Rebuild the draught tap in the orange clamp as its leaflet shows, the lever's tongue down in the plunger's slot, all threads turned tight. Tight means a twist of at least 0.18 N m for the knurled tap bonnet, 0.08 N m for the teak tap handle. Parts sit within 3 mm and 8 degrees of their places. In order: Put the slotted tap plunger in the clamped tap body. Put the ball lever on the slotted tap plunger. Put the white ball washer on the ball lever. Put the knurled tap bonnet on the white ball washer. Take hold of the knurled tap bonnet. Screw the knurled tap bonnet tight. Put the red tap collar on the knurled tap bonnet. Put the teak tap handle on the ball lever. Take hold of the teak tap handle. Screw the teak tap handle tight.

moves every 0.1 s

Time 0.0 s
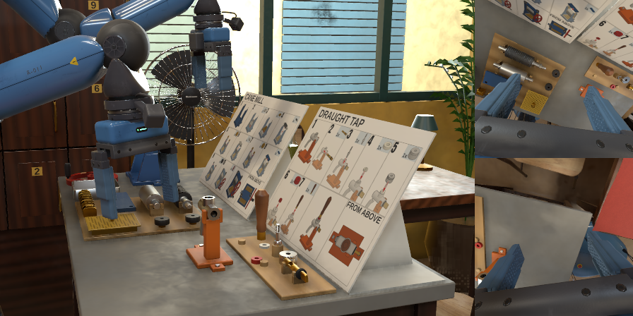C511 R461559461509600499423506436094e379519473 L485525588506600500555497416094e407494581

hold
B503500503
B509499509
B517498517
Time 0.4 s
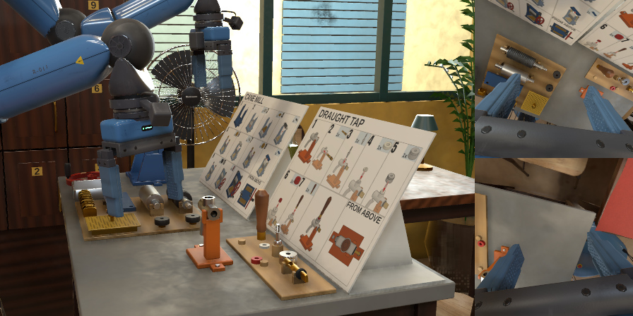C511 R464559463509600499425507435094e381519474 L486525590506600501556497417094e408494582

B523497523
B525497526
B524498525
B520498520
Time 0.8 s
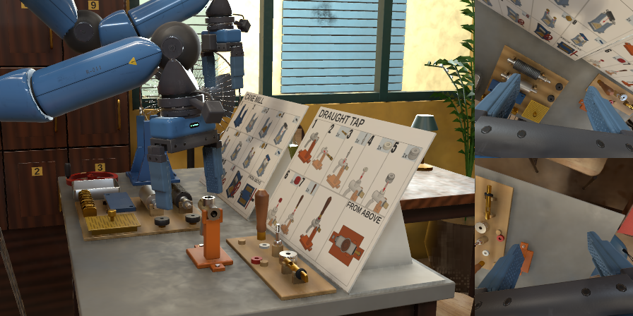C511 R480560475508600500430506429094e395519479 L492526604505600501562497422094e413494589

B513499513
hold
R496498498
hold
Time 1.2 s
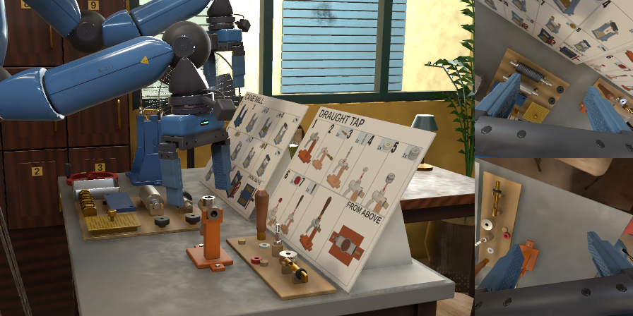C511 R481559478509600500431506428094e399519481 L492525607506600501564497423094e415494592

hold
hold
hold
hold
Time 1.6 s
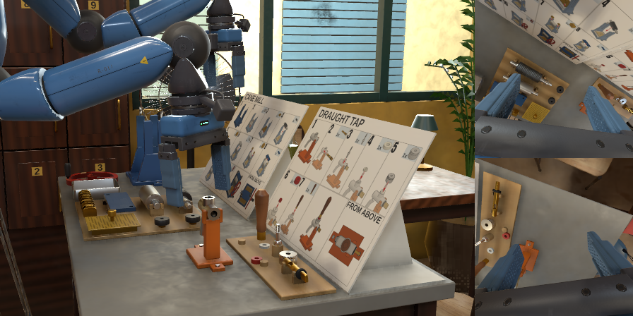C511 R482559478509600500431506428094e399519481 L492526607505600501564497423094e415494592

L499499500
hold
hold
R500501509498499498500
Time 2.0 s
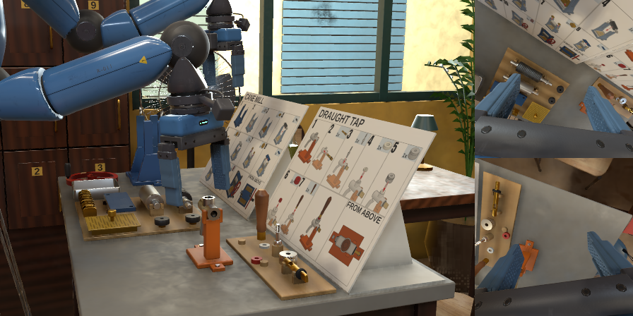C511 R482559478509600500431506428094e399519481 L492525606506600501564497423094e415494592

R502503520495499495500
R503504526492498493500
R503504529491497491500
R503503529490497490500
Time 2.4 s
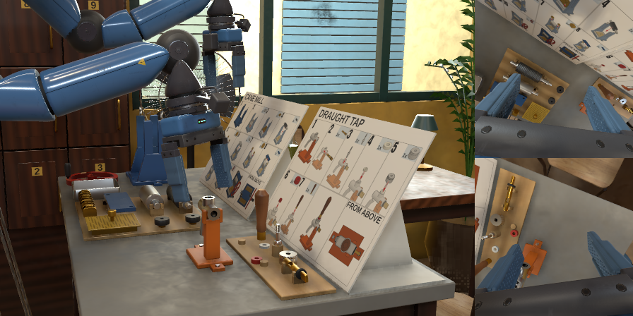C511 R484561490520597487434504425094e395519481 L492525607505600501564497423094e415494592

R502503528490498490500
R502504528490498490500
R503504528491497491500
R503503524493497493500
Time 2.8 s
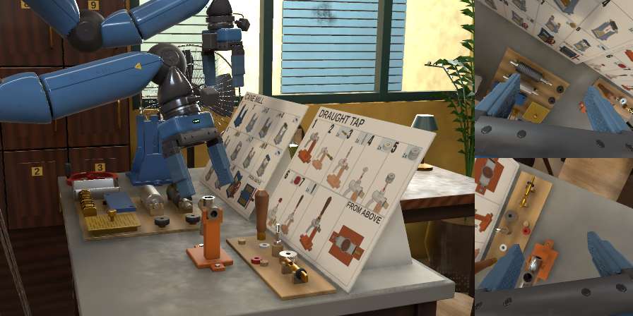C511 R485563501533591475437501422094e395519480 L492525606506600501563497423094e415494592

R502502519495499496500
R501501511498500498500
hold
hold
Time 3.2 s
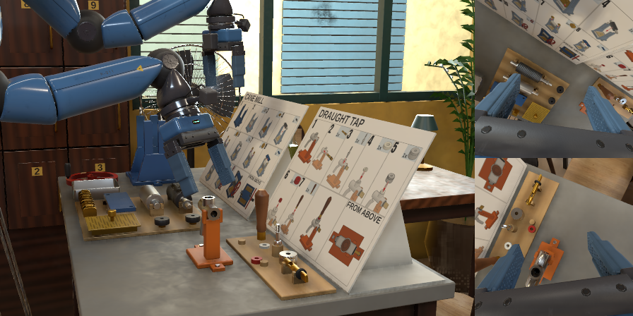C511 R486563506537588471438500422094e396519481 L492525607506600501564497423094e415494592

hold
hold
R510504494502502501460
R521508487505505502460
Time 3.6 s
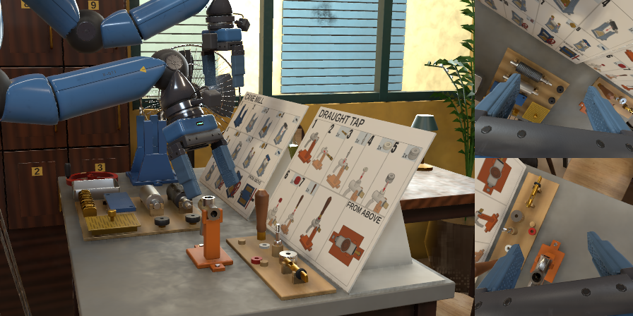C511 R488564504535589472436501423094e397519481 L492525606506600501563497423094e415494592

R528510482508509504460
R532511480510511505500
R532510480510512506500
R530508481510512506460
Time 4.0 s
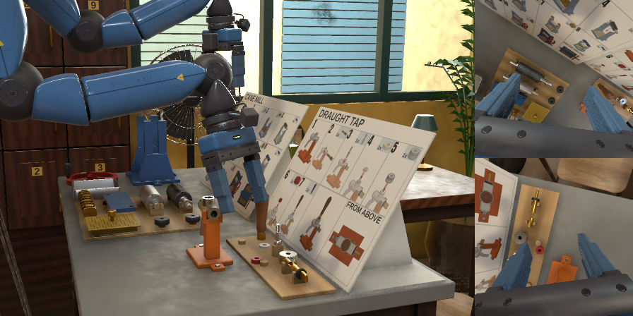C511 R502569495524595481423507436061e409518485 L492525607506600501564497423094e415494592

R528508482509513506462
R527509483508513506500
R528509483508513507500
R528511482508513507500
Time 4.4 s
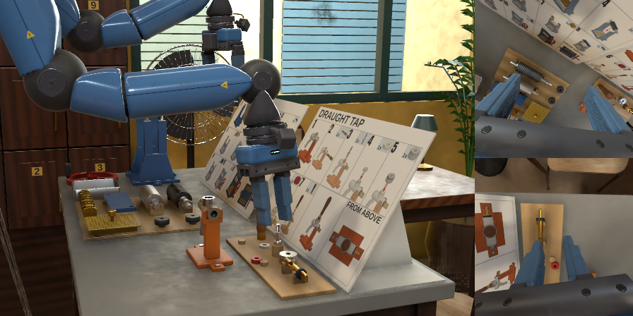C511 R514574487511599491412506454031e426514484 L492525607506600501563497423094e415494592

R528516482508513507500
R527521483507512507500
R519522488505510506500
R510520494503506504500
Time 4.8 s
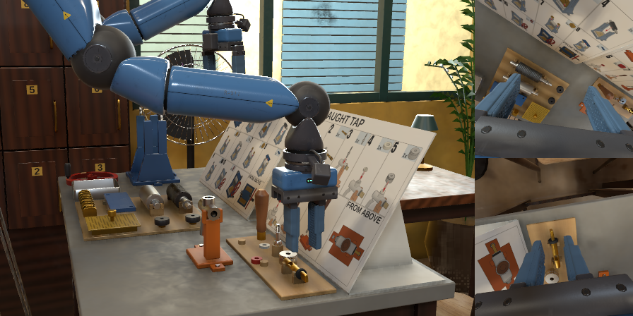C511 R524582480501600499405501468031e445505481 L492525606506600501564497423094e415494592

R503512498501503501500
hold
hold
hold
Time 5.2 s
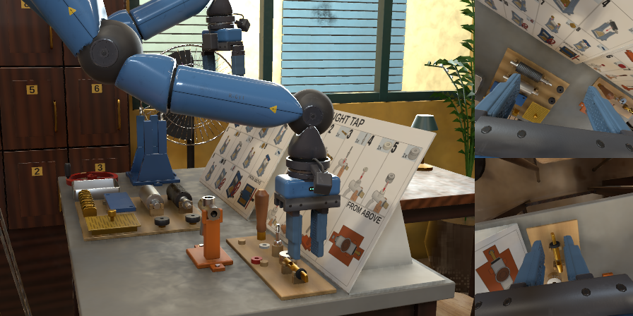C511 R524585480500600500404500471031e448503480 L492525607506600501563497423094e415494592

R500507501
R501516501
R501520500
R501520500
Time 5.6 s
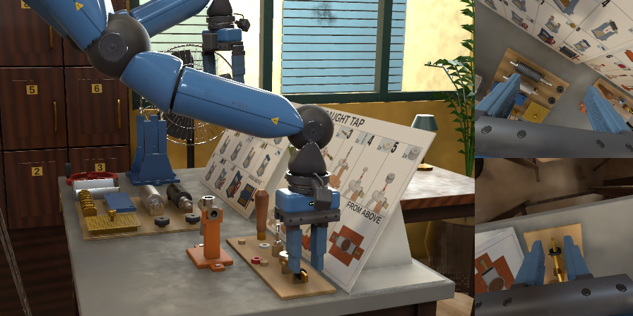C511 R525592480500600500404500471031e451501481 L492525606506600501563497423094e415494592

R500517500
R499511500
R499505500
R500501500
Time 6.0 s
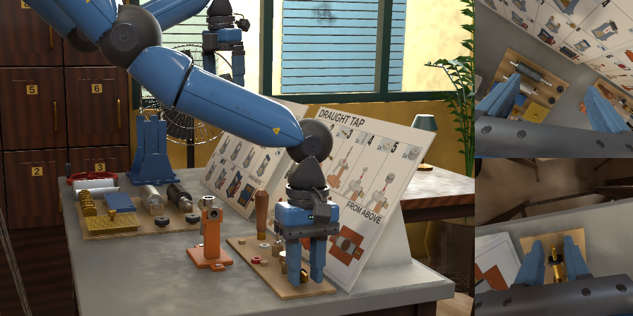C511 R525596480500600500404500471031e455498481 L492525607506600501563497423094e415494592

R500500500
R500500500500500500470
hold
hold
hold
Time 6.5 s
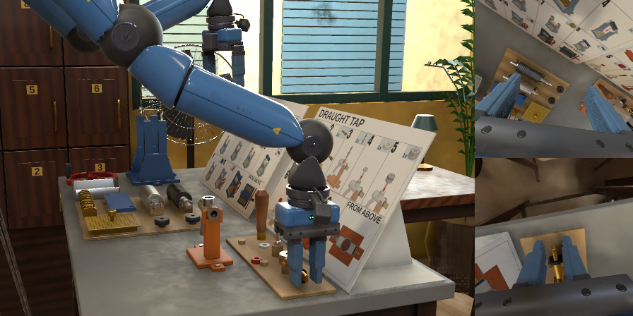C511 R525597480500600500404500471019e456497481 L492525606506600501563497423094e415494592

hold
hold
hold
hold
R499488500
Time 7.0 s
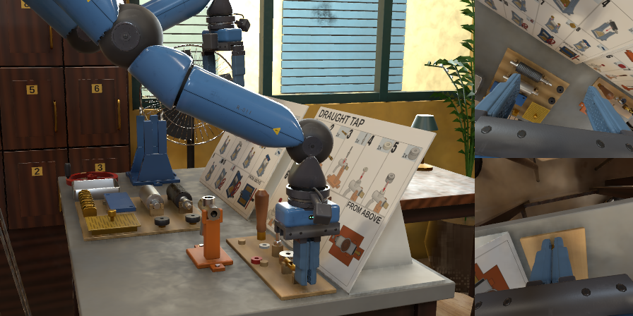C511 R525596480500600500404500471005e456497481 L492525607506600501564497423094e415494592

R497477500
R487474499
R477474499
R469475499
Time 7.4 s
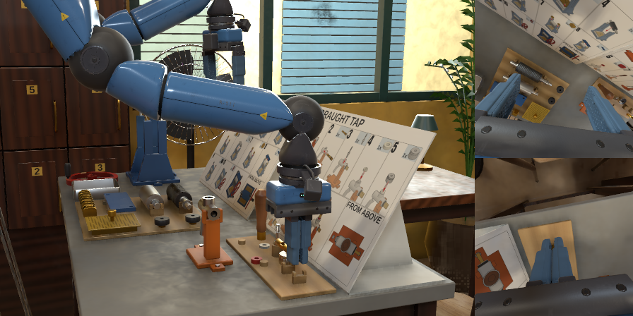C511 R520586480500600500404500471005e442507481 L492525606505600501563497423094e415494592

R459479502
R452486507
R452491514
R459494519
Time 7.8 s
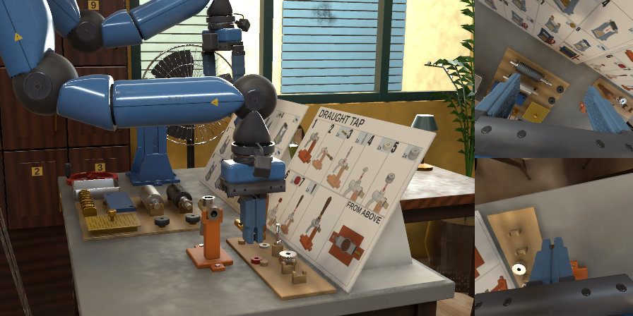C511 R501579484501600500404501471005e420516482 L492525606505600501564497423094e415494592

R473497521
R486500518
R495501509
R499500502
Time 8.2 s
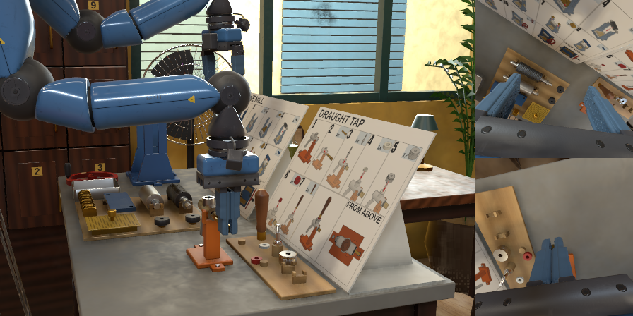C511 R493579491500600500404500471005e413517483 L492525607506600501564497423094e415494592

hold
hold
hold
R500499502
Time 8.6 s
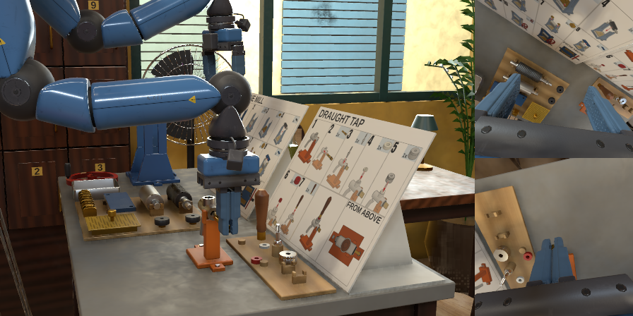C511 R493578491500600500404500471005e413517483 L492525606506600501563497423094e415494592

R500500504
R499500505
R498500505
R497499505
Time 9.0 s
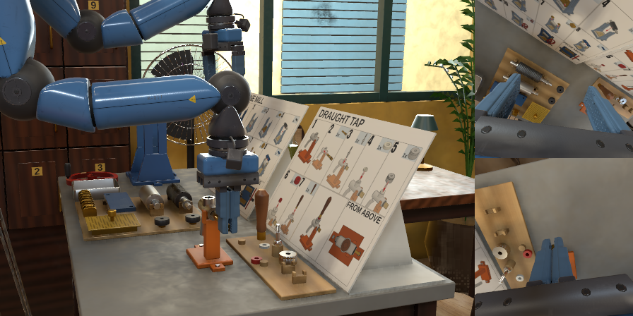C511 R493579492500600500404500471005e413517483 L492525607506600501564497423094e415494592

R497499505
R498499505
R498500505
R498500505
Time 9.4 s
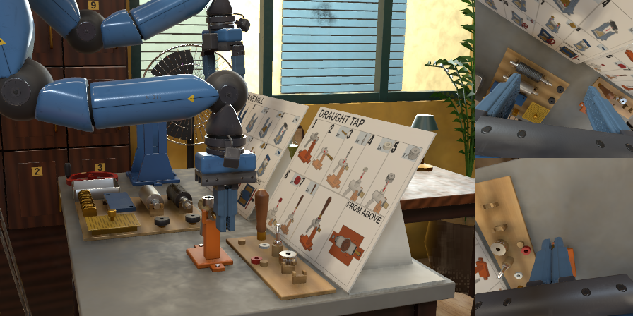C511 R492578495500600500404500471005e413517483 L492525606506600501563497423094e415494592

R498499505
R498499506
R498500506
R498500505
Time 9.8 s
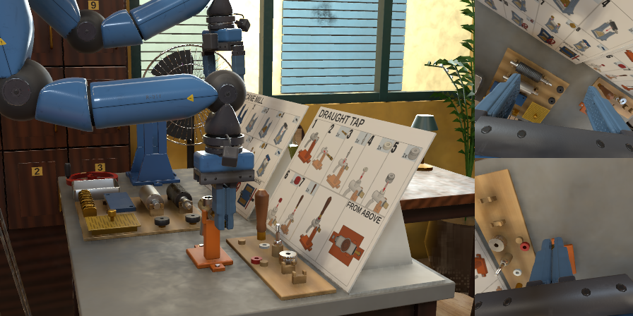C511 R491578497500600500404500471005e412518484 L492525606506600501564497423094e415494592

R498499505
R498499505
R498500505
R498500505
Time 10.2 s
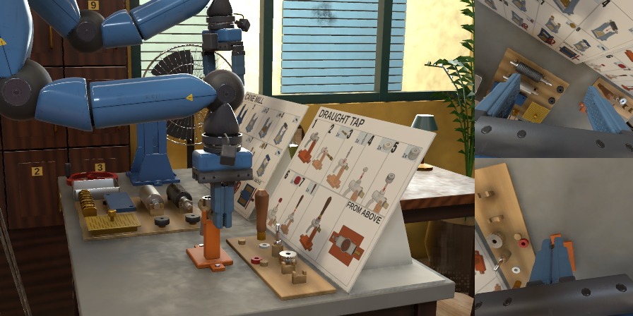C511 R491578499500600500404500471005e412518484 L492525607506600501564497423094e415494592

R498500505
R497499505
R497499506
R498499506
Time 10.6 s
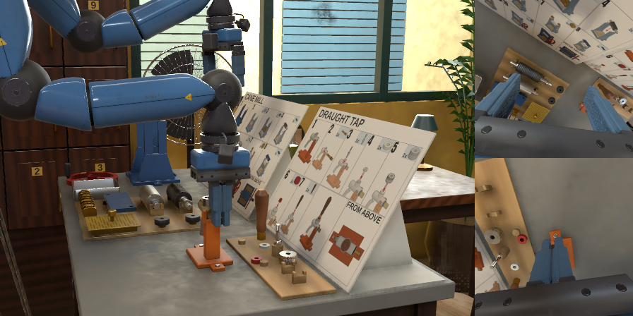C511 R490578502500600500404500471005e411518484 L492525606506600501564497423094e415494592

R498500505
R498500505
R498500505
R498499505
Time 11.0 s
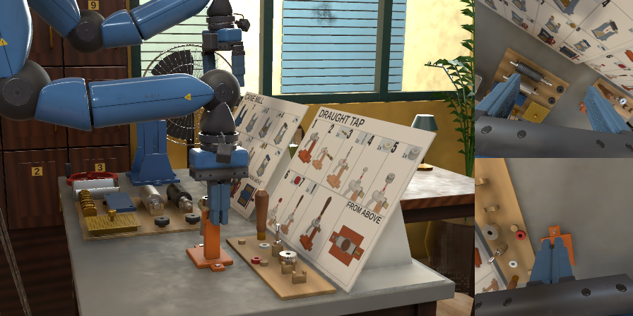C511 R489579505500600500404500471005e411518485 L492525606506600501564497423094e415494592

R498499505
R498499505
R498500505
R498500504
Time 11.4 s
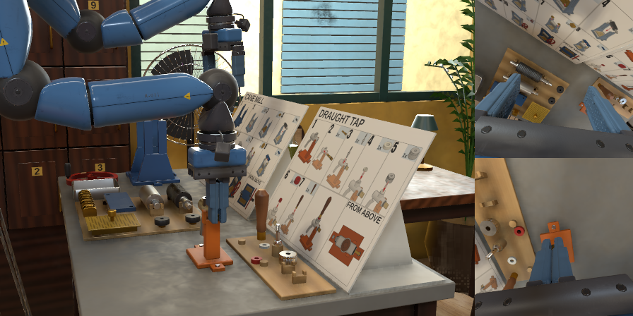C511 R488578507500600500404500471005e411518485 L492525606506600501563497423094e415494592

hold
hold
R499499501501499500512
hold
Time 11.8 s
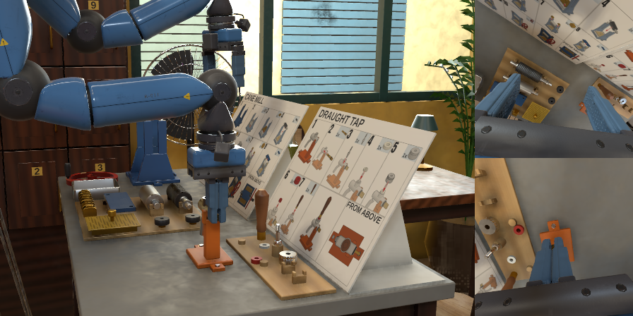C511 R488579507500600500404500471005e411518485 L492525606506600501563497423094e415494592

R499499501500500500500
hold
R500500500
hold
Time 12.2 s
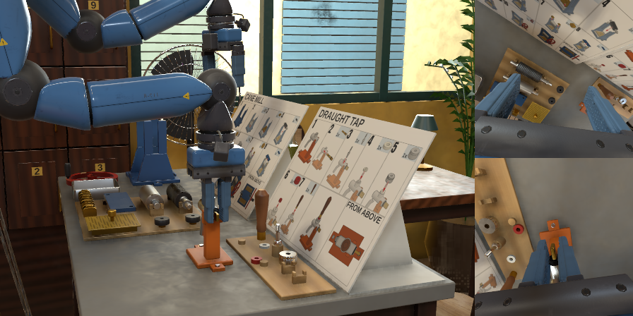C511 R488578507500600500404500471017e411518485 L492525607506600501564497423094e415494592

hold
hold
R501489496500499500511
R504480495500497499500
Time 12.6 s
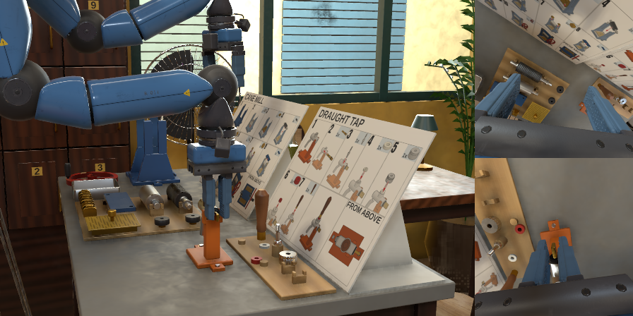C511 R488575506501600500405501469017e411518485 L492525607506600501563497423094e415494592

R510480502499487493500
R517485510498477488500
R519493514497473486500
R519500515496472485500
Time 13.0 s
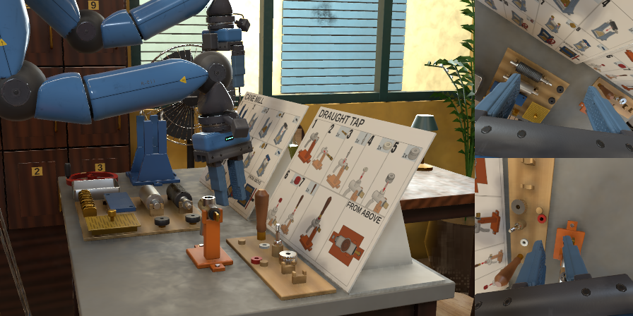C511 R495570510515599499418512443028e410518485 L492525606506600501564497423094e415494592

R518504514494472485500
R518505513492473485500
R517507512491474485500
R516509511490475485500
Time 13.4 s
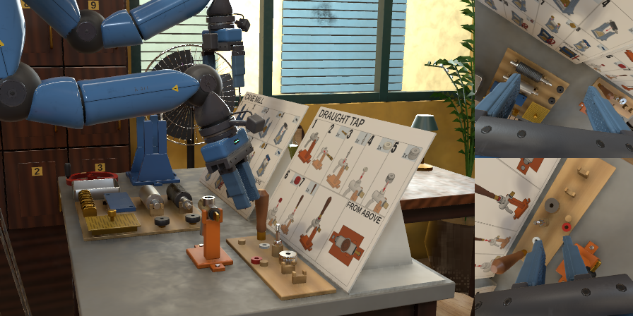C511 R504573516540592498457517411028e407518485 L492525606506600501564497423094e415494592

R516511510488475485500
R516513510487476485500
R515514507488480487500
R512514504490484490500
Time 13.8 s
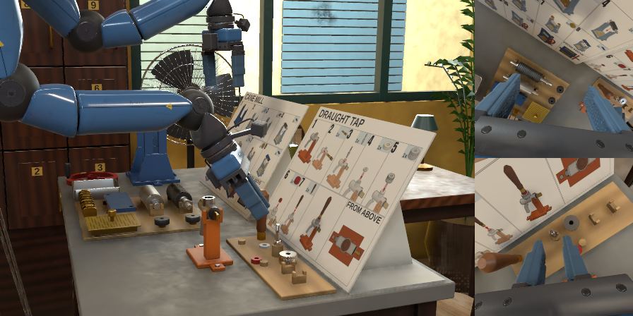C511 R511579520557582498491503400028e406518486 L492525607506600501563497423094e415494592

R507508502494491494500
R502502500
hold
hold
R505506500
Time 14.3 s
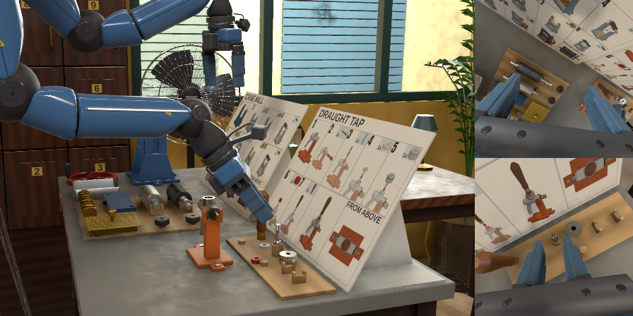C511 R512581520560580498496500400028e406518486 L492525606506600501563497423094e415494592

R510513500
R512516499
R512516499
R510513500
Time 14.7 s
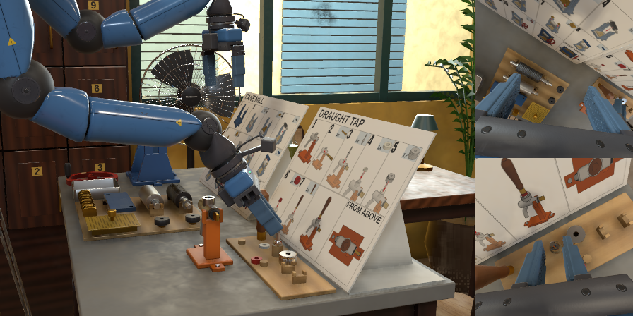C511 R517587519560580498496500400028e412517488 L492525607506600501564497423094e415494592

R507509500
R503505500
hold
hold
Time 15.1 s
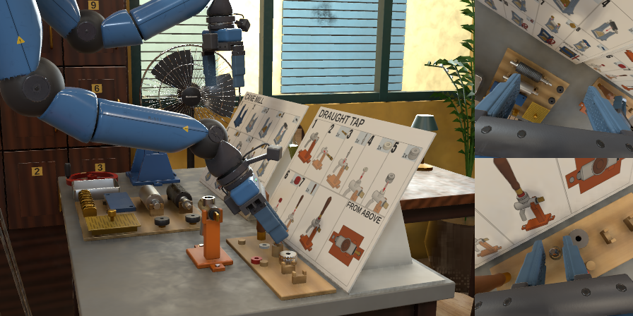C511 R519590519560580498496500400028e415517489 L492525606506600501563497423094e415494592

R500499500500500500472
R500500500
hold
hold
hold
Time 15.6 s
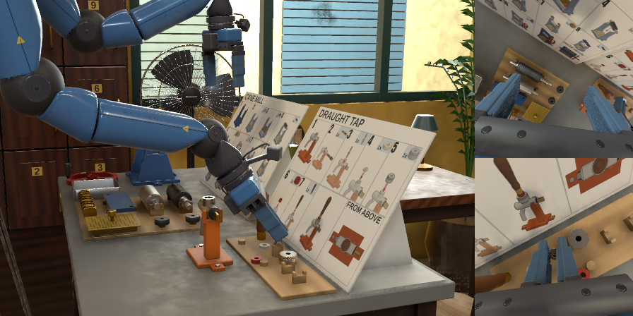C511 R519590519560580498496500400008e415517489 L492525607506600501564497423094e415494592

hold
hold
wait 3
R500489500
R499478500
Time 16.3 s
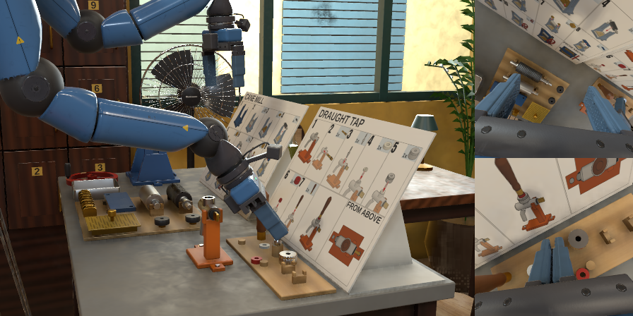C511 R519588519560580498496500400007e414517489 L492525607506600501564497423094e415494592

R494469499
R487463499
R476463500
R467466500500499500500
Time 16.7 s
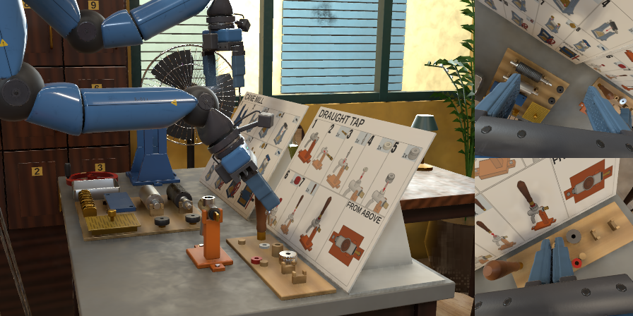C511 R515575519560580498496500400007e406518486 L492525607505600501564497423094e415494592

R462470500
R460474500500499500500
R459480500
R461485500
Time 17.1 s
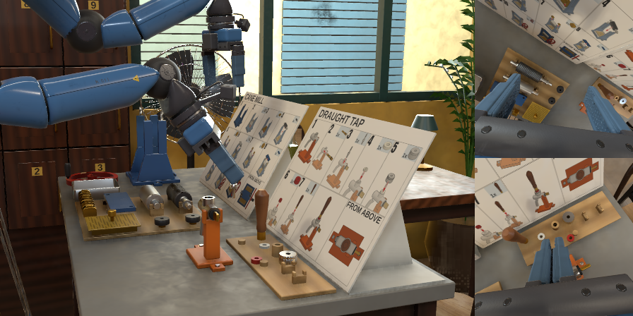C511 R496561520560580499498500400007e392519478 L492525607506600501564497423094e415494592

R471494500500499500500
R481502500
R491503500
R497501500
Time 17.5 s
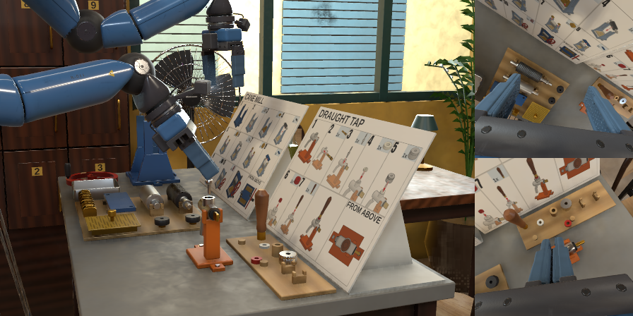C511 R487560520560580500499500400007e386518474 L492525606506600501564497423094e415494592

hold
hold
R500500500
R500501500
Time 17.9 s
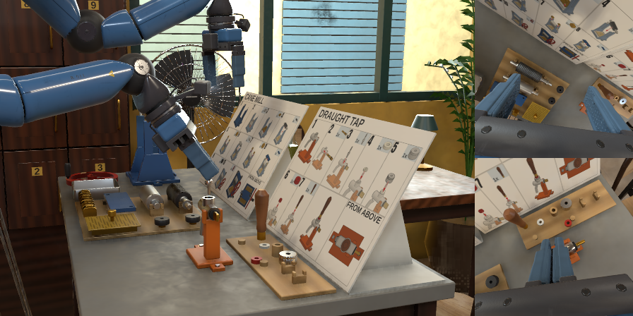C511 R486560520560580500499500400007e386518473 L492525607506600501564497423094e415494592

R500502500
R500503500
R500505500
R500506500
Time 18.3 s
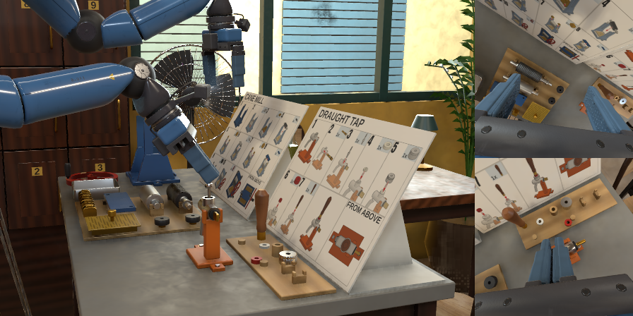C511 R487562520560580500499500400007e386518473 L492525606506600501563497423094e415494592

R499505500
R499505500
R500505500
R500505500
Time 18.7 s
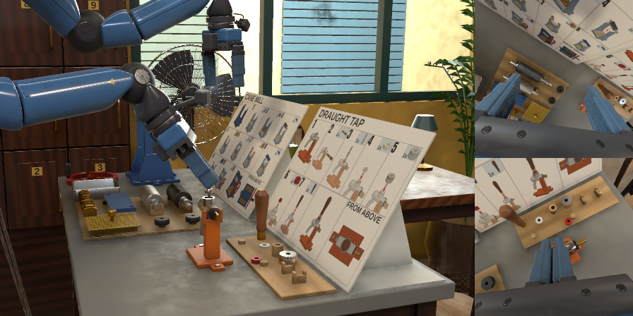C511 R486565520560580500499500400007e386518473 L492525606506600501564497423094e415494592

R500505500
R500505500
R500505500
R499506500
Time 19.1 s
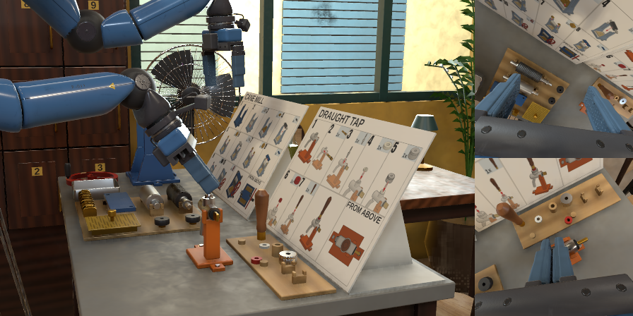C511 R486567520560580500499500400007e386518473 L492525607506600501564497423094e415494592

R499506500
hold
R500501500
hold
hold
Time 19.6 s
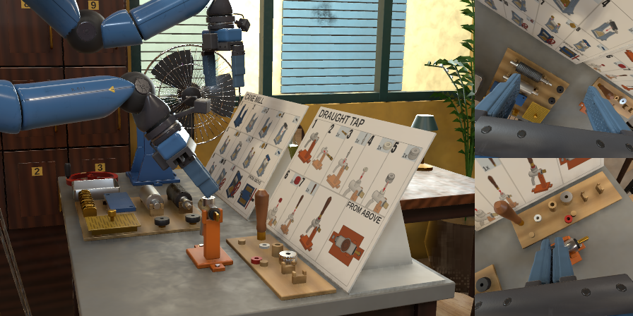C511 R486569520560580500499500400007e386518473 L492525606506600501563497423094e415494592

R500500500500500501520
hold
R500500500500500500500
hold
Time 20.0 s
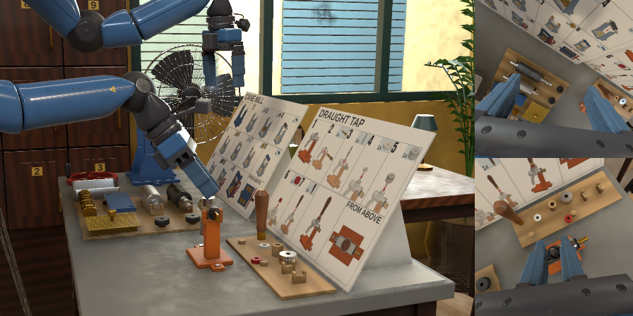C511 R486569520560580500499500400027e387518474 L492525606506600501563497423094e415494592

hold
hold
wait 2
R495488500503503500508
R491477500507508501500
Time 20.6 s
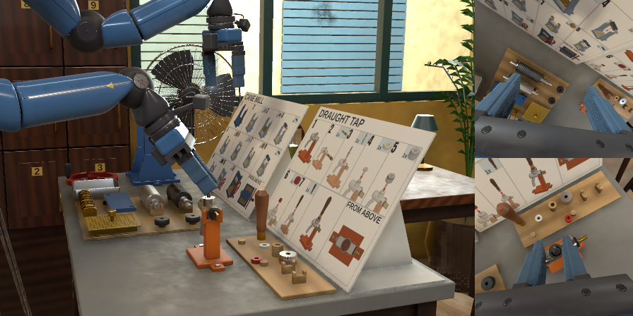C511 R486567520560580500497502400027e386518473 L492525607506600501564497423094e415494592

R494474500518520504500
R501475499528532507500
R509478500532537509500
R514484500532539510500
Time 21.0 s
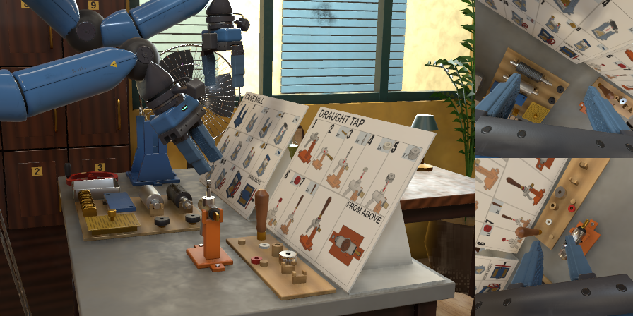C511 R486555520554584508449540424035e386518475 L492525606506600501564497423094e415494592

R517492500530540511500
R518498500529540512500
R517502500529540513500
R516505500528540513500
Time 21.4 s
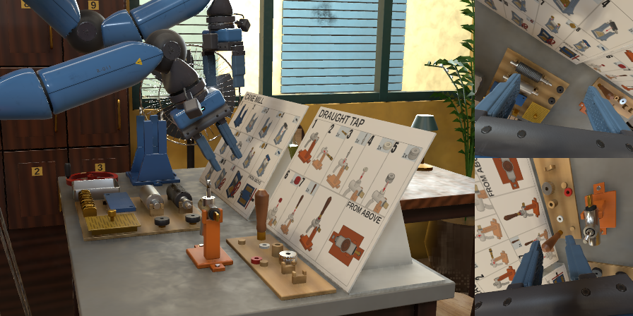C511 R493554520547587515415549481035e394519480 L492525607506600501564497423094e415494592

R515508500527540514500
R514509501526541516500
R512510502525541517500
R512511502523541518500
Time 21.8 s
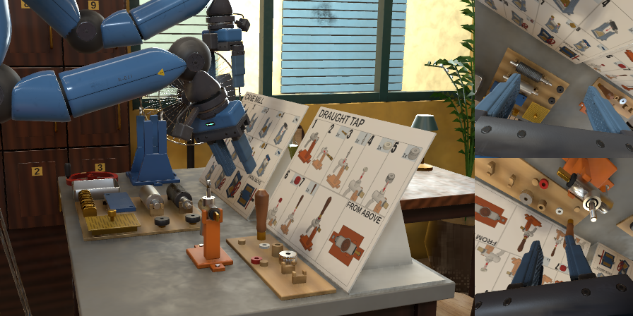C511 R500559521538589526421517559035e401519482 L492525606506600501563497423094e415494592

R511512502523541519500
R510512502522541520500
R509513502521541521500
R508514502520541522500
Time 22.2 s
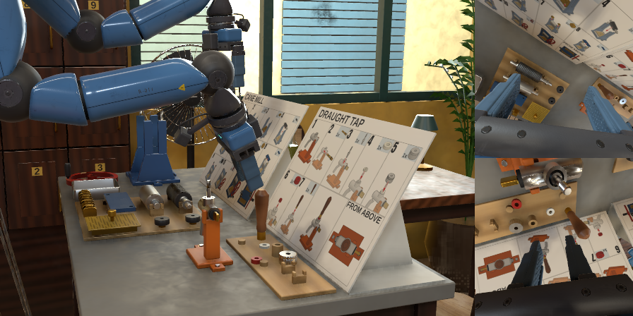C511 R505565522530589535473473592035e409518484 L492525606506600501564497423094e415494592

R508514502519542524500
R508514503518541524500
R507516504516541525500
R506517504516541526500
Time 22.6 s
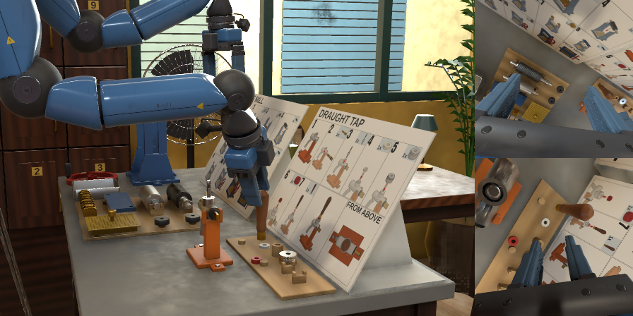C511 R508572523521588543545452575035e416517484 L492525606506600501564497423094e415494592

R505517504515540527500
R504518504514540529500
R504520505512540529500
R504522505511539529500
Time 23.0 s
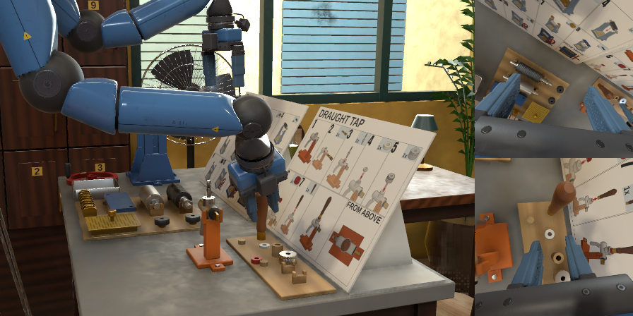C511 R510580525514585551590468529035e424515485 L492525606506600501564497423094e415494592

R502522506510535528500
R501519506508529524500
R500511503504517514500
hold
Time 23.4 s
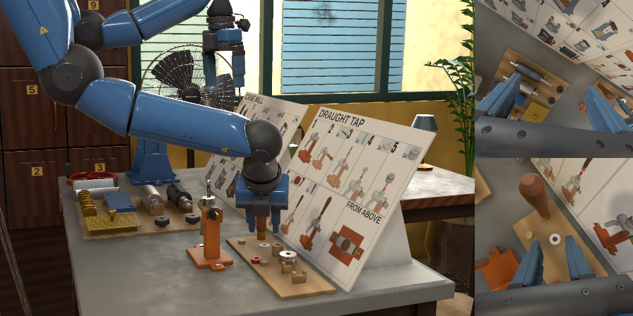C511 R511588527508582557599500486035e432512485 L492525607506600501564497423094e415494592

R500500500500501500500
hold
hold
R500505504501498500500
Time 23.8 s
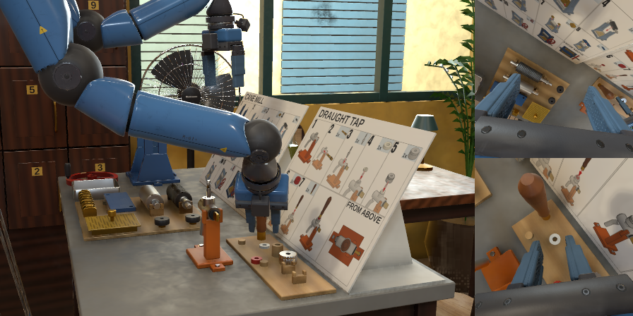C511 R511588527508582557599500485035e432512485 L492525606506600501563497423094e415494592

R501511508502497500500
R501514510502497500500
R501515511502498499500
R501513510
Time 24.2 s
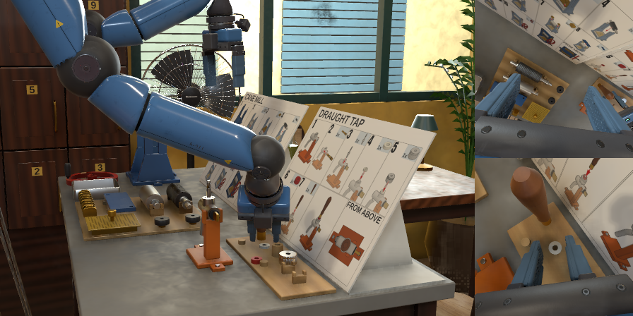C511 R512595532507580560599500489035e438509487 L492525606506600501564497423094e415494592

R500509507
R500505504500500500500
R500503503
hold
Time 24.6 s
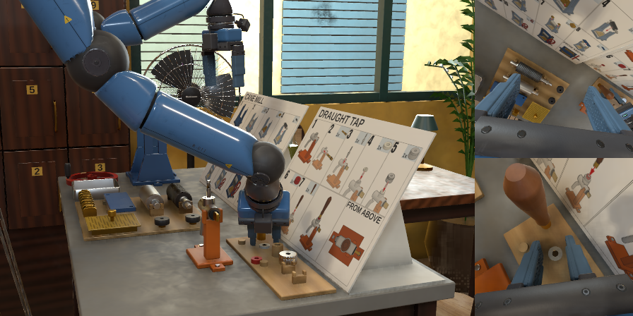C511 R512597534507580560599500489035e442507488 L492525607506600501564497423094e415494592

hold
R500500500500500500465
hold
hold
hold
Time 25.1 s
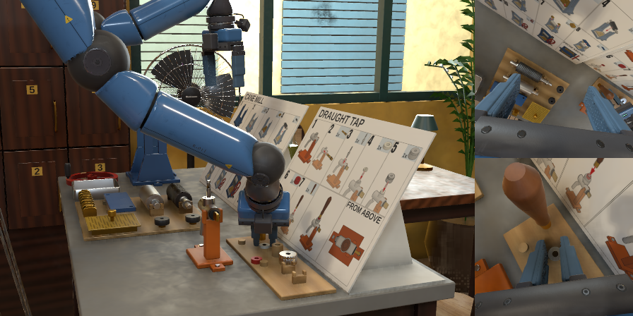C511 R512597534507580560599500489020e442507488 L492525606506600501563497423094e415494592

hold
hold
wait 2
R499488500
R498476499500501500500
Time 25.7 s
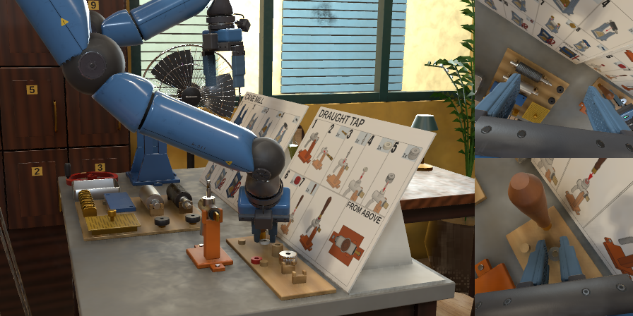C511 R512594534507580560599500489020e440508488 L492525607505600501564497423094e415494592

R493467497500503500500
R489460495500504500500
R483457493500505500500
R478455491500506501500
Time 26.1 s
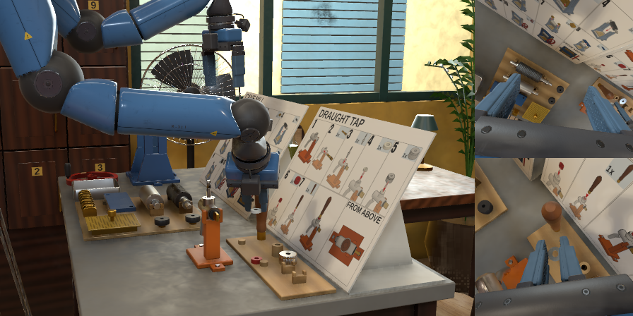C511 R508579532511580559599499483020e424515485 L492525607505600501564497423094e415494592

R473456489501506501500
R470459487501506500500
R466464485501506500500
R464470484500505501500
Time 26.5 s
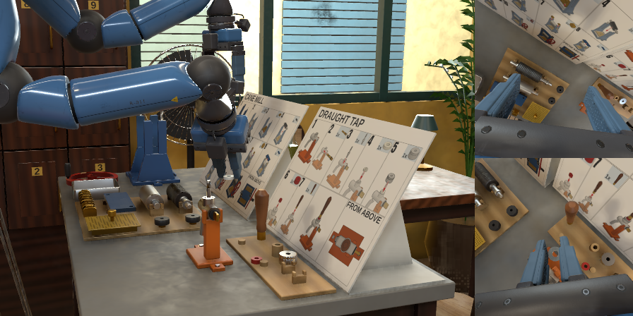C511 R494561526516580558596499474020e405518482 L492525607505600501564497423094e415494592

R470485487500504501500
R481503492
R491509496501501500500
R497505499
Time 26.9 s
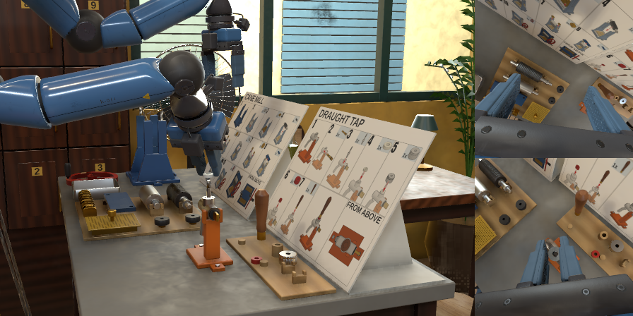C511 R485559523518580558595500470020e395519481 L492525606506600501564497423094e415494592

hold
R500500500
hold
R499500500
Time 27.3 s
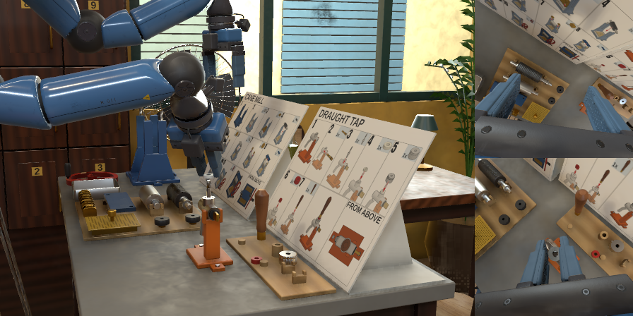C511 R485559523518580558595500470020e395519481 L492525607506600501563497423094e415494592

R499502500
R500504500
R500504500
R500505500
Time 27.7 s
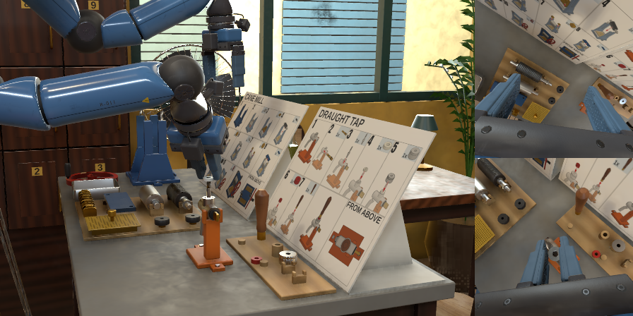C511 R485561523518580558595500470020e395519481 L492525606506600501564497423094e415494592

R500506500
R500505500
R500505500
R499505500
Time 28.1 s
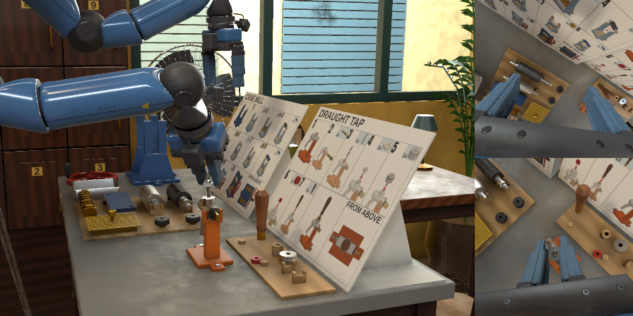C511 R485563523518580558595500470020e395519481 L492525606506600501563497423094e415494592

R499505500
R500505500
R500505500
R500505500
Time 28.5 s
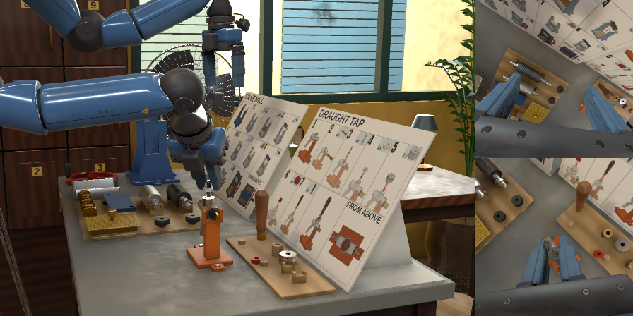C511 R485565523518580558595500470020e395519481 L492525606506600501563497423094e415494592

R500506500
R500506500
R500505500
R500503499
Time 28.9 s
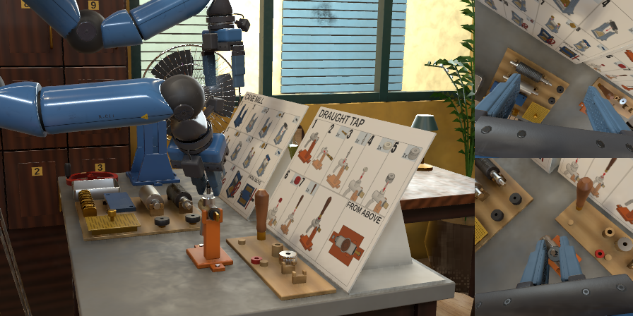C511 R485568523518580558595500470020e395519481 L492525606506600501564497423094e415494592

hold
R499500500
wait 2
R500500500500500500512
hold
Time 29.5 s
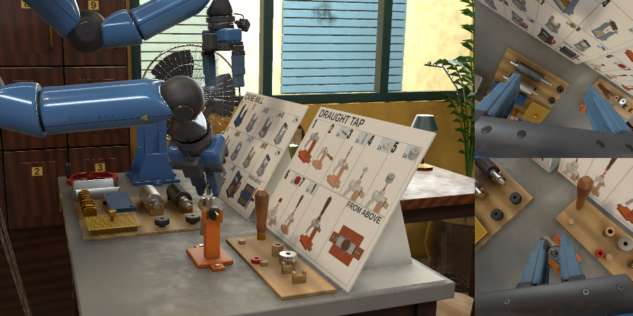C511 R485568523518580558595500470020e394519481 L492525606506600501563497423094e415494592

hold
hold
hold
hold
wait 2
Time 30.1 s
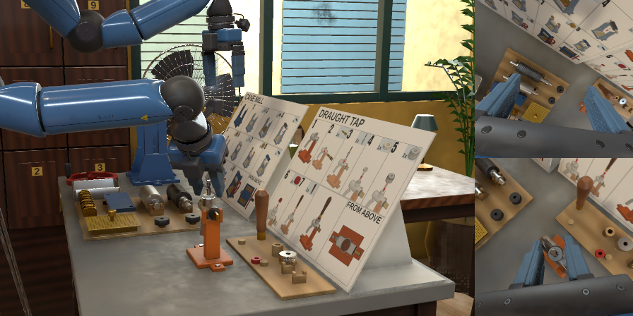C511 R485568523518580558595500470032e395519481 L492525606506600501564497423094e415494592

R498491494499498498517
R497484487496494495500
R499488481490482487500
R504497478484470478500
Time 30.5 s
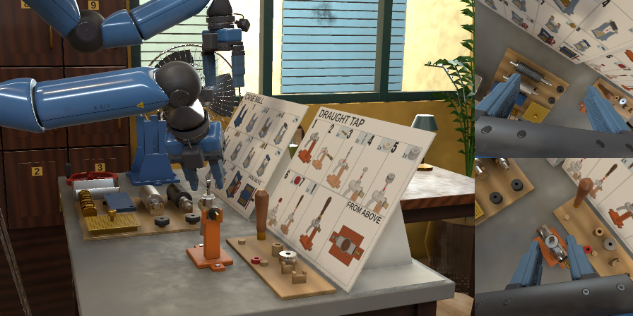C511 R484564516519583552598483490045e393519481 L492525606506600501564497423094e415494592

R510504482481464476500
R514508488480462477500
R515509492480461479500
R515509495479461480500
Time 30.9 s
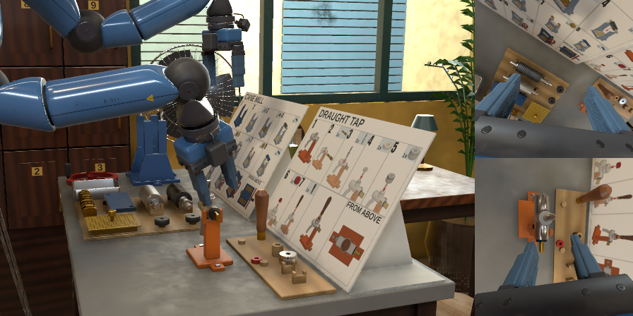C511 R489567511522589539580461545049e397519481 L492525606506600501564497423094e415494592

R515508497479460481500
R513508497479460484500
R513508498478459486500
R513508499477459487500
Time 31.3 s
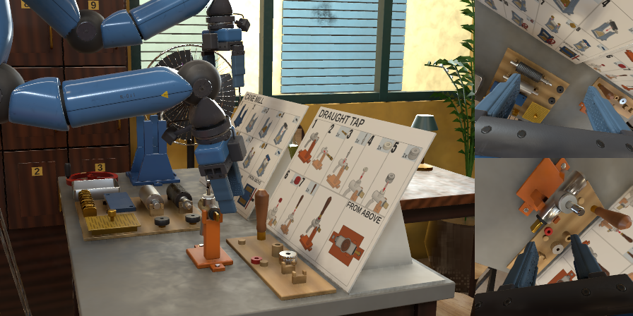C511 R496571510525594523526471592049e402519482 L492525606506600501563497423094e415494592

R513508499477459489500
R513508499477458491500
R513507500477458493500
R512508501476459495500
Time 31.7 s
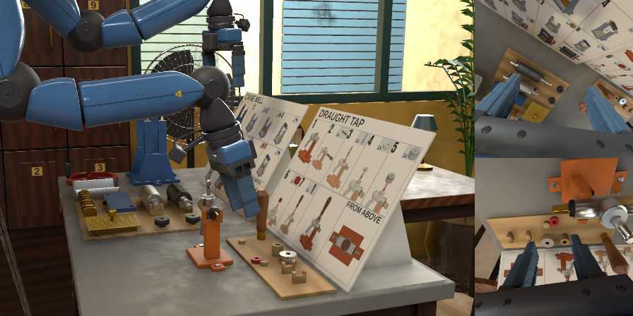C511 R502575509529596504455510589049e408518484 L492525606506600501564497423094e415494592

R512508501476458497500
R512507500476458499500
R512507501475459500500
R512508502475459502500
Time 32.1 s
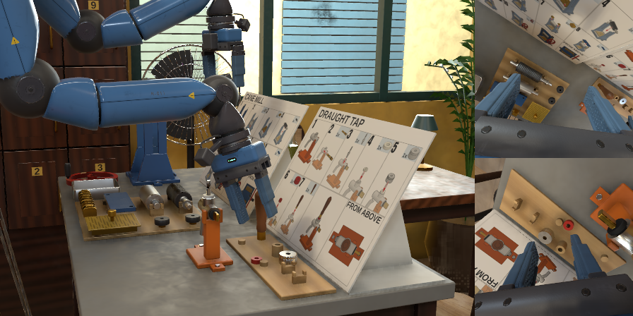C511 R508579510532594487413535535049e414517488 L492525606506600501564497423094e415494592

R512509502474459504500
R513509502474460506500
R513510503474460508500
R514510504474461509500
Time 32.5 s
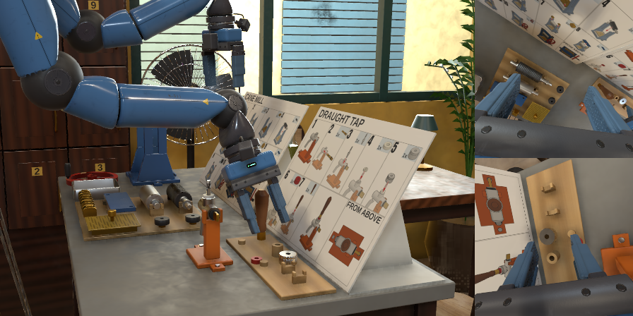C511 R514583511534589471409523465049e422514493 L492525606506600501564497423094e415494592

R513511506475465510500
R512511506479471510500
R507507504488483506500
R502501501496494502500
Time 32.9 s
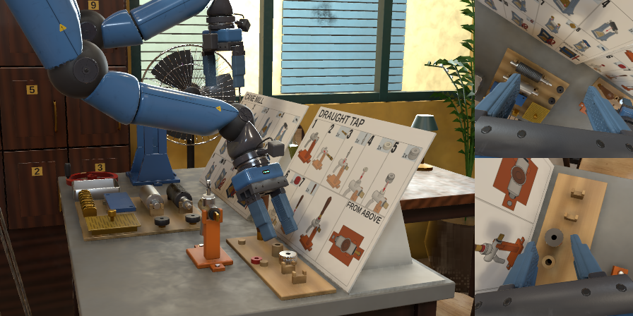C511 R518587513536585461427500432049e431510499 L492525607506600501563497423094e415494592

hold
hold
R499500499
hold
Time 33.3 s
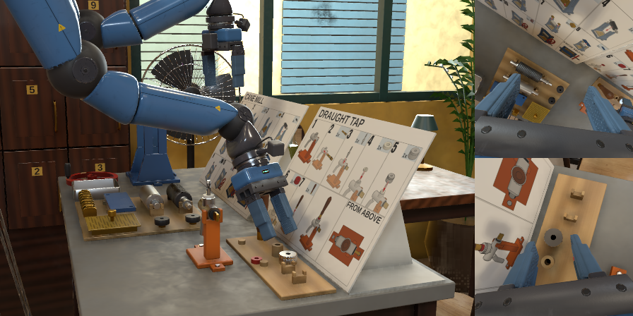C511 R518587512536585461427499432049e431510499 L492525606506600501563497423094e415494592

R501503499
R504509496
R506514494
R507516493
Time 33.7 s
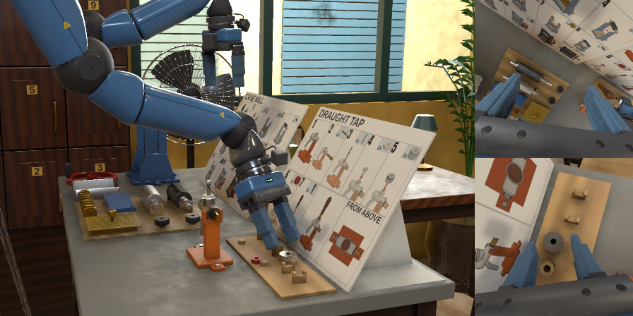C511 R520592510536585461427499432049e433509500 L492525607506600501564497423094e415494592

R507514493
R505511495
R504508497
R502505497500500499500
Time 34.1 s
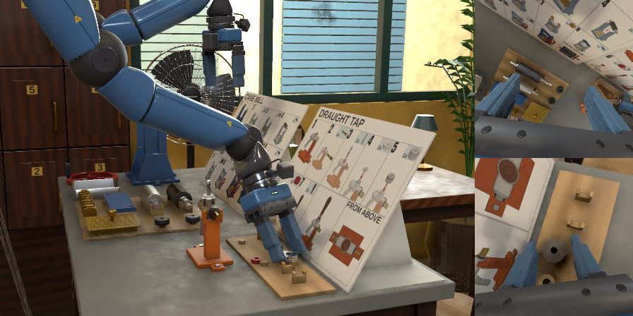C511 R522597508536585461427500432049e439506501 L492525606506600501563497423094e415494592

hold
R499501499
hold
R500500500500500500460
R500499500500500500460
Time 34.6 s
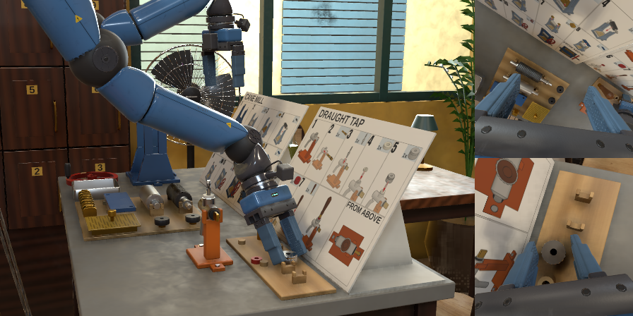C511 R522597508536585461427500432049e439506501 L492525606506600501563497423094e415494592

R500499500500500500460
hold
R499500500500500500464
hold
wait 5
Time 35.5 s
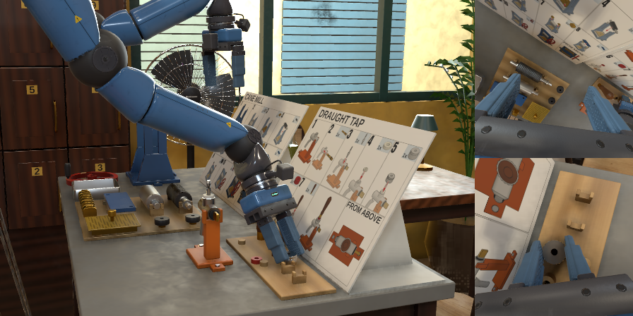C511 R522597508536584461427500432033e439506501 L492525606506600501563497423094e415494592

R500490500501499501500
R499479501501497501500
R495471502501493501500
R490469503501488502500
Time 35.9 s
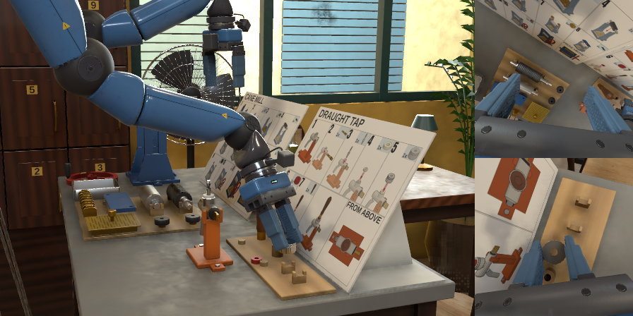C511 R521589509537586464431500428033e432510497 L492525607505600501564497423094e415494592

R487470504501486502500
R485473505501486502500
R484477506501486501500
R485480506501485501500
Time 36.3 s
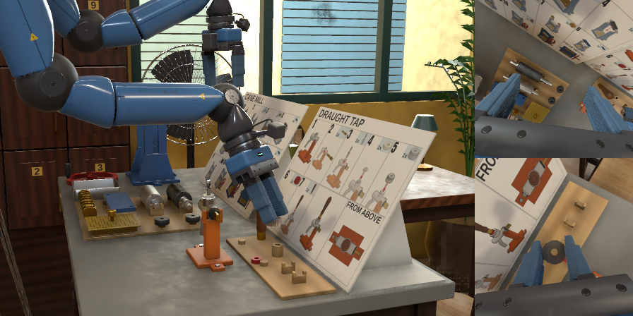C511 R514577511541587475448500415033e419516492 L492525606506600501564497423094e415494592

R484482505500485501500
R484482505500486500500
R483483505501486500500
R482483506501486500500
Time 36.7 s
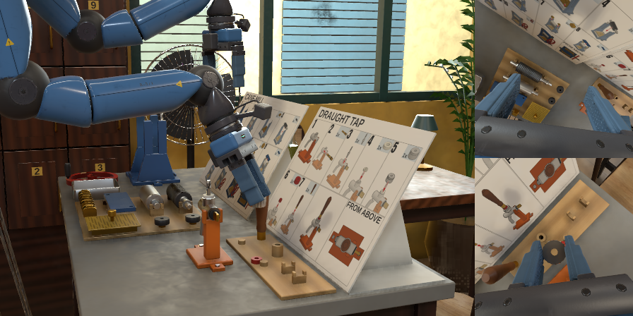C511 R507569514545588485468500405033e409518487 L492525607505600501564497423094e415494592

R482484506500486499500
R481485506500486499500
R479485506500486499500
R478484506500486498500
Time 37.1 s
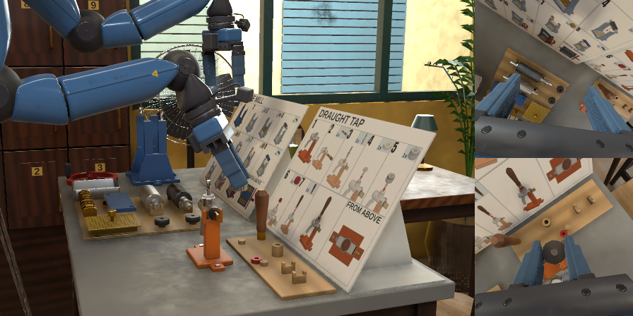C511 R500563516548587494487501401033e399519482 L492525606506600501564497423094e415494592

R475485507500486497500
R473487507500486497500
R477495506500489498500
R484503504500493499500
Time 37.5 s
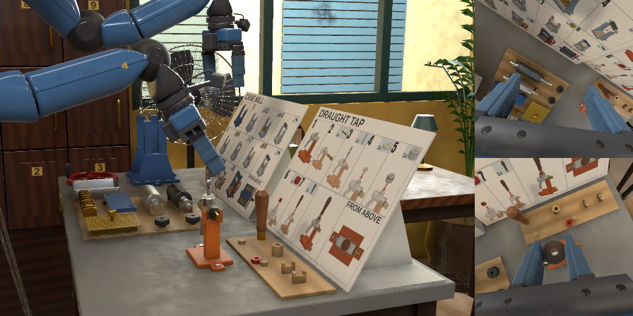C511 R488558520552585505510500400033e389518477 L492525606506600501563497423094e415494592

R492504503
hold
R501501500500500500500
hold
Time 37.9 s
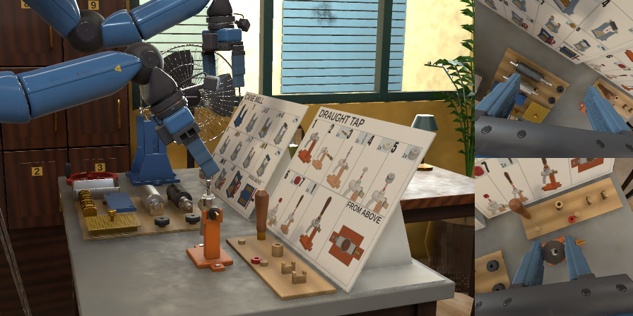C511 R486559521552585507513500401033e387518475 L492525607506600501563497423094e415494592

hold
R499500500
R499502500
R499504500
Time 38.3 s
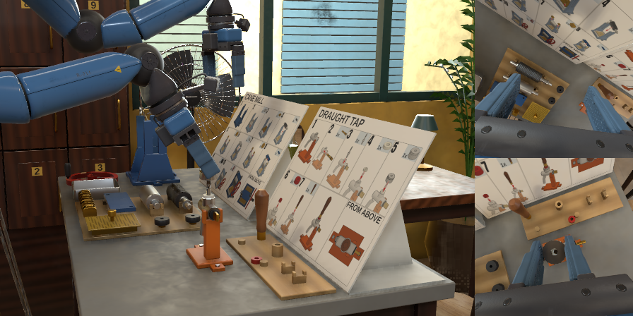C511 R486559521552585507513500401033e387518475 L492525606506600501563497423094e415494592

R499505500
R500505500
R500505500
R500505500
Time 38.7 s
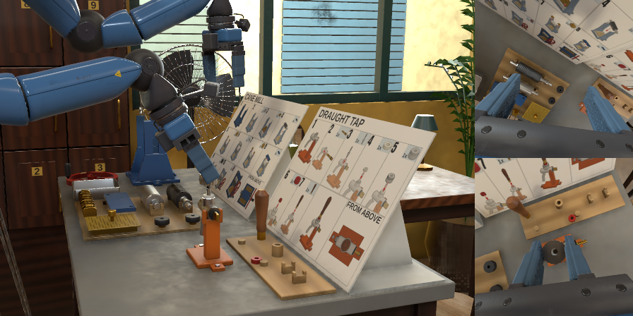C511 R486561521552585507512500401033e387518475 L492525607506600501563497423094e415494592

R499505499
R499505499
R500505500
R500505500
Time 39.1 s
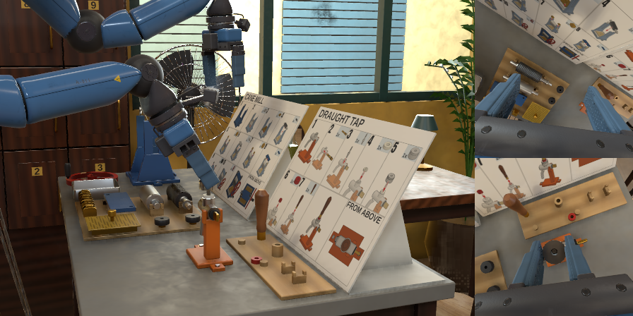C511 R486564520552585507512500401033e387518475 L492525606506600501563497423094e415494592

R500505500
R500505500
R500504500
R500504500
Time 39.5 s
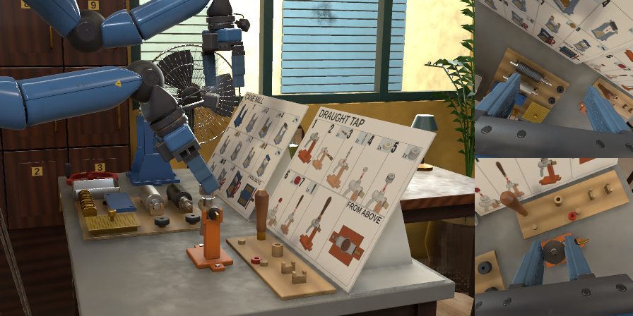C511 R486566521552585507512500401033e387518475 L492525607506600501564497423094e415494592

R499504500
R499504500
R500504500
R500504500
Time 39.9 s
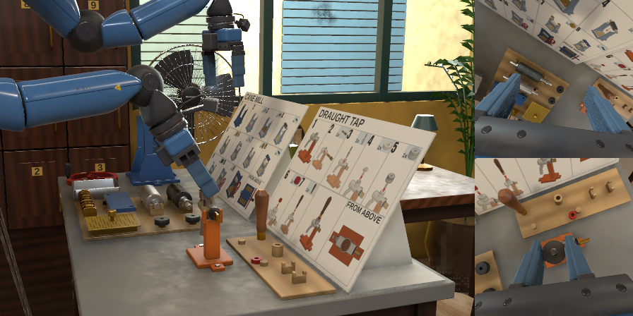C511 R486569521552585507513500401033e387518475 L492525606506600501563497423094e415494592

hold
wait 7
R500500500500500500513
hold
hold
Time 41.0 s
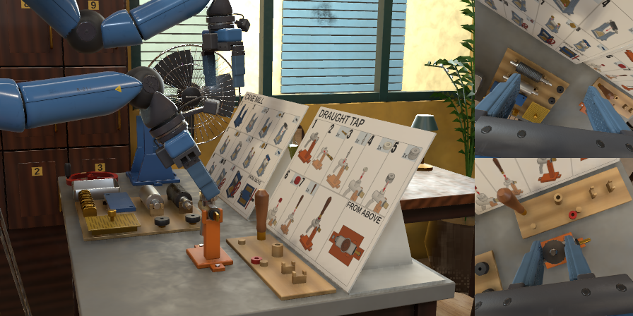C511 R486569521552585507513500401039e387518475 L492525606506600501563497423094e415494592

hold
R500499500
hold
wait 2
R500501500499500506500
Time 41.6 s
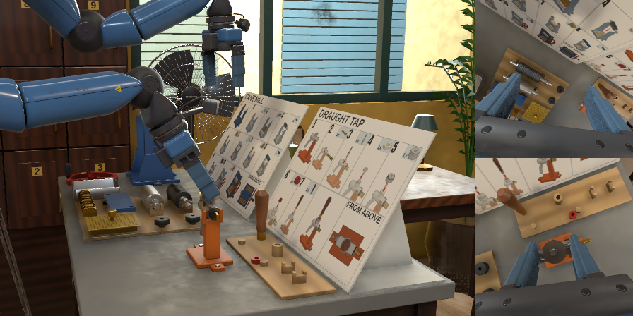C511 R486569521551586507512500401046e387518475 L492525606506600501563497423094e415494592

R499502500498500512500
R499502500497500514500
R498502500497499514500
R498501500498499515500
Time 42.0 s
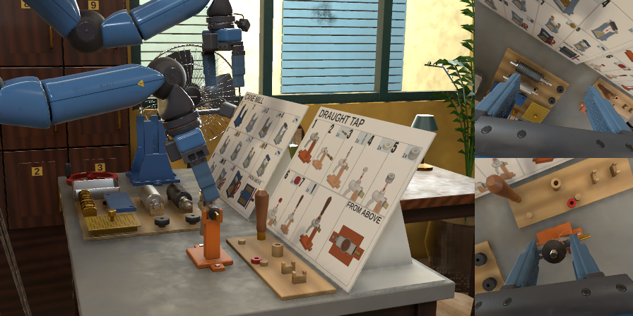C511 R485570521532595504513500401046e395519480 L492525607506600501564497423094e415494592

R498500499498500515500
R498500499497500514500
R498501500497500514500
R498501500498500514500
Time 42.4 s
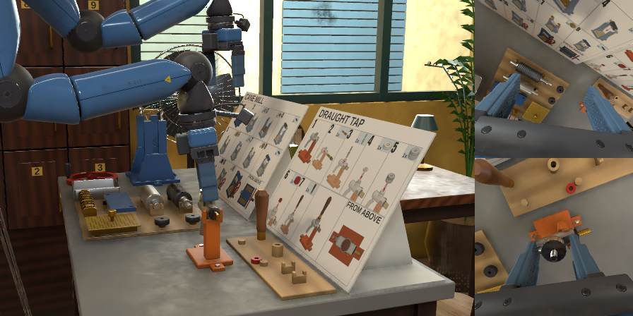C511 R485571520511599501513500401046e405518485 L492525606506600501564497423094e415494592

R499500499498499513500
R499499500498499509500
R499499500499500503500
hold
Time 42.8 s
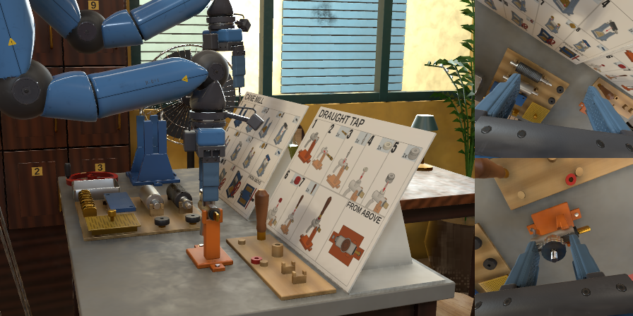C511 R484571520500600500514500401046e411517488 L492525607505600501563497423094e415494592

hold
hold
hold
R501500500500500500460
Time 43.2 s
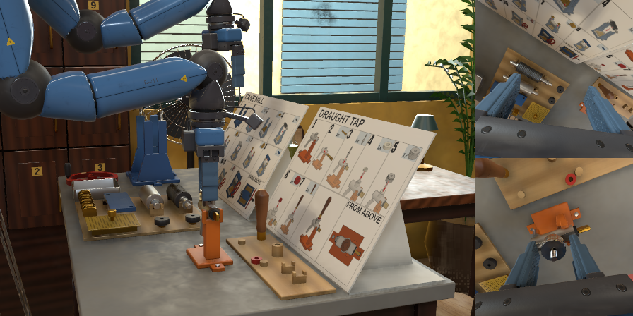C511 R484571520500600500514500401046e411517488 L492525606506600501563497423094e415494592

R501500500500500500460
R500500500500500500460
hold
R499499500500500500462
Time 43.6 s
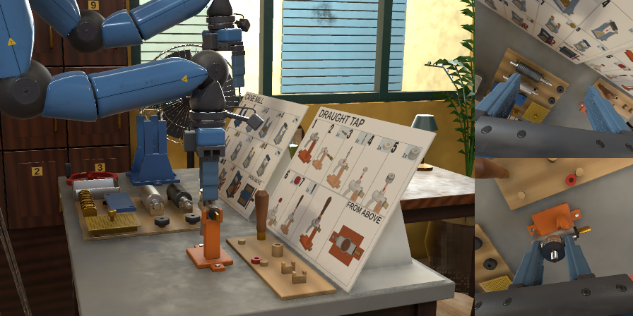C511 R484571520500600500514500401033e411517488 L492525607506600501564497423094e415494592

hold
R499499499500512500500
R499500499500534500500
R499500499500549500500
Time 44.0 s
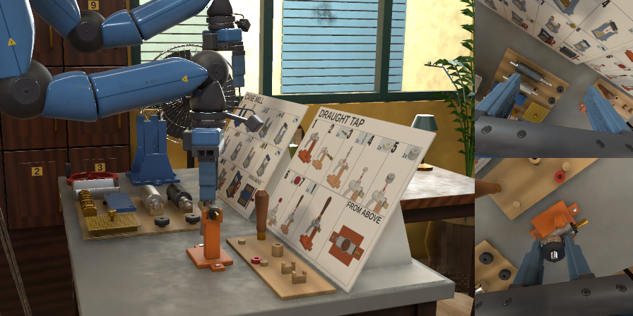C511 R484571520500600500480500402033e411517488 L492525607506600501564497423094e415494592

R499500499500553500500
R499500500500553500500
R500500500500553500500
R500500500501553500500
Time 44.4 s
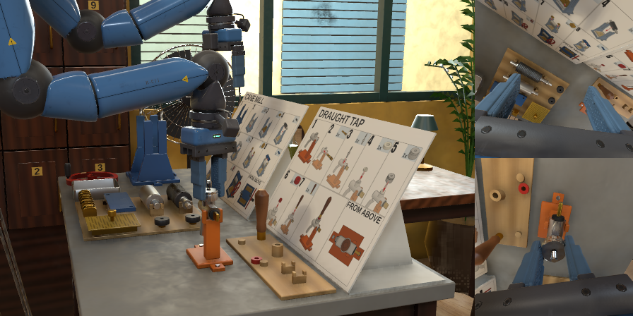C511 R484571520500600500415500447033e412517488 L492525606506600501563497423094e415494592

R500500500500553499500
R500500500500553499500
R500500500500553499500
R500500500500553499500
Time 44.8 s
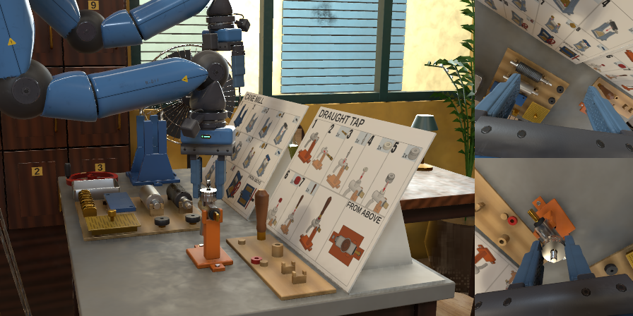C511 R484571520500600499403500526033e412517488 L492525606506600501563497423094e415494592

R500500500501554499500
R500500500500554499500
R500500500500553500500
R500500500500553500500
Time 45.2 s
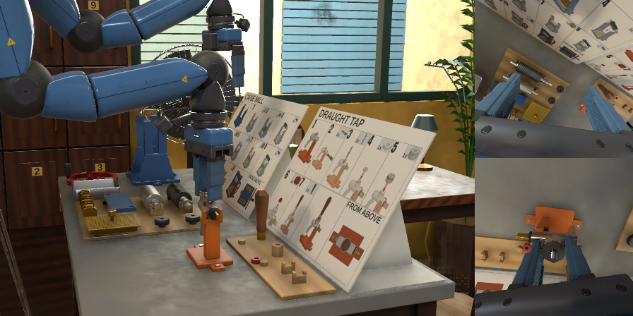C511 R484571520500600500453500588033e411517488 L492525606506600501564497423094e415494592

R500500500500553500500
R500500500500553500500
R500500499500553499500
R500500499500554499500
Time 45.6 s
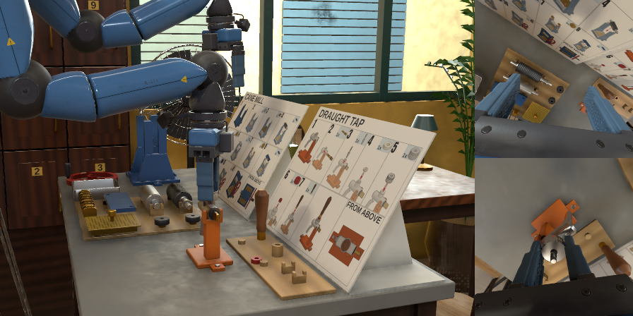C511 R484571520500600500532500595033e411517488 L492525607506600501564497423094e415494592

R500500499500554500500
R500500499500553500500
R500500499500553500500
R500500499500553500500
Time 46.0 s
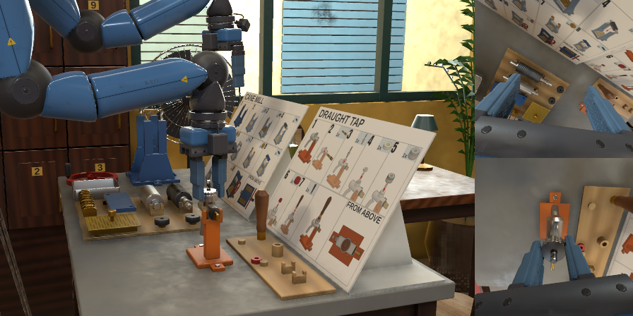C511 R484571521500600500586500551033e411517488 L492525607506600501564497423094e415494592

R500500499500553500500
R500500499500553500500
R500500499500553500500
R500500499500554499500
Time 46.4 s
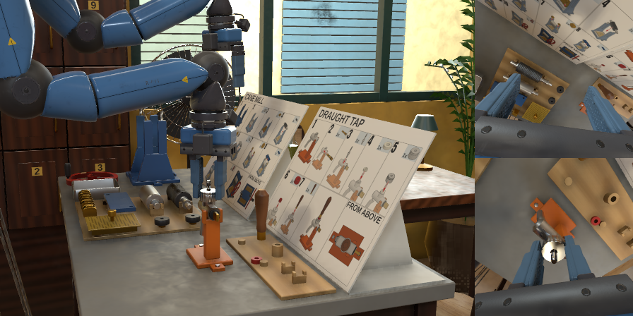C511 R484571521500600500596500472033e412517488 L492525607506600501564497423094e415494592

R500500499500554499500
R500500499500541500511
R500500499500519500500
hold
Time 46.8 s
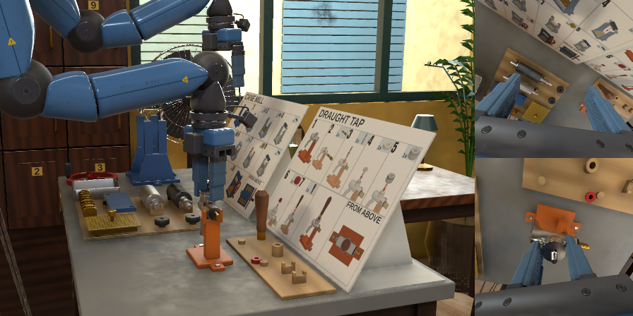C511 R484571520500600500565500424043e412517488 L492525607506600501563497423094e415494592

hold
hold
hold
R499499500500488500500
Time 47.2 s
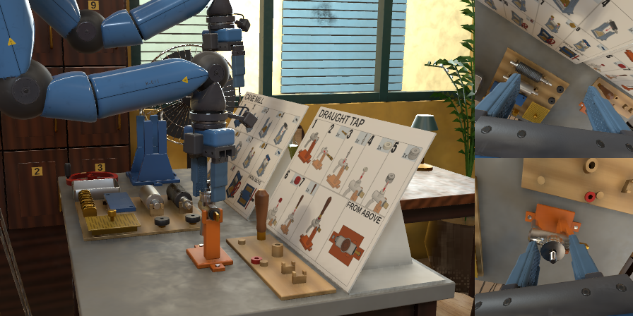C511 R484571520500600500567500426044e411517488 L492525606506600501563497423094e415494592

R499499500500466500500
R500500500500452500500
R500500500500448500500
R500499500500447500500
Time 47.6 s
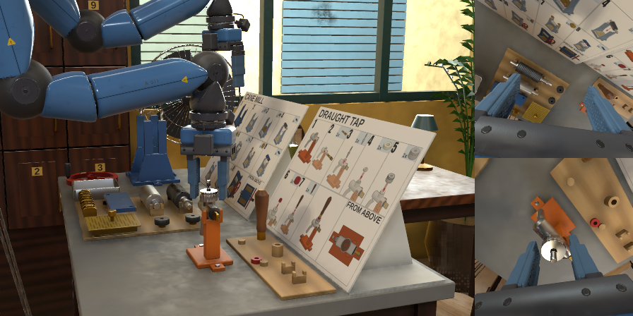C511 R484571520500600500599500488044e411517488 L492525606506600501564497423094e415494592

R500499500500446500500
R500500500500447500500
R500500500500447500500
R499500500500447500500
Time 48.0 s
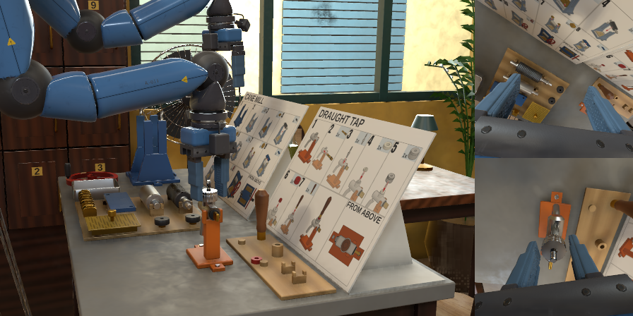C511 R484571520500600500576500564044e411517488 L492525607506600501564497423094e415494592

R499500500500447500500
R500500500500447500500
R500499500500447500500
R500499500499447500500
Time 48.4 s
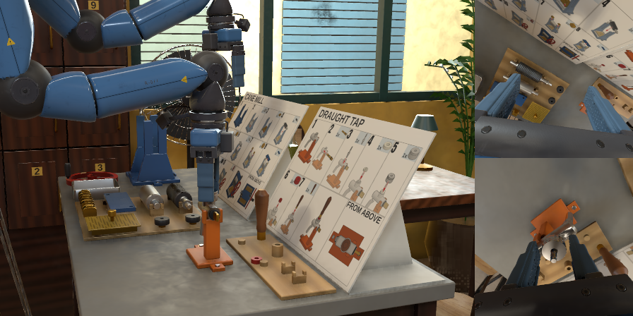C511 R484571520500600500506500600044e411517487 L492525606506600501563497423094e415494592

R500500500499447500500
R500500500500446500500
R500500500500447500500
R500500499500447500500
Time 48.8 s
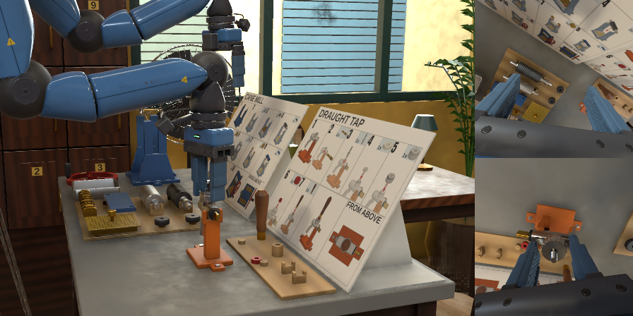C511 R484571520500600500431500572044e411517488 L492525607506600501564497423094e415494592

R500499500500447500500
R499499500500447500500
R499500500499446500500
R500500500499447500500
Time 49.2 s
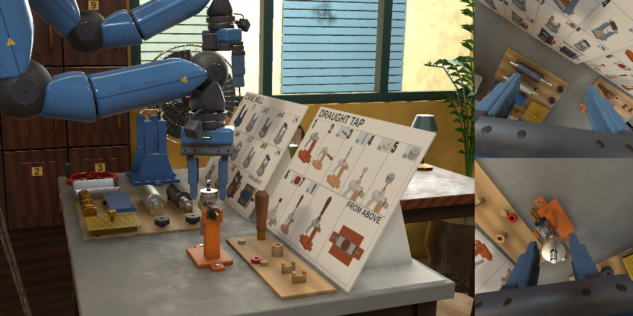C511 R484571520500600500400500499044e411517488 L492525606506600501564497423094e415494592

R500500500500447500500
R500500500500447500500
R500499500500447500500
R500499500500447500500
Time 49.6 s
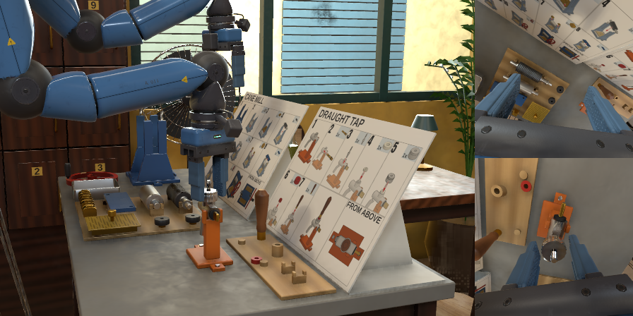C511 R484571520500600500432500427044e411517488 L492525606506600501564497423094e415494592

R500500500500447500500
R500500500500447500500
R500499500500447500500
R500499500500459500500
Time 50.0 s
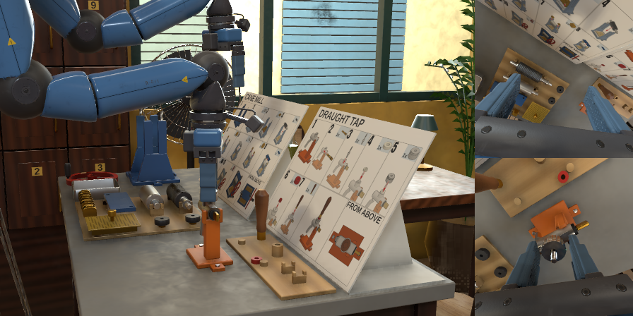C511 R484571520500600500504500400044e411517488 L492525607506600501563497423094e415494592

R500500500500480500500
hold
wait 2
R499499500500500500460
R499499500500500500460
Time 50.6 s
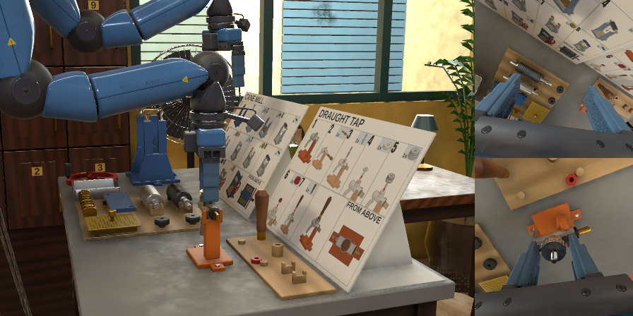C511 R484571520500600500514500401044e411517488 L492525606506600501564497423094e415494592

R500500499500500500460
hold
R500500499500501500467
hold
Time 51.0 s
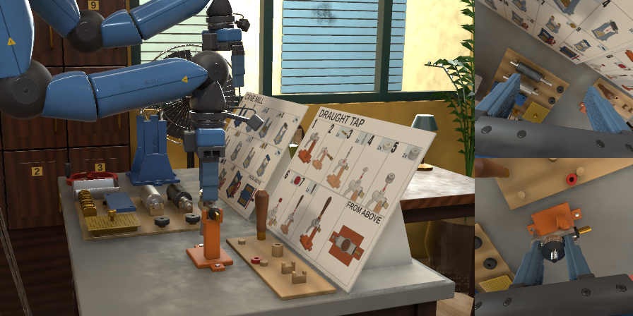C511 R484571520500600500514500401033e411517488 L492525607506600501564497423094e415494592

R500500499500512500500
R500500499500533500500
R500500499500548500500
R500500499500553500500
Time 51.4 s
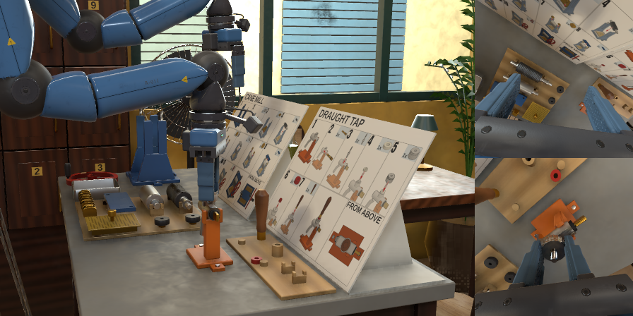C511 R484571520500600500472500404032e411517488 L492525607506600501564497423094e415494592

R500500499500555500500
R500500499500554500500
R500500499500554500500
R500500500500554500500
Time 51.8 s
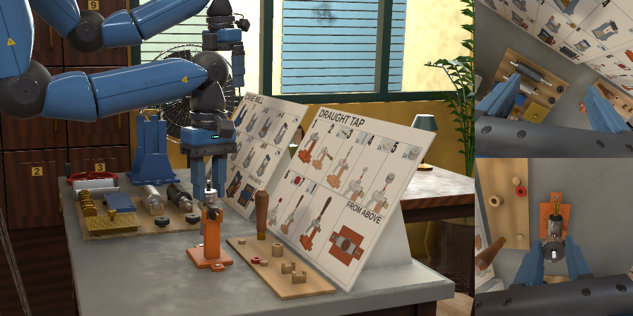C511 R484571520500600500410500456032e411517488 L492525607506600501563497423094e415494592

R500500500500553500500
R500500500500553500500
R500500499500554500500
R500500499500553500500
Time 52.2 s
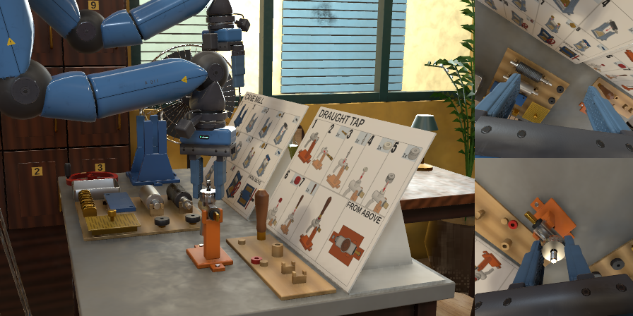C511 R484571520500600500407500536032e411517488 L492525606506600501563497423094e415494592

R500500500500553500500
R500500500500553500500
R500500500500553500500
R500500499500553500500
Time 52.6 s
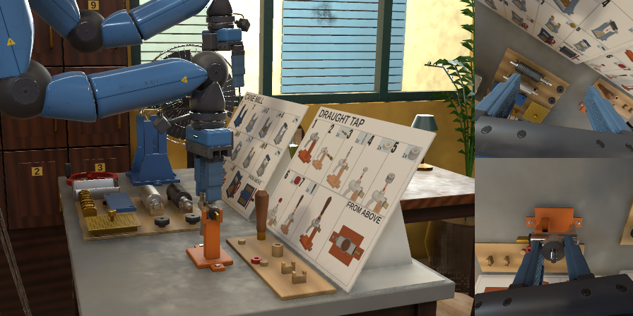C511 R484571520500600500462500592032e411517488 L492525606506600501563497423094e415494592

R500500499500554500500
R500500499500554500500
R500500499500553500500
R500500499500553500500
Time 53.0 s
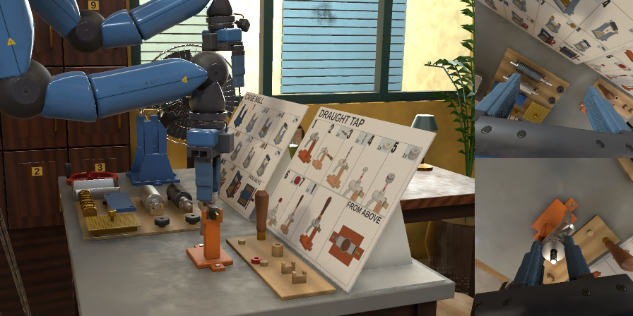C511 R484571520500600500541500591032e411517488 L492525607506600501564497423094e415494592

R500500499500554500500
R500500499500554500500
R500500499500553499500
R500500499500553499500
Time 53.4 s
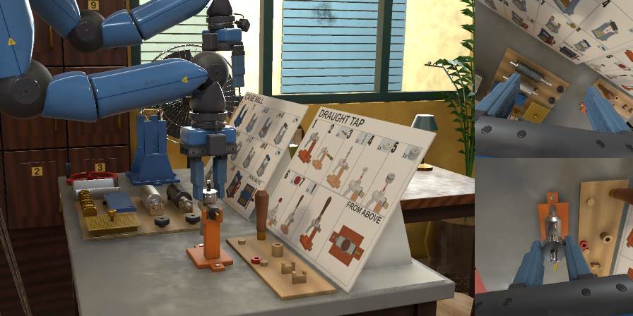C511 R484571521500600500595500532032e411517488 L492525607506600501564497423094e415494592

R500500499500553500500
R500500499500553499500
R500500499500554499500
R500500499500554499500
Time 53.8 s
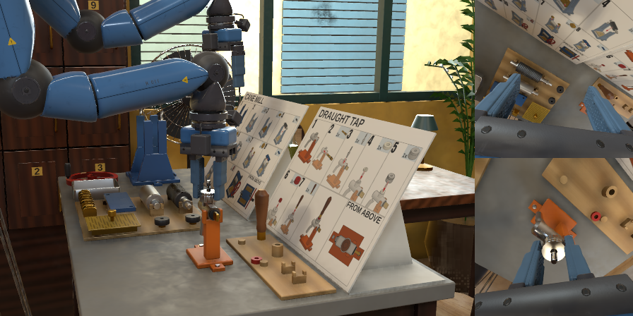C511 R484571521500600500588500453032e412517488 L492525607506600501563497423094e415494592

R500500499500541499512
R500500499500519499500
hold
hold
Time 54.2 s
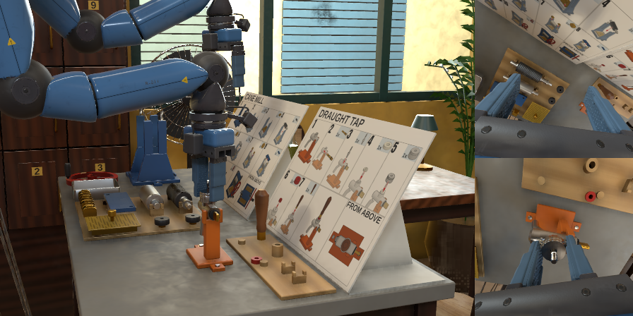C511 R484571520500600500564500423044e411517488 L492525607506600501563497423094e415494592

R500500500500500500500
hold
R500500500500488500500
R500499500500466500500
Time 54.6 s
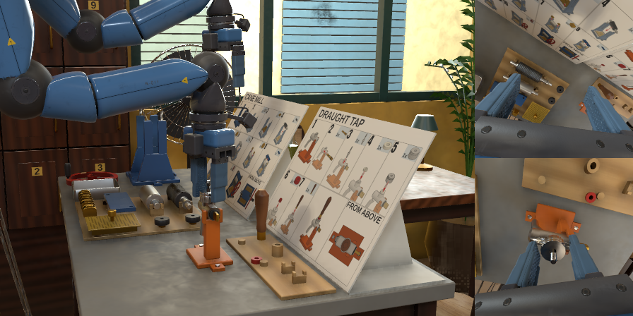C511 R484572520500600500570500428044e411517488 L492525606506600501563497423094e415494592

R500499500500451500500
R500500500500447500500
R499500500500447500500
R499499500500447500500
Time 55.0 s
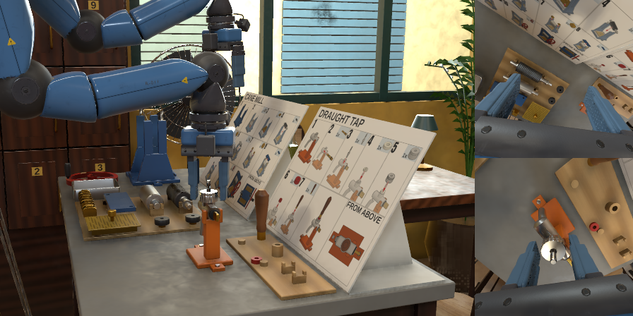C511 R484571520500600500600500498044e411517488 L492525606506600501564497423094e415494592

R500499500500447500500
R500500500500447500500
R500500500500447500500
R500500500500446500500
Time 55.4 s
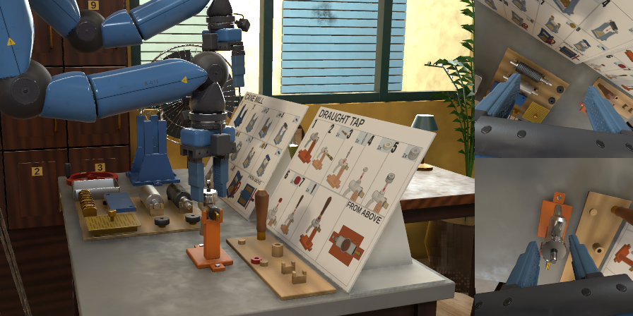C511 R484571520500600500570500571044e411517488 L492525607506600501564497423094e415494592

R500500500500447500500
R500500500500447500500
R500500500500447500500
R500499500499447500500
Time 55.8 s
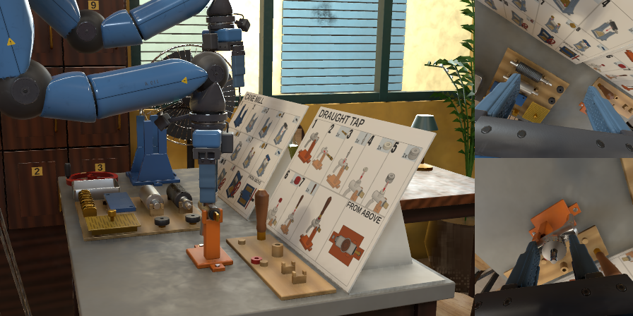C511 R484572520500600500496500600044e411517488 L492525606506600501564497423094e415494592

R499499500499446500500
R499500500500447500500
R500500499500447500500
R500499499500447500500
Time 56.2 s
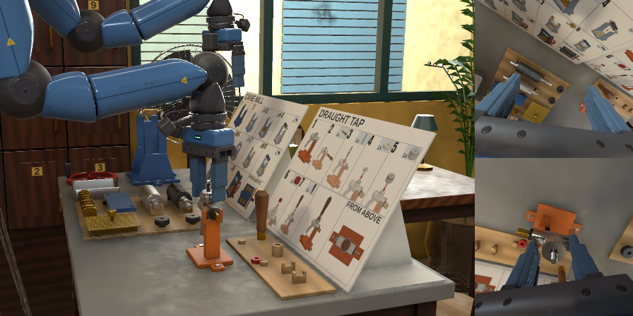C511 R484571520500600500424500565044e411517488 L492525607506600501564497423094e415494592

R500499500500447500500
R500500500500447500500
R500500500499446500500
R500500500499447500500
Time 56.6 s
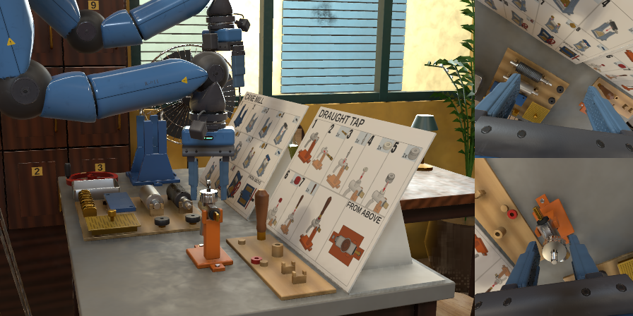C511 R484571520500600500400500500044e411517488 L492525606506600501563497423094e415494592

R499500500500447500500
R499500500500447500500
R500499500500447500500
R500499500500447500500
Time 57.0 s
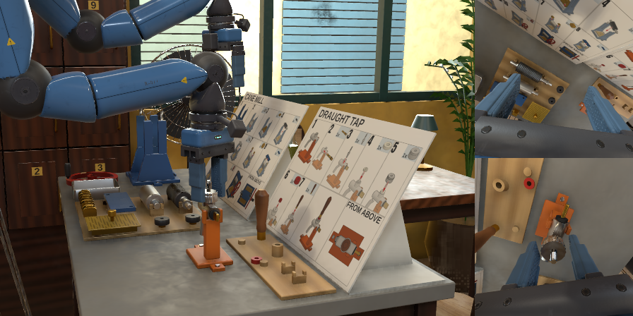C511 R484571520500600500440500420044e411517488 L492525606506600501563497423094e415494592

R500500500500447500500
R500500500500447500500
R500500500500459500500
R500499500500480500500
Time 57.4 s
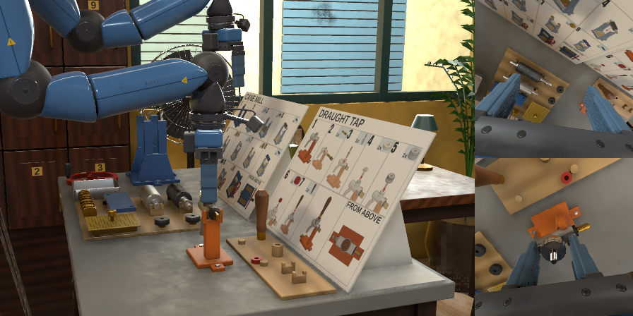C511 R484571520500600500509500400044e411517488 L492525607506600501564497423094e415494592

hold
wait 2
R500500500500500500460
R500500500500500500460
R500500500500501500460
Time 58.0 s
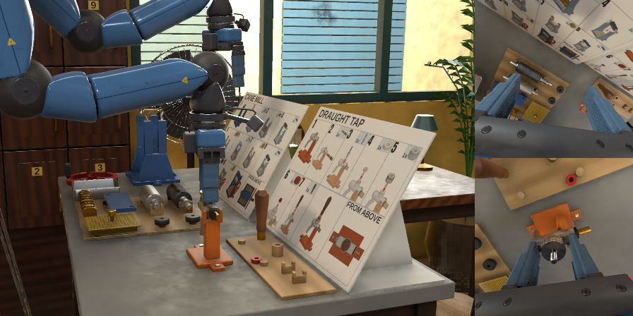C511 R484571520500600500514500401044e411517488 L492525606506600501564497423094e415494592

hold
R499500500500500500461
hold
R499500499500512500500
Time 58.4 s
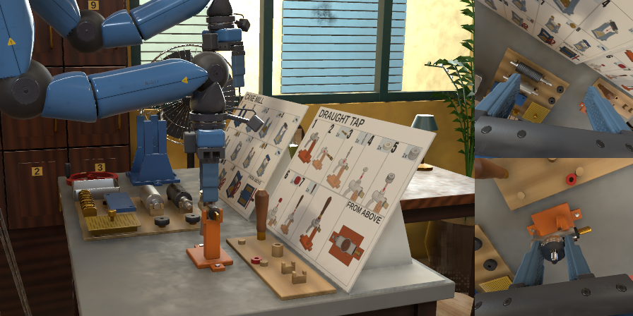C511 R484571520500600500513500401032e411517488 L492525607506600501564497423094e415494592

R499500499500534500500
R499500499500548500500
R500500499500553500500
R500500500500553500500
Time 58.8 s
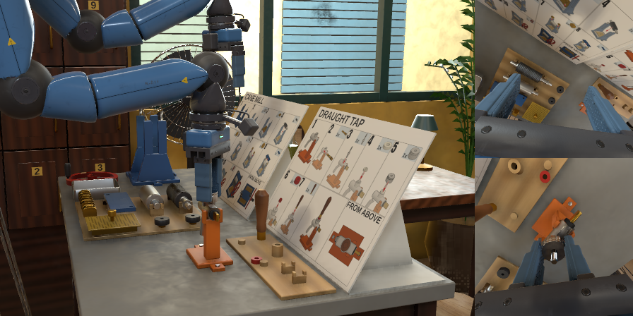C511 R484571520500600500461500408032e411517488 L492525607506600501564497423094e415494592

R500500500500553500500
R500500500500553500500
R500500500500553500500
R500500500500554500500
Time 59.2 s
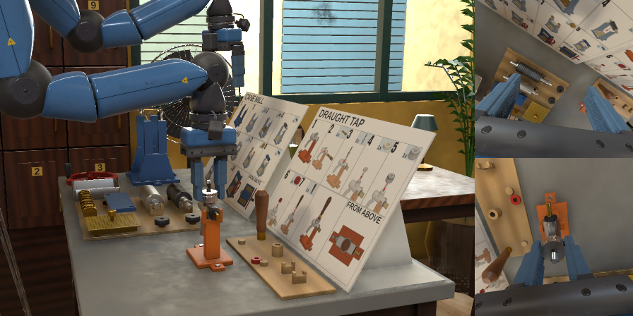C511 R484572520500600500403500475032e411517488 L492525606506600501563497423094e415494592

R500500500500554500500
R500500500500553500500
R500500500500553499500
R500500500500553499500
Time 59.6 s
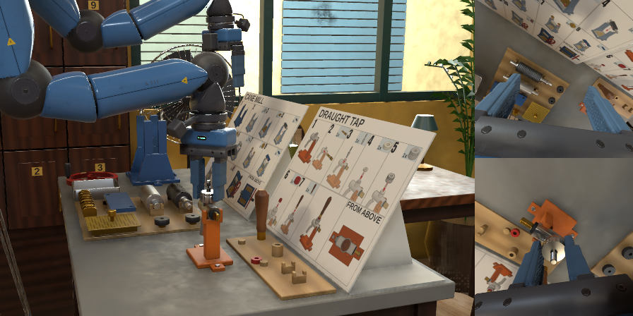C511 R484572520500600500416500554032e411517488 L492525606506600501563497423094e415494592

R500500500500553500500
R500500500500553499500
R500500500500553499500
R500500499500553500500
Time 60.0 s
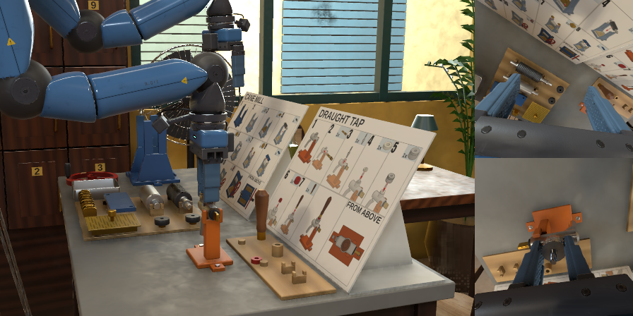C511 R484572520500600500482500598032e411517488 L492525607506600501564497423094e415494592

R500500499500554500500
R500500499500554500500
R500500499500553500500
R500500499500553500500
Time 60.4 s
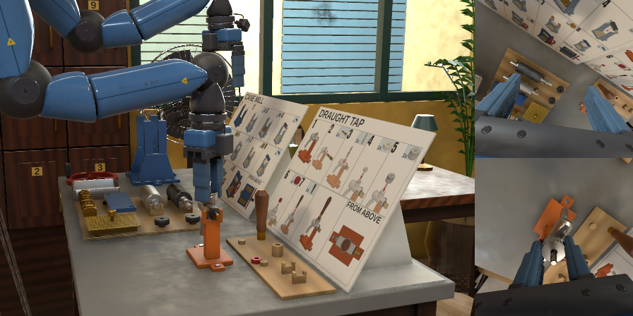C511 R484572521500600500559500581032e411517488 L492525607506600501564497423094e415494592

R500500499500553500500
R500500499500554500500
R500500499500554500500
R500500499500553500500
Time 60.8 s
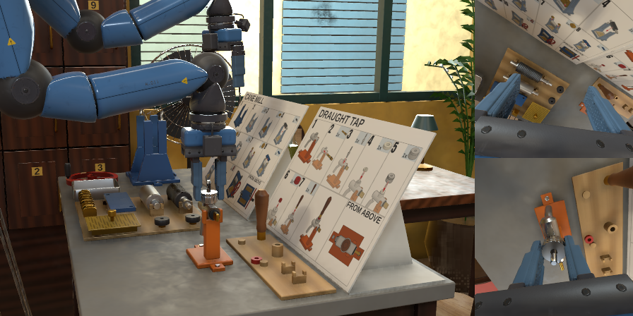C511 R484572521500600500599500511032e411517488 L492525607506600501564497423094e415494592

R500500499500553500500
R500500499500553500500
R500500499500553500500
R500500499500542500512
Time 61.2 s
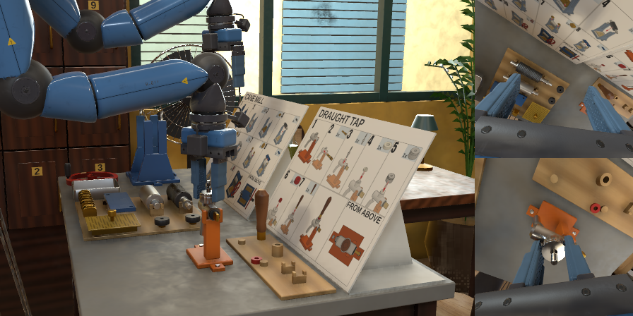C511 R484572521500600500577500436032e411517488 L492525607506600501563497423094e415494592

R500500499500520500500
hold
hold
hold
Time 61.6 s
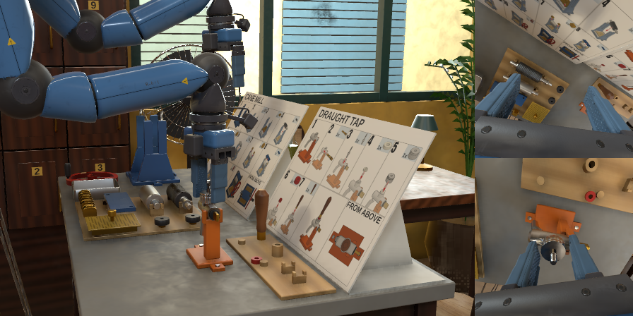C511 R484572520500600500564500423044e411517488 L492525606506600501563497423094e415494592

hold
R499499500500487500500
R499499500500466500500
R500500500500452500500
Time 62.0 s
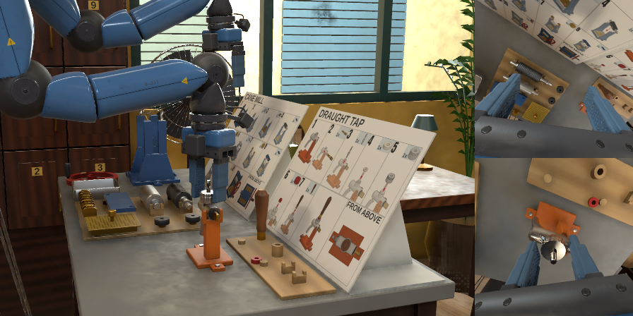C511 R484572520500600500581500441044e411517488 L492525606506600501563497423094e415494592

R500500500500447500500
R500499500500447500500
R500499500500447500500
R500500500500446500500
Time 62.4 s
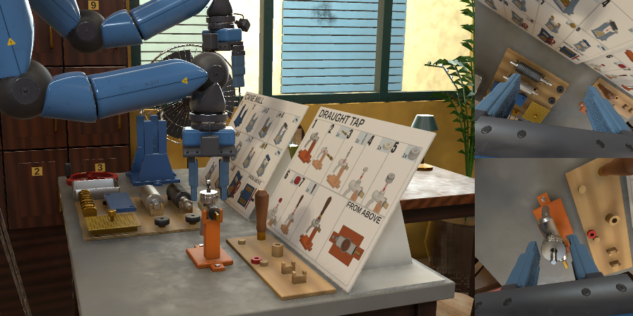C511 R484572520500600500598500518044e411517488 L492525606506600501563497423094e415494592

R500500500500446500500
R500500500500447500500
R500500500500447500500
R499500500500447500500
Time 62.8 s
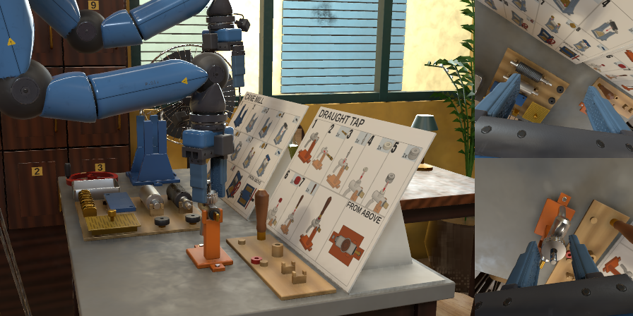C511 R484572520500600500554500584044e411517488 L492525607506600501564497423094e415494592

R499499500500447500500
R500499500500447500500
R500500500500447500500
R500500500500447500500
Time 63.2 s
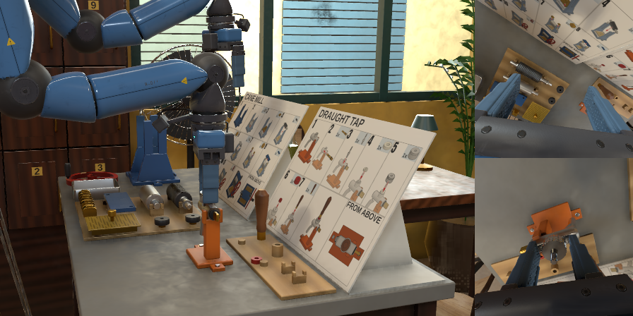C511 R484572520500600500476500597044e411517487 L492525606506600501563497423094e415494592

R500500500499447500500
R500500500499447500500
R500499500500446500500
R500499500500447500500
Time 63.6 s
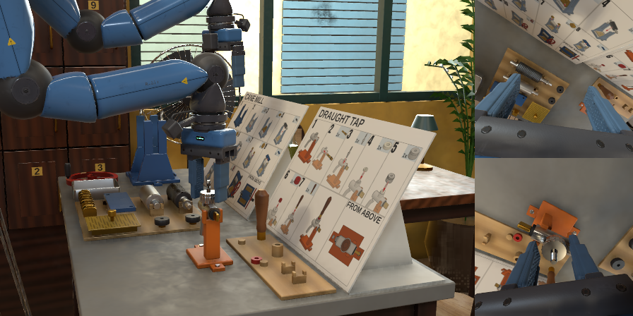C511 R484572520500600500413500549044e411517488 L492525607506600501563497423094e415494592

R499500499500447500500
R499500500500447500500
R500500500500447500500
R500499500500447500500
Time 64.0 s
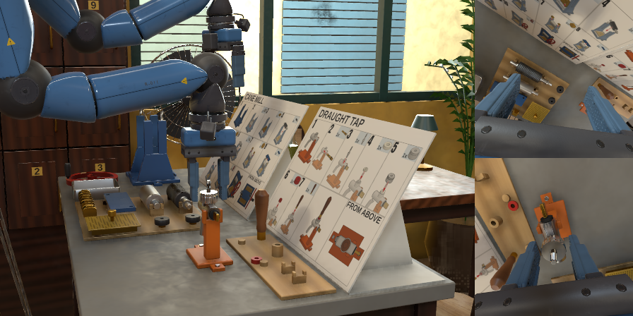C511 R484572520500600500405500470044e411517488 L492525606506600501564497423094e415494592

R500499500500447500500
R500500500500446500500
R500500500500447500500
R500500500500447500500
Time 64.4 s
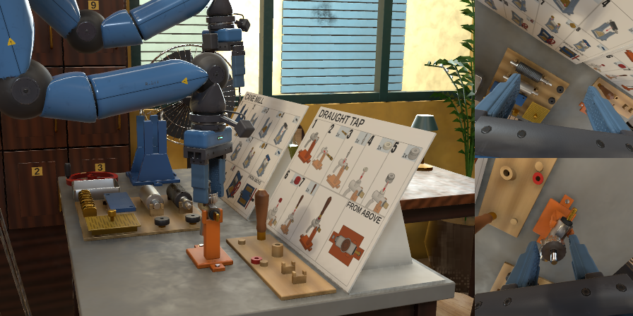C511 R484572520500600500457500410044e411517488 L492525607506600501564497423094e415494592

R500500500500447500500
R500499500500459499500
R500499500500480499500
hold
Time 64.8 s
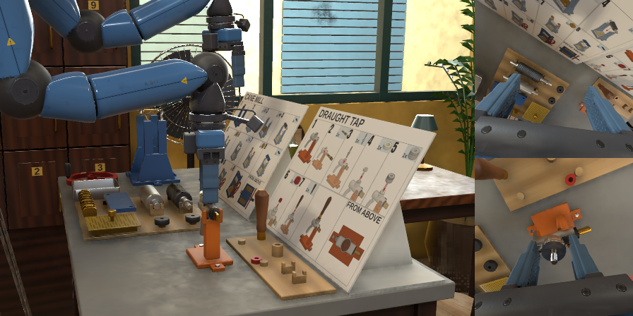C511 R484572520501600500514500401044e411517488 L492525606506600501563497423094e415494592

hold
R499500500500501500460
R499500500500500500460
R500500500500500500460
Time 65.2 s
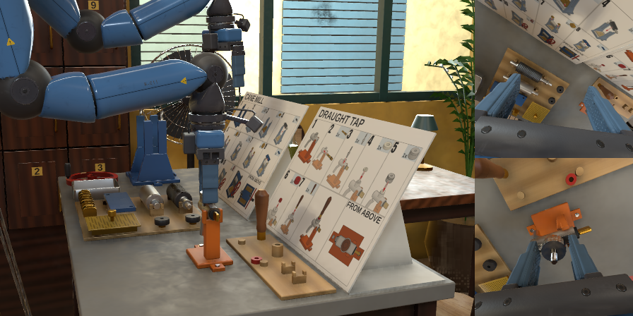C511 R484572520501600500514500401036e411518487 L492525606506600501564497423094e415494592

R500500499500500500464
R500500499500504500500
R500500499500523500500
R500500499500544500500
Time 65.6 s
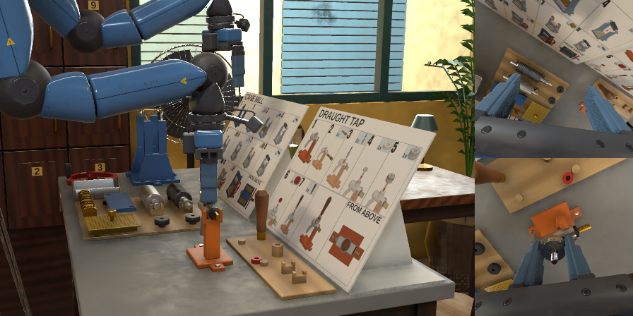C511 R484572520500600500506500400033e411518487 L492525607506600501564497423094e415494592

R500500499500553500500
R500500499500554500500
R500500499500554500500
R500500499501555500500
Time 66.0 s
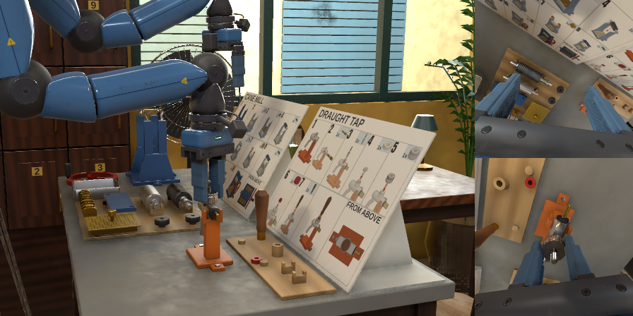C511 R484572520500600499434500425033e411517488 L492525607506600501564497423094e415494592

R500500499501555500500
R500500499500554500500
R500500499500554500500
R500500499500555500500
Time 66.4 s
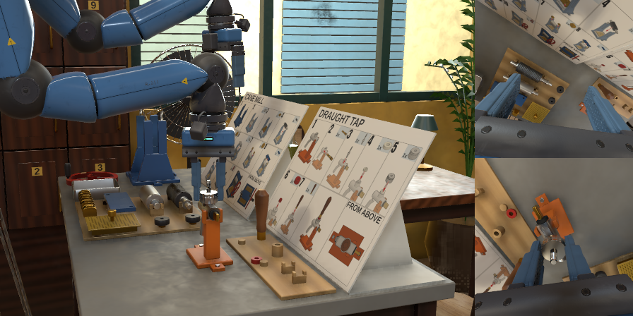C511 R484572521500600500400500499033e411517488 L492525607506600501564497423094e415494592

R500500499500555500500
R500500499500555500500
R500500499500555500500
R500500499500555500500
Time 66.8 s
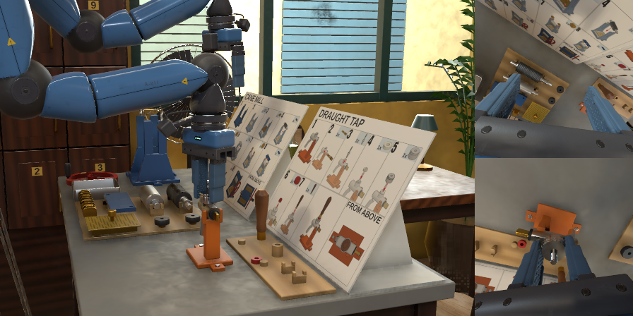C511 R484572520500600500439500579034e411517488 L492525607506600501563497423094e415494592

R500500499500555499500
R501500500500555500500
R501500499500555500500
R501500499500552500500
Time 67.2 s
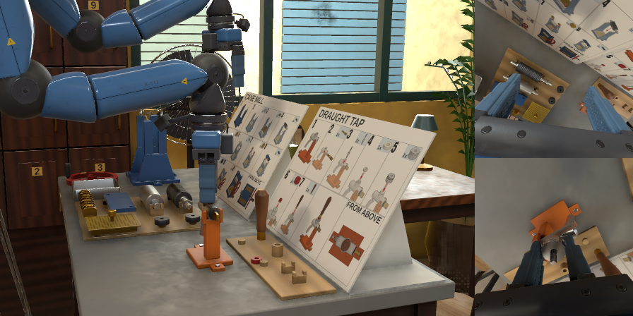C511 R484572520500600500507500600033e411517488 L492525607506600501564497423094e415494592

R500500499500533500500
hold
hold
hold
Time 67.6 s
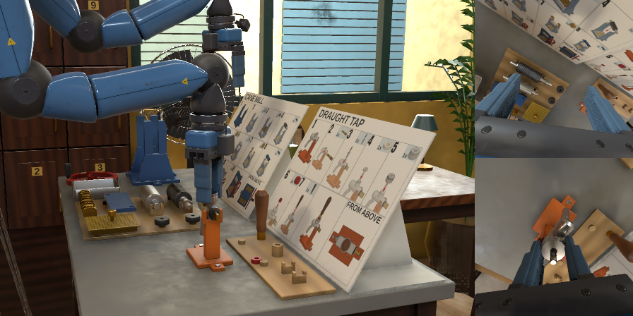C511 R484572520500600500545500590033e411517488 L492525607506600501563497423094e415494592

R499500500500523500500
R499500500500546500500
R500500499500554500500
R500500499500551500500
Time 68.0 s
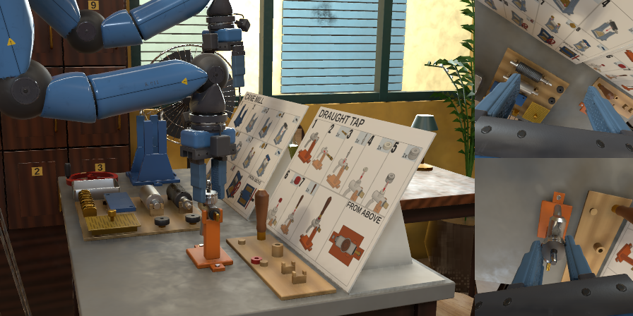C511 R484572520500600500578500562034e411517488 L492525606506600501563497423094e415494592

R500500500500532500500
hold
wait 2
R500499500500501500514
hold
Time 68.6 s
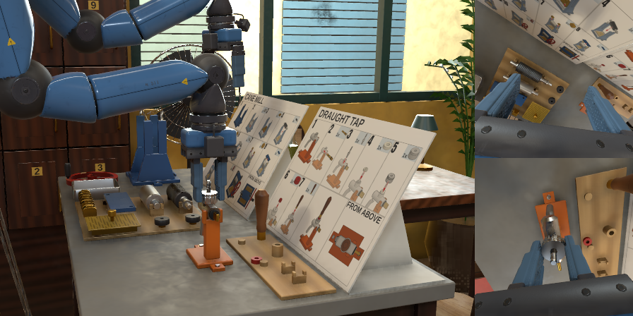C511 R484572520500600500596500529033e411517488 L492525606506600501563497423094e415494592

hold
hold
hold
R499500500
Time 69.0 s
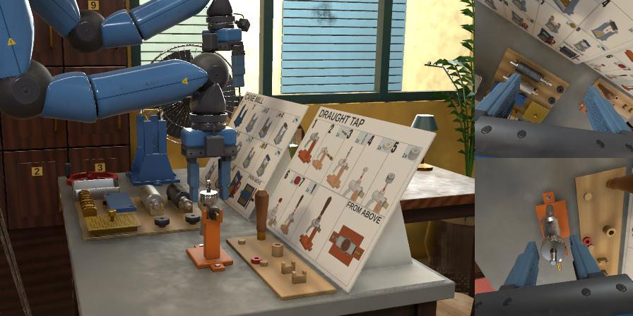C511 R484572520500600500596500528047e411517488 L492525607506600501563497423094e415494592

R499494500500500500488
R500482500
R502475499500491500500
R506475497500475499500
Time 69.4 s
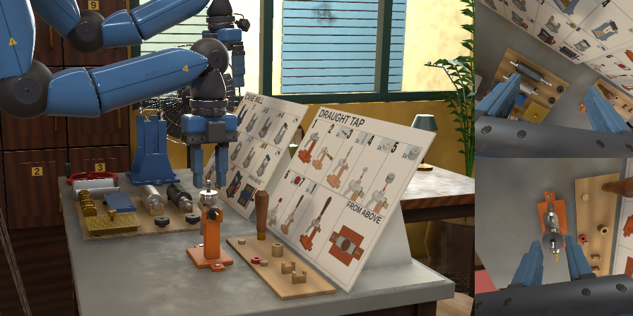C511 R485564520501600500592500539035e412517488 L492525607506600501564497423094e415494592

R511483495499462499500
R515493493498456500500
R517501493498454500500
R517505493498454499500
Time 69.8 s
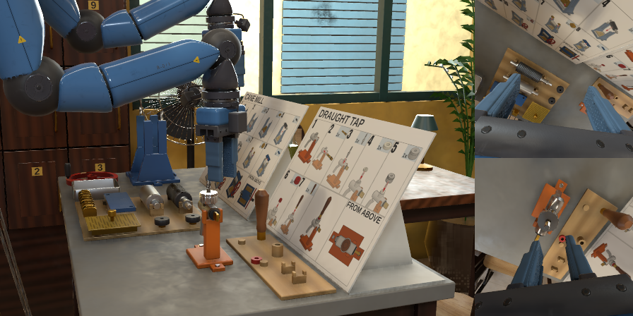C511 R492562517502600499548500588035e417516489 L492525607506600501564497423094e415494592

R514507494498454499500
R513508494498453500500
R512508494498453500500
R511509495498453500500
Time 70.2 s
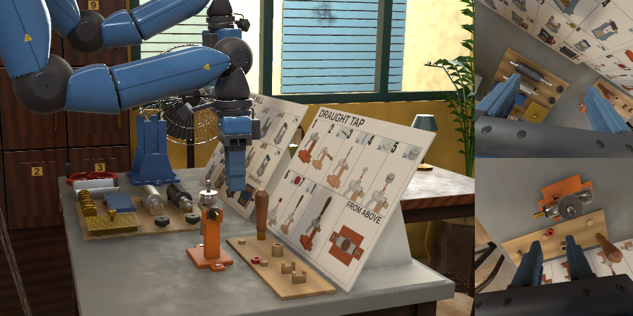C511 R497565514503600498487503599035e420515489 L492525606506600501563497423094e415494592

R510510496497454500500
R510510496497454500500
R509510496497453500500
R509511496497453500500
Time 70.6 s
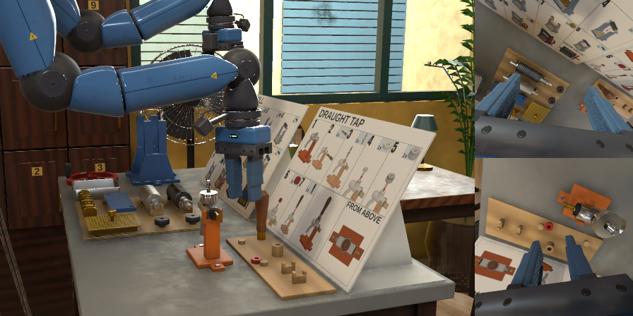C511 R501570512505600497425506566035e422515489 L492525607506600501563497423094e415494592

R509512496497454500500
R508512496497454500500
R507513496496454501500
R507514497496454501500
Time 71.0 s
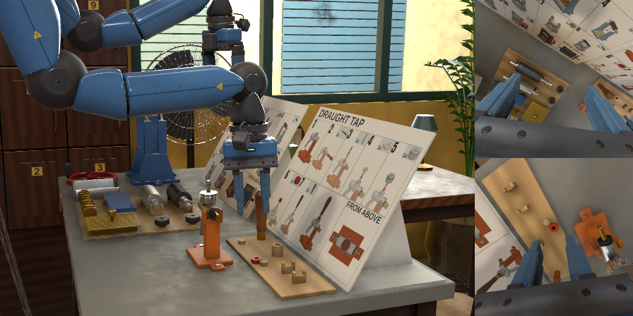C511 R505576510506600495400506493035e425514490 L492525606506600501564497423094e415494592

R507516497496453501500
R506517497496453501500
R504518498496456501500
R502519499496460501500
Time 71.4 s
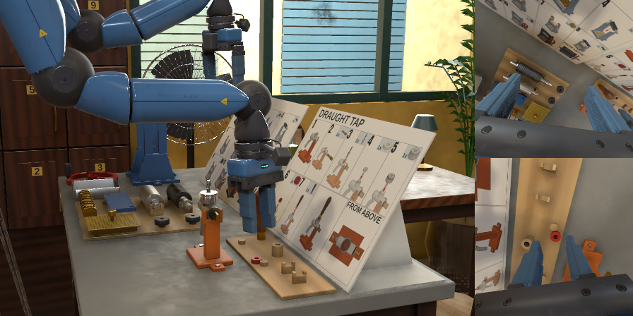C511 R508583509507600494423502436035e427513490 L492525607506600501564497423094e415494592

R501515499497471500500
R501506500499487500500
R500501500500497500500
hold
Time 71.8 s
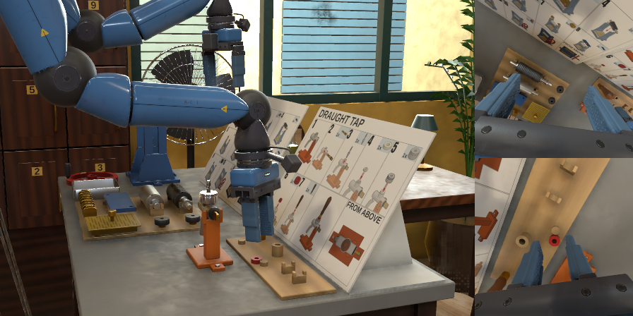C511 R508587509508599494443500418035e428513490 L492525607506600501564497423094e415494592

hold
R499506500
R499514501
R499518501
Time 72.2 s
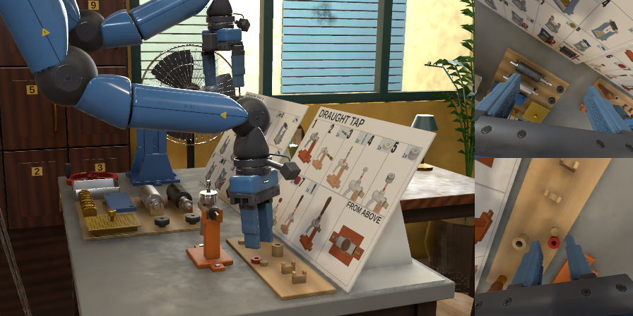C511 R508592509508599494442500418035e428513491 L492525606506600501564497423094e415494592

R500518500
R501515500
R501511499
R501507499
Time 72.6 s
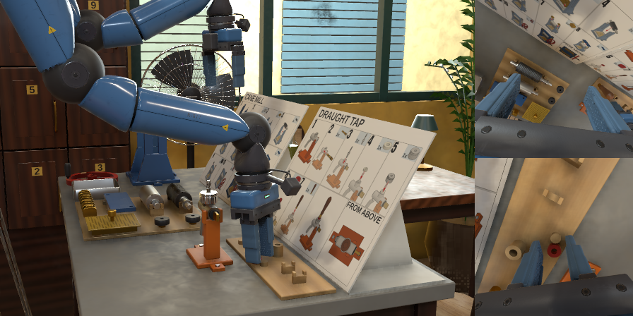C511 R508598509508599494442500418035e431512491 L492525607506600501564497423094e415494592

R500504500
hold
hold
R500500500500500500465
hold
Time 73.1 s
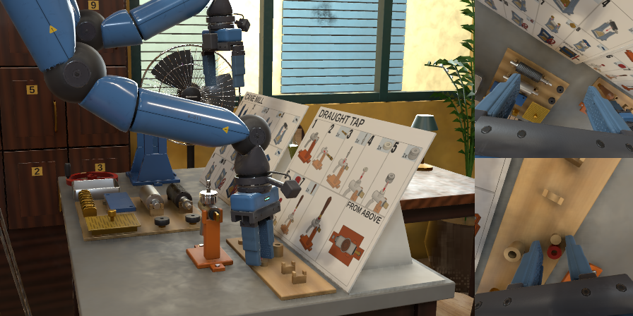C511 R508599509508599494442500418035e432511491 L492525606506600501563497423094e415494592

hold
hold
hold
hold
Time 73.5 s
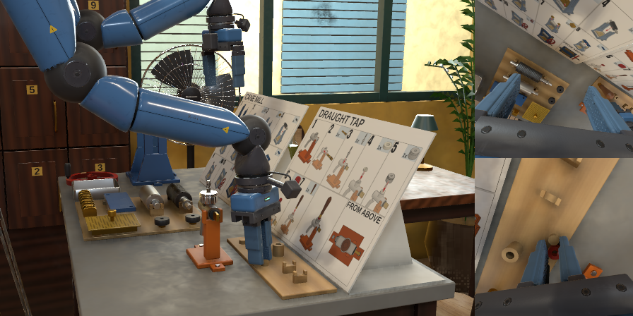C511 R508599509508599494442500418019e432511491 L492525606506600501563497423094e415494592

hold
hold
hold
hold
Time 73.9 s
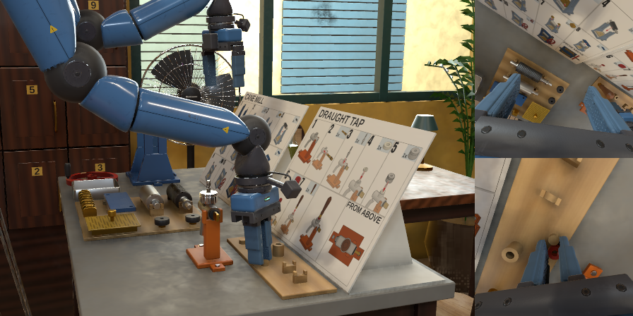C511 R508599509508599494442500418019e432511491 L492525607506600501564497423094e415494592

hold
R499489500500499500500
R498476500500497500500
R494465502500492500500
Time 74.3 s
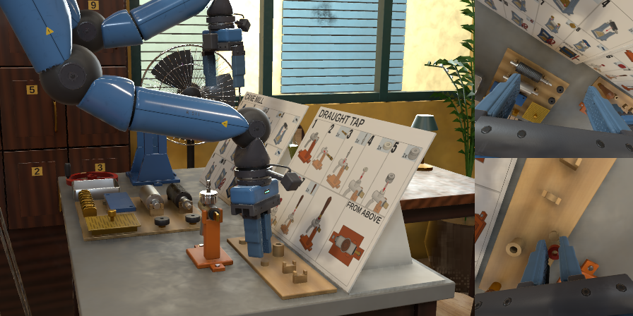C511 R508594509509599494444500417019e429512491 L492525607505600501564497423094e415494592

R490458505500488500500
R485454507500486500500
R481455508500484501500
R477457510500483501500
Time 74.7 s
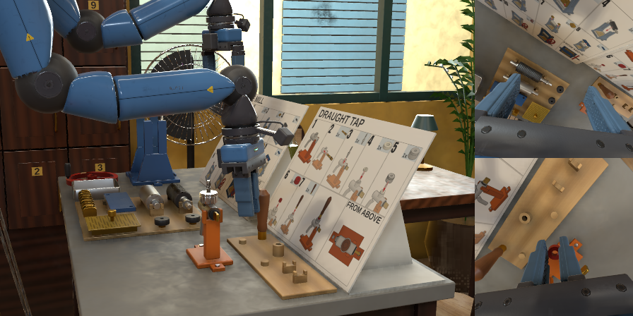C511 R502574512510599496462501407019e420515489 L492525606506600501564497423094e415494592

R474459512500483501500
R471464513500485501500
R470472513500487500500
R476490511500490500500
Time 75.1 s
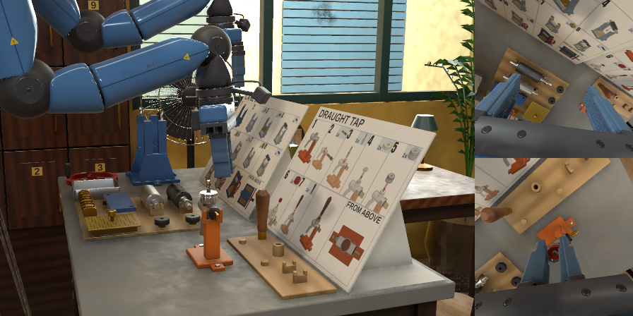C511 R490559518511599499484501401019e412517488 L492525607505600501564497423094e415494592

R485506507500494501500
R494508503
hold
R500500500
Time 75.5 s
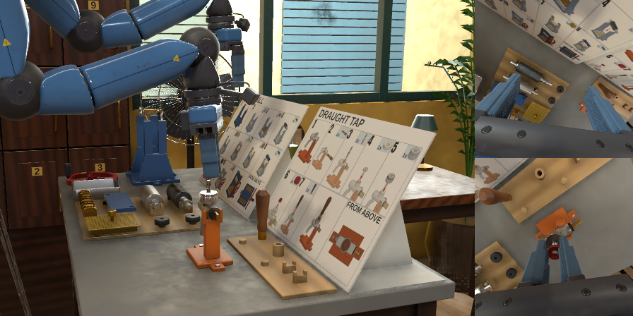C511 R486560520510599499490500401019e409518487 L492525606506600501563497423094e415494592

hold
hold
hold
hold
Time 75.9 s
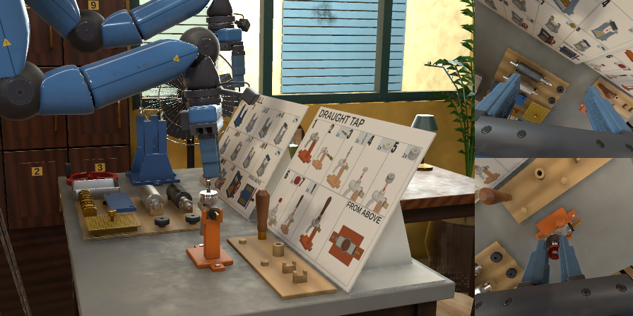C511 R486560520510599499490500401019e409518487 L492525606506600501563497423094e415494592

R500499500
hold
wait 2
R499500500
R500501500
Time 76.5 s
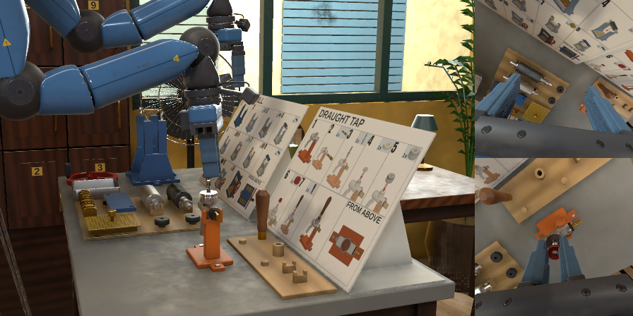C511 R486560520510599499490500401019e409518487 L492525606506600501564497423094e415494592

R500503500
R500504500
R500505500
R500506500
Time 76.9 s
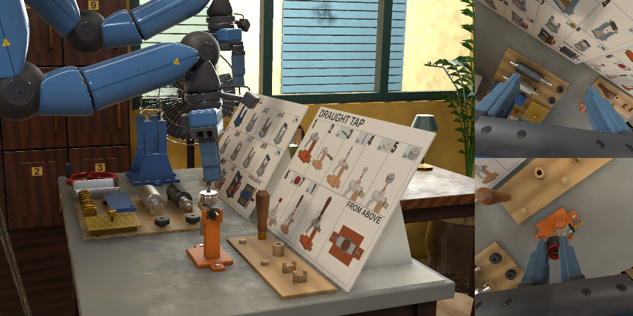C511 R486562520510599499490500401019e409518487 L492525606506600501564497423094e415494592

R499506500
R499505500
R500505500
R500505500
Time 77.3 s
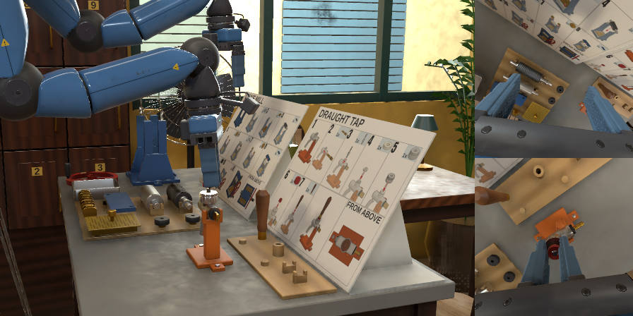C511 R486565520510599499490500401019e409518487 L492525606506600501564497423094e415494592

R500505500
R500505499
R500505499
hold
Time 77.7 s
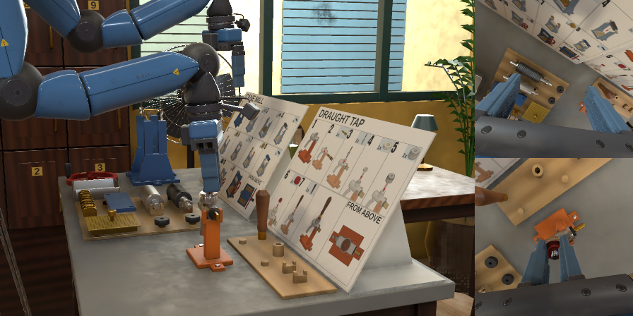C511 R486567520510599499490500401019e408518486 L492525606506600501563497423094e415494592

hold
R499499500500500500513
hold
hold
R500500500
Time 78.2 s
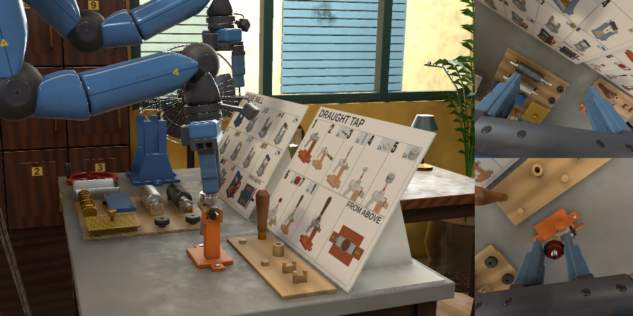C511 R486567520510599499490500401032e408518486 L492525607506600501564497423094e415494592

hold
hold
R500487501500500500516
R502476504500499500500
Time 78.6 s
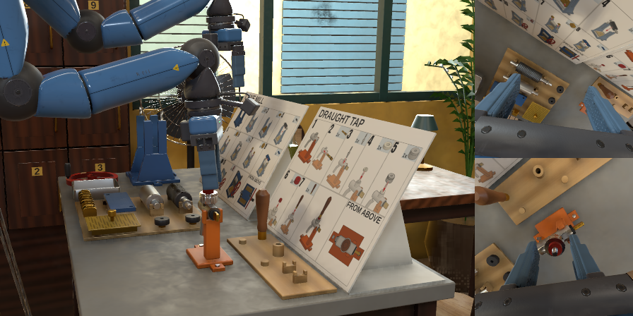C511 R486563520510599499490500401048e409518487 L492525606506600501563497423094e415494592

R514479516499496501500
R527488529499492503500
R535498536499490504500
R536507536500489505500
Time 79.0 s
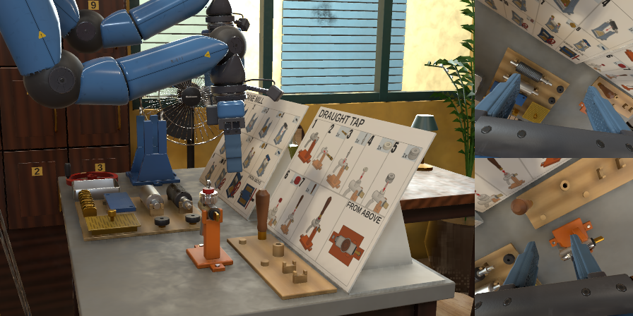C511 R497560531507600499500499400048e423514495 L492525606506600501563497423094e415494592

R534515534500490504500
R529520529500491503500
R519521519501493502500
R509519510501496501500
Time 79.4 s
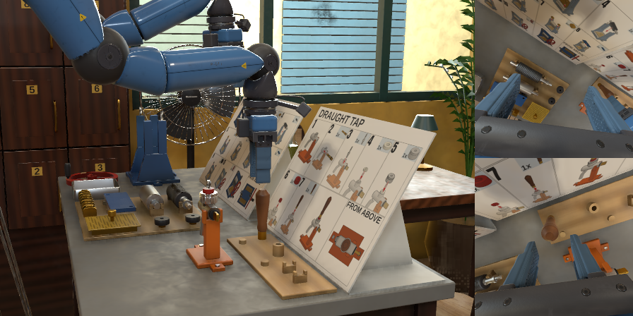C511 R510569543500600499514499401048e439505504 L492525607506600501563497423094e415494592

R503512503
hold
hold
R500500500500500500500
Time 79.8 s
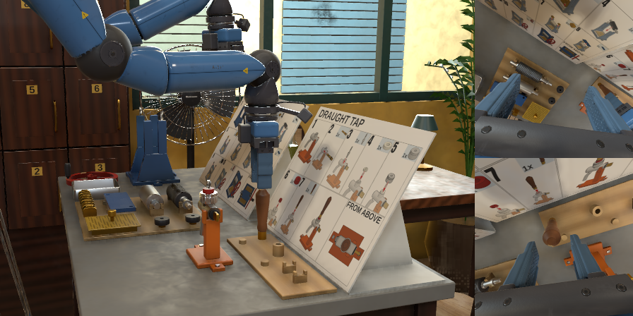C511 R510571543500600500515500401048e441504505 L492525606506600501563497423094e415494592

hold
hold
hold
hold
R501511501
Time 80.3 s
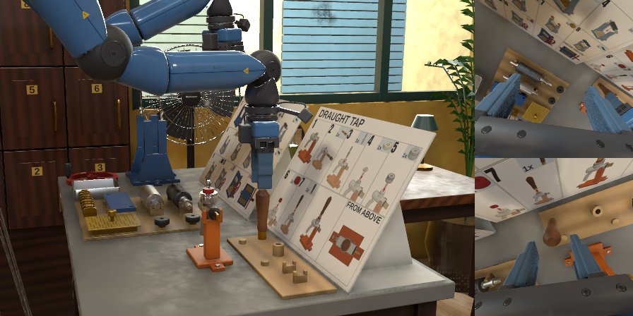C511 R511571544500600500515500401048e441504505 L492525607506600501564497423094e415494592

R502523502500499500500
R501530502
R500533501
R500529501
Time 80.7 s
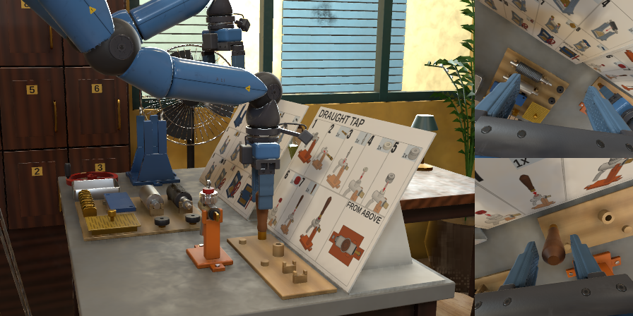C511 R511583544500600499516500401048e444501507 L492525607506600501563497423094e415494592

R500522500
R500511500
hold
R500500500
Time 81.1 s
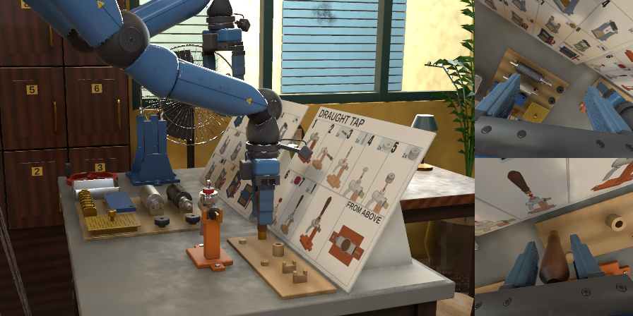C511 R511590544500600500516500401048e447498509 L492525607506600501563497423094e415494592

R500500500500500500460
R500499500500500500460
R500499500500500500460
R500500500500500500460
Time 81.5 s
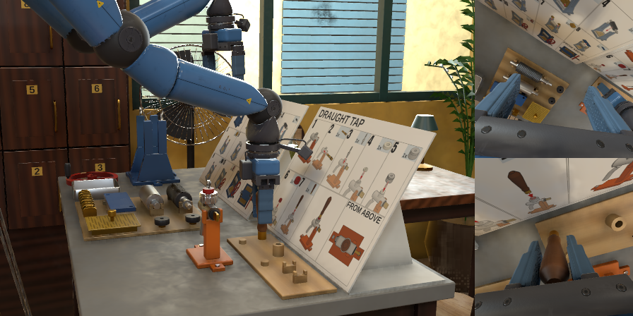C511 R511590544500600500516500401038e447498509 L492525606506600501563497423094e415494592

R500500500500500500469
hold
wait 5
R500501499
hold
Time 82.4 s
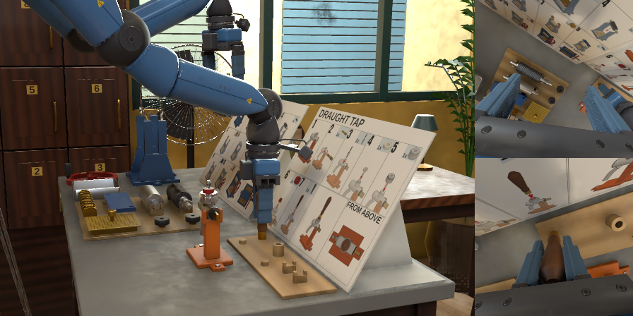C511 R511590544500600500516500401028e448498509 L492525607506600501564497423094e415494592

hold
R500491500
R499480499
R496468496
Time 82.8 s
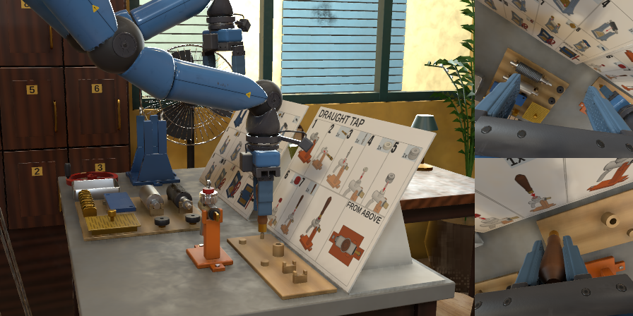C511 R511585544500600500516500401028e445500508 L492525607505600501564497423094e415494592

R491461491501500499500
R485459486
R480461482501501499500
R477464479501501499500
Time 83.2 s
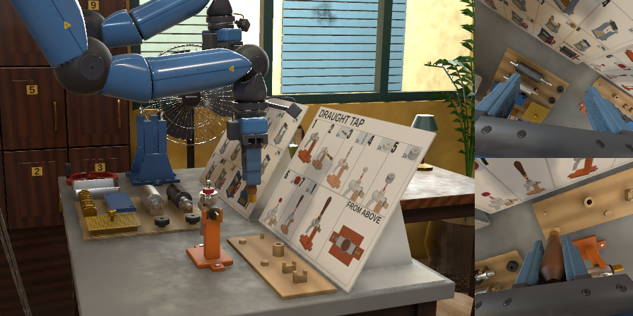C511 R504566538503600502515501401028e433509500 L492525606506600501563497423094e415494592

R475467476500501499500
R473469475500501499500
R472472474500500499500
R471476473500500499500
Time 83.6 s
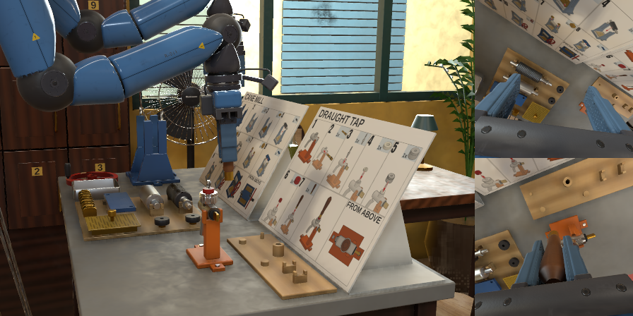C511 R492553527506600502515501401028e420515493 L492525607505600501563497423094e415494592

R473482474
R480494480500501500500
R487504488
R494505495500500500500
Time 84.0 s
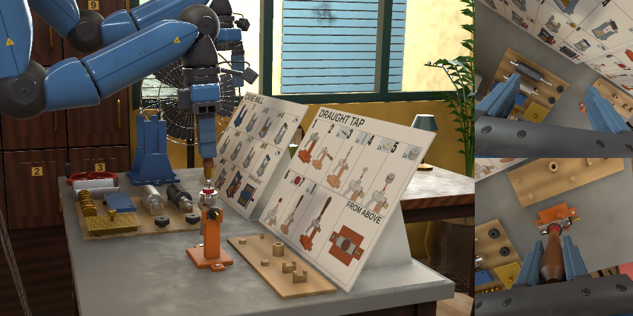C511 R484551520506600503514502401028e411518487 L492525606506600501563497423094e415494592

hold
hold
hold
hold
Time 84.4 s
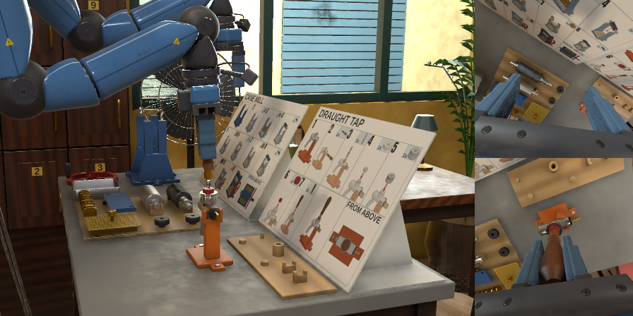C511 R484551520506600503514502401028e410518487 L492525607506600501564497423094e415494592

R500500500500500501500
R500502500499500502500
R500503500499500503500
R501503501499500503500
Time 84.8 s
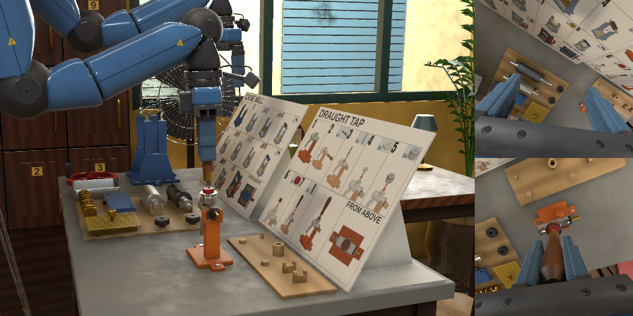C511 R484552520503600502514501401028e412517488 L492525606506600501563497423094e415494592

R501503501499500503500
R501504500499500502500
R500504500499500501500
R500504500
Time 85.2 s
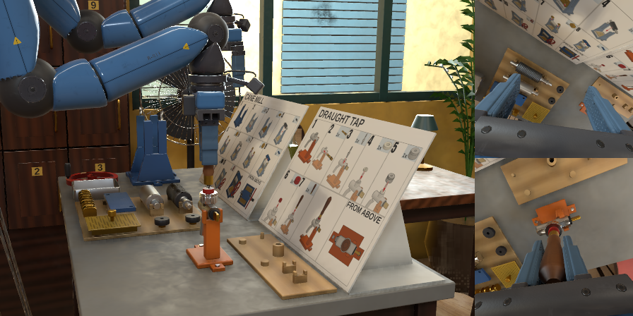C511 R484554520500600500514500401028e414517489 L492525607506600501564497423094e415494592

R500502500
hold
hold
R500500500500523500500
R500501500500545500500
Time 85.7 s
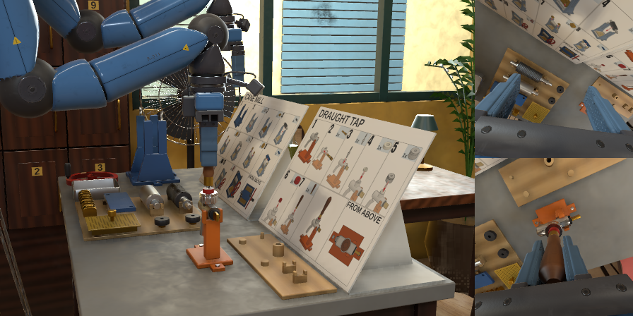C511 R484555520500600500500500400028e414517489 L492525607506600501564497423094e415494592

R500501500500552500500
R500501500500553500500
R500501500500553500500
R500501500500553500500
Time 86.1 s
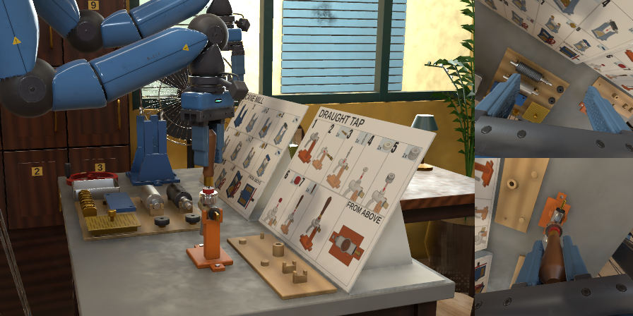C511 R484555520500600500435500424028e414517489 L492525606506600501563497423094e415494592

R500501500500554500500
R500501500501554500500
R500501500501553500500
R500501500500553500500
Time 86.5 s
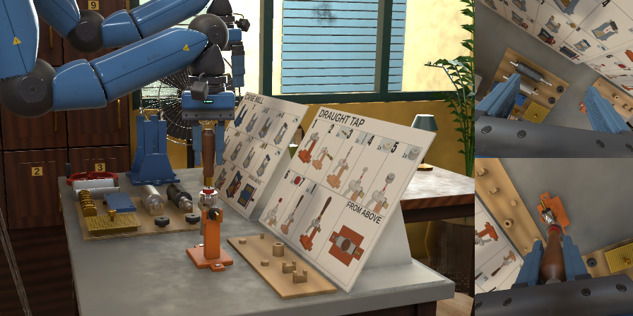C511 R484555520500600500400500506028e414517489 L492525607506600501564497423094e415494592

R500501499500553500500
R499501499500553500500
R499501500500553500500
R499501500500553500500
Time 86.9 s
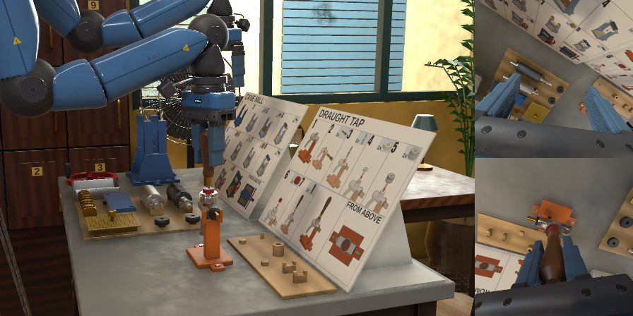C511 R484555520500600500436500577028e414517489 L492525607506600501564497423094e415494592

R499501500500554500500
R499501500501553500500
R499501500501553500500
R499501500500553500500
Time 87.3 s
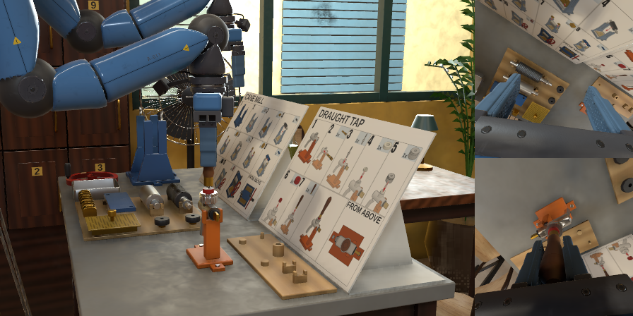C511 R484555520500600500502500600028e414517489 L492525606506600501563497423094e415494592

R499501500500553500500
R499501500501553500500
R499501500501553500500
R499501500500553500500
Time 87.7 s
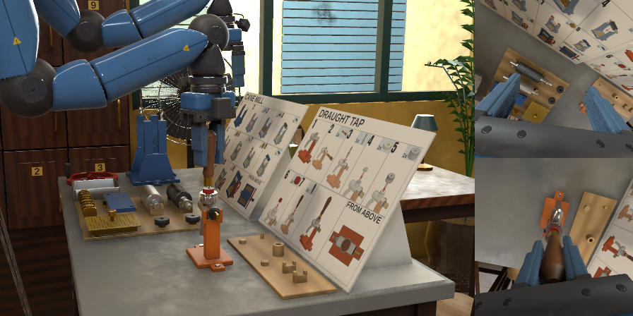C511 R484555520500600500581500559028e414517489 L492525606506600501564497423094e415494592

R500501500500554500500
R500501500500553500500
R500501500500553500500
R500501500500553500500
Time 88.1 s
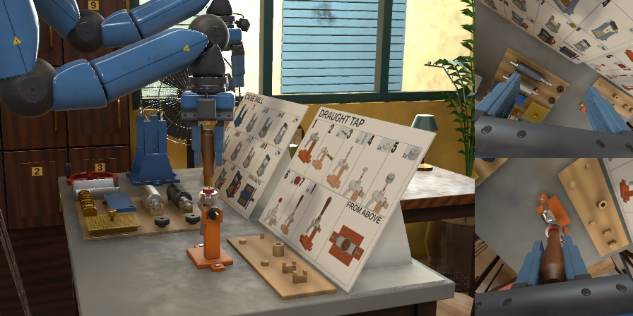C511 R484555520500600500598500482028e414517489 L492525606506600501564497423094e415494592

R500501500500553500500
R500501500500550500511
R500501500500531500500
hold
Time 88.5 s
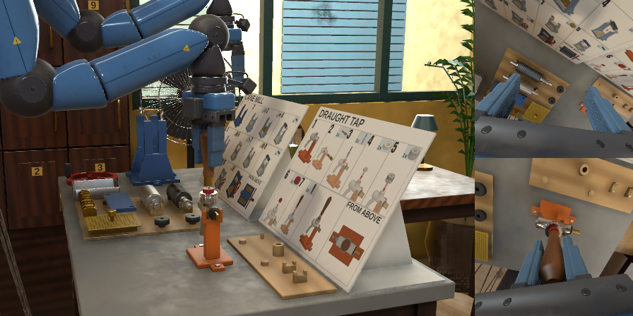C511 R484555520500600500566500425028e414517489 L492525607506600501563497423094e415494592

R500501500500501500500
hold
hold
R500500500500496499500
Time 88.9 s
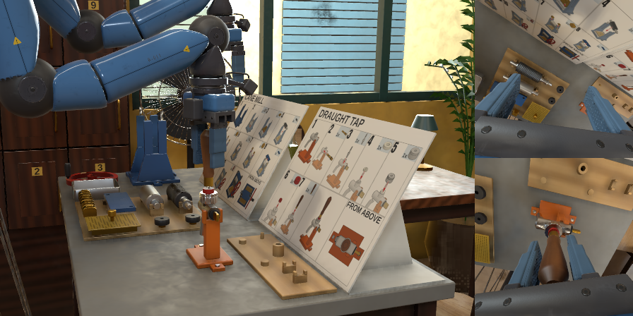C511 R484556520500600500565500424039e414517489 L492525606506600501564497423094e415494592

R499500500500477499500
R499499500500457500500
R500499500500449500500
R500500500500447500500
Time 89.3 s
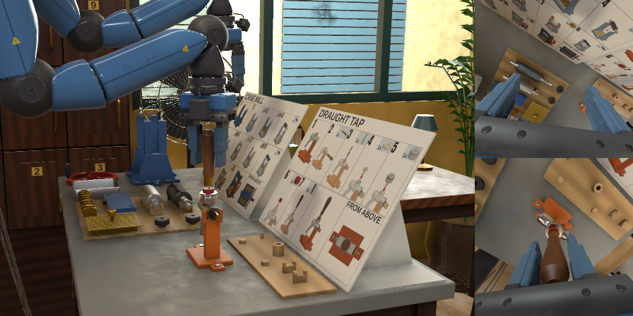C511 R484555520500600500595500468039e413517488 L492525606506600501564497423094e415494592

R500500500500447500500
R500500500500447500500
R500500500500447500500
R499500500500447500500
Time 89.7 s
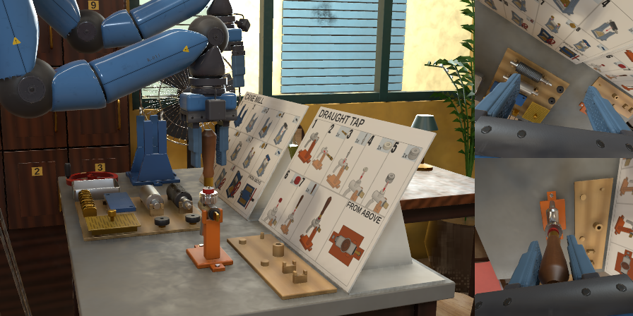C511 R484556520500600500588500547039e413517488 L492525606506600501563497423094e415494592

R499499500500446500500
R500499499499446500500
R500500499499447500500
R500500500500447500500
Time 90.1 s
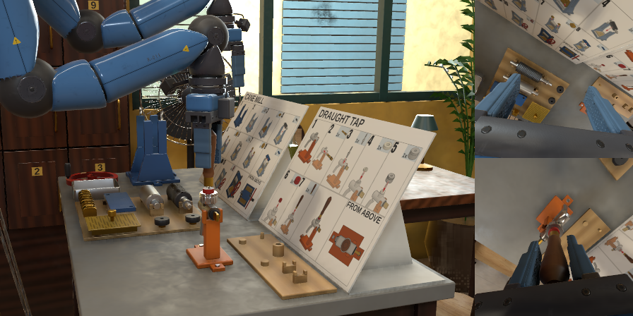C511 R484555520500600500535500594039e414517489 L492525606506600501564497423094e415494592

R500500500500447500500
R500500500500447500500
R499500500500447500500
R500499500500447500500
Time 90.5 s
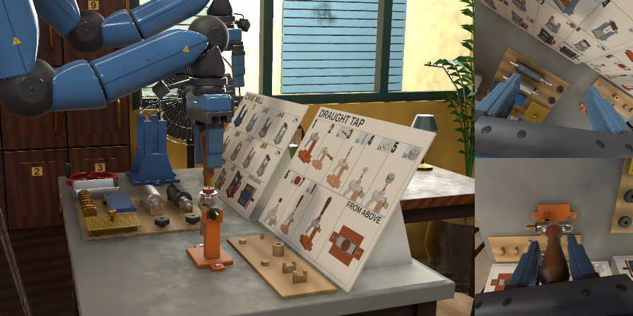C511 R484556520500600500456500590039e413517488 L492525606506600501564497423094e415494592

R500499500500447500500
R500500500500447500500
R500500500500446500500
R500500500500447500500
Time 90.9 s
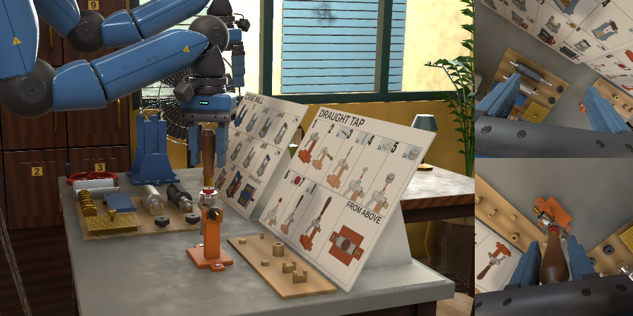C511 R484556520500600500402500519039e414517489 L492525607506600501564497423094e415494592

R500500500500447500500
R499500500500447499500
R499499500500447499500
R500499500500447500500
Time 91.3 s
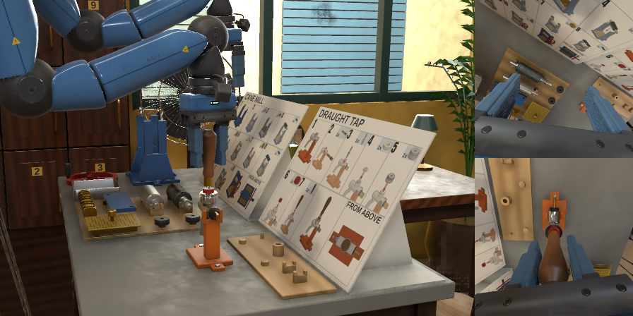C511 R484556520500600500418500442039e413517488 L492525606506600501563497423094e415494592

R500500500500446500500
R500500500500446500500
R500500500500447500500
R500500500500451500500
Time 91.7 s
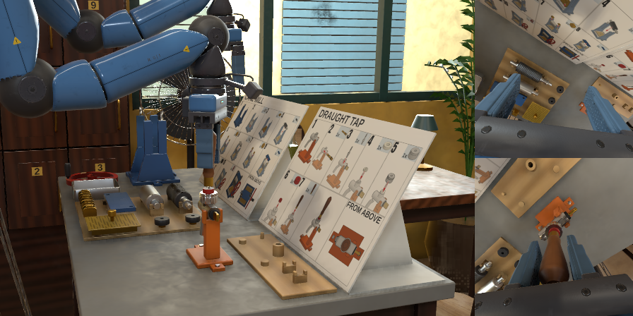C511 R484556520500600500487500401039e414517489 L492525607506600501564497423094e415494592

R500499500500470500500
R499499500500490499500
hold
R500500499500500500500
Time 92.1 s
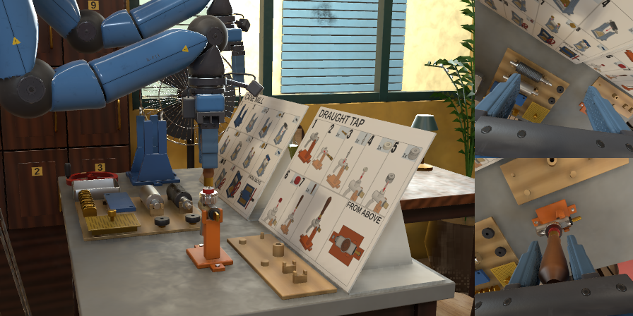C511 R484555520500600500514500401039e413517488 L492525607506600501563497423094e415494592

hold
R500500500
R500500500500500500461
hold
hold
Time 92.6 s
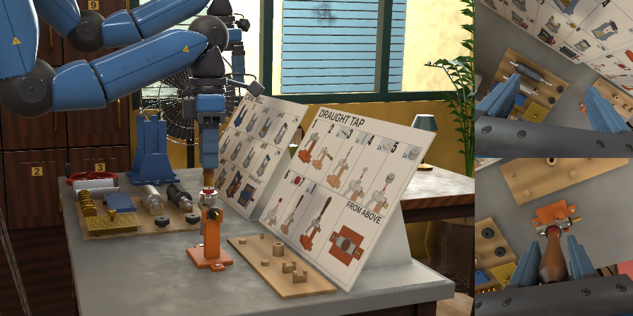C511 R484556520500600500514500401039e413517488 L492525607506600501563497423094e415494592

hold
hold
hold
R499499500500504500500
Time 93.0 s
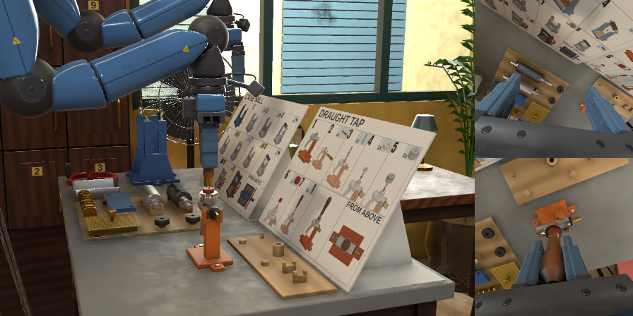C511 R484556520500600500514500401028e413517489 L492525607506600501564497423094e415494592

R499500500500523500500
R499500500500543500500
R499500500500551500500
R499500500500553500500
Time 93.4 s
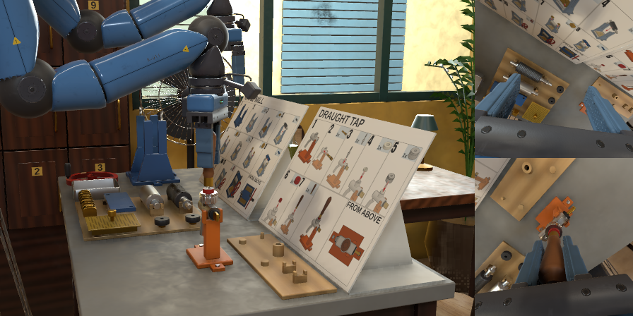C511 R484556520500600500461500408028e413517489 L492525606506600501563497423094e415494592

R500500500501553500500
R500500500501553500500
R500500500500553500500
R500500500500553500500
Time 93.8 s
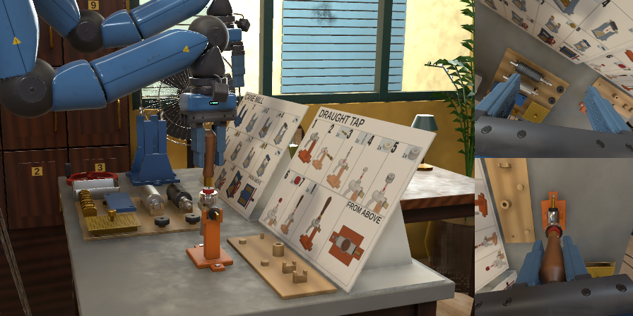C511 R484556520500600500410500456028e414517489 L492525607506600501564497423094e415494592

R500500500501553500500
R500500500501553500500
R500500500500554500500
R500500500500554500500
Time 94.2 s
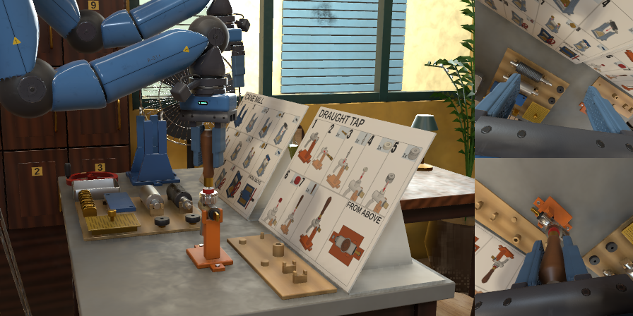C511 R484556520500600500411500545028e414517489 L492525607506600501564497423094e415494592

R500500500500553500500
R500500500500553500500
R500500500500553500500
R500500500500553500500
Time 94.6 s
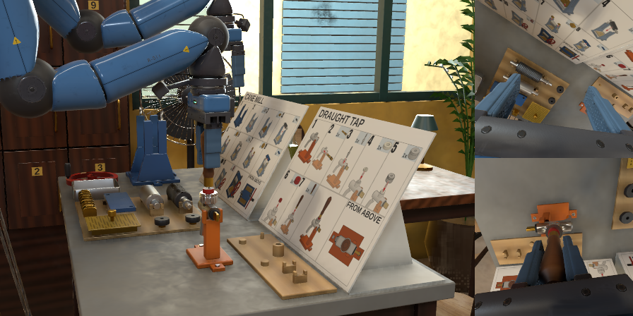C511 R484556520500600500472500596028e414517489 L492525606506600501563497423094e415494592

R500500500500554500500
R500500500500553500500
R500500500500553500500
R500500500500554500500
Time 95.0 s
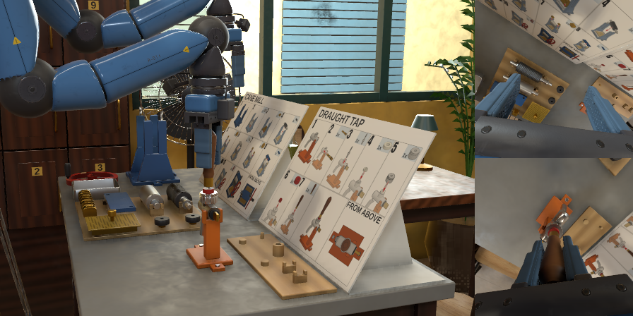C511 R484556520500600500551500586028e414517489 L492525606506600501563497423094e415494592

R500500500500553500500
R500500500500553500500
R500500500500553500500
R500500500500553500500
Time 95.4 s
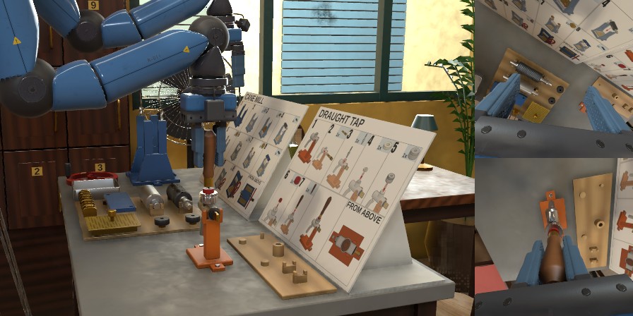C511 R484556520500600500595500532028e414517489 L492525606506600501563497423094e415494592

R500500500500553500500
R499500500500554500500
R499500500500554500500
R500500500500549500511
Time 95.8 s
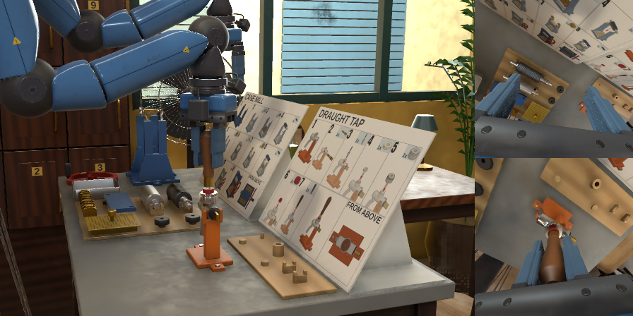C511 R484556520500600500583500444028e414517489 L492525606506600501564497423094e415494592

R500500500500530500500
R500500500500510500500
hold
R500499500500496500500
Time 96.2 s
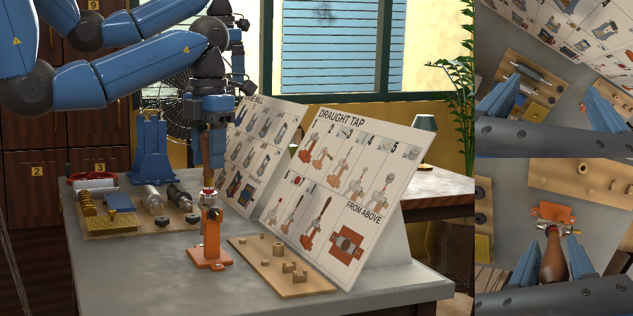C511 R484556520500600500565500424039e414517489 L492525607506600501564497423094e415494592

R500499500500477500500
R500500500500457500500
R499500500500449500500
R499500500500448500500
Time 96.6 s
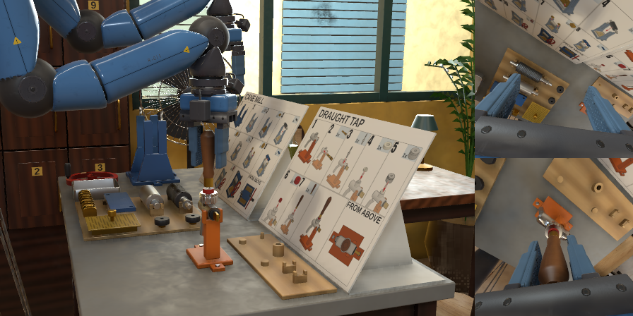C511 R484556520500600500591500459039e414517489 L492525606506600501564497423094e415494592

R500500500500447500500
R500500499500447500500
R500499499500447500500
R500499500500446500500
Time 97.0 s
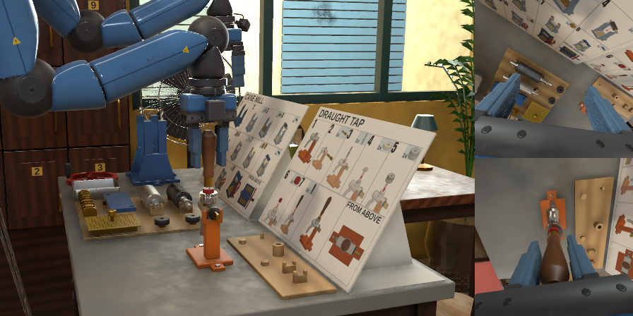C511 R484556520500600500593500537039e413517488 L492525607506600501564497423094e415494592

R499500500500446500500
R499500500500447500500
R500500500500447500500
R500500500500447500500
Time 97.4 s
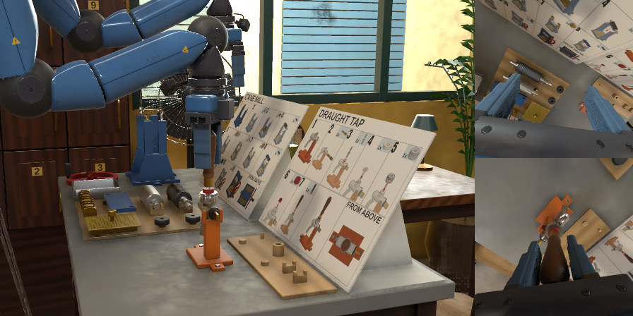C511 R484556520500600500526500597039e413517488 L492525606506600501563497423094e415494592

R500500500500447500500
R500499500500447500500
R500499500500447500500
R500500500499447500500
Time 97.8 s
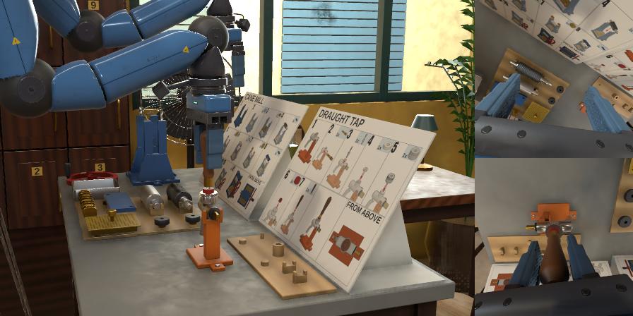C511 R484556520500600501447500585039e413517488 L492525606506600501564497423094e415494592

R499500500499447500500
R499500500500446500500
R500500500500447500500
R500499500500447500500
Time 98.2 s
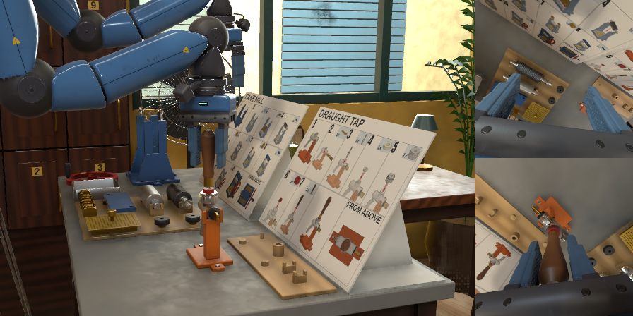C511 R484556520500600500402500520039e413517489 L492525607506600501563497423094e415494592

R500499500500447500500
R500500500500447500500
R500500500500447500500
R500499500500447499500
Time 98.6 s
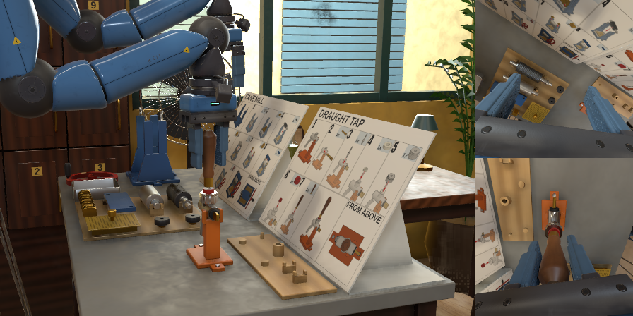C511 R484556520500600500418500442039e414517489 L492525606506600501564497423094e415494592

R500499500500447499500
R499500500500447500500
R499500499500447500500
R500500499500450500500
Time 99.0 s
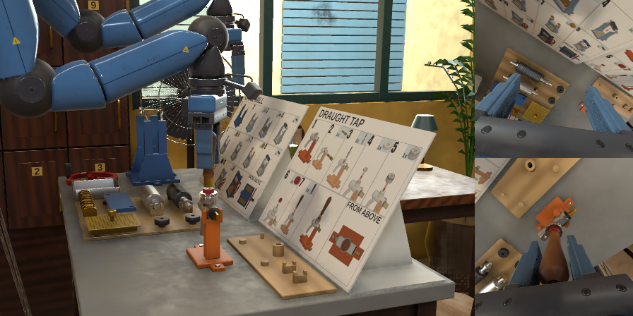C511 R484556520500600500486500401039e413517488 L492525607506600501564497423094e415494592

R500500500500469500500
hold
R500500500500499500500
hold
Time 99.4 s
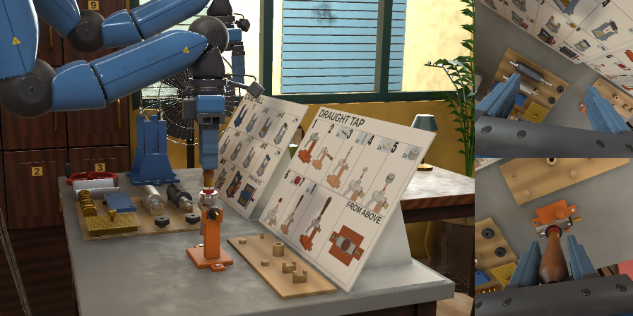C511 R484556520500600500514500401039e413517488 L492525607506600501564497423094e415494592

R500499500500500500461
hold
hold
hold
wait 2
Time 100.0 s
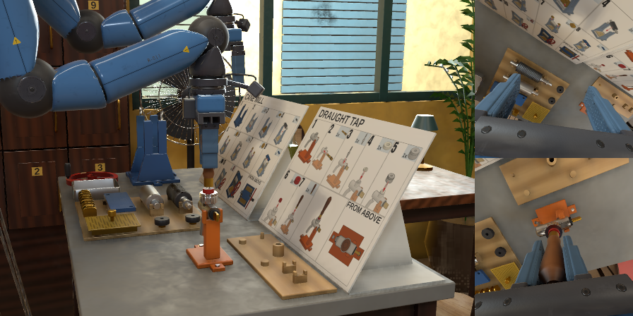C511 R484556520500600500514500401028e414517489 L492525607506600501564497423094e415494592

R499500500500504500500
R499500500500523500500
R499500500500543500500
R500500500500551500500
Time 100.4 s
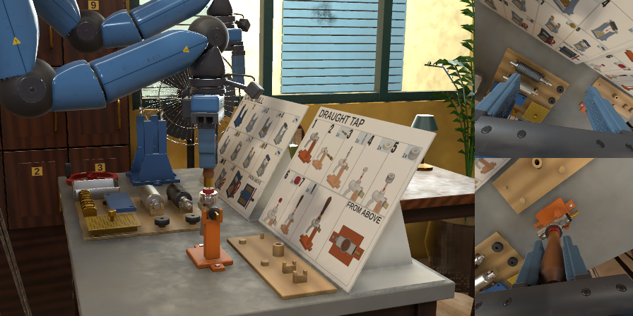C511 R484556520500600500479500402028e413517488 L492525606506600501563497423094e415494592

R500500500500552500500
R500500500500553500500
R500500500500554500500
R500500500500554500500
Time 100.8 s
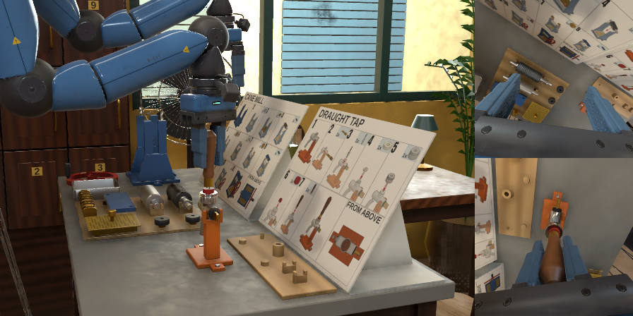C511 R484556520500600500415500448028e414517489 L492525606506600501563497423094e415494592

R500500500500553500500
R500500500500553500500
R500500500500553500500
R500500500500553500500
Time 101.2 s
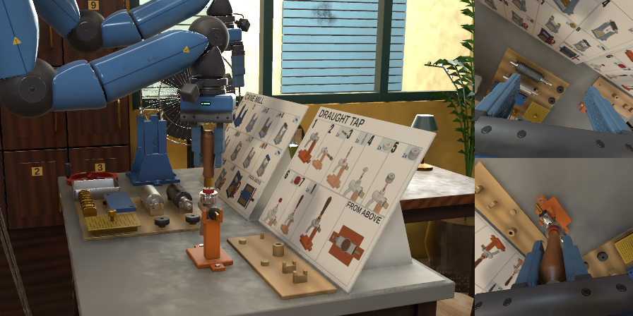C511 R484556520500600500403500526028e414517489 L492525606506600501564497423094e415494592

R500500500500553500500
R500500500500553500500
R500500500500553500500
R500500500500554500500
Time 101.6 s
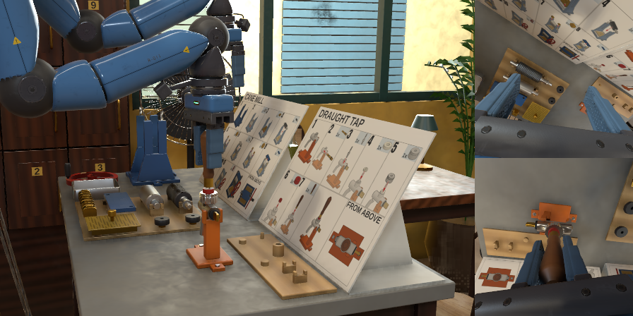C511 R484556520500600500444500583028e414517489 L492525606506600501564497423094e415494592

R500500500500554500500
R500500500500553500500
R500500500500553500500
R500500500500553500500
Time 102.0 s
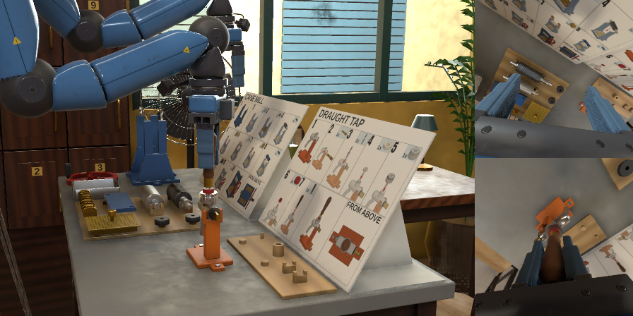C511 R484556520500600500522500598028e414517489 L492525606506600501564497423094e415494592

R500500500500553500500
R500500500500553500500
R500500500500553500500
R500500500500553500500
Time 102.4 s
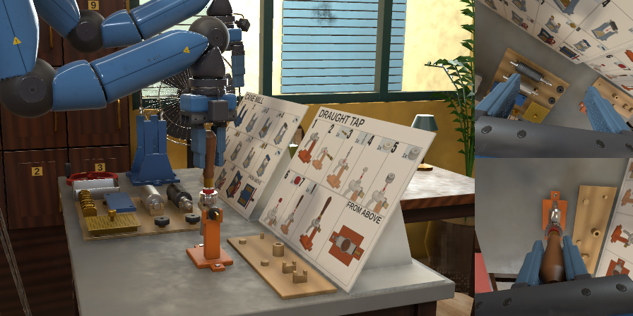C511 R484556520500600500586500551028e414517489 L492525606506600501563497423094e415494592

R500500500500554500500
R500500500500553500500
R500500500500553500500
R500500500500554500500
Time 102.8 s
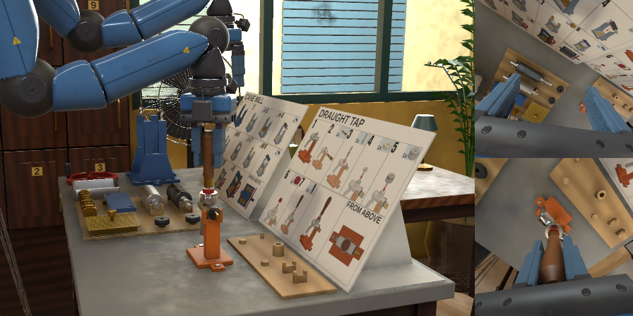C511 R484556520500600500593500462028e414517489 L492525606506600501563497423094e415494592

R499500500500550500511
R499500500500530500500
R500500500500510500500
R500500500
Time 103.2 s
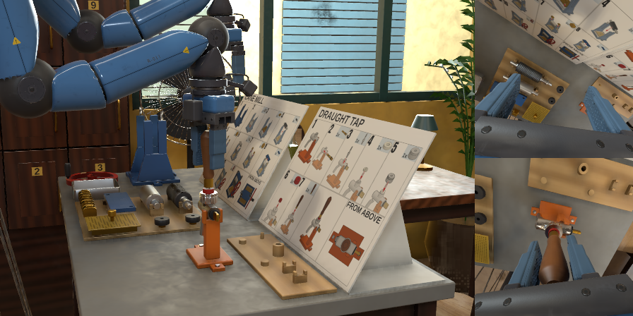C511 R484556520500600500565500424039e413517488 L492525606506600501564497423094e415494592

R500500500500496500500
R499500500500477500500
R500500500500457500500
R500499499500449500500
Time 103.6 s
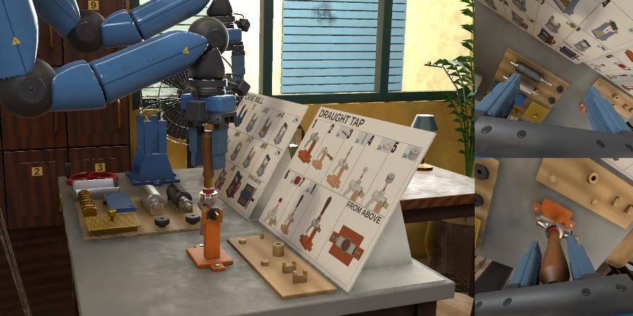C511 R484556520500600500587500450039e413517489 L492525606506600501563497423094e415494592

R500499499500447500500
R499500500500447500500
R499500500500447500500
R500500500500446500500
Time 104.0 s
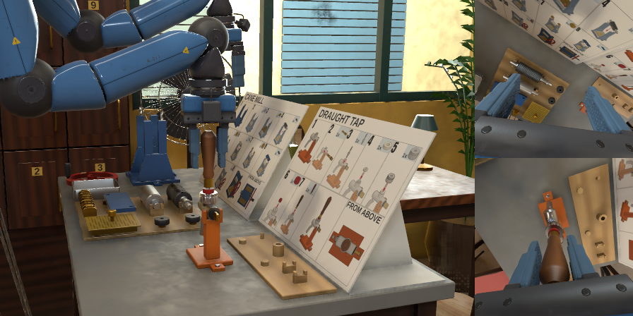C511 R484556520500600500598500518039e413517488 L492525606506600501564497423094e415494592

R500500500500446500500
R500500500500447500500
R500499500500447500500
R500499500500447500500
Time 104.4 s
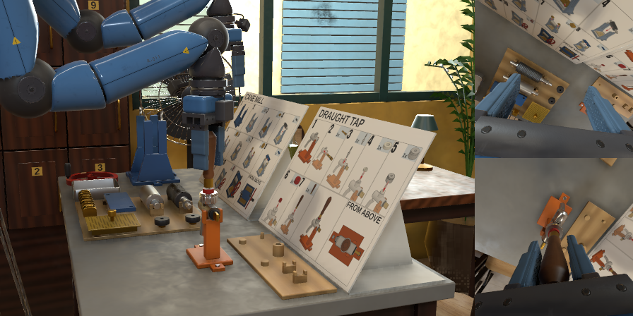C511 R484556520500600500545500590039e413517488 L492525607506600501564497423094e415494592

R500500500500447500500
R500500500500447500500
R500500500500447500500
R500499500500447500500
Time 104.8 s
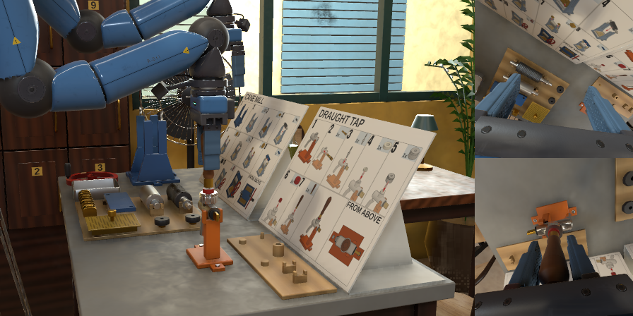C511 R484556520500600500475500597039e413517488 L492525606506600501563497423094e415494592

R499499500500447500500
R499500500500447500500
R500500500500446500500
R500500500500446500500
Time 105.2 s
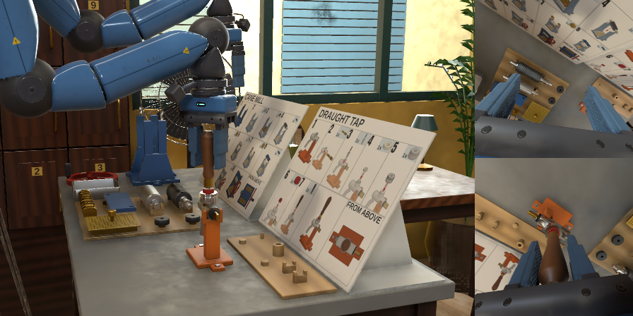C511 R484556520500600500408500539039e413517488 L492525606506600501564497423094e415494592

R500500500500447499500
R500500500500447499500
R500499500500447500500
R499499500500447500500
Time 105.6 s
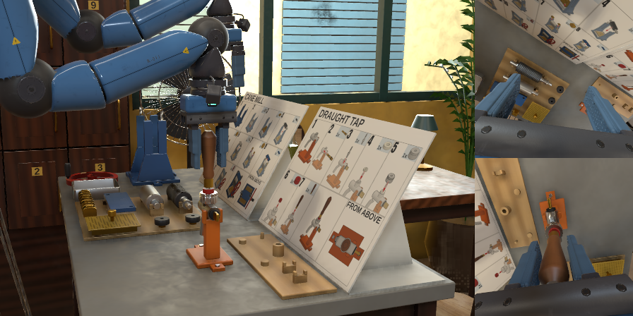C511 R484556520500600500409500459039e413517488 L492525606506600501564497423094e415494592

R499500499500447500500
R500500499500447500500
R500500500500447500500
R500500500500447499500
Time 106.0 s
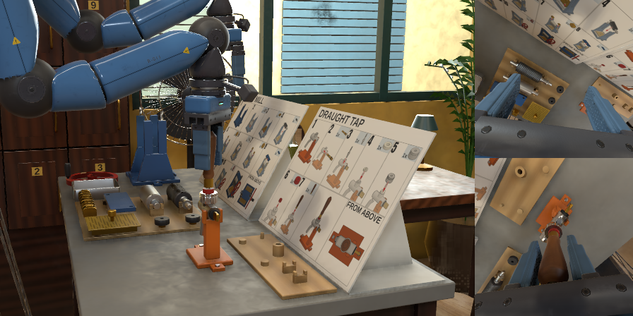C511 R484556520500600500467500406039e413517488 L492525606506600501564497423094e415494592

R500499500500450499500
R500499500500469500500
hold
R499500500500499500500
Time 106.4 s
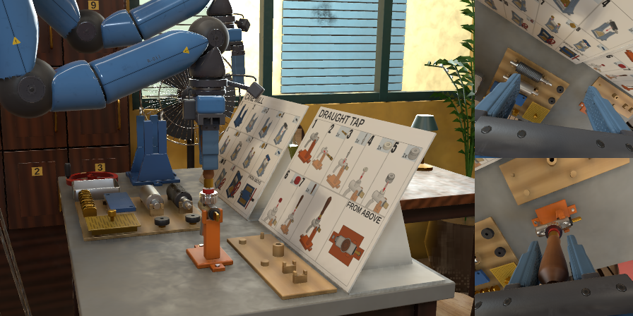C511 R484556520500600500514500401039e413517488 L492525606506600501564497423094e415494592

hold
R500500500500500500461
hold
hold
hold
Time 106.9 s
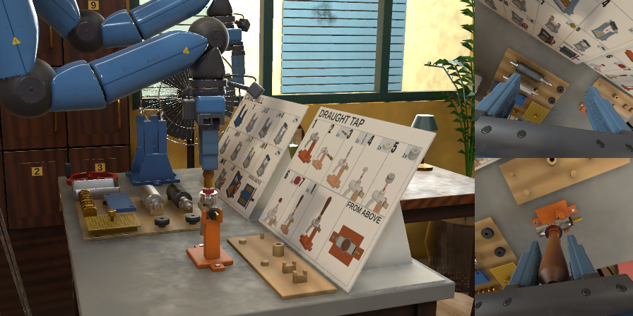C511 R484556520500600500514500401034e413517488 L492525606506600501564497423094e415494592

hold
hold
R500499500500504500500
R500499500500523500500
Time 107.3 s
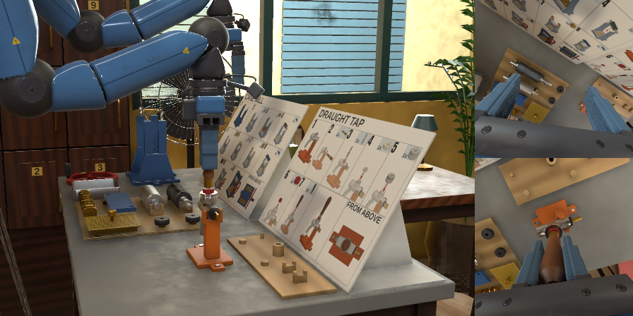C511 R484556520500600500512500401028e413517488 L492525607506600501564497423094e415494592

R500500500500543500500
R500500500500551500500
R500500500500553500500
R500500500500553500500
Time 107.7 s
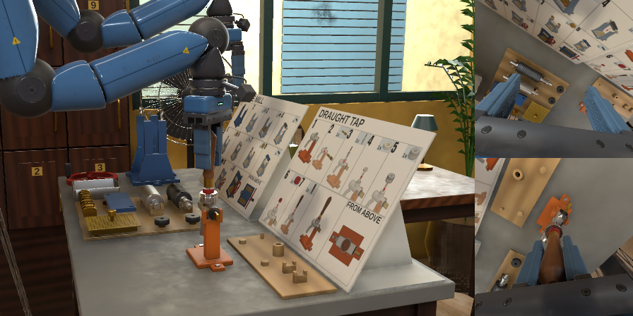C511 R484556520500600500443500418028e413517488 L492525606506600501563497423094e415494592

R500500500500553500500
R500500500500553500500
R500500500500553500500
R500500500500554500500
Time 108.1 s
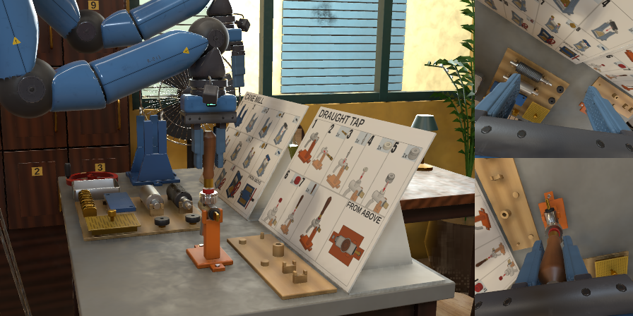C511 R484556520500600500401500485028e413517489 L492525606506600501564497423094e415494592

R500500500500554500500
R500500500500553500500
R500500500500553500500
R500500500500553500500
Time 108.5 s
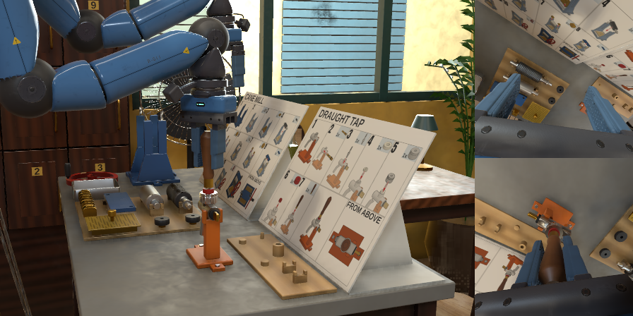C511 R484556520500600500416500554028e414517489 L492525606506600501563497423094e415494592

R499500500500553500500
R499500500500553500500
R500500500500553500500
R500500500500554500500
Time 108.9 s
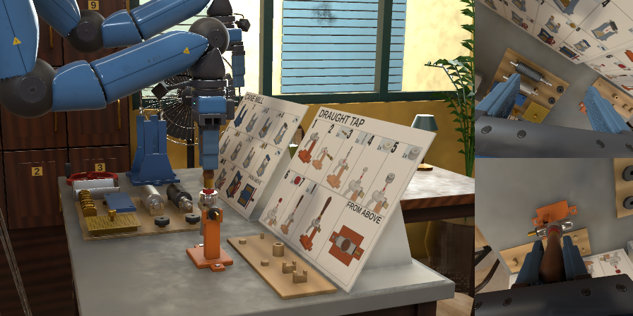C511 R484556520500600500491500600028e414517489 L492525606506600501563497423094e415494592

R500500500500554500500
R500500500500553500500
R500500500500553500500
R500500500500553499500
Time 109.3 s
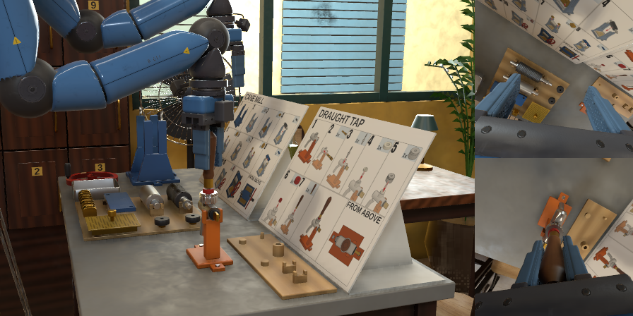C511 R484556520500600500567500574028e414517489 L492525606506600501564497423094e415494592

R500500500500553499500
R500500500500554500500
R500500500500554500500
R500500500500553500500
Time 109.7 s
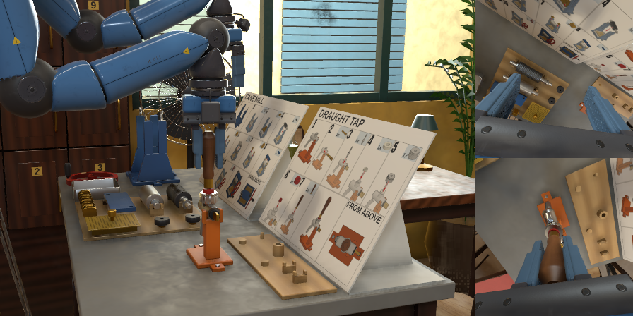C511 R484557520500600500600500501028e414517489 L492525606506600501564497423094e415494592

R500500500500553500500
R500500500500553500500
R500500500500549499511
R500500500500531499500
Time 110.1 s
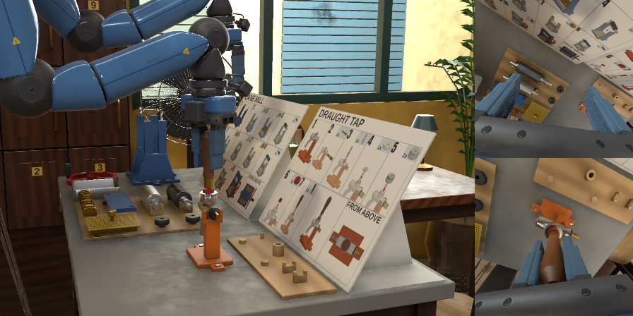C511 R484557520500600500571500430028e413517488 L492525607506600501564497423094e415494592

hold
R500500500500501500500
hold
hold
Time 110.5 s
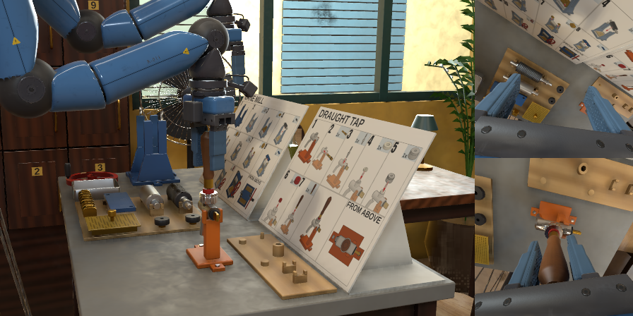C511 R484557520500600500565500424039e413517488 L492525607506600501564497423094e415494592

R499499500500496500500
R499499500500478500500
R500500500500458500500
R500500500500448500500
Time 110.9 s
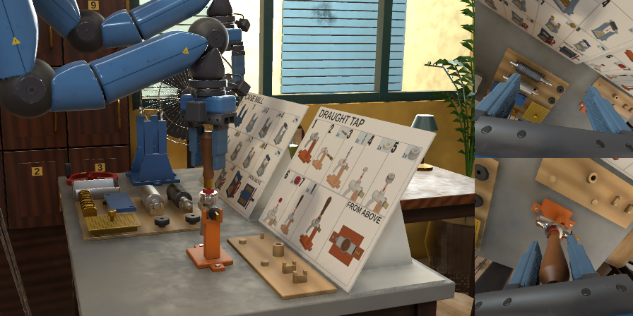C511 R484557520500600500586500449039e413517488 L492525606506600501564497423094e415494592

R500500500500447500500
R500500500500447500500
R500500499500447500500
R500499499500447500500
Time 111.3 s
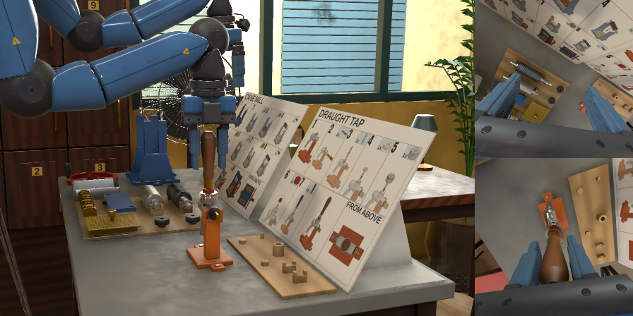C511 R484557520500600500598500518039e413517488 L492525607506600501564497423094e415494592

R499499500500447500500
R499500500500446500500
R500500500500446500500
R500500500500447500500
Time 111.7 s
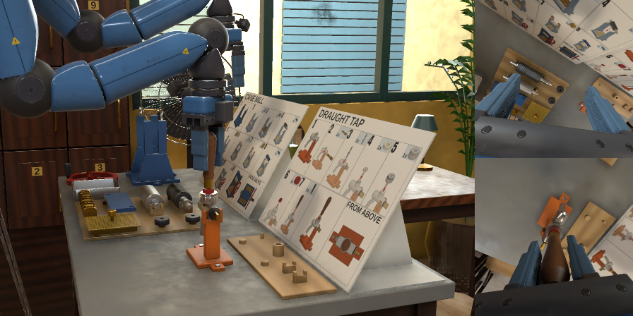C511 R484557520500600500554500584039e413517488 L492525606506600501563497423094e415494592

R500499500500447500500
R500500500500447500500
R500500500500447500500
R500500500500447500500
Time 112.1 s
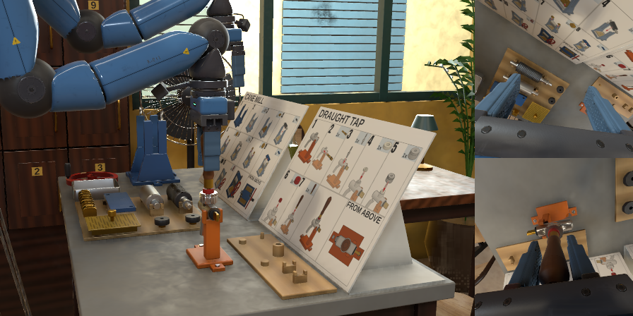C511 R484557520500600500465500594039e413517488 L492525606506600501563497423094e415494592

R500499500500447500500
R499499500500447500500
R499499500500447499500
R500500500500447499500
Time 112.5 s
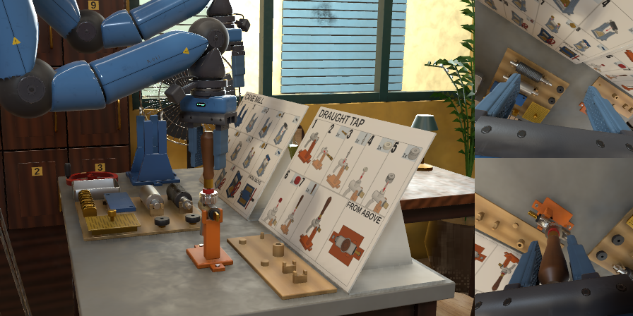C511 R484556520500600500408500539039e413517488 L492525607506600501564497423094e415494592

R500500500500447500500
R500500500500447500500
R500500500500447500500
R500500500500447500500
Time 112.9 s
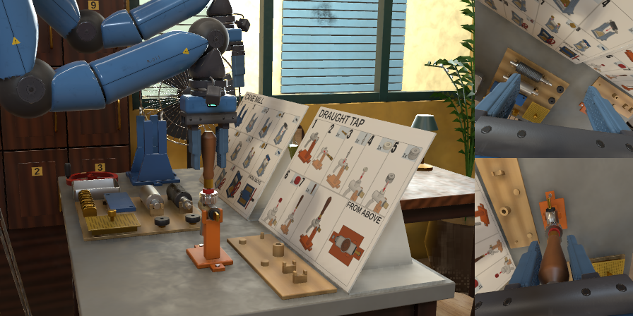C511 R484557520500600501405500470039e413517488 L492525606506600501563497423094e415494592

R500499500500446499500
R499499499500446499500
R499500500499447500500
R500500500499447500500
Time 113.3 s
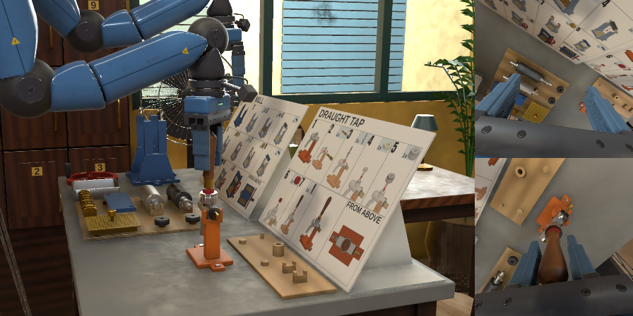C511 R484557520500600500467500406039e413517488 L492525606506600501564497423094e415494592

R500500500500451500500
R500500500500470500500
R500500500500490500500
hold
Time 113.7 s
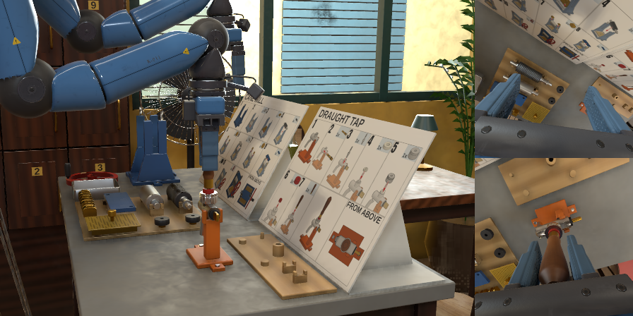C511 R484557520500600500514500401039e413517489 L492525607506600501564497423094e415494592

hold
R500499500500500500461
hold
hold
hold
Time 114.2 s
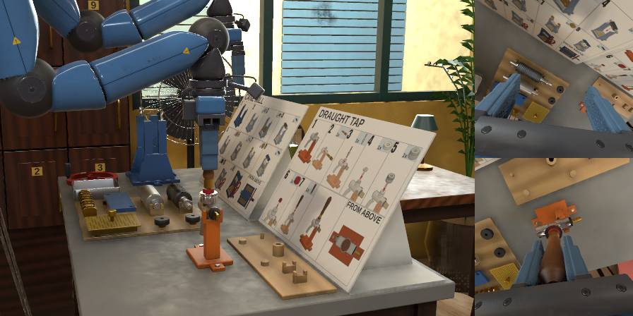C511 R484557520500600500514500401029e413517489 L492525606506600501563497423094e415494592

hold
hold
R499500500500504500500
R499500500500522500500
R499500500500542500500
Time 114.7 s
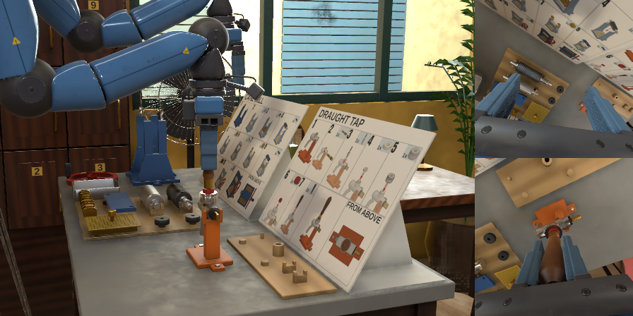C511 R484557520500600500499500400028e413517488 L492525606506600501563497423094e415494592

R499500500500551500500
R500500500500552500500
R500500500500552500500
R500500500500553500500
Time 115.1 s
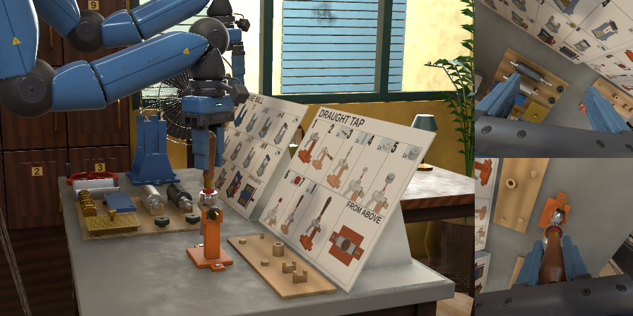C511 R484557520500600500436500423028e413517489 L492525606506600501563497423094e415494592

R500500500500553500500
R500500500500552500500
R500500500500552500500
R500500500500552500500
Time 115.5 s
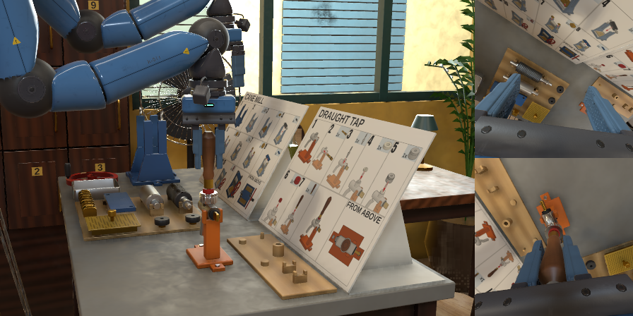C511 R484557520500600500400500503028e413517489 L492525606506600501564497423094e415494592

R500500500500553500500
R500500500500553500500
R500500500500553500500
R500500500500553500500
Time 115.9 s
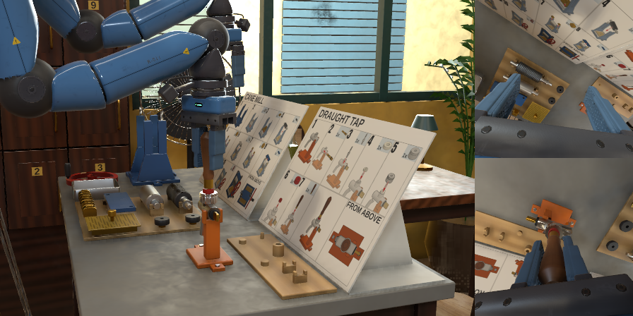C511 R484557520500600500432500574029e413517489 L492525607506600501564497423094e415494592

R500500500500554500500
R499500500500550500500
R499500500500531500500
R500500500500512500500
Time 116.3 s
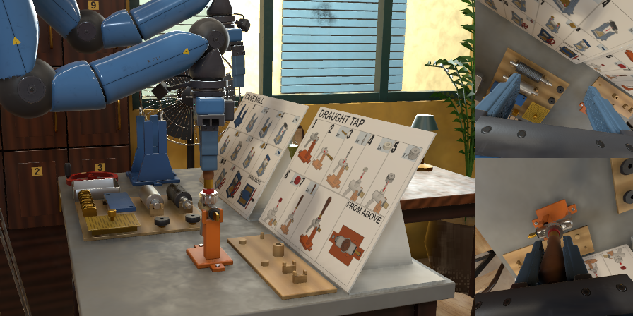C511 R484557520500600500491500600029e413517488 L492525606506600501563497423094e415494592

hold
hold
R500500500500501500522
hold
hold
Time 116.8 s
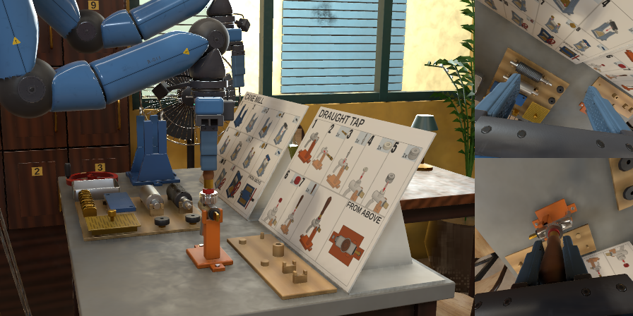C511 R484557520500600500493500600028e413517488 L492525606506600501563497423094e415494592

hold
hold
hold
R498499500500500499510
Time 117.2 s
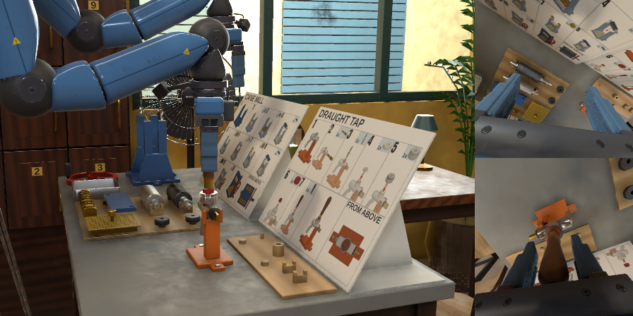C511 R484557520500600500494500600057e413517489 L492525607506600501564497423094e415494592

R490499499500500498500
R481499498501500496500
R477499498501500492500
R478497498501500488500
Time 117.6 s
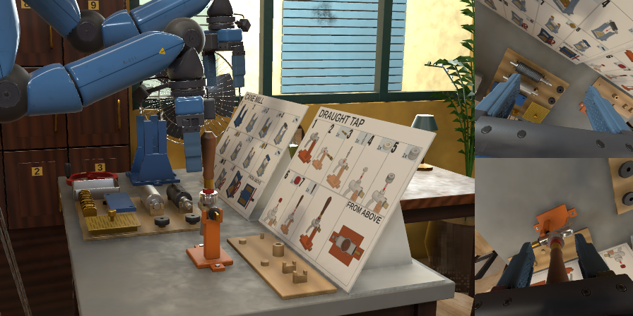C511 R478557520507600501494500600060e404518485 L492525607505600501564497423094e415494592

R481495498501500485500
R483494498501500485500
R484494498502500485500
R485493498502500485500
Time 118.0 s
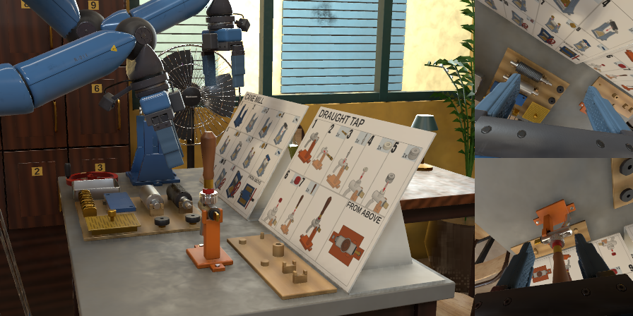C511 R469554519532595502494500600060e388518475 L492525607506600501564497423094e415494592

R485492498501500485500
R483492498501500486500
R482492498502500487500
R483493498502500489500
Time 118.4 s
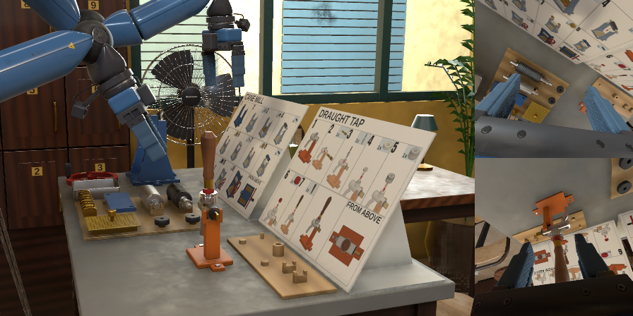C511 R461550519551586503494500600060e377515462 L492525606506600501563497423094e415494592

R490496499501500493500
R497498500
hold
hold
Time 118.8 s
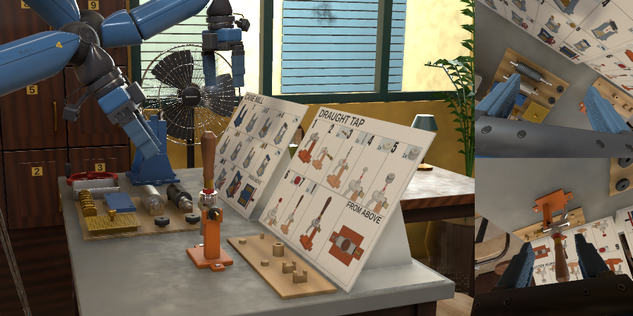C511 R460549519555584504494500600060e376513457 L492525606506600501563497423094e415494592

hold
hold
hold
hold
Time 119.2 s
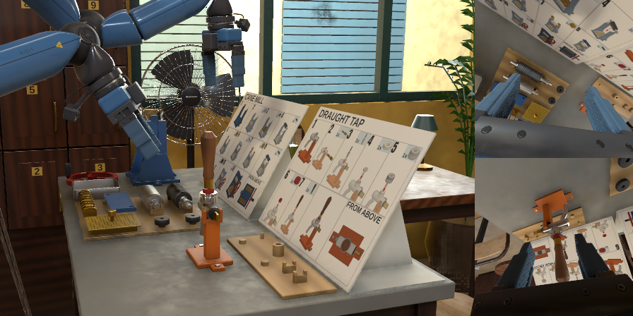C511 R459549519555584503494500600060e376513457 L492525606506600501563497423094e415494592

hold
hold
hold
hold
hold
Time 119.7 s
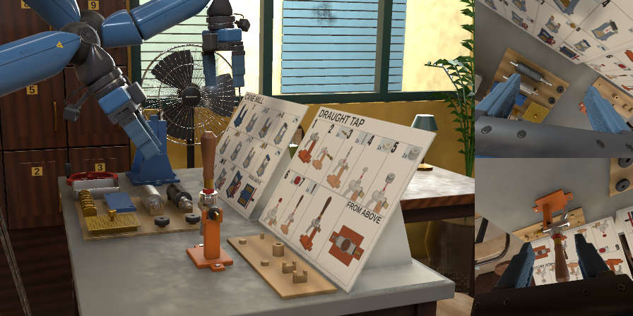C511 R460549519555584503494500600060e376513457 L492525607506600501564497423094e415494592

hold
hold
hold
hold
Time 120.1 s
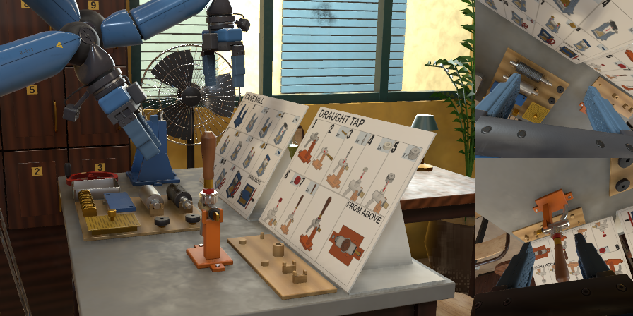C511 R460549519555584503494500600060e376513457 L492525606506600501563497423094e415494592

done
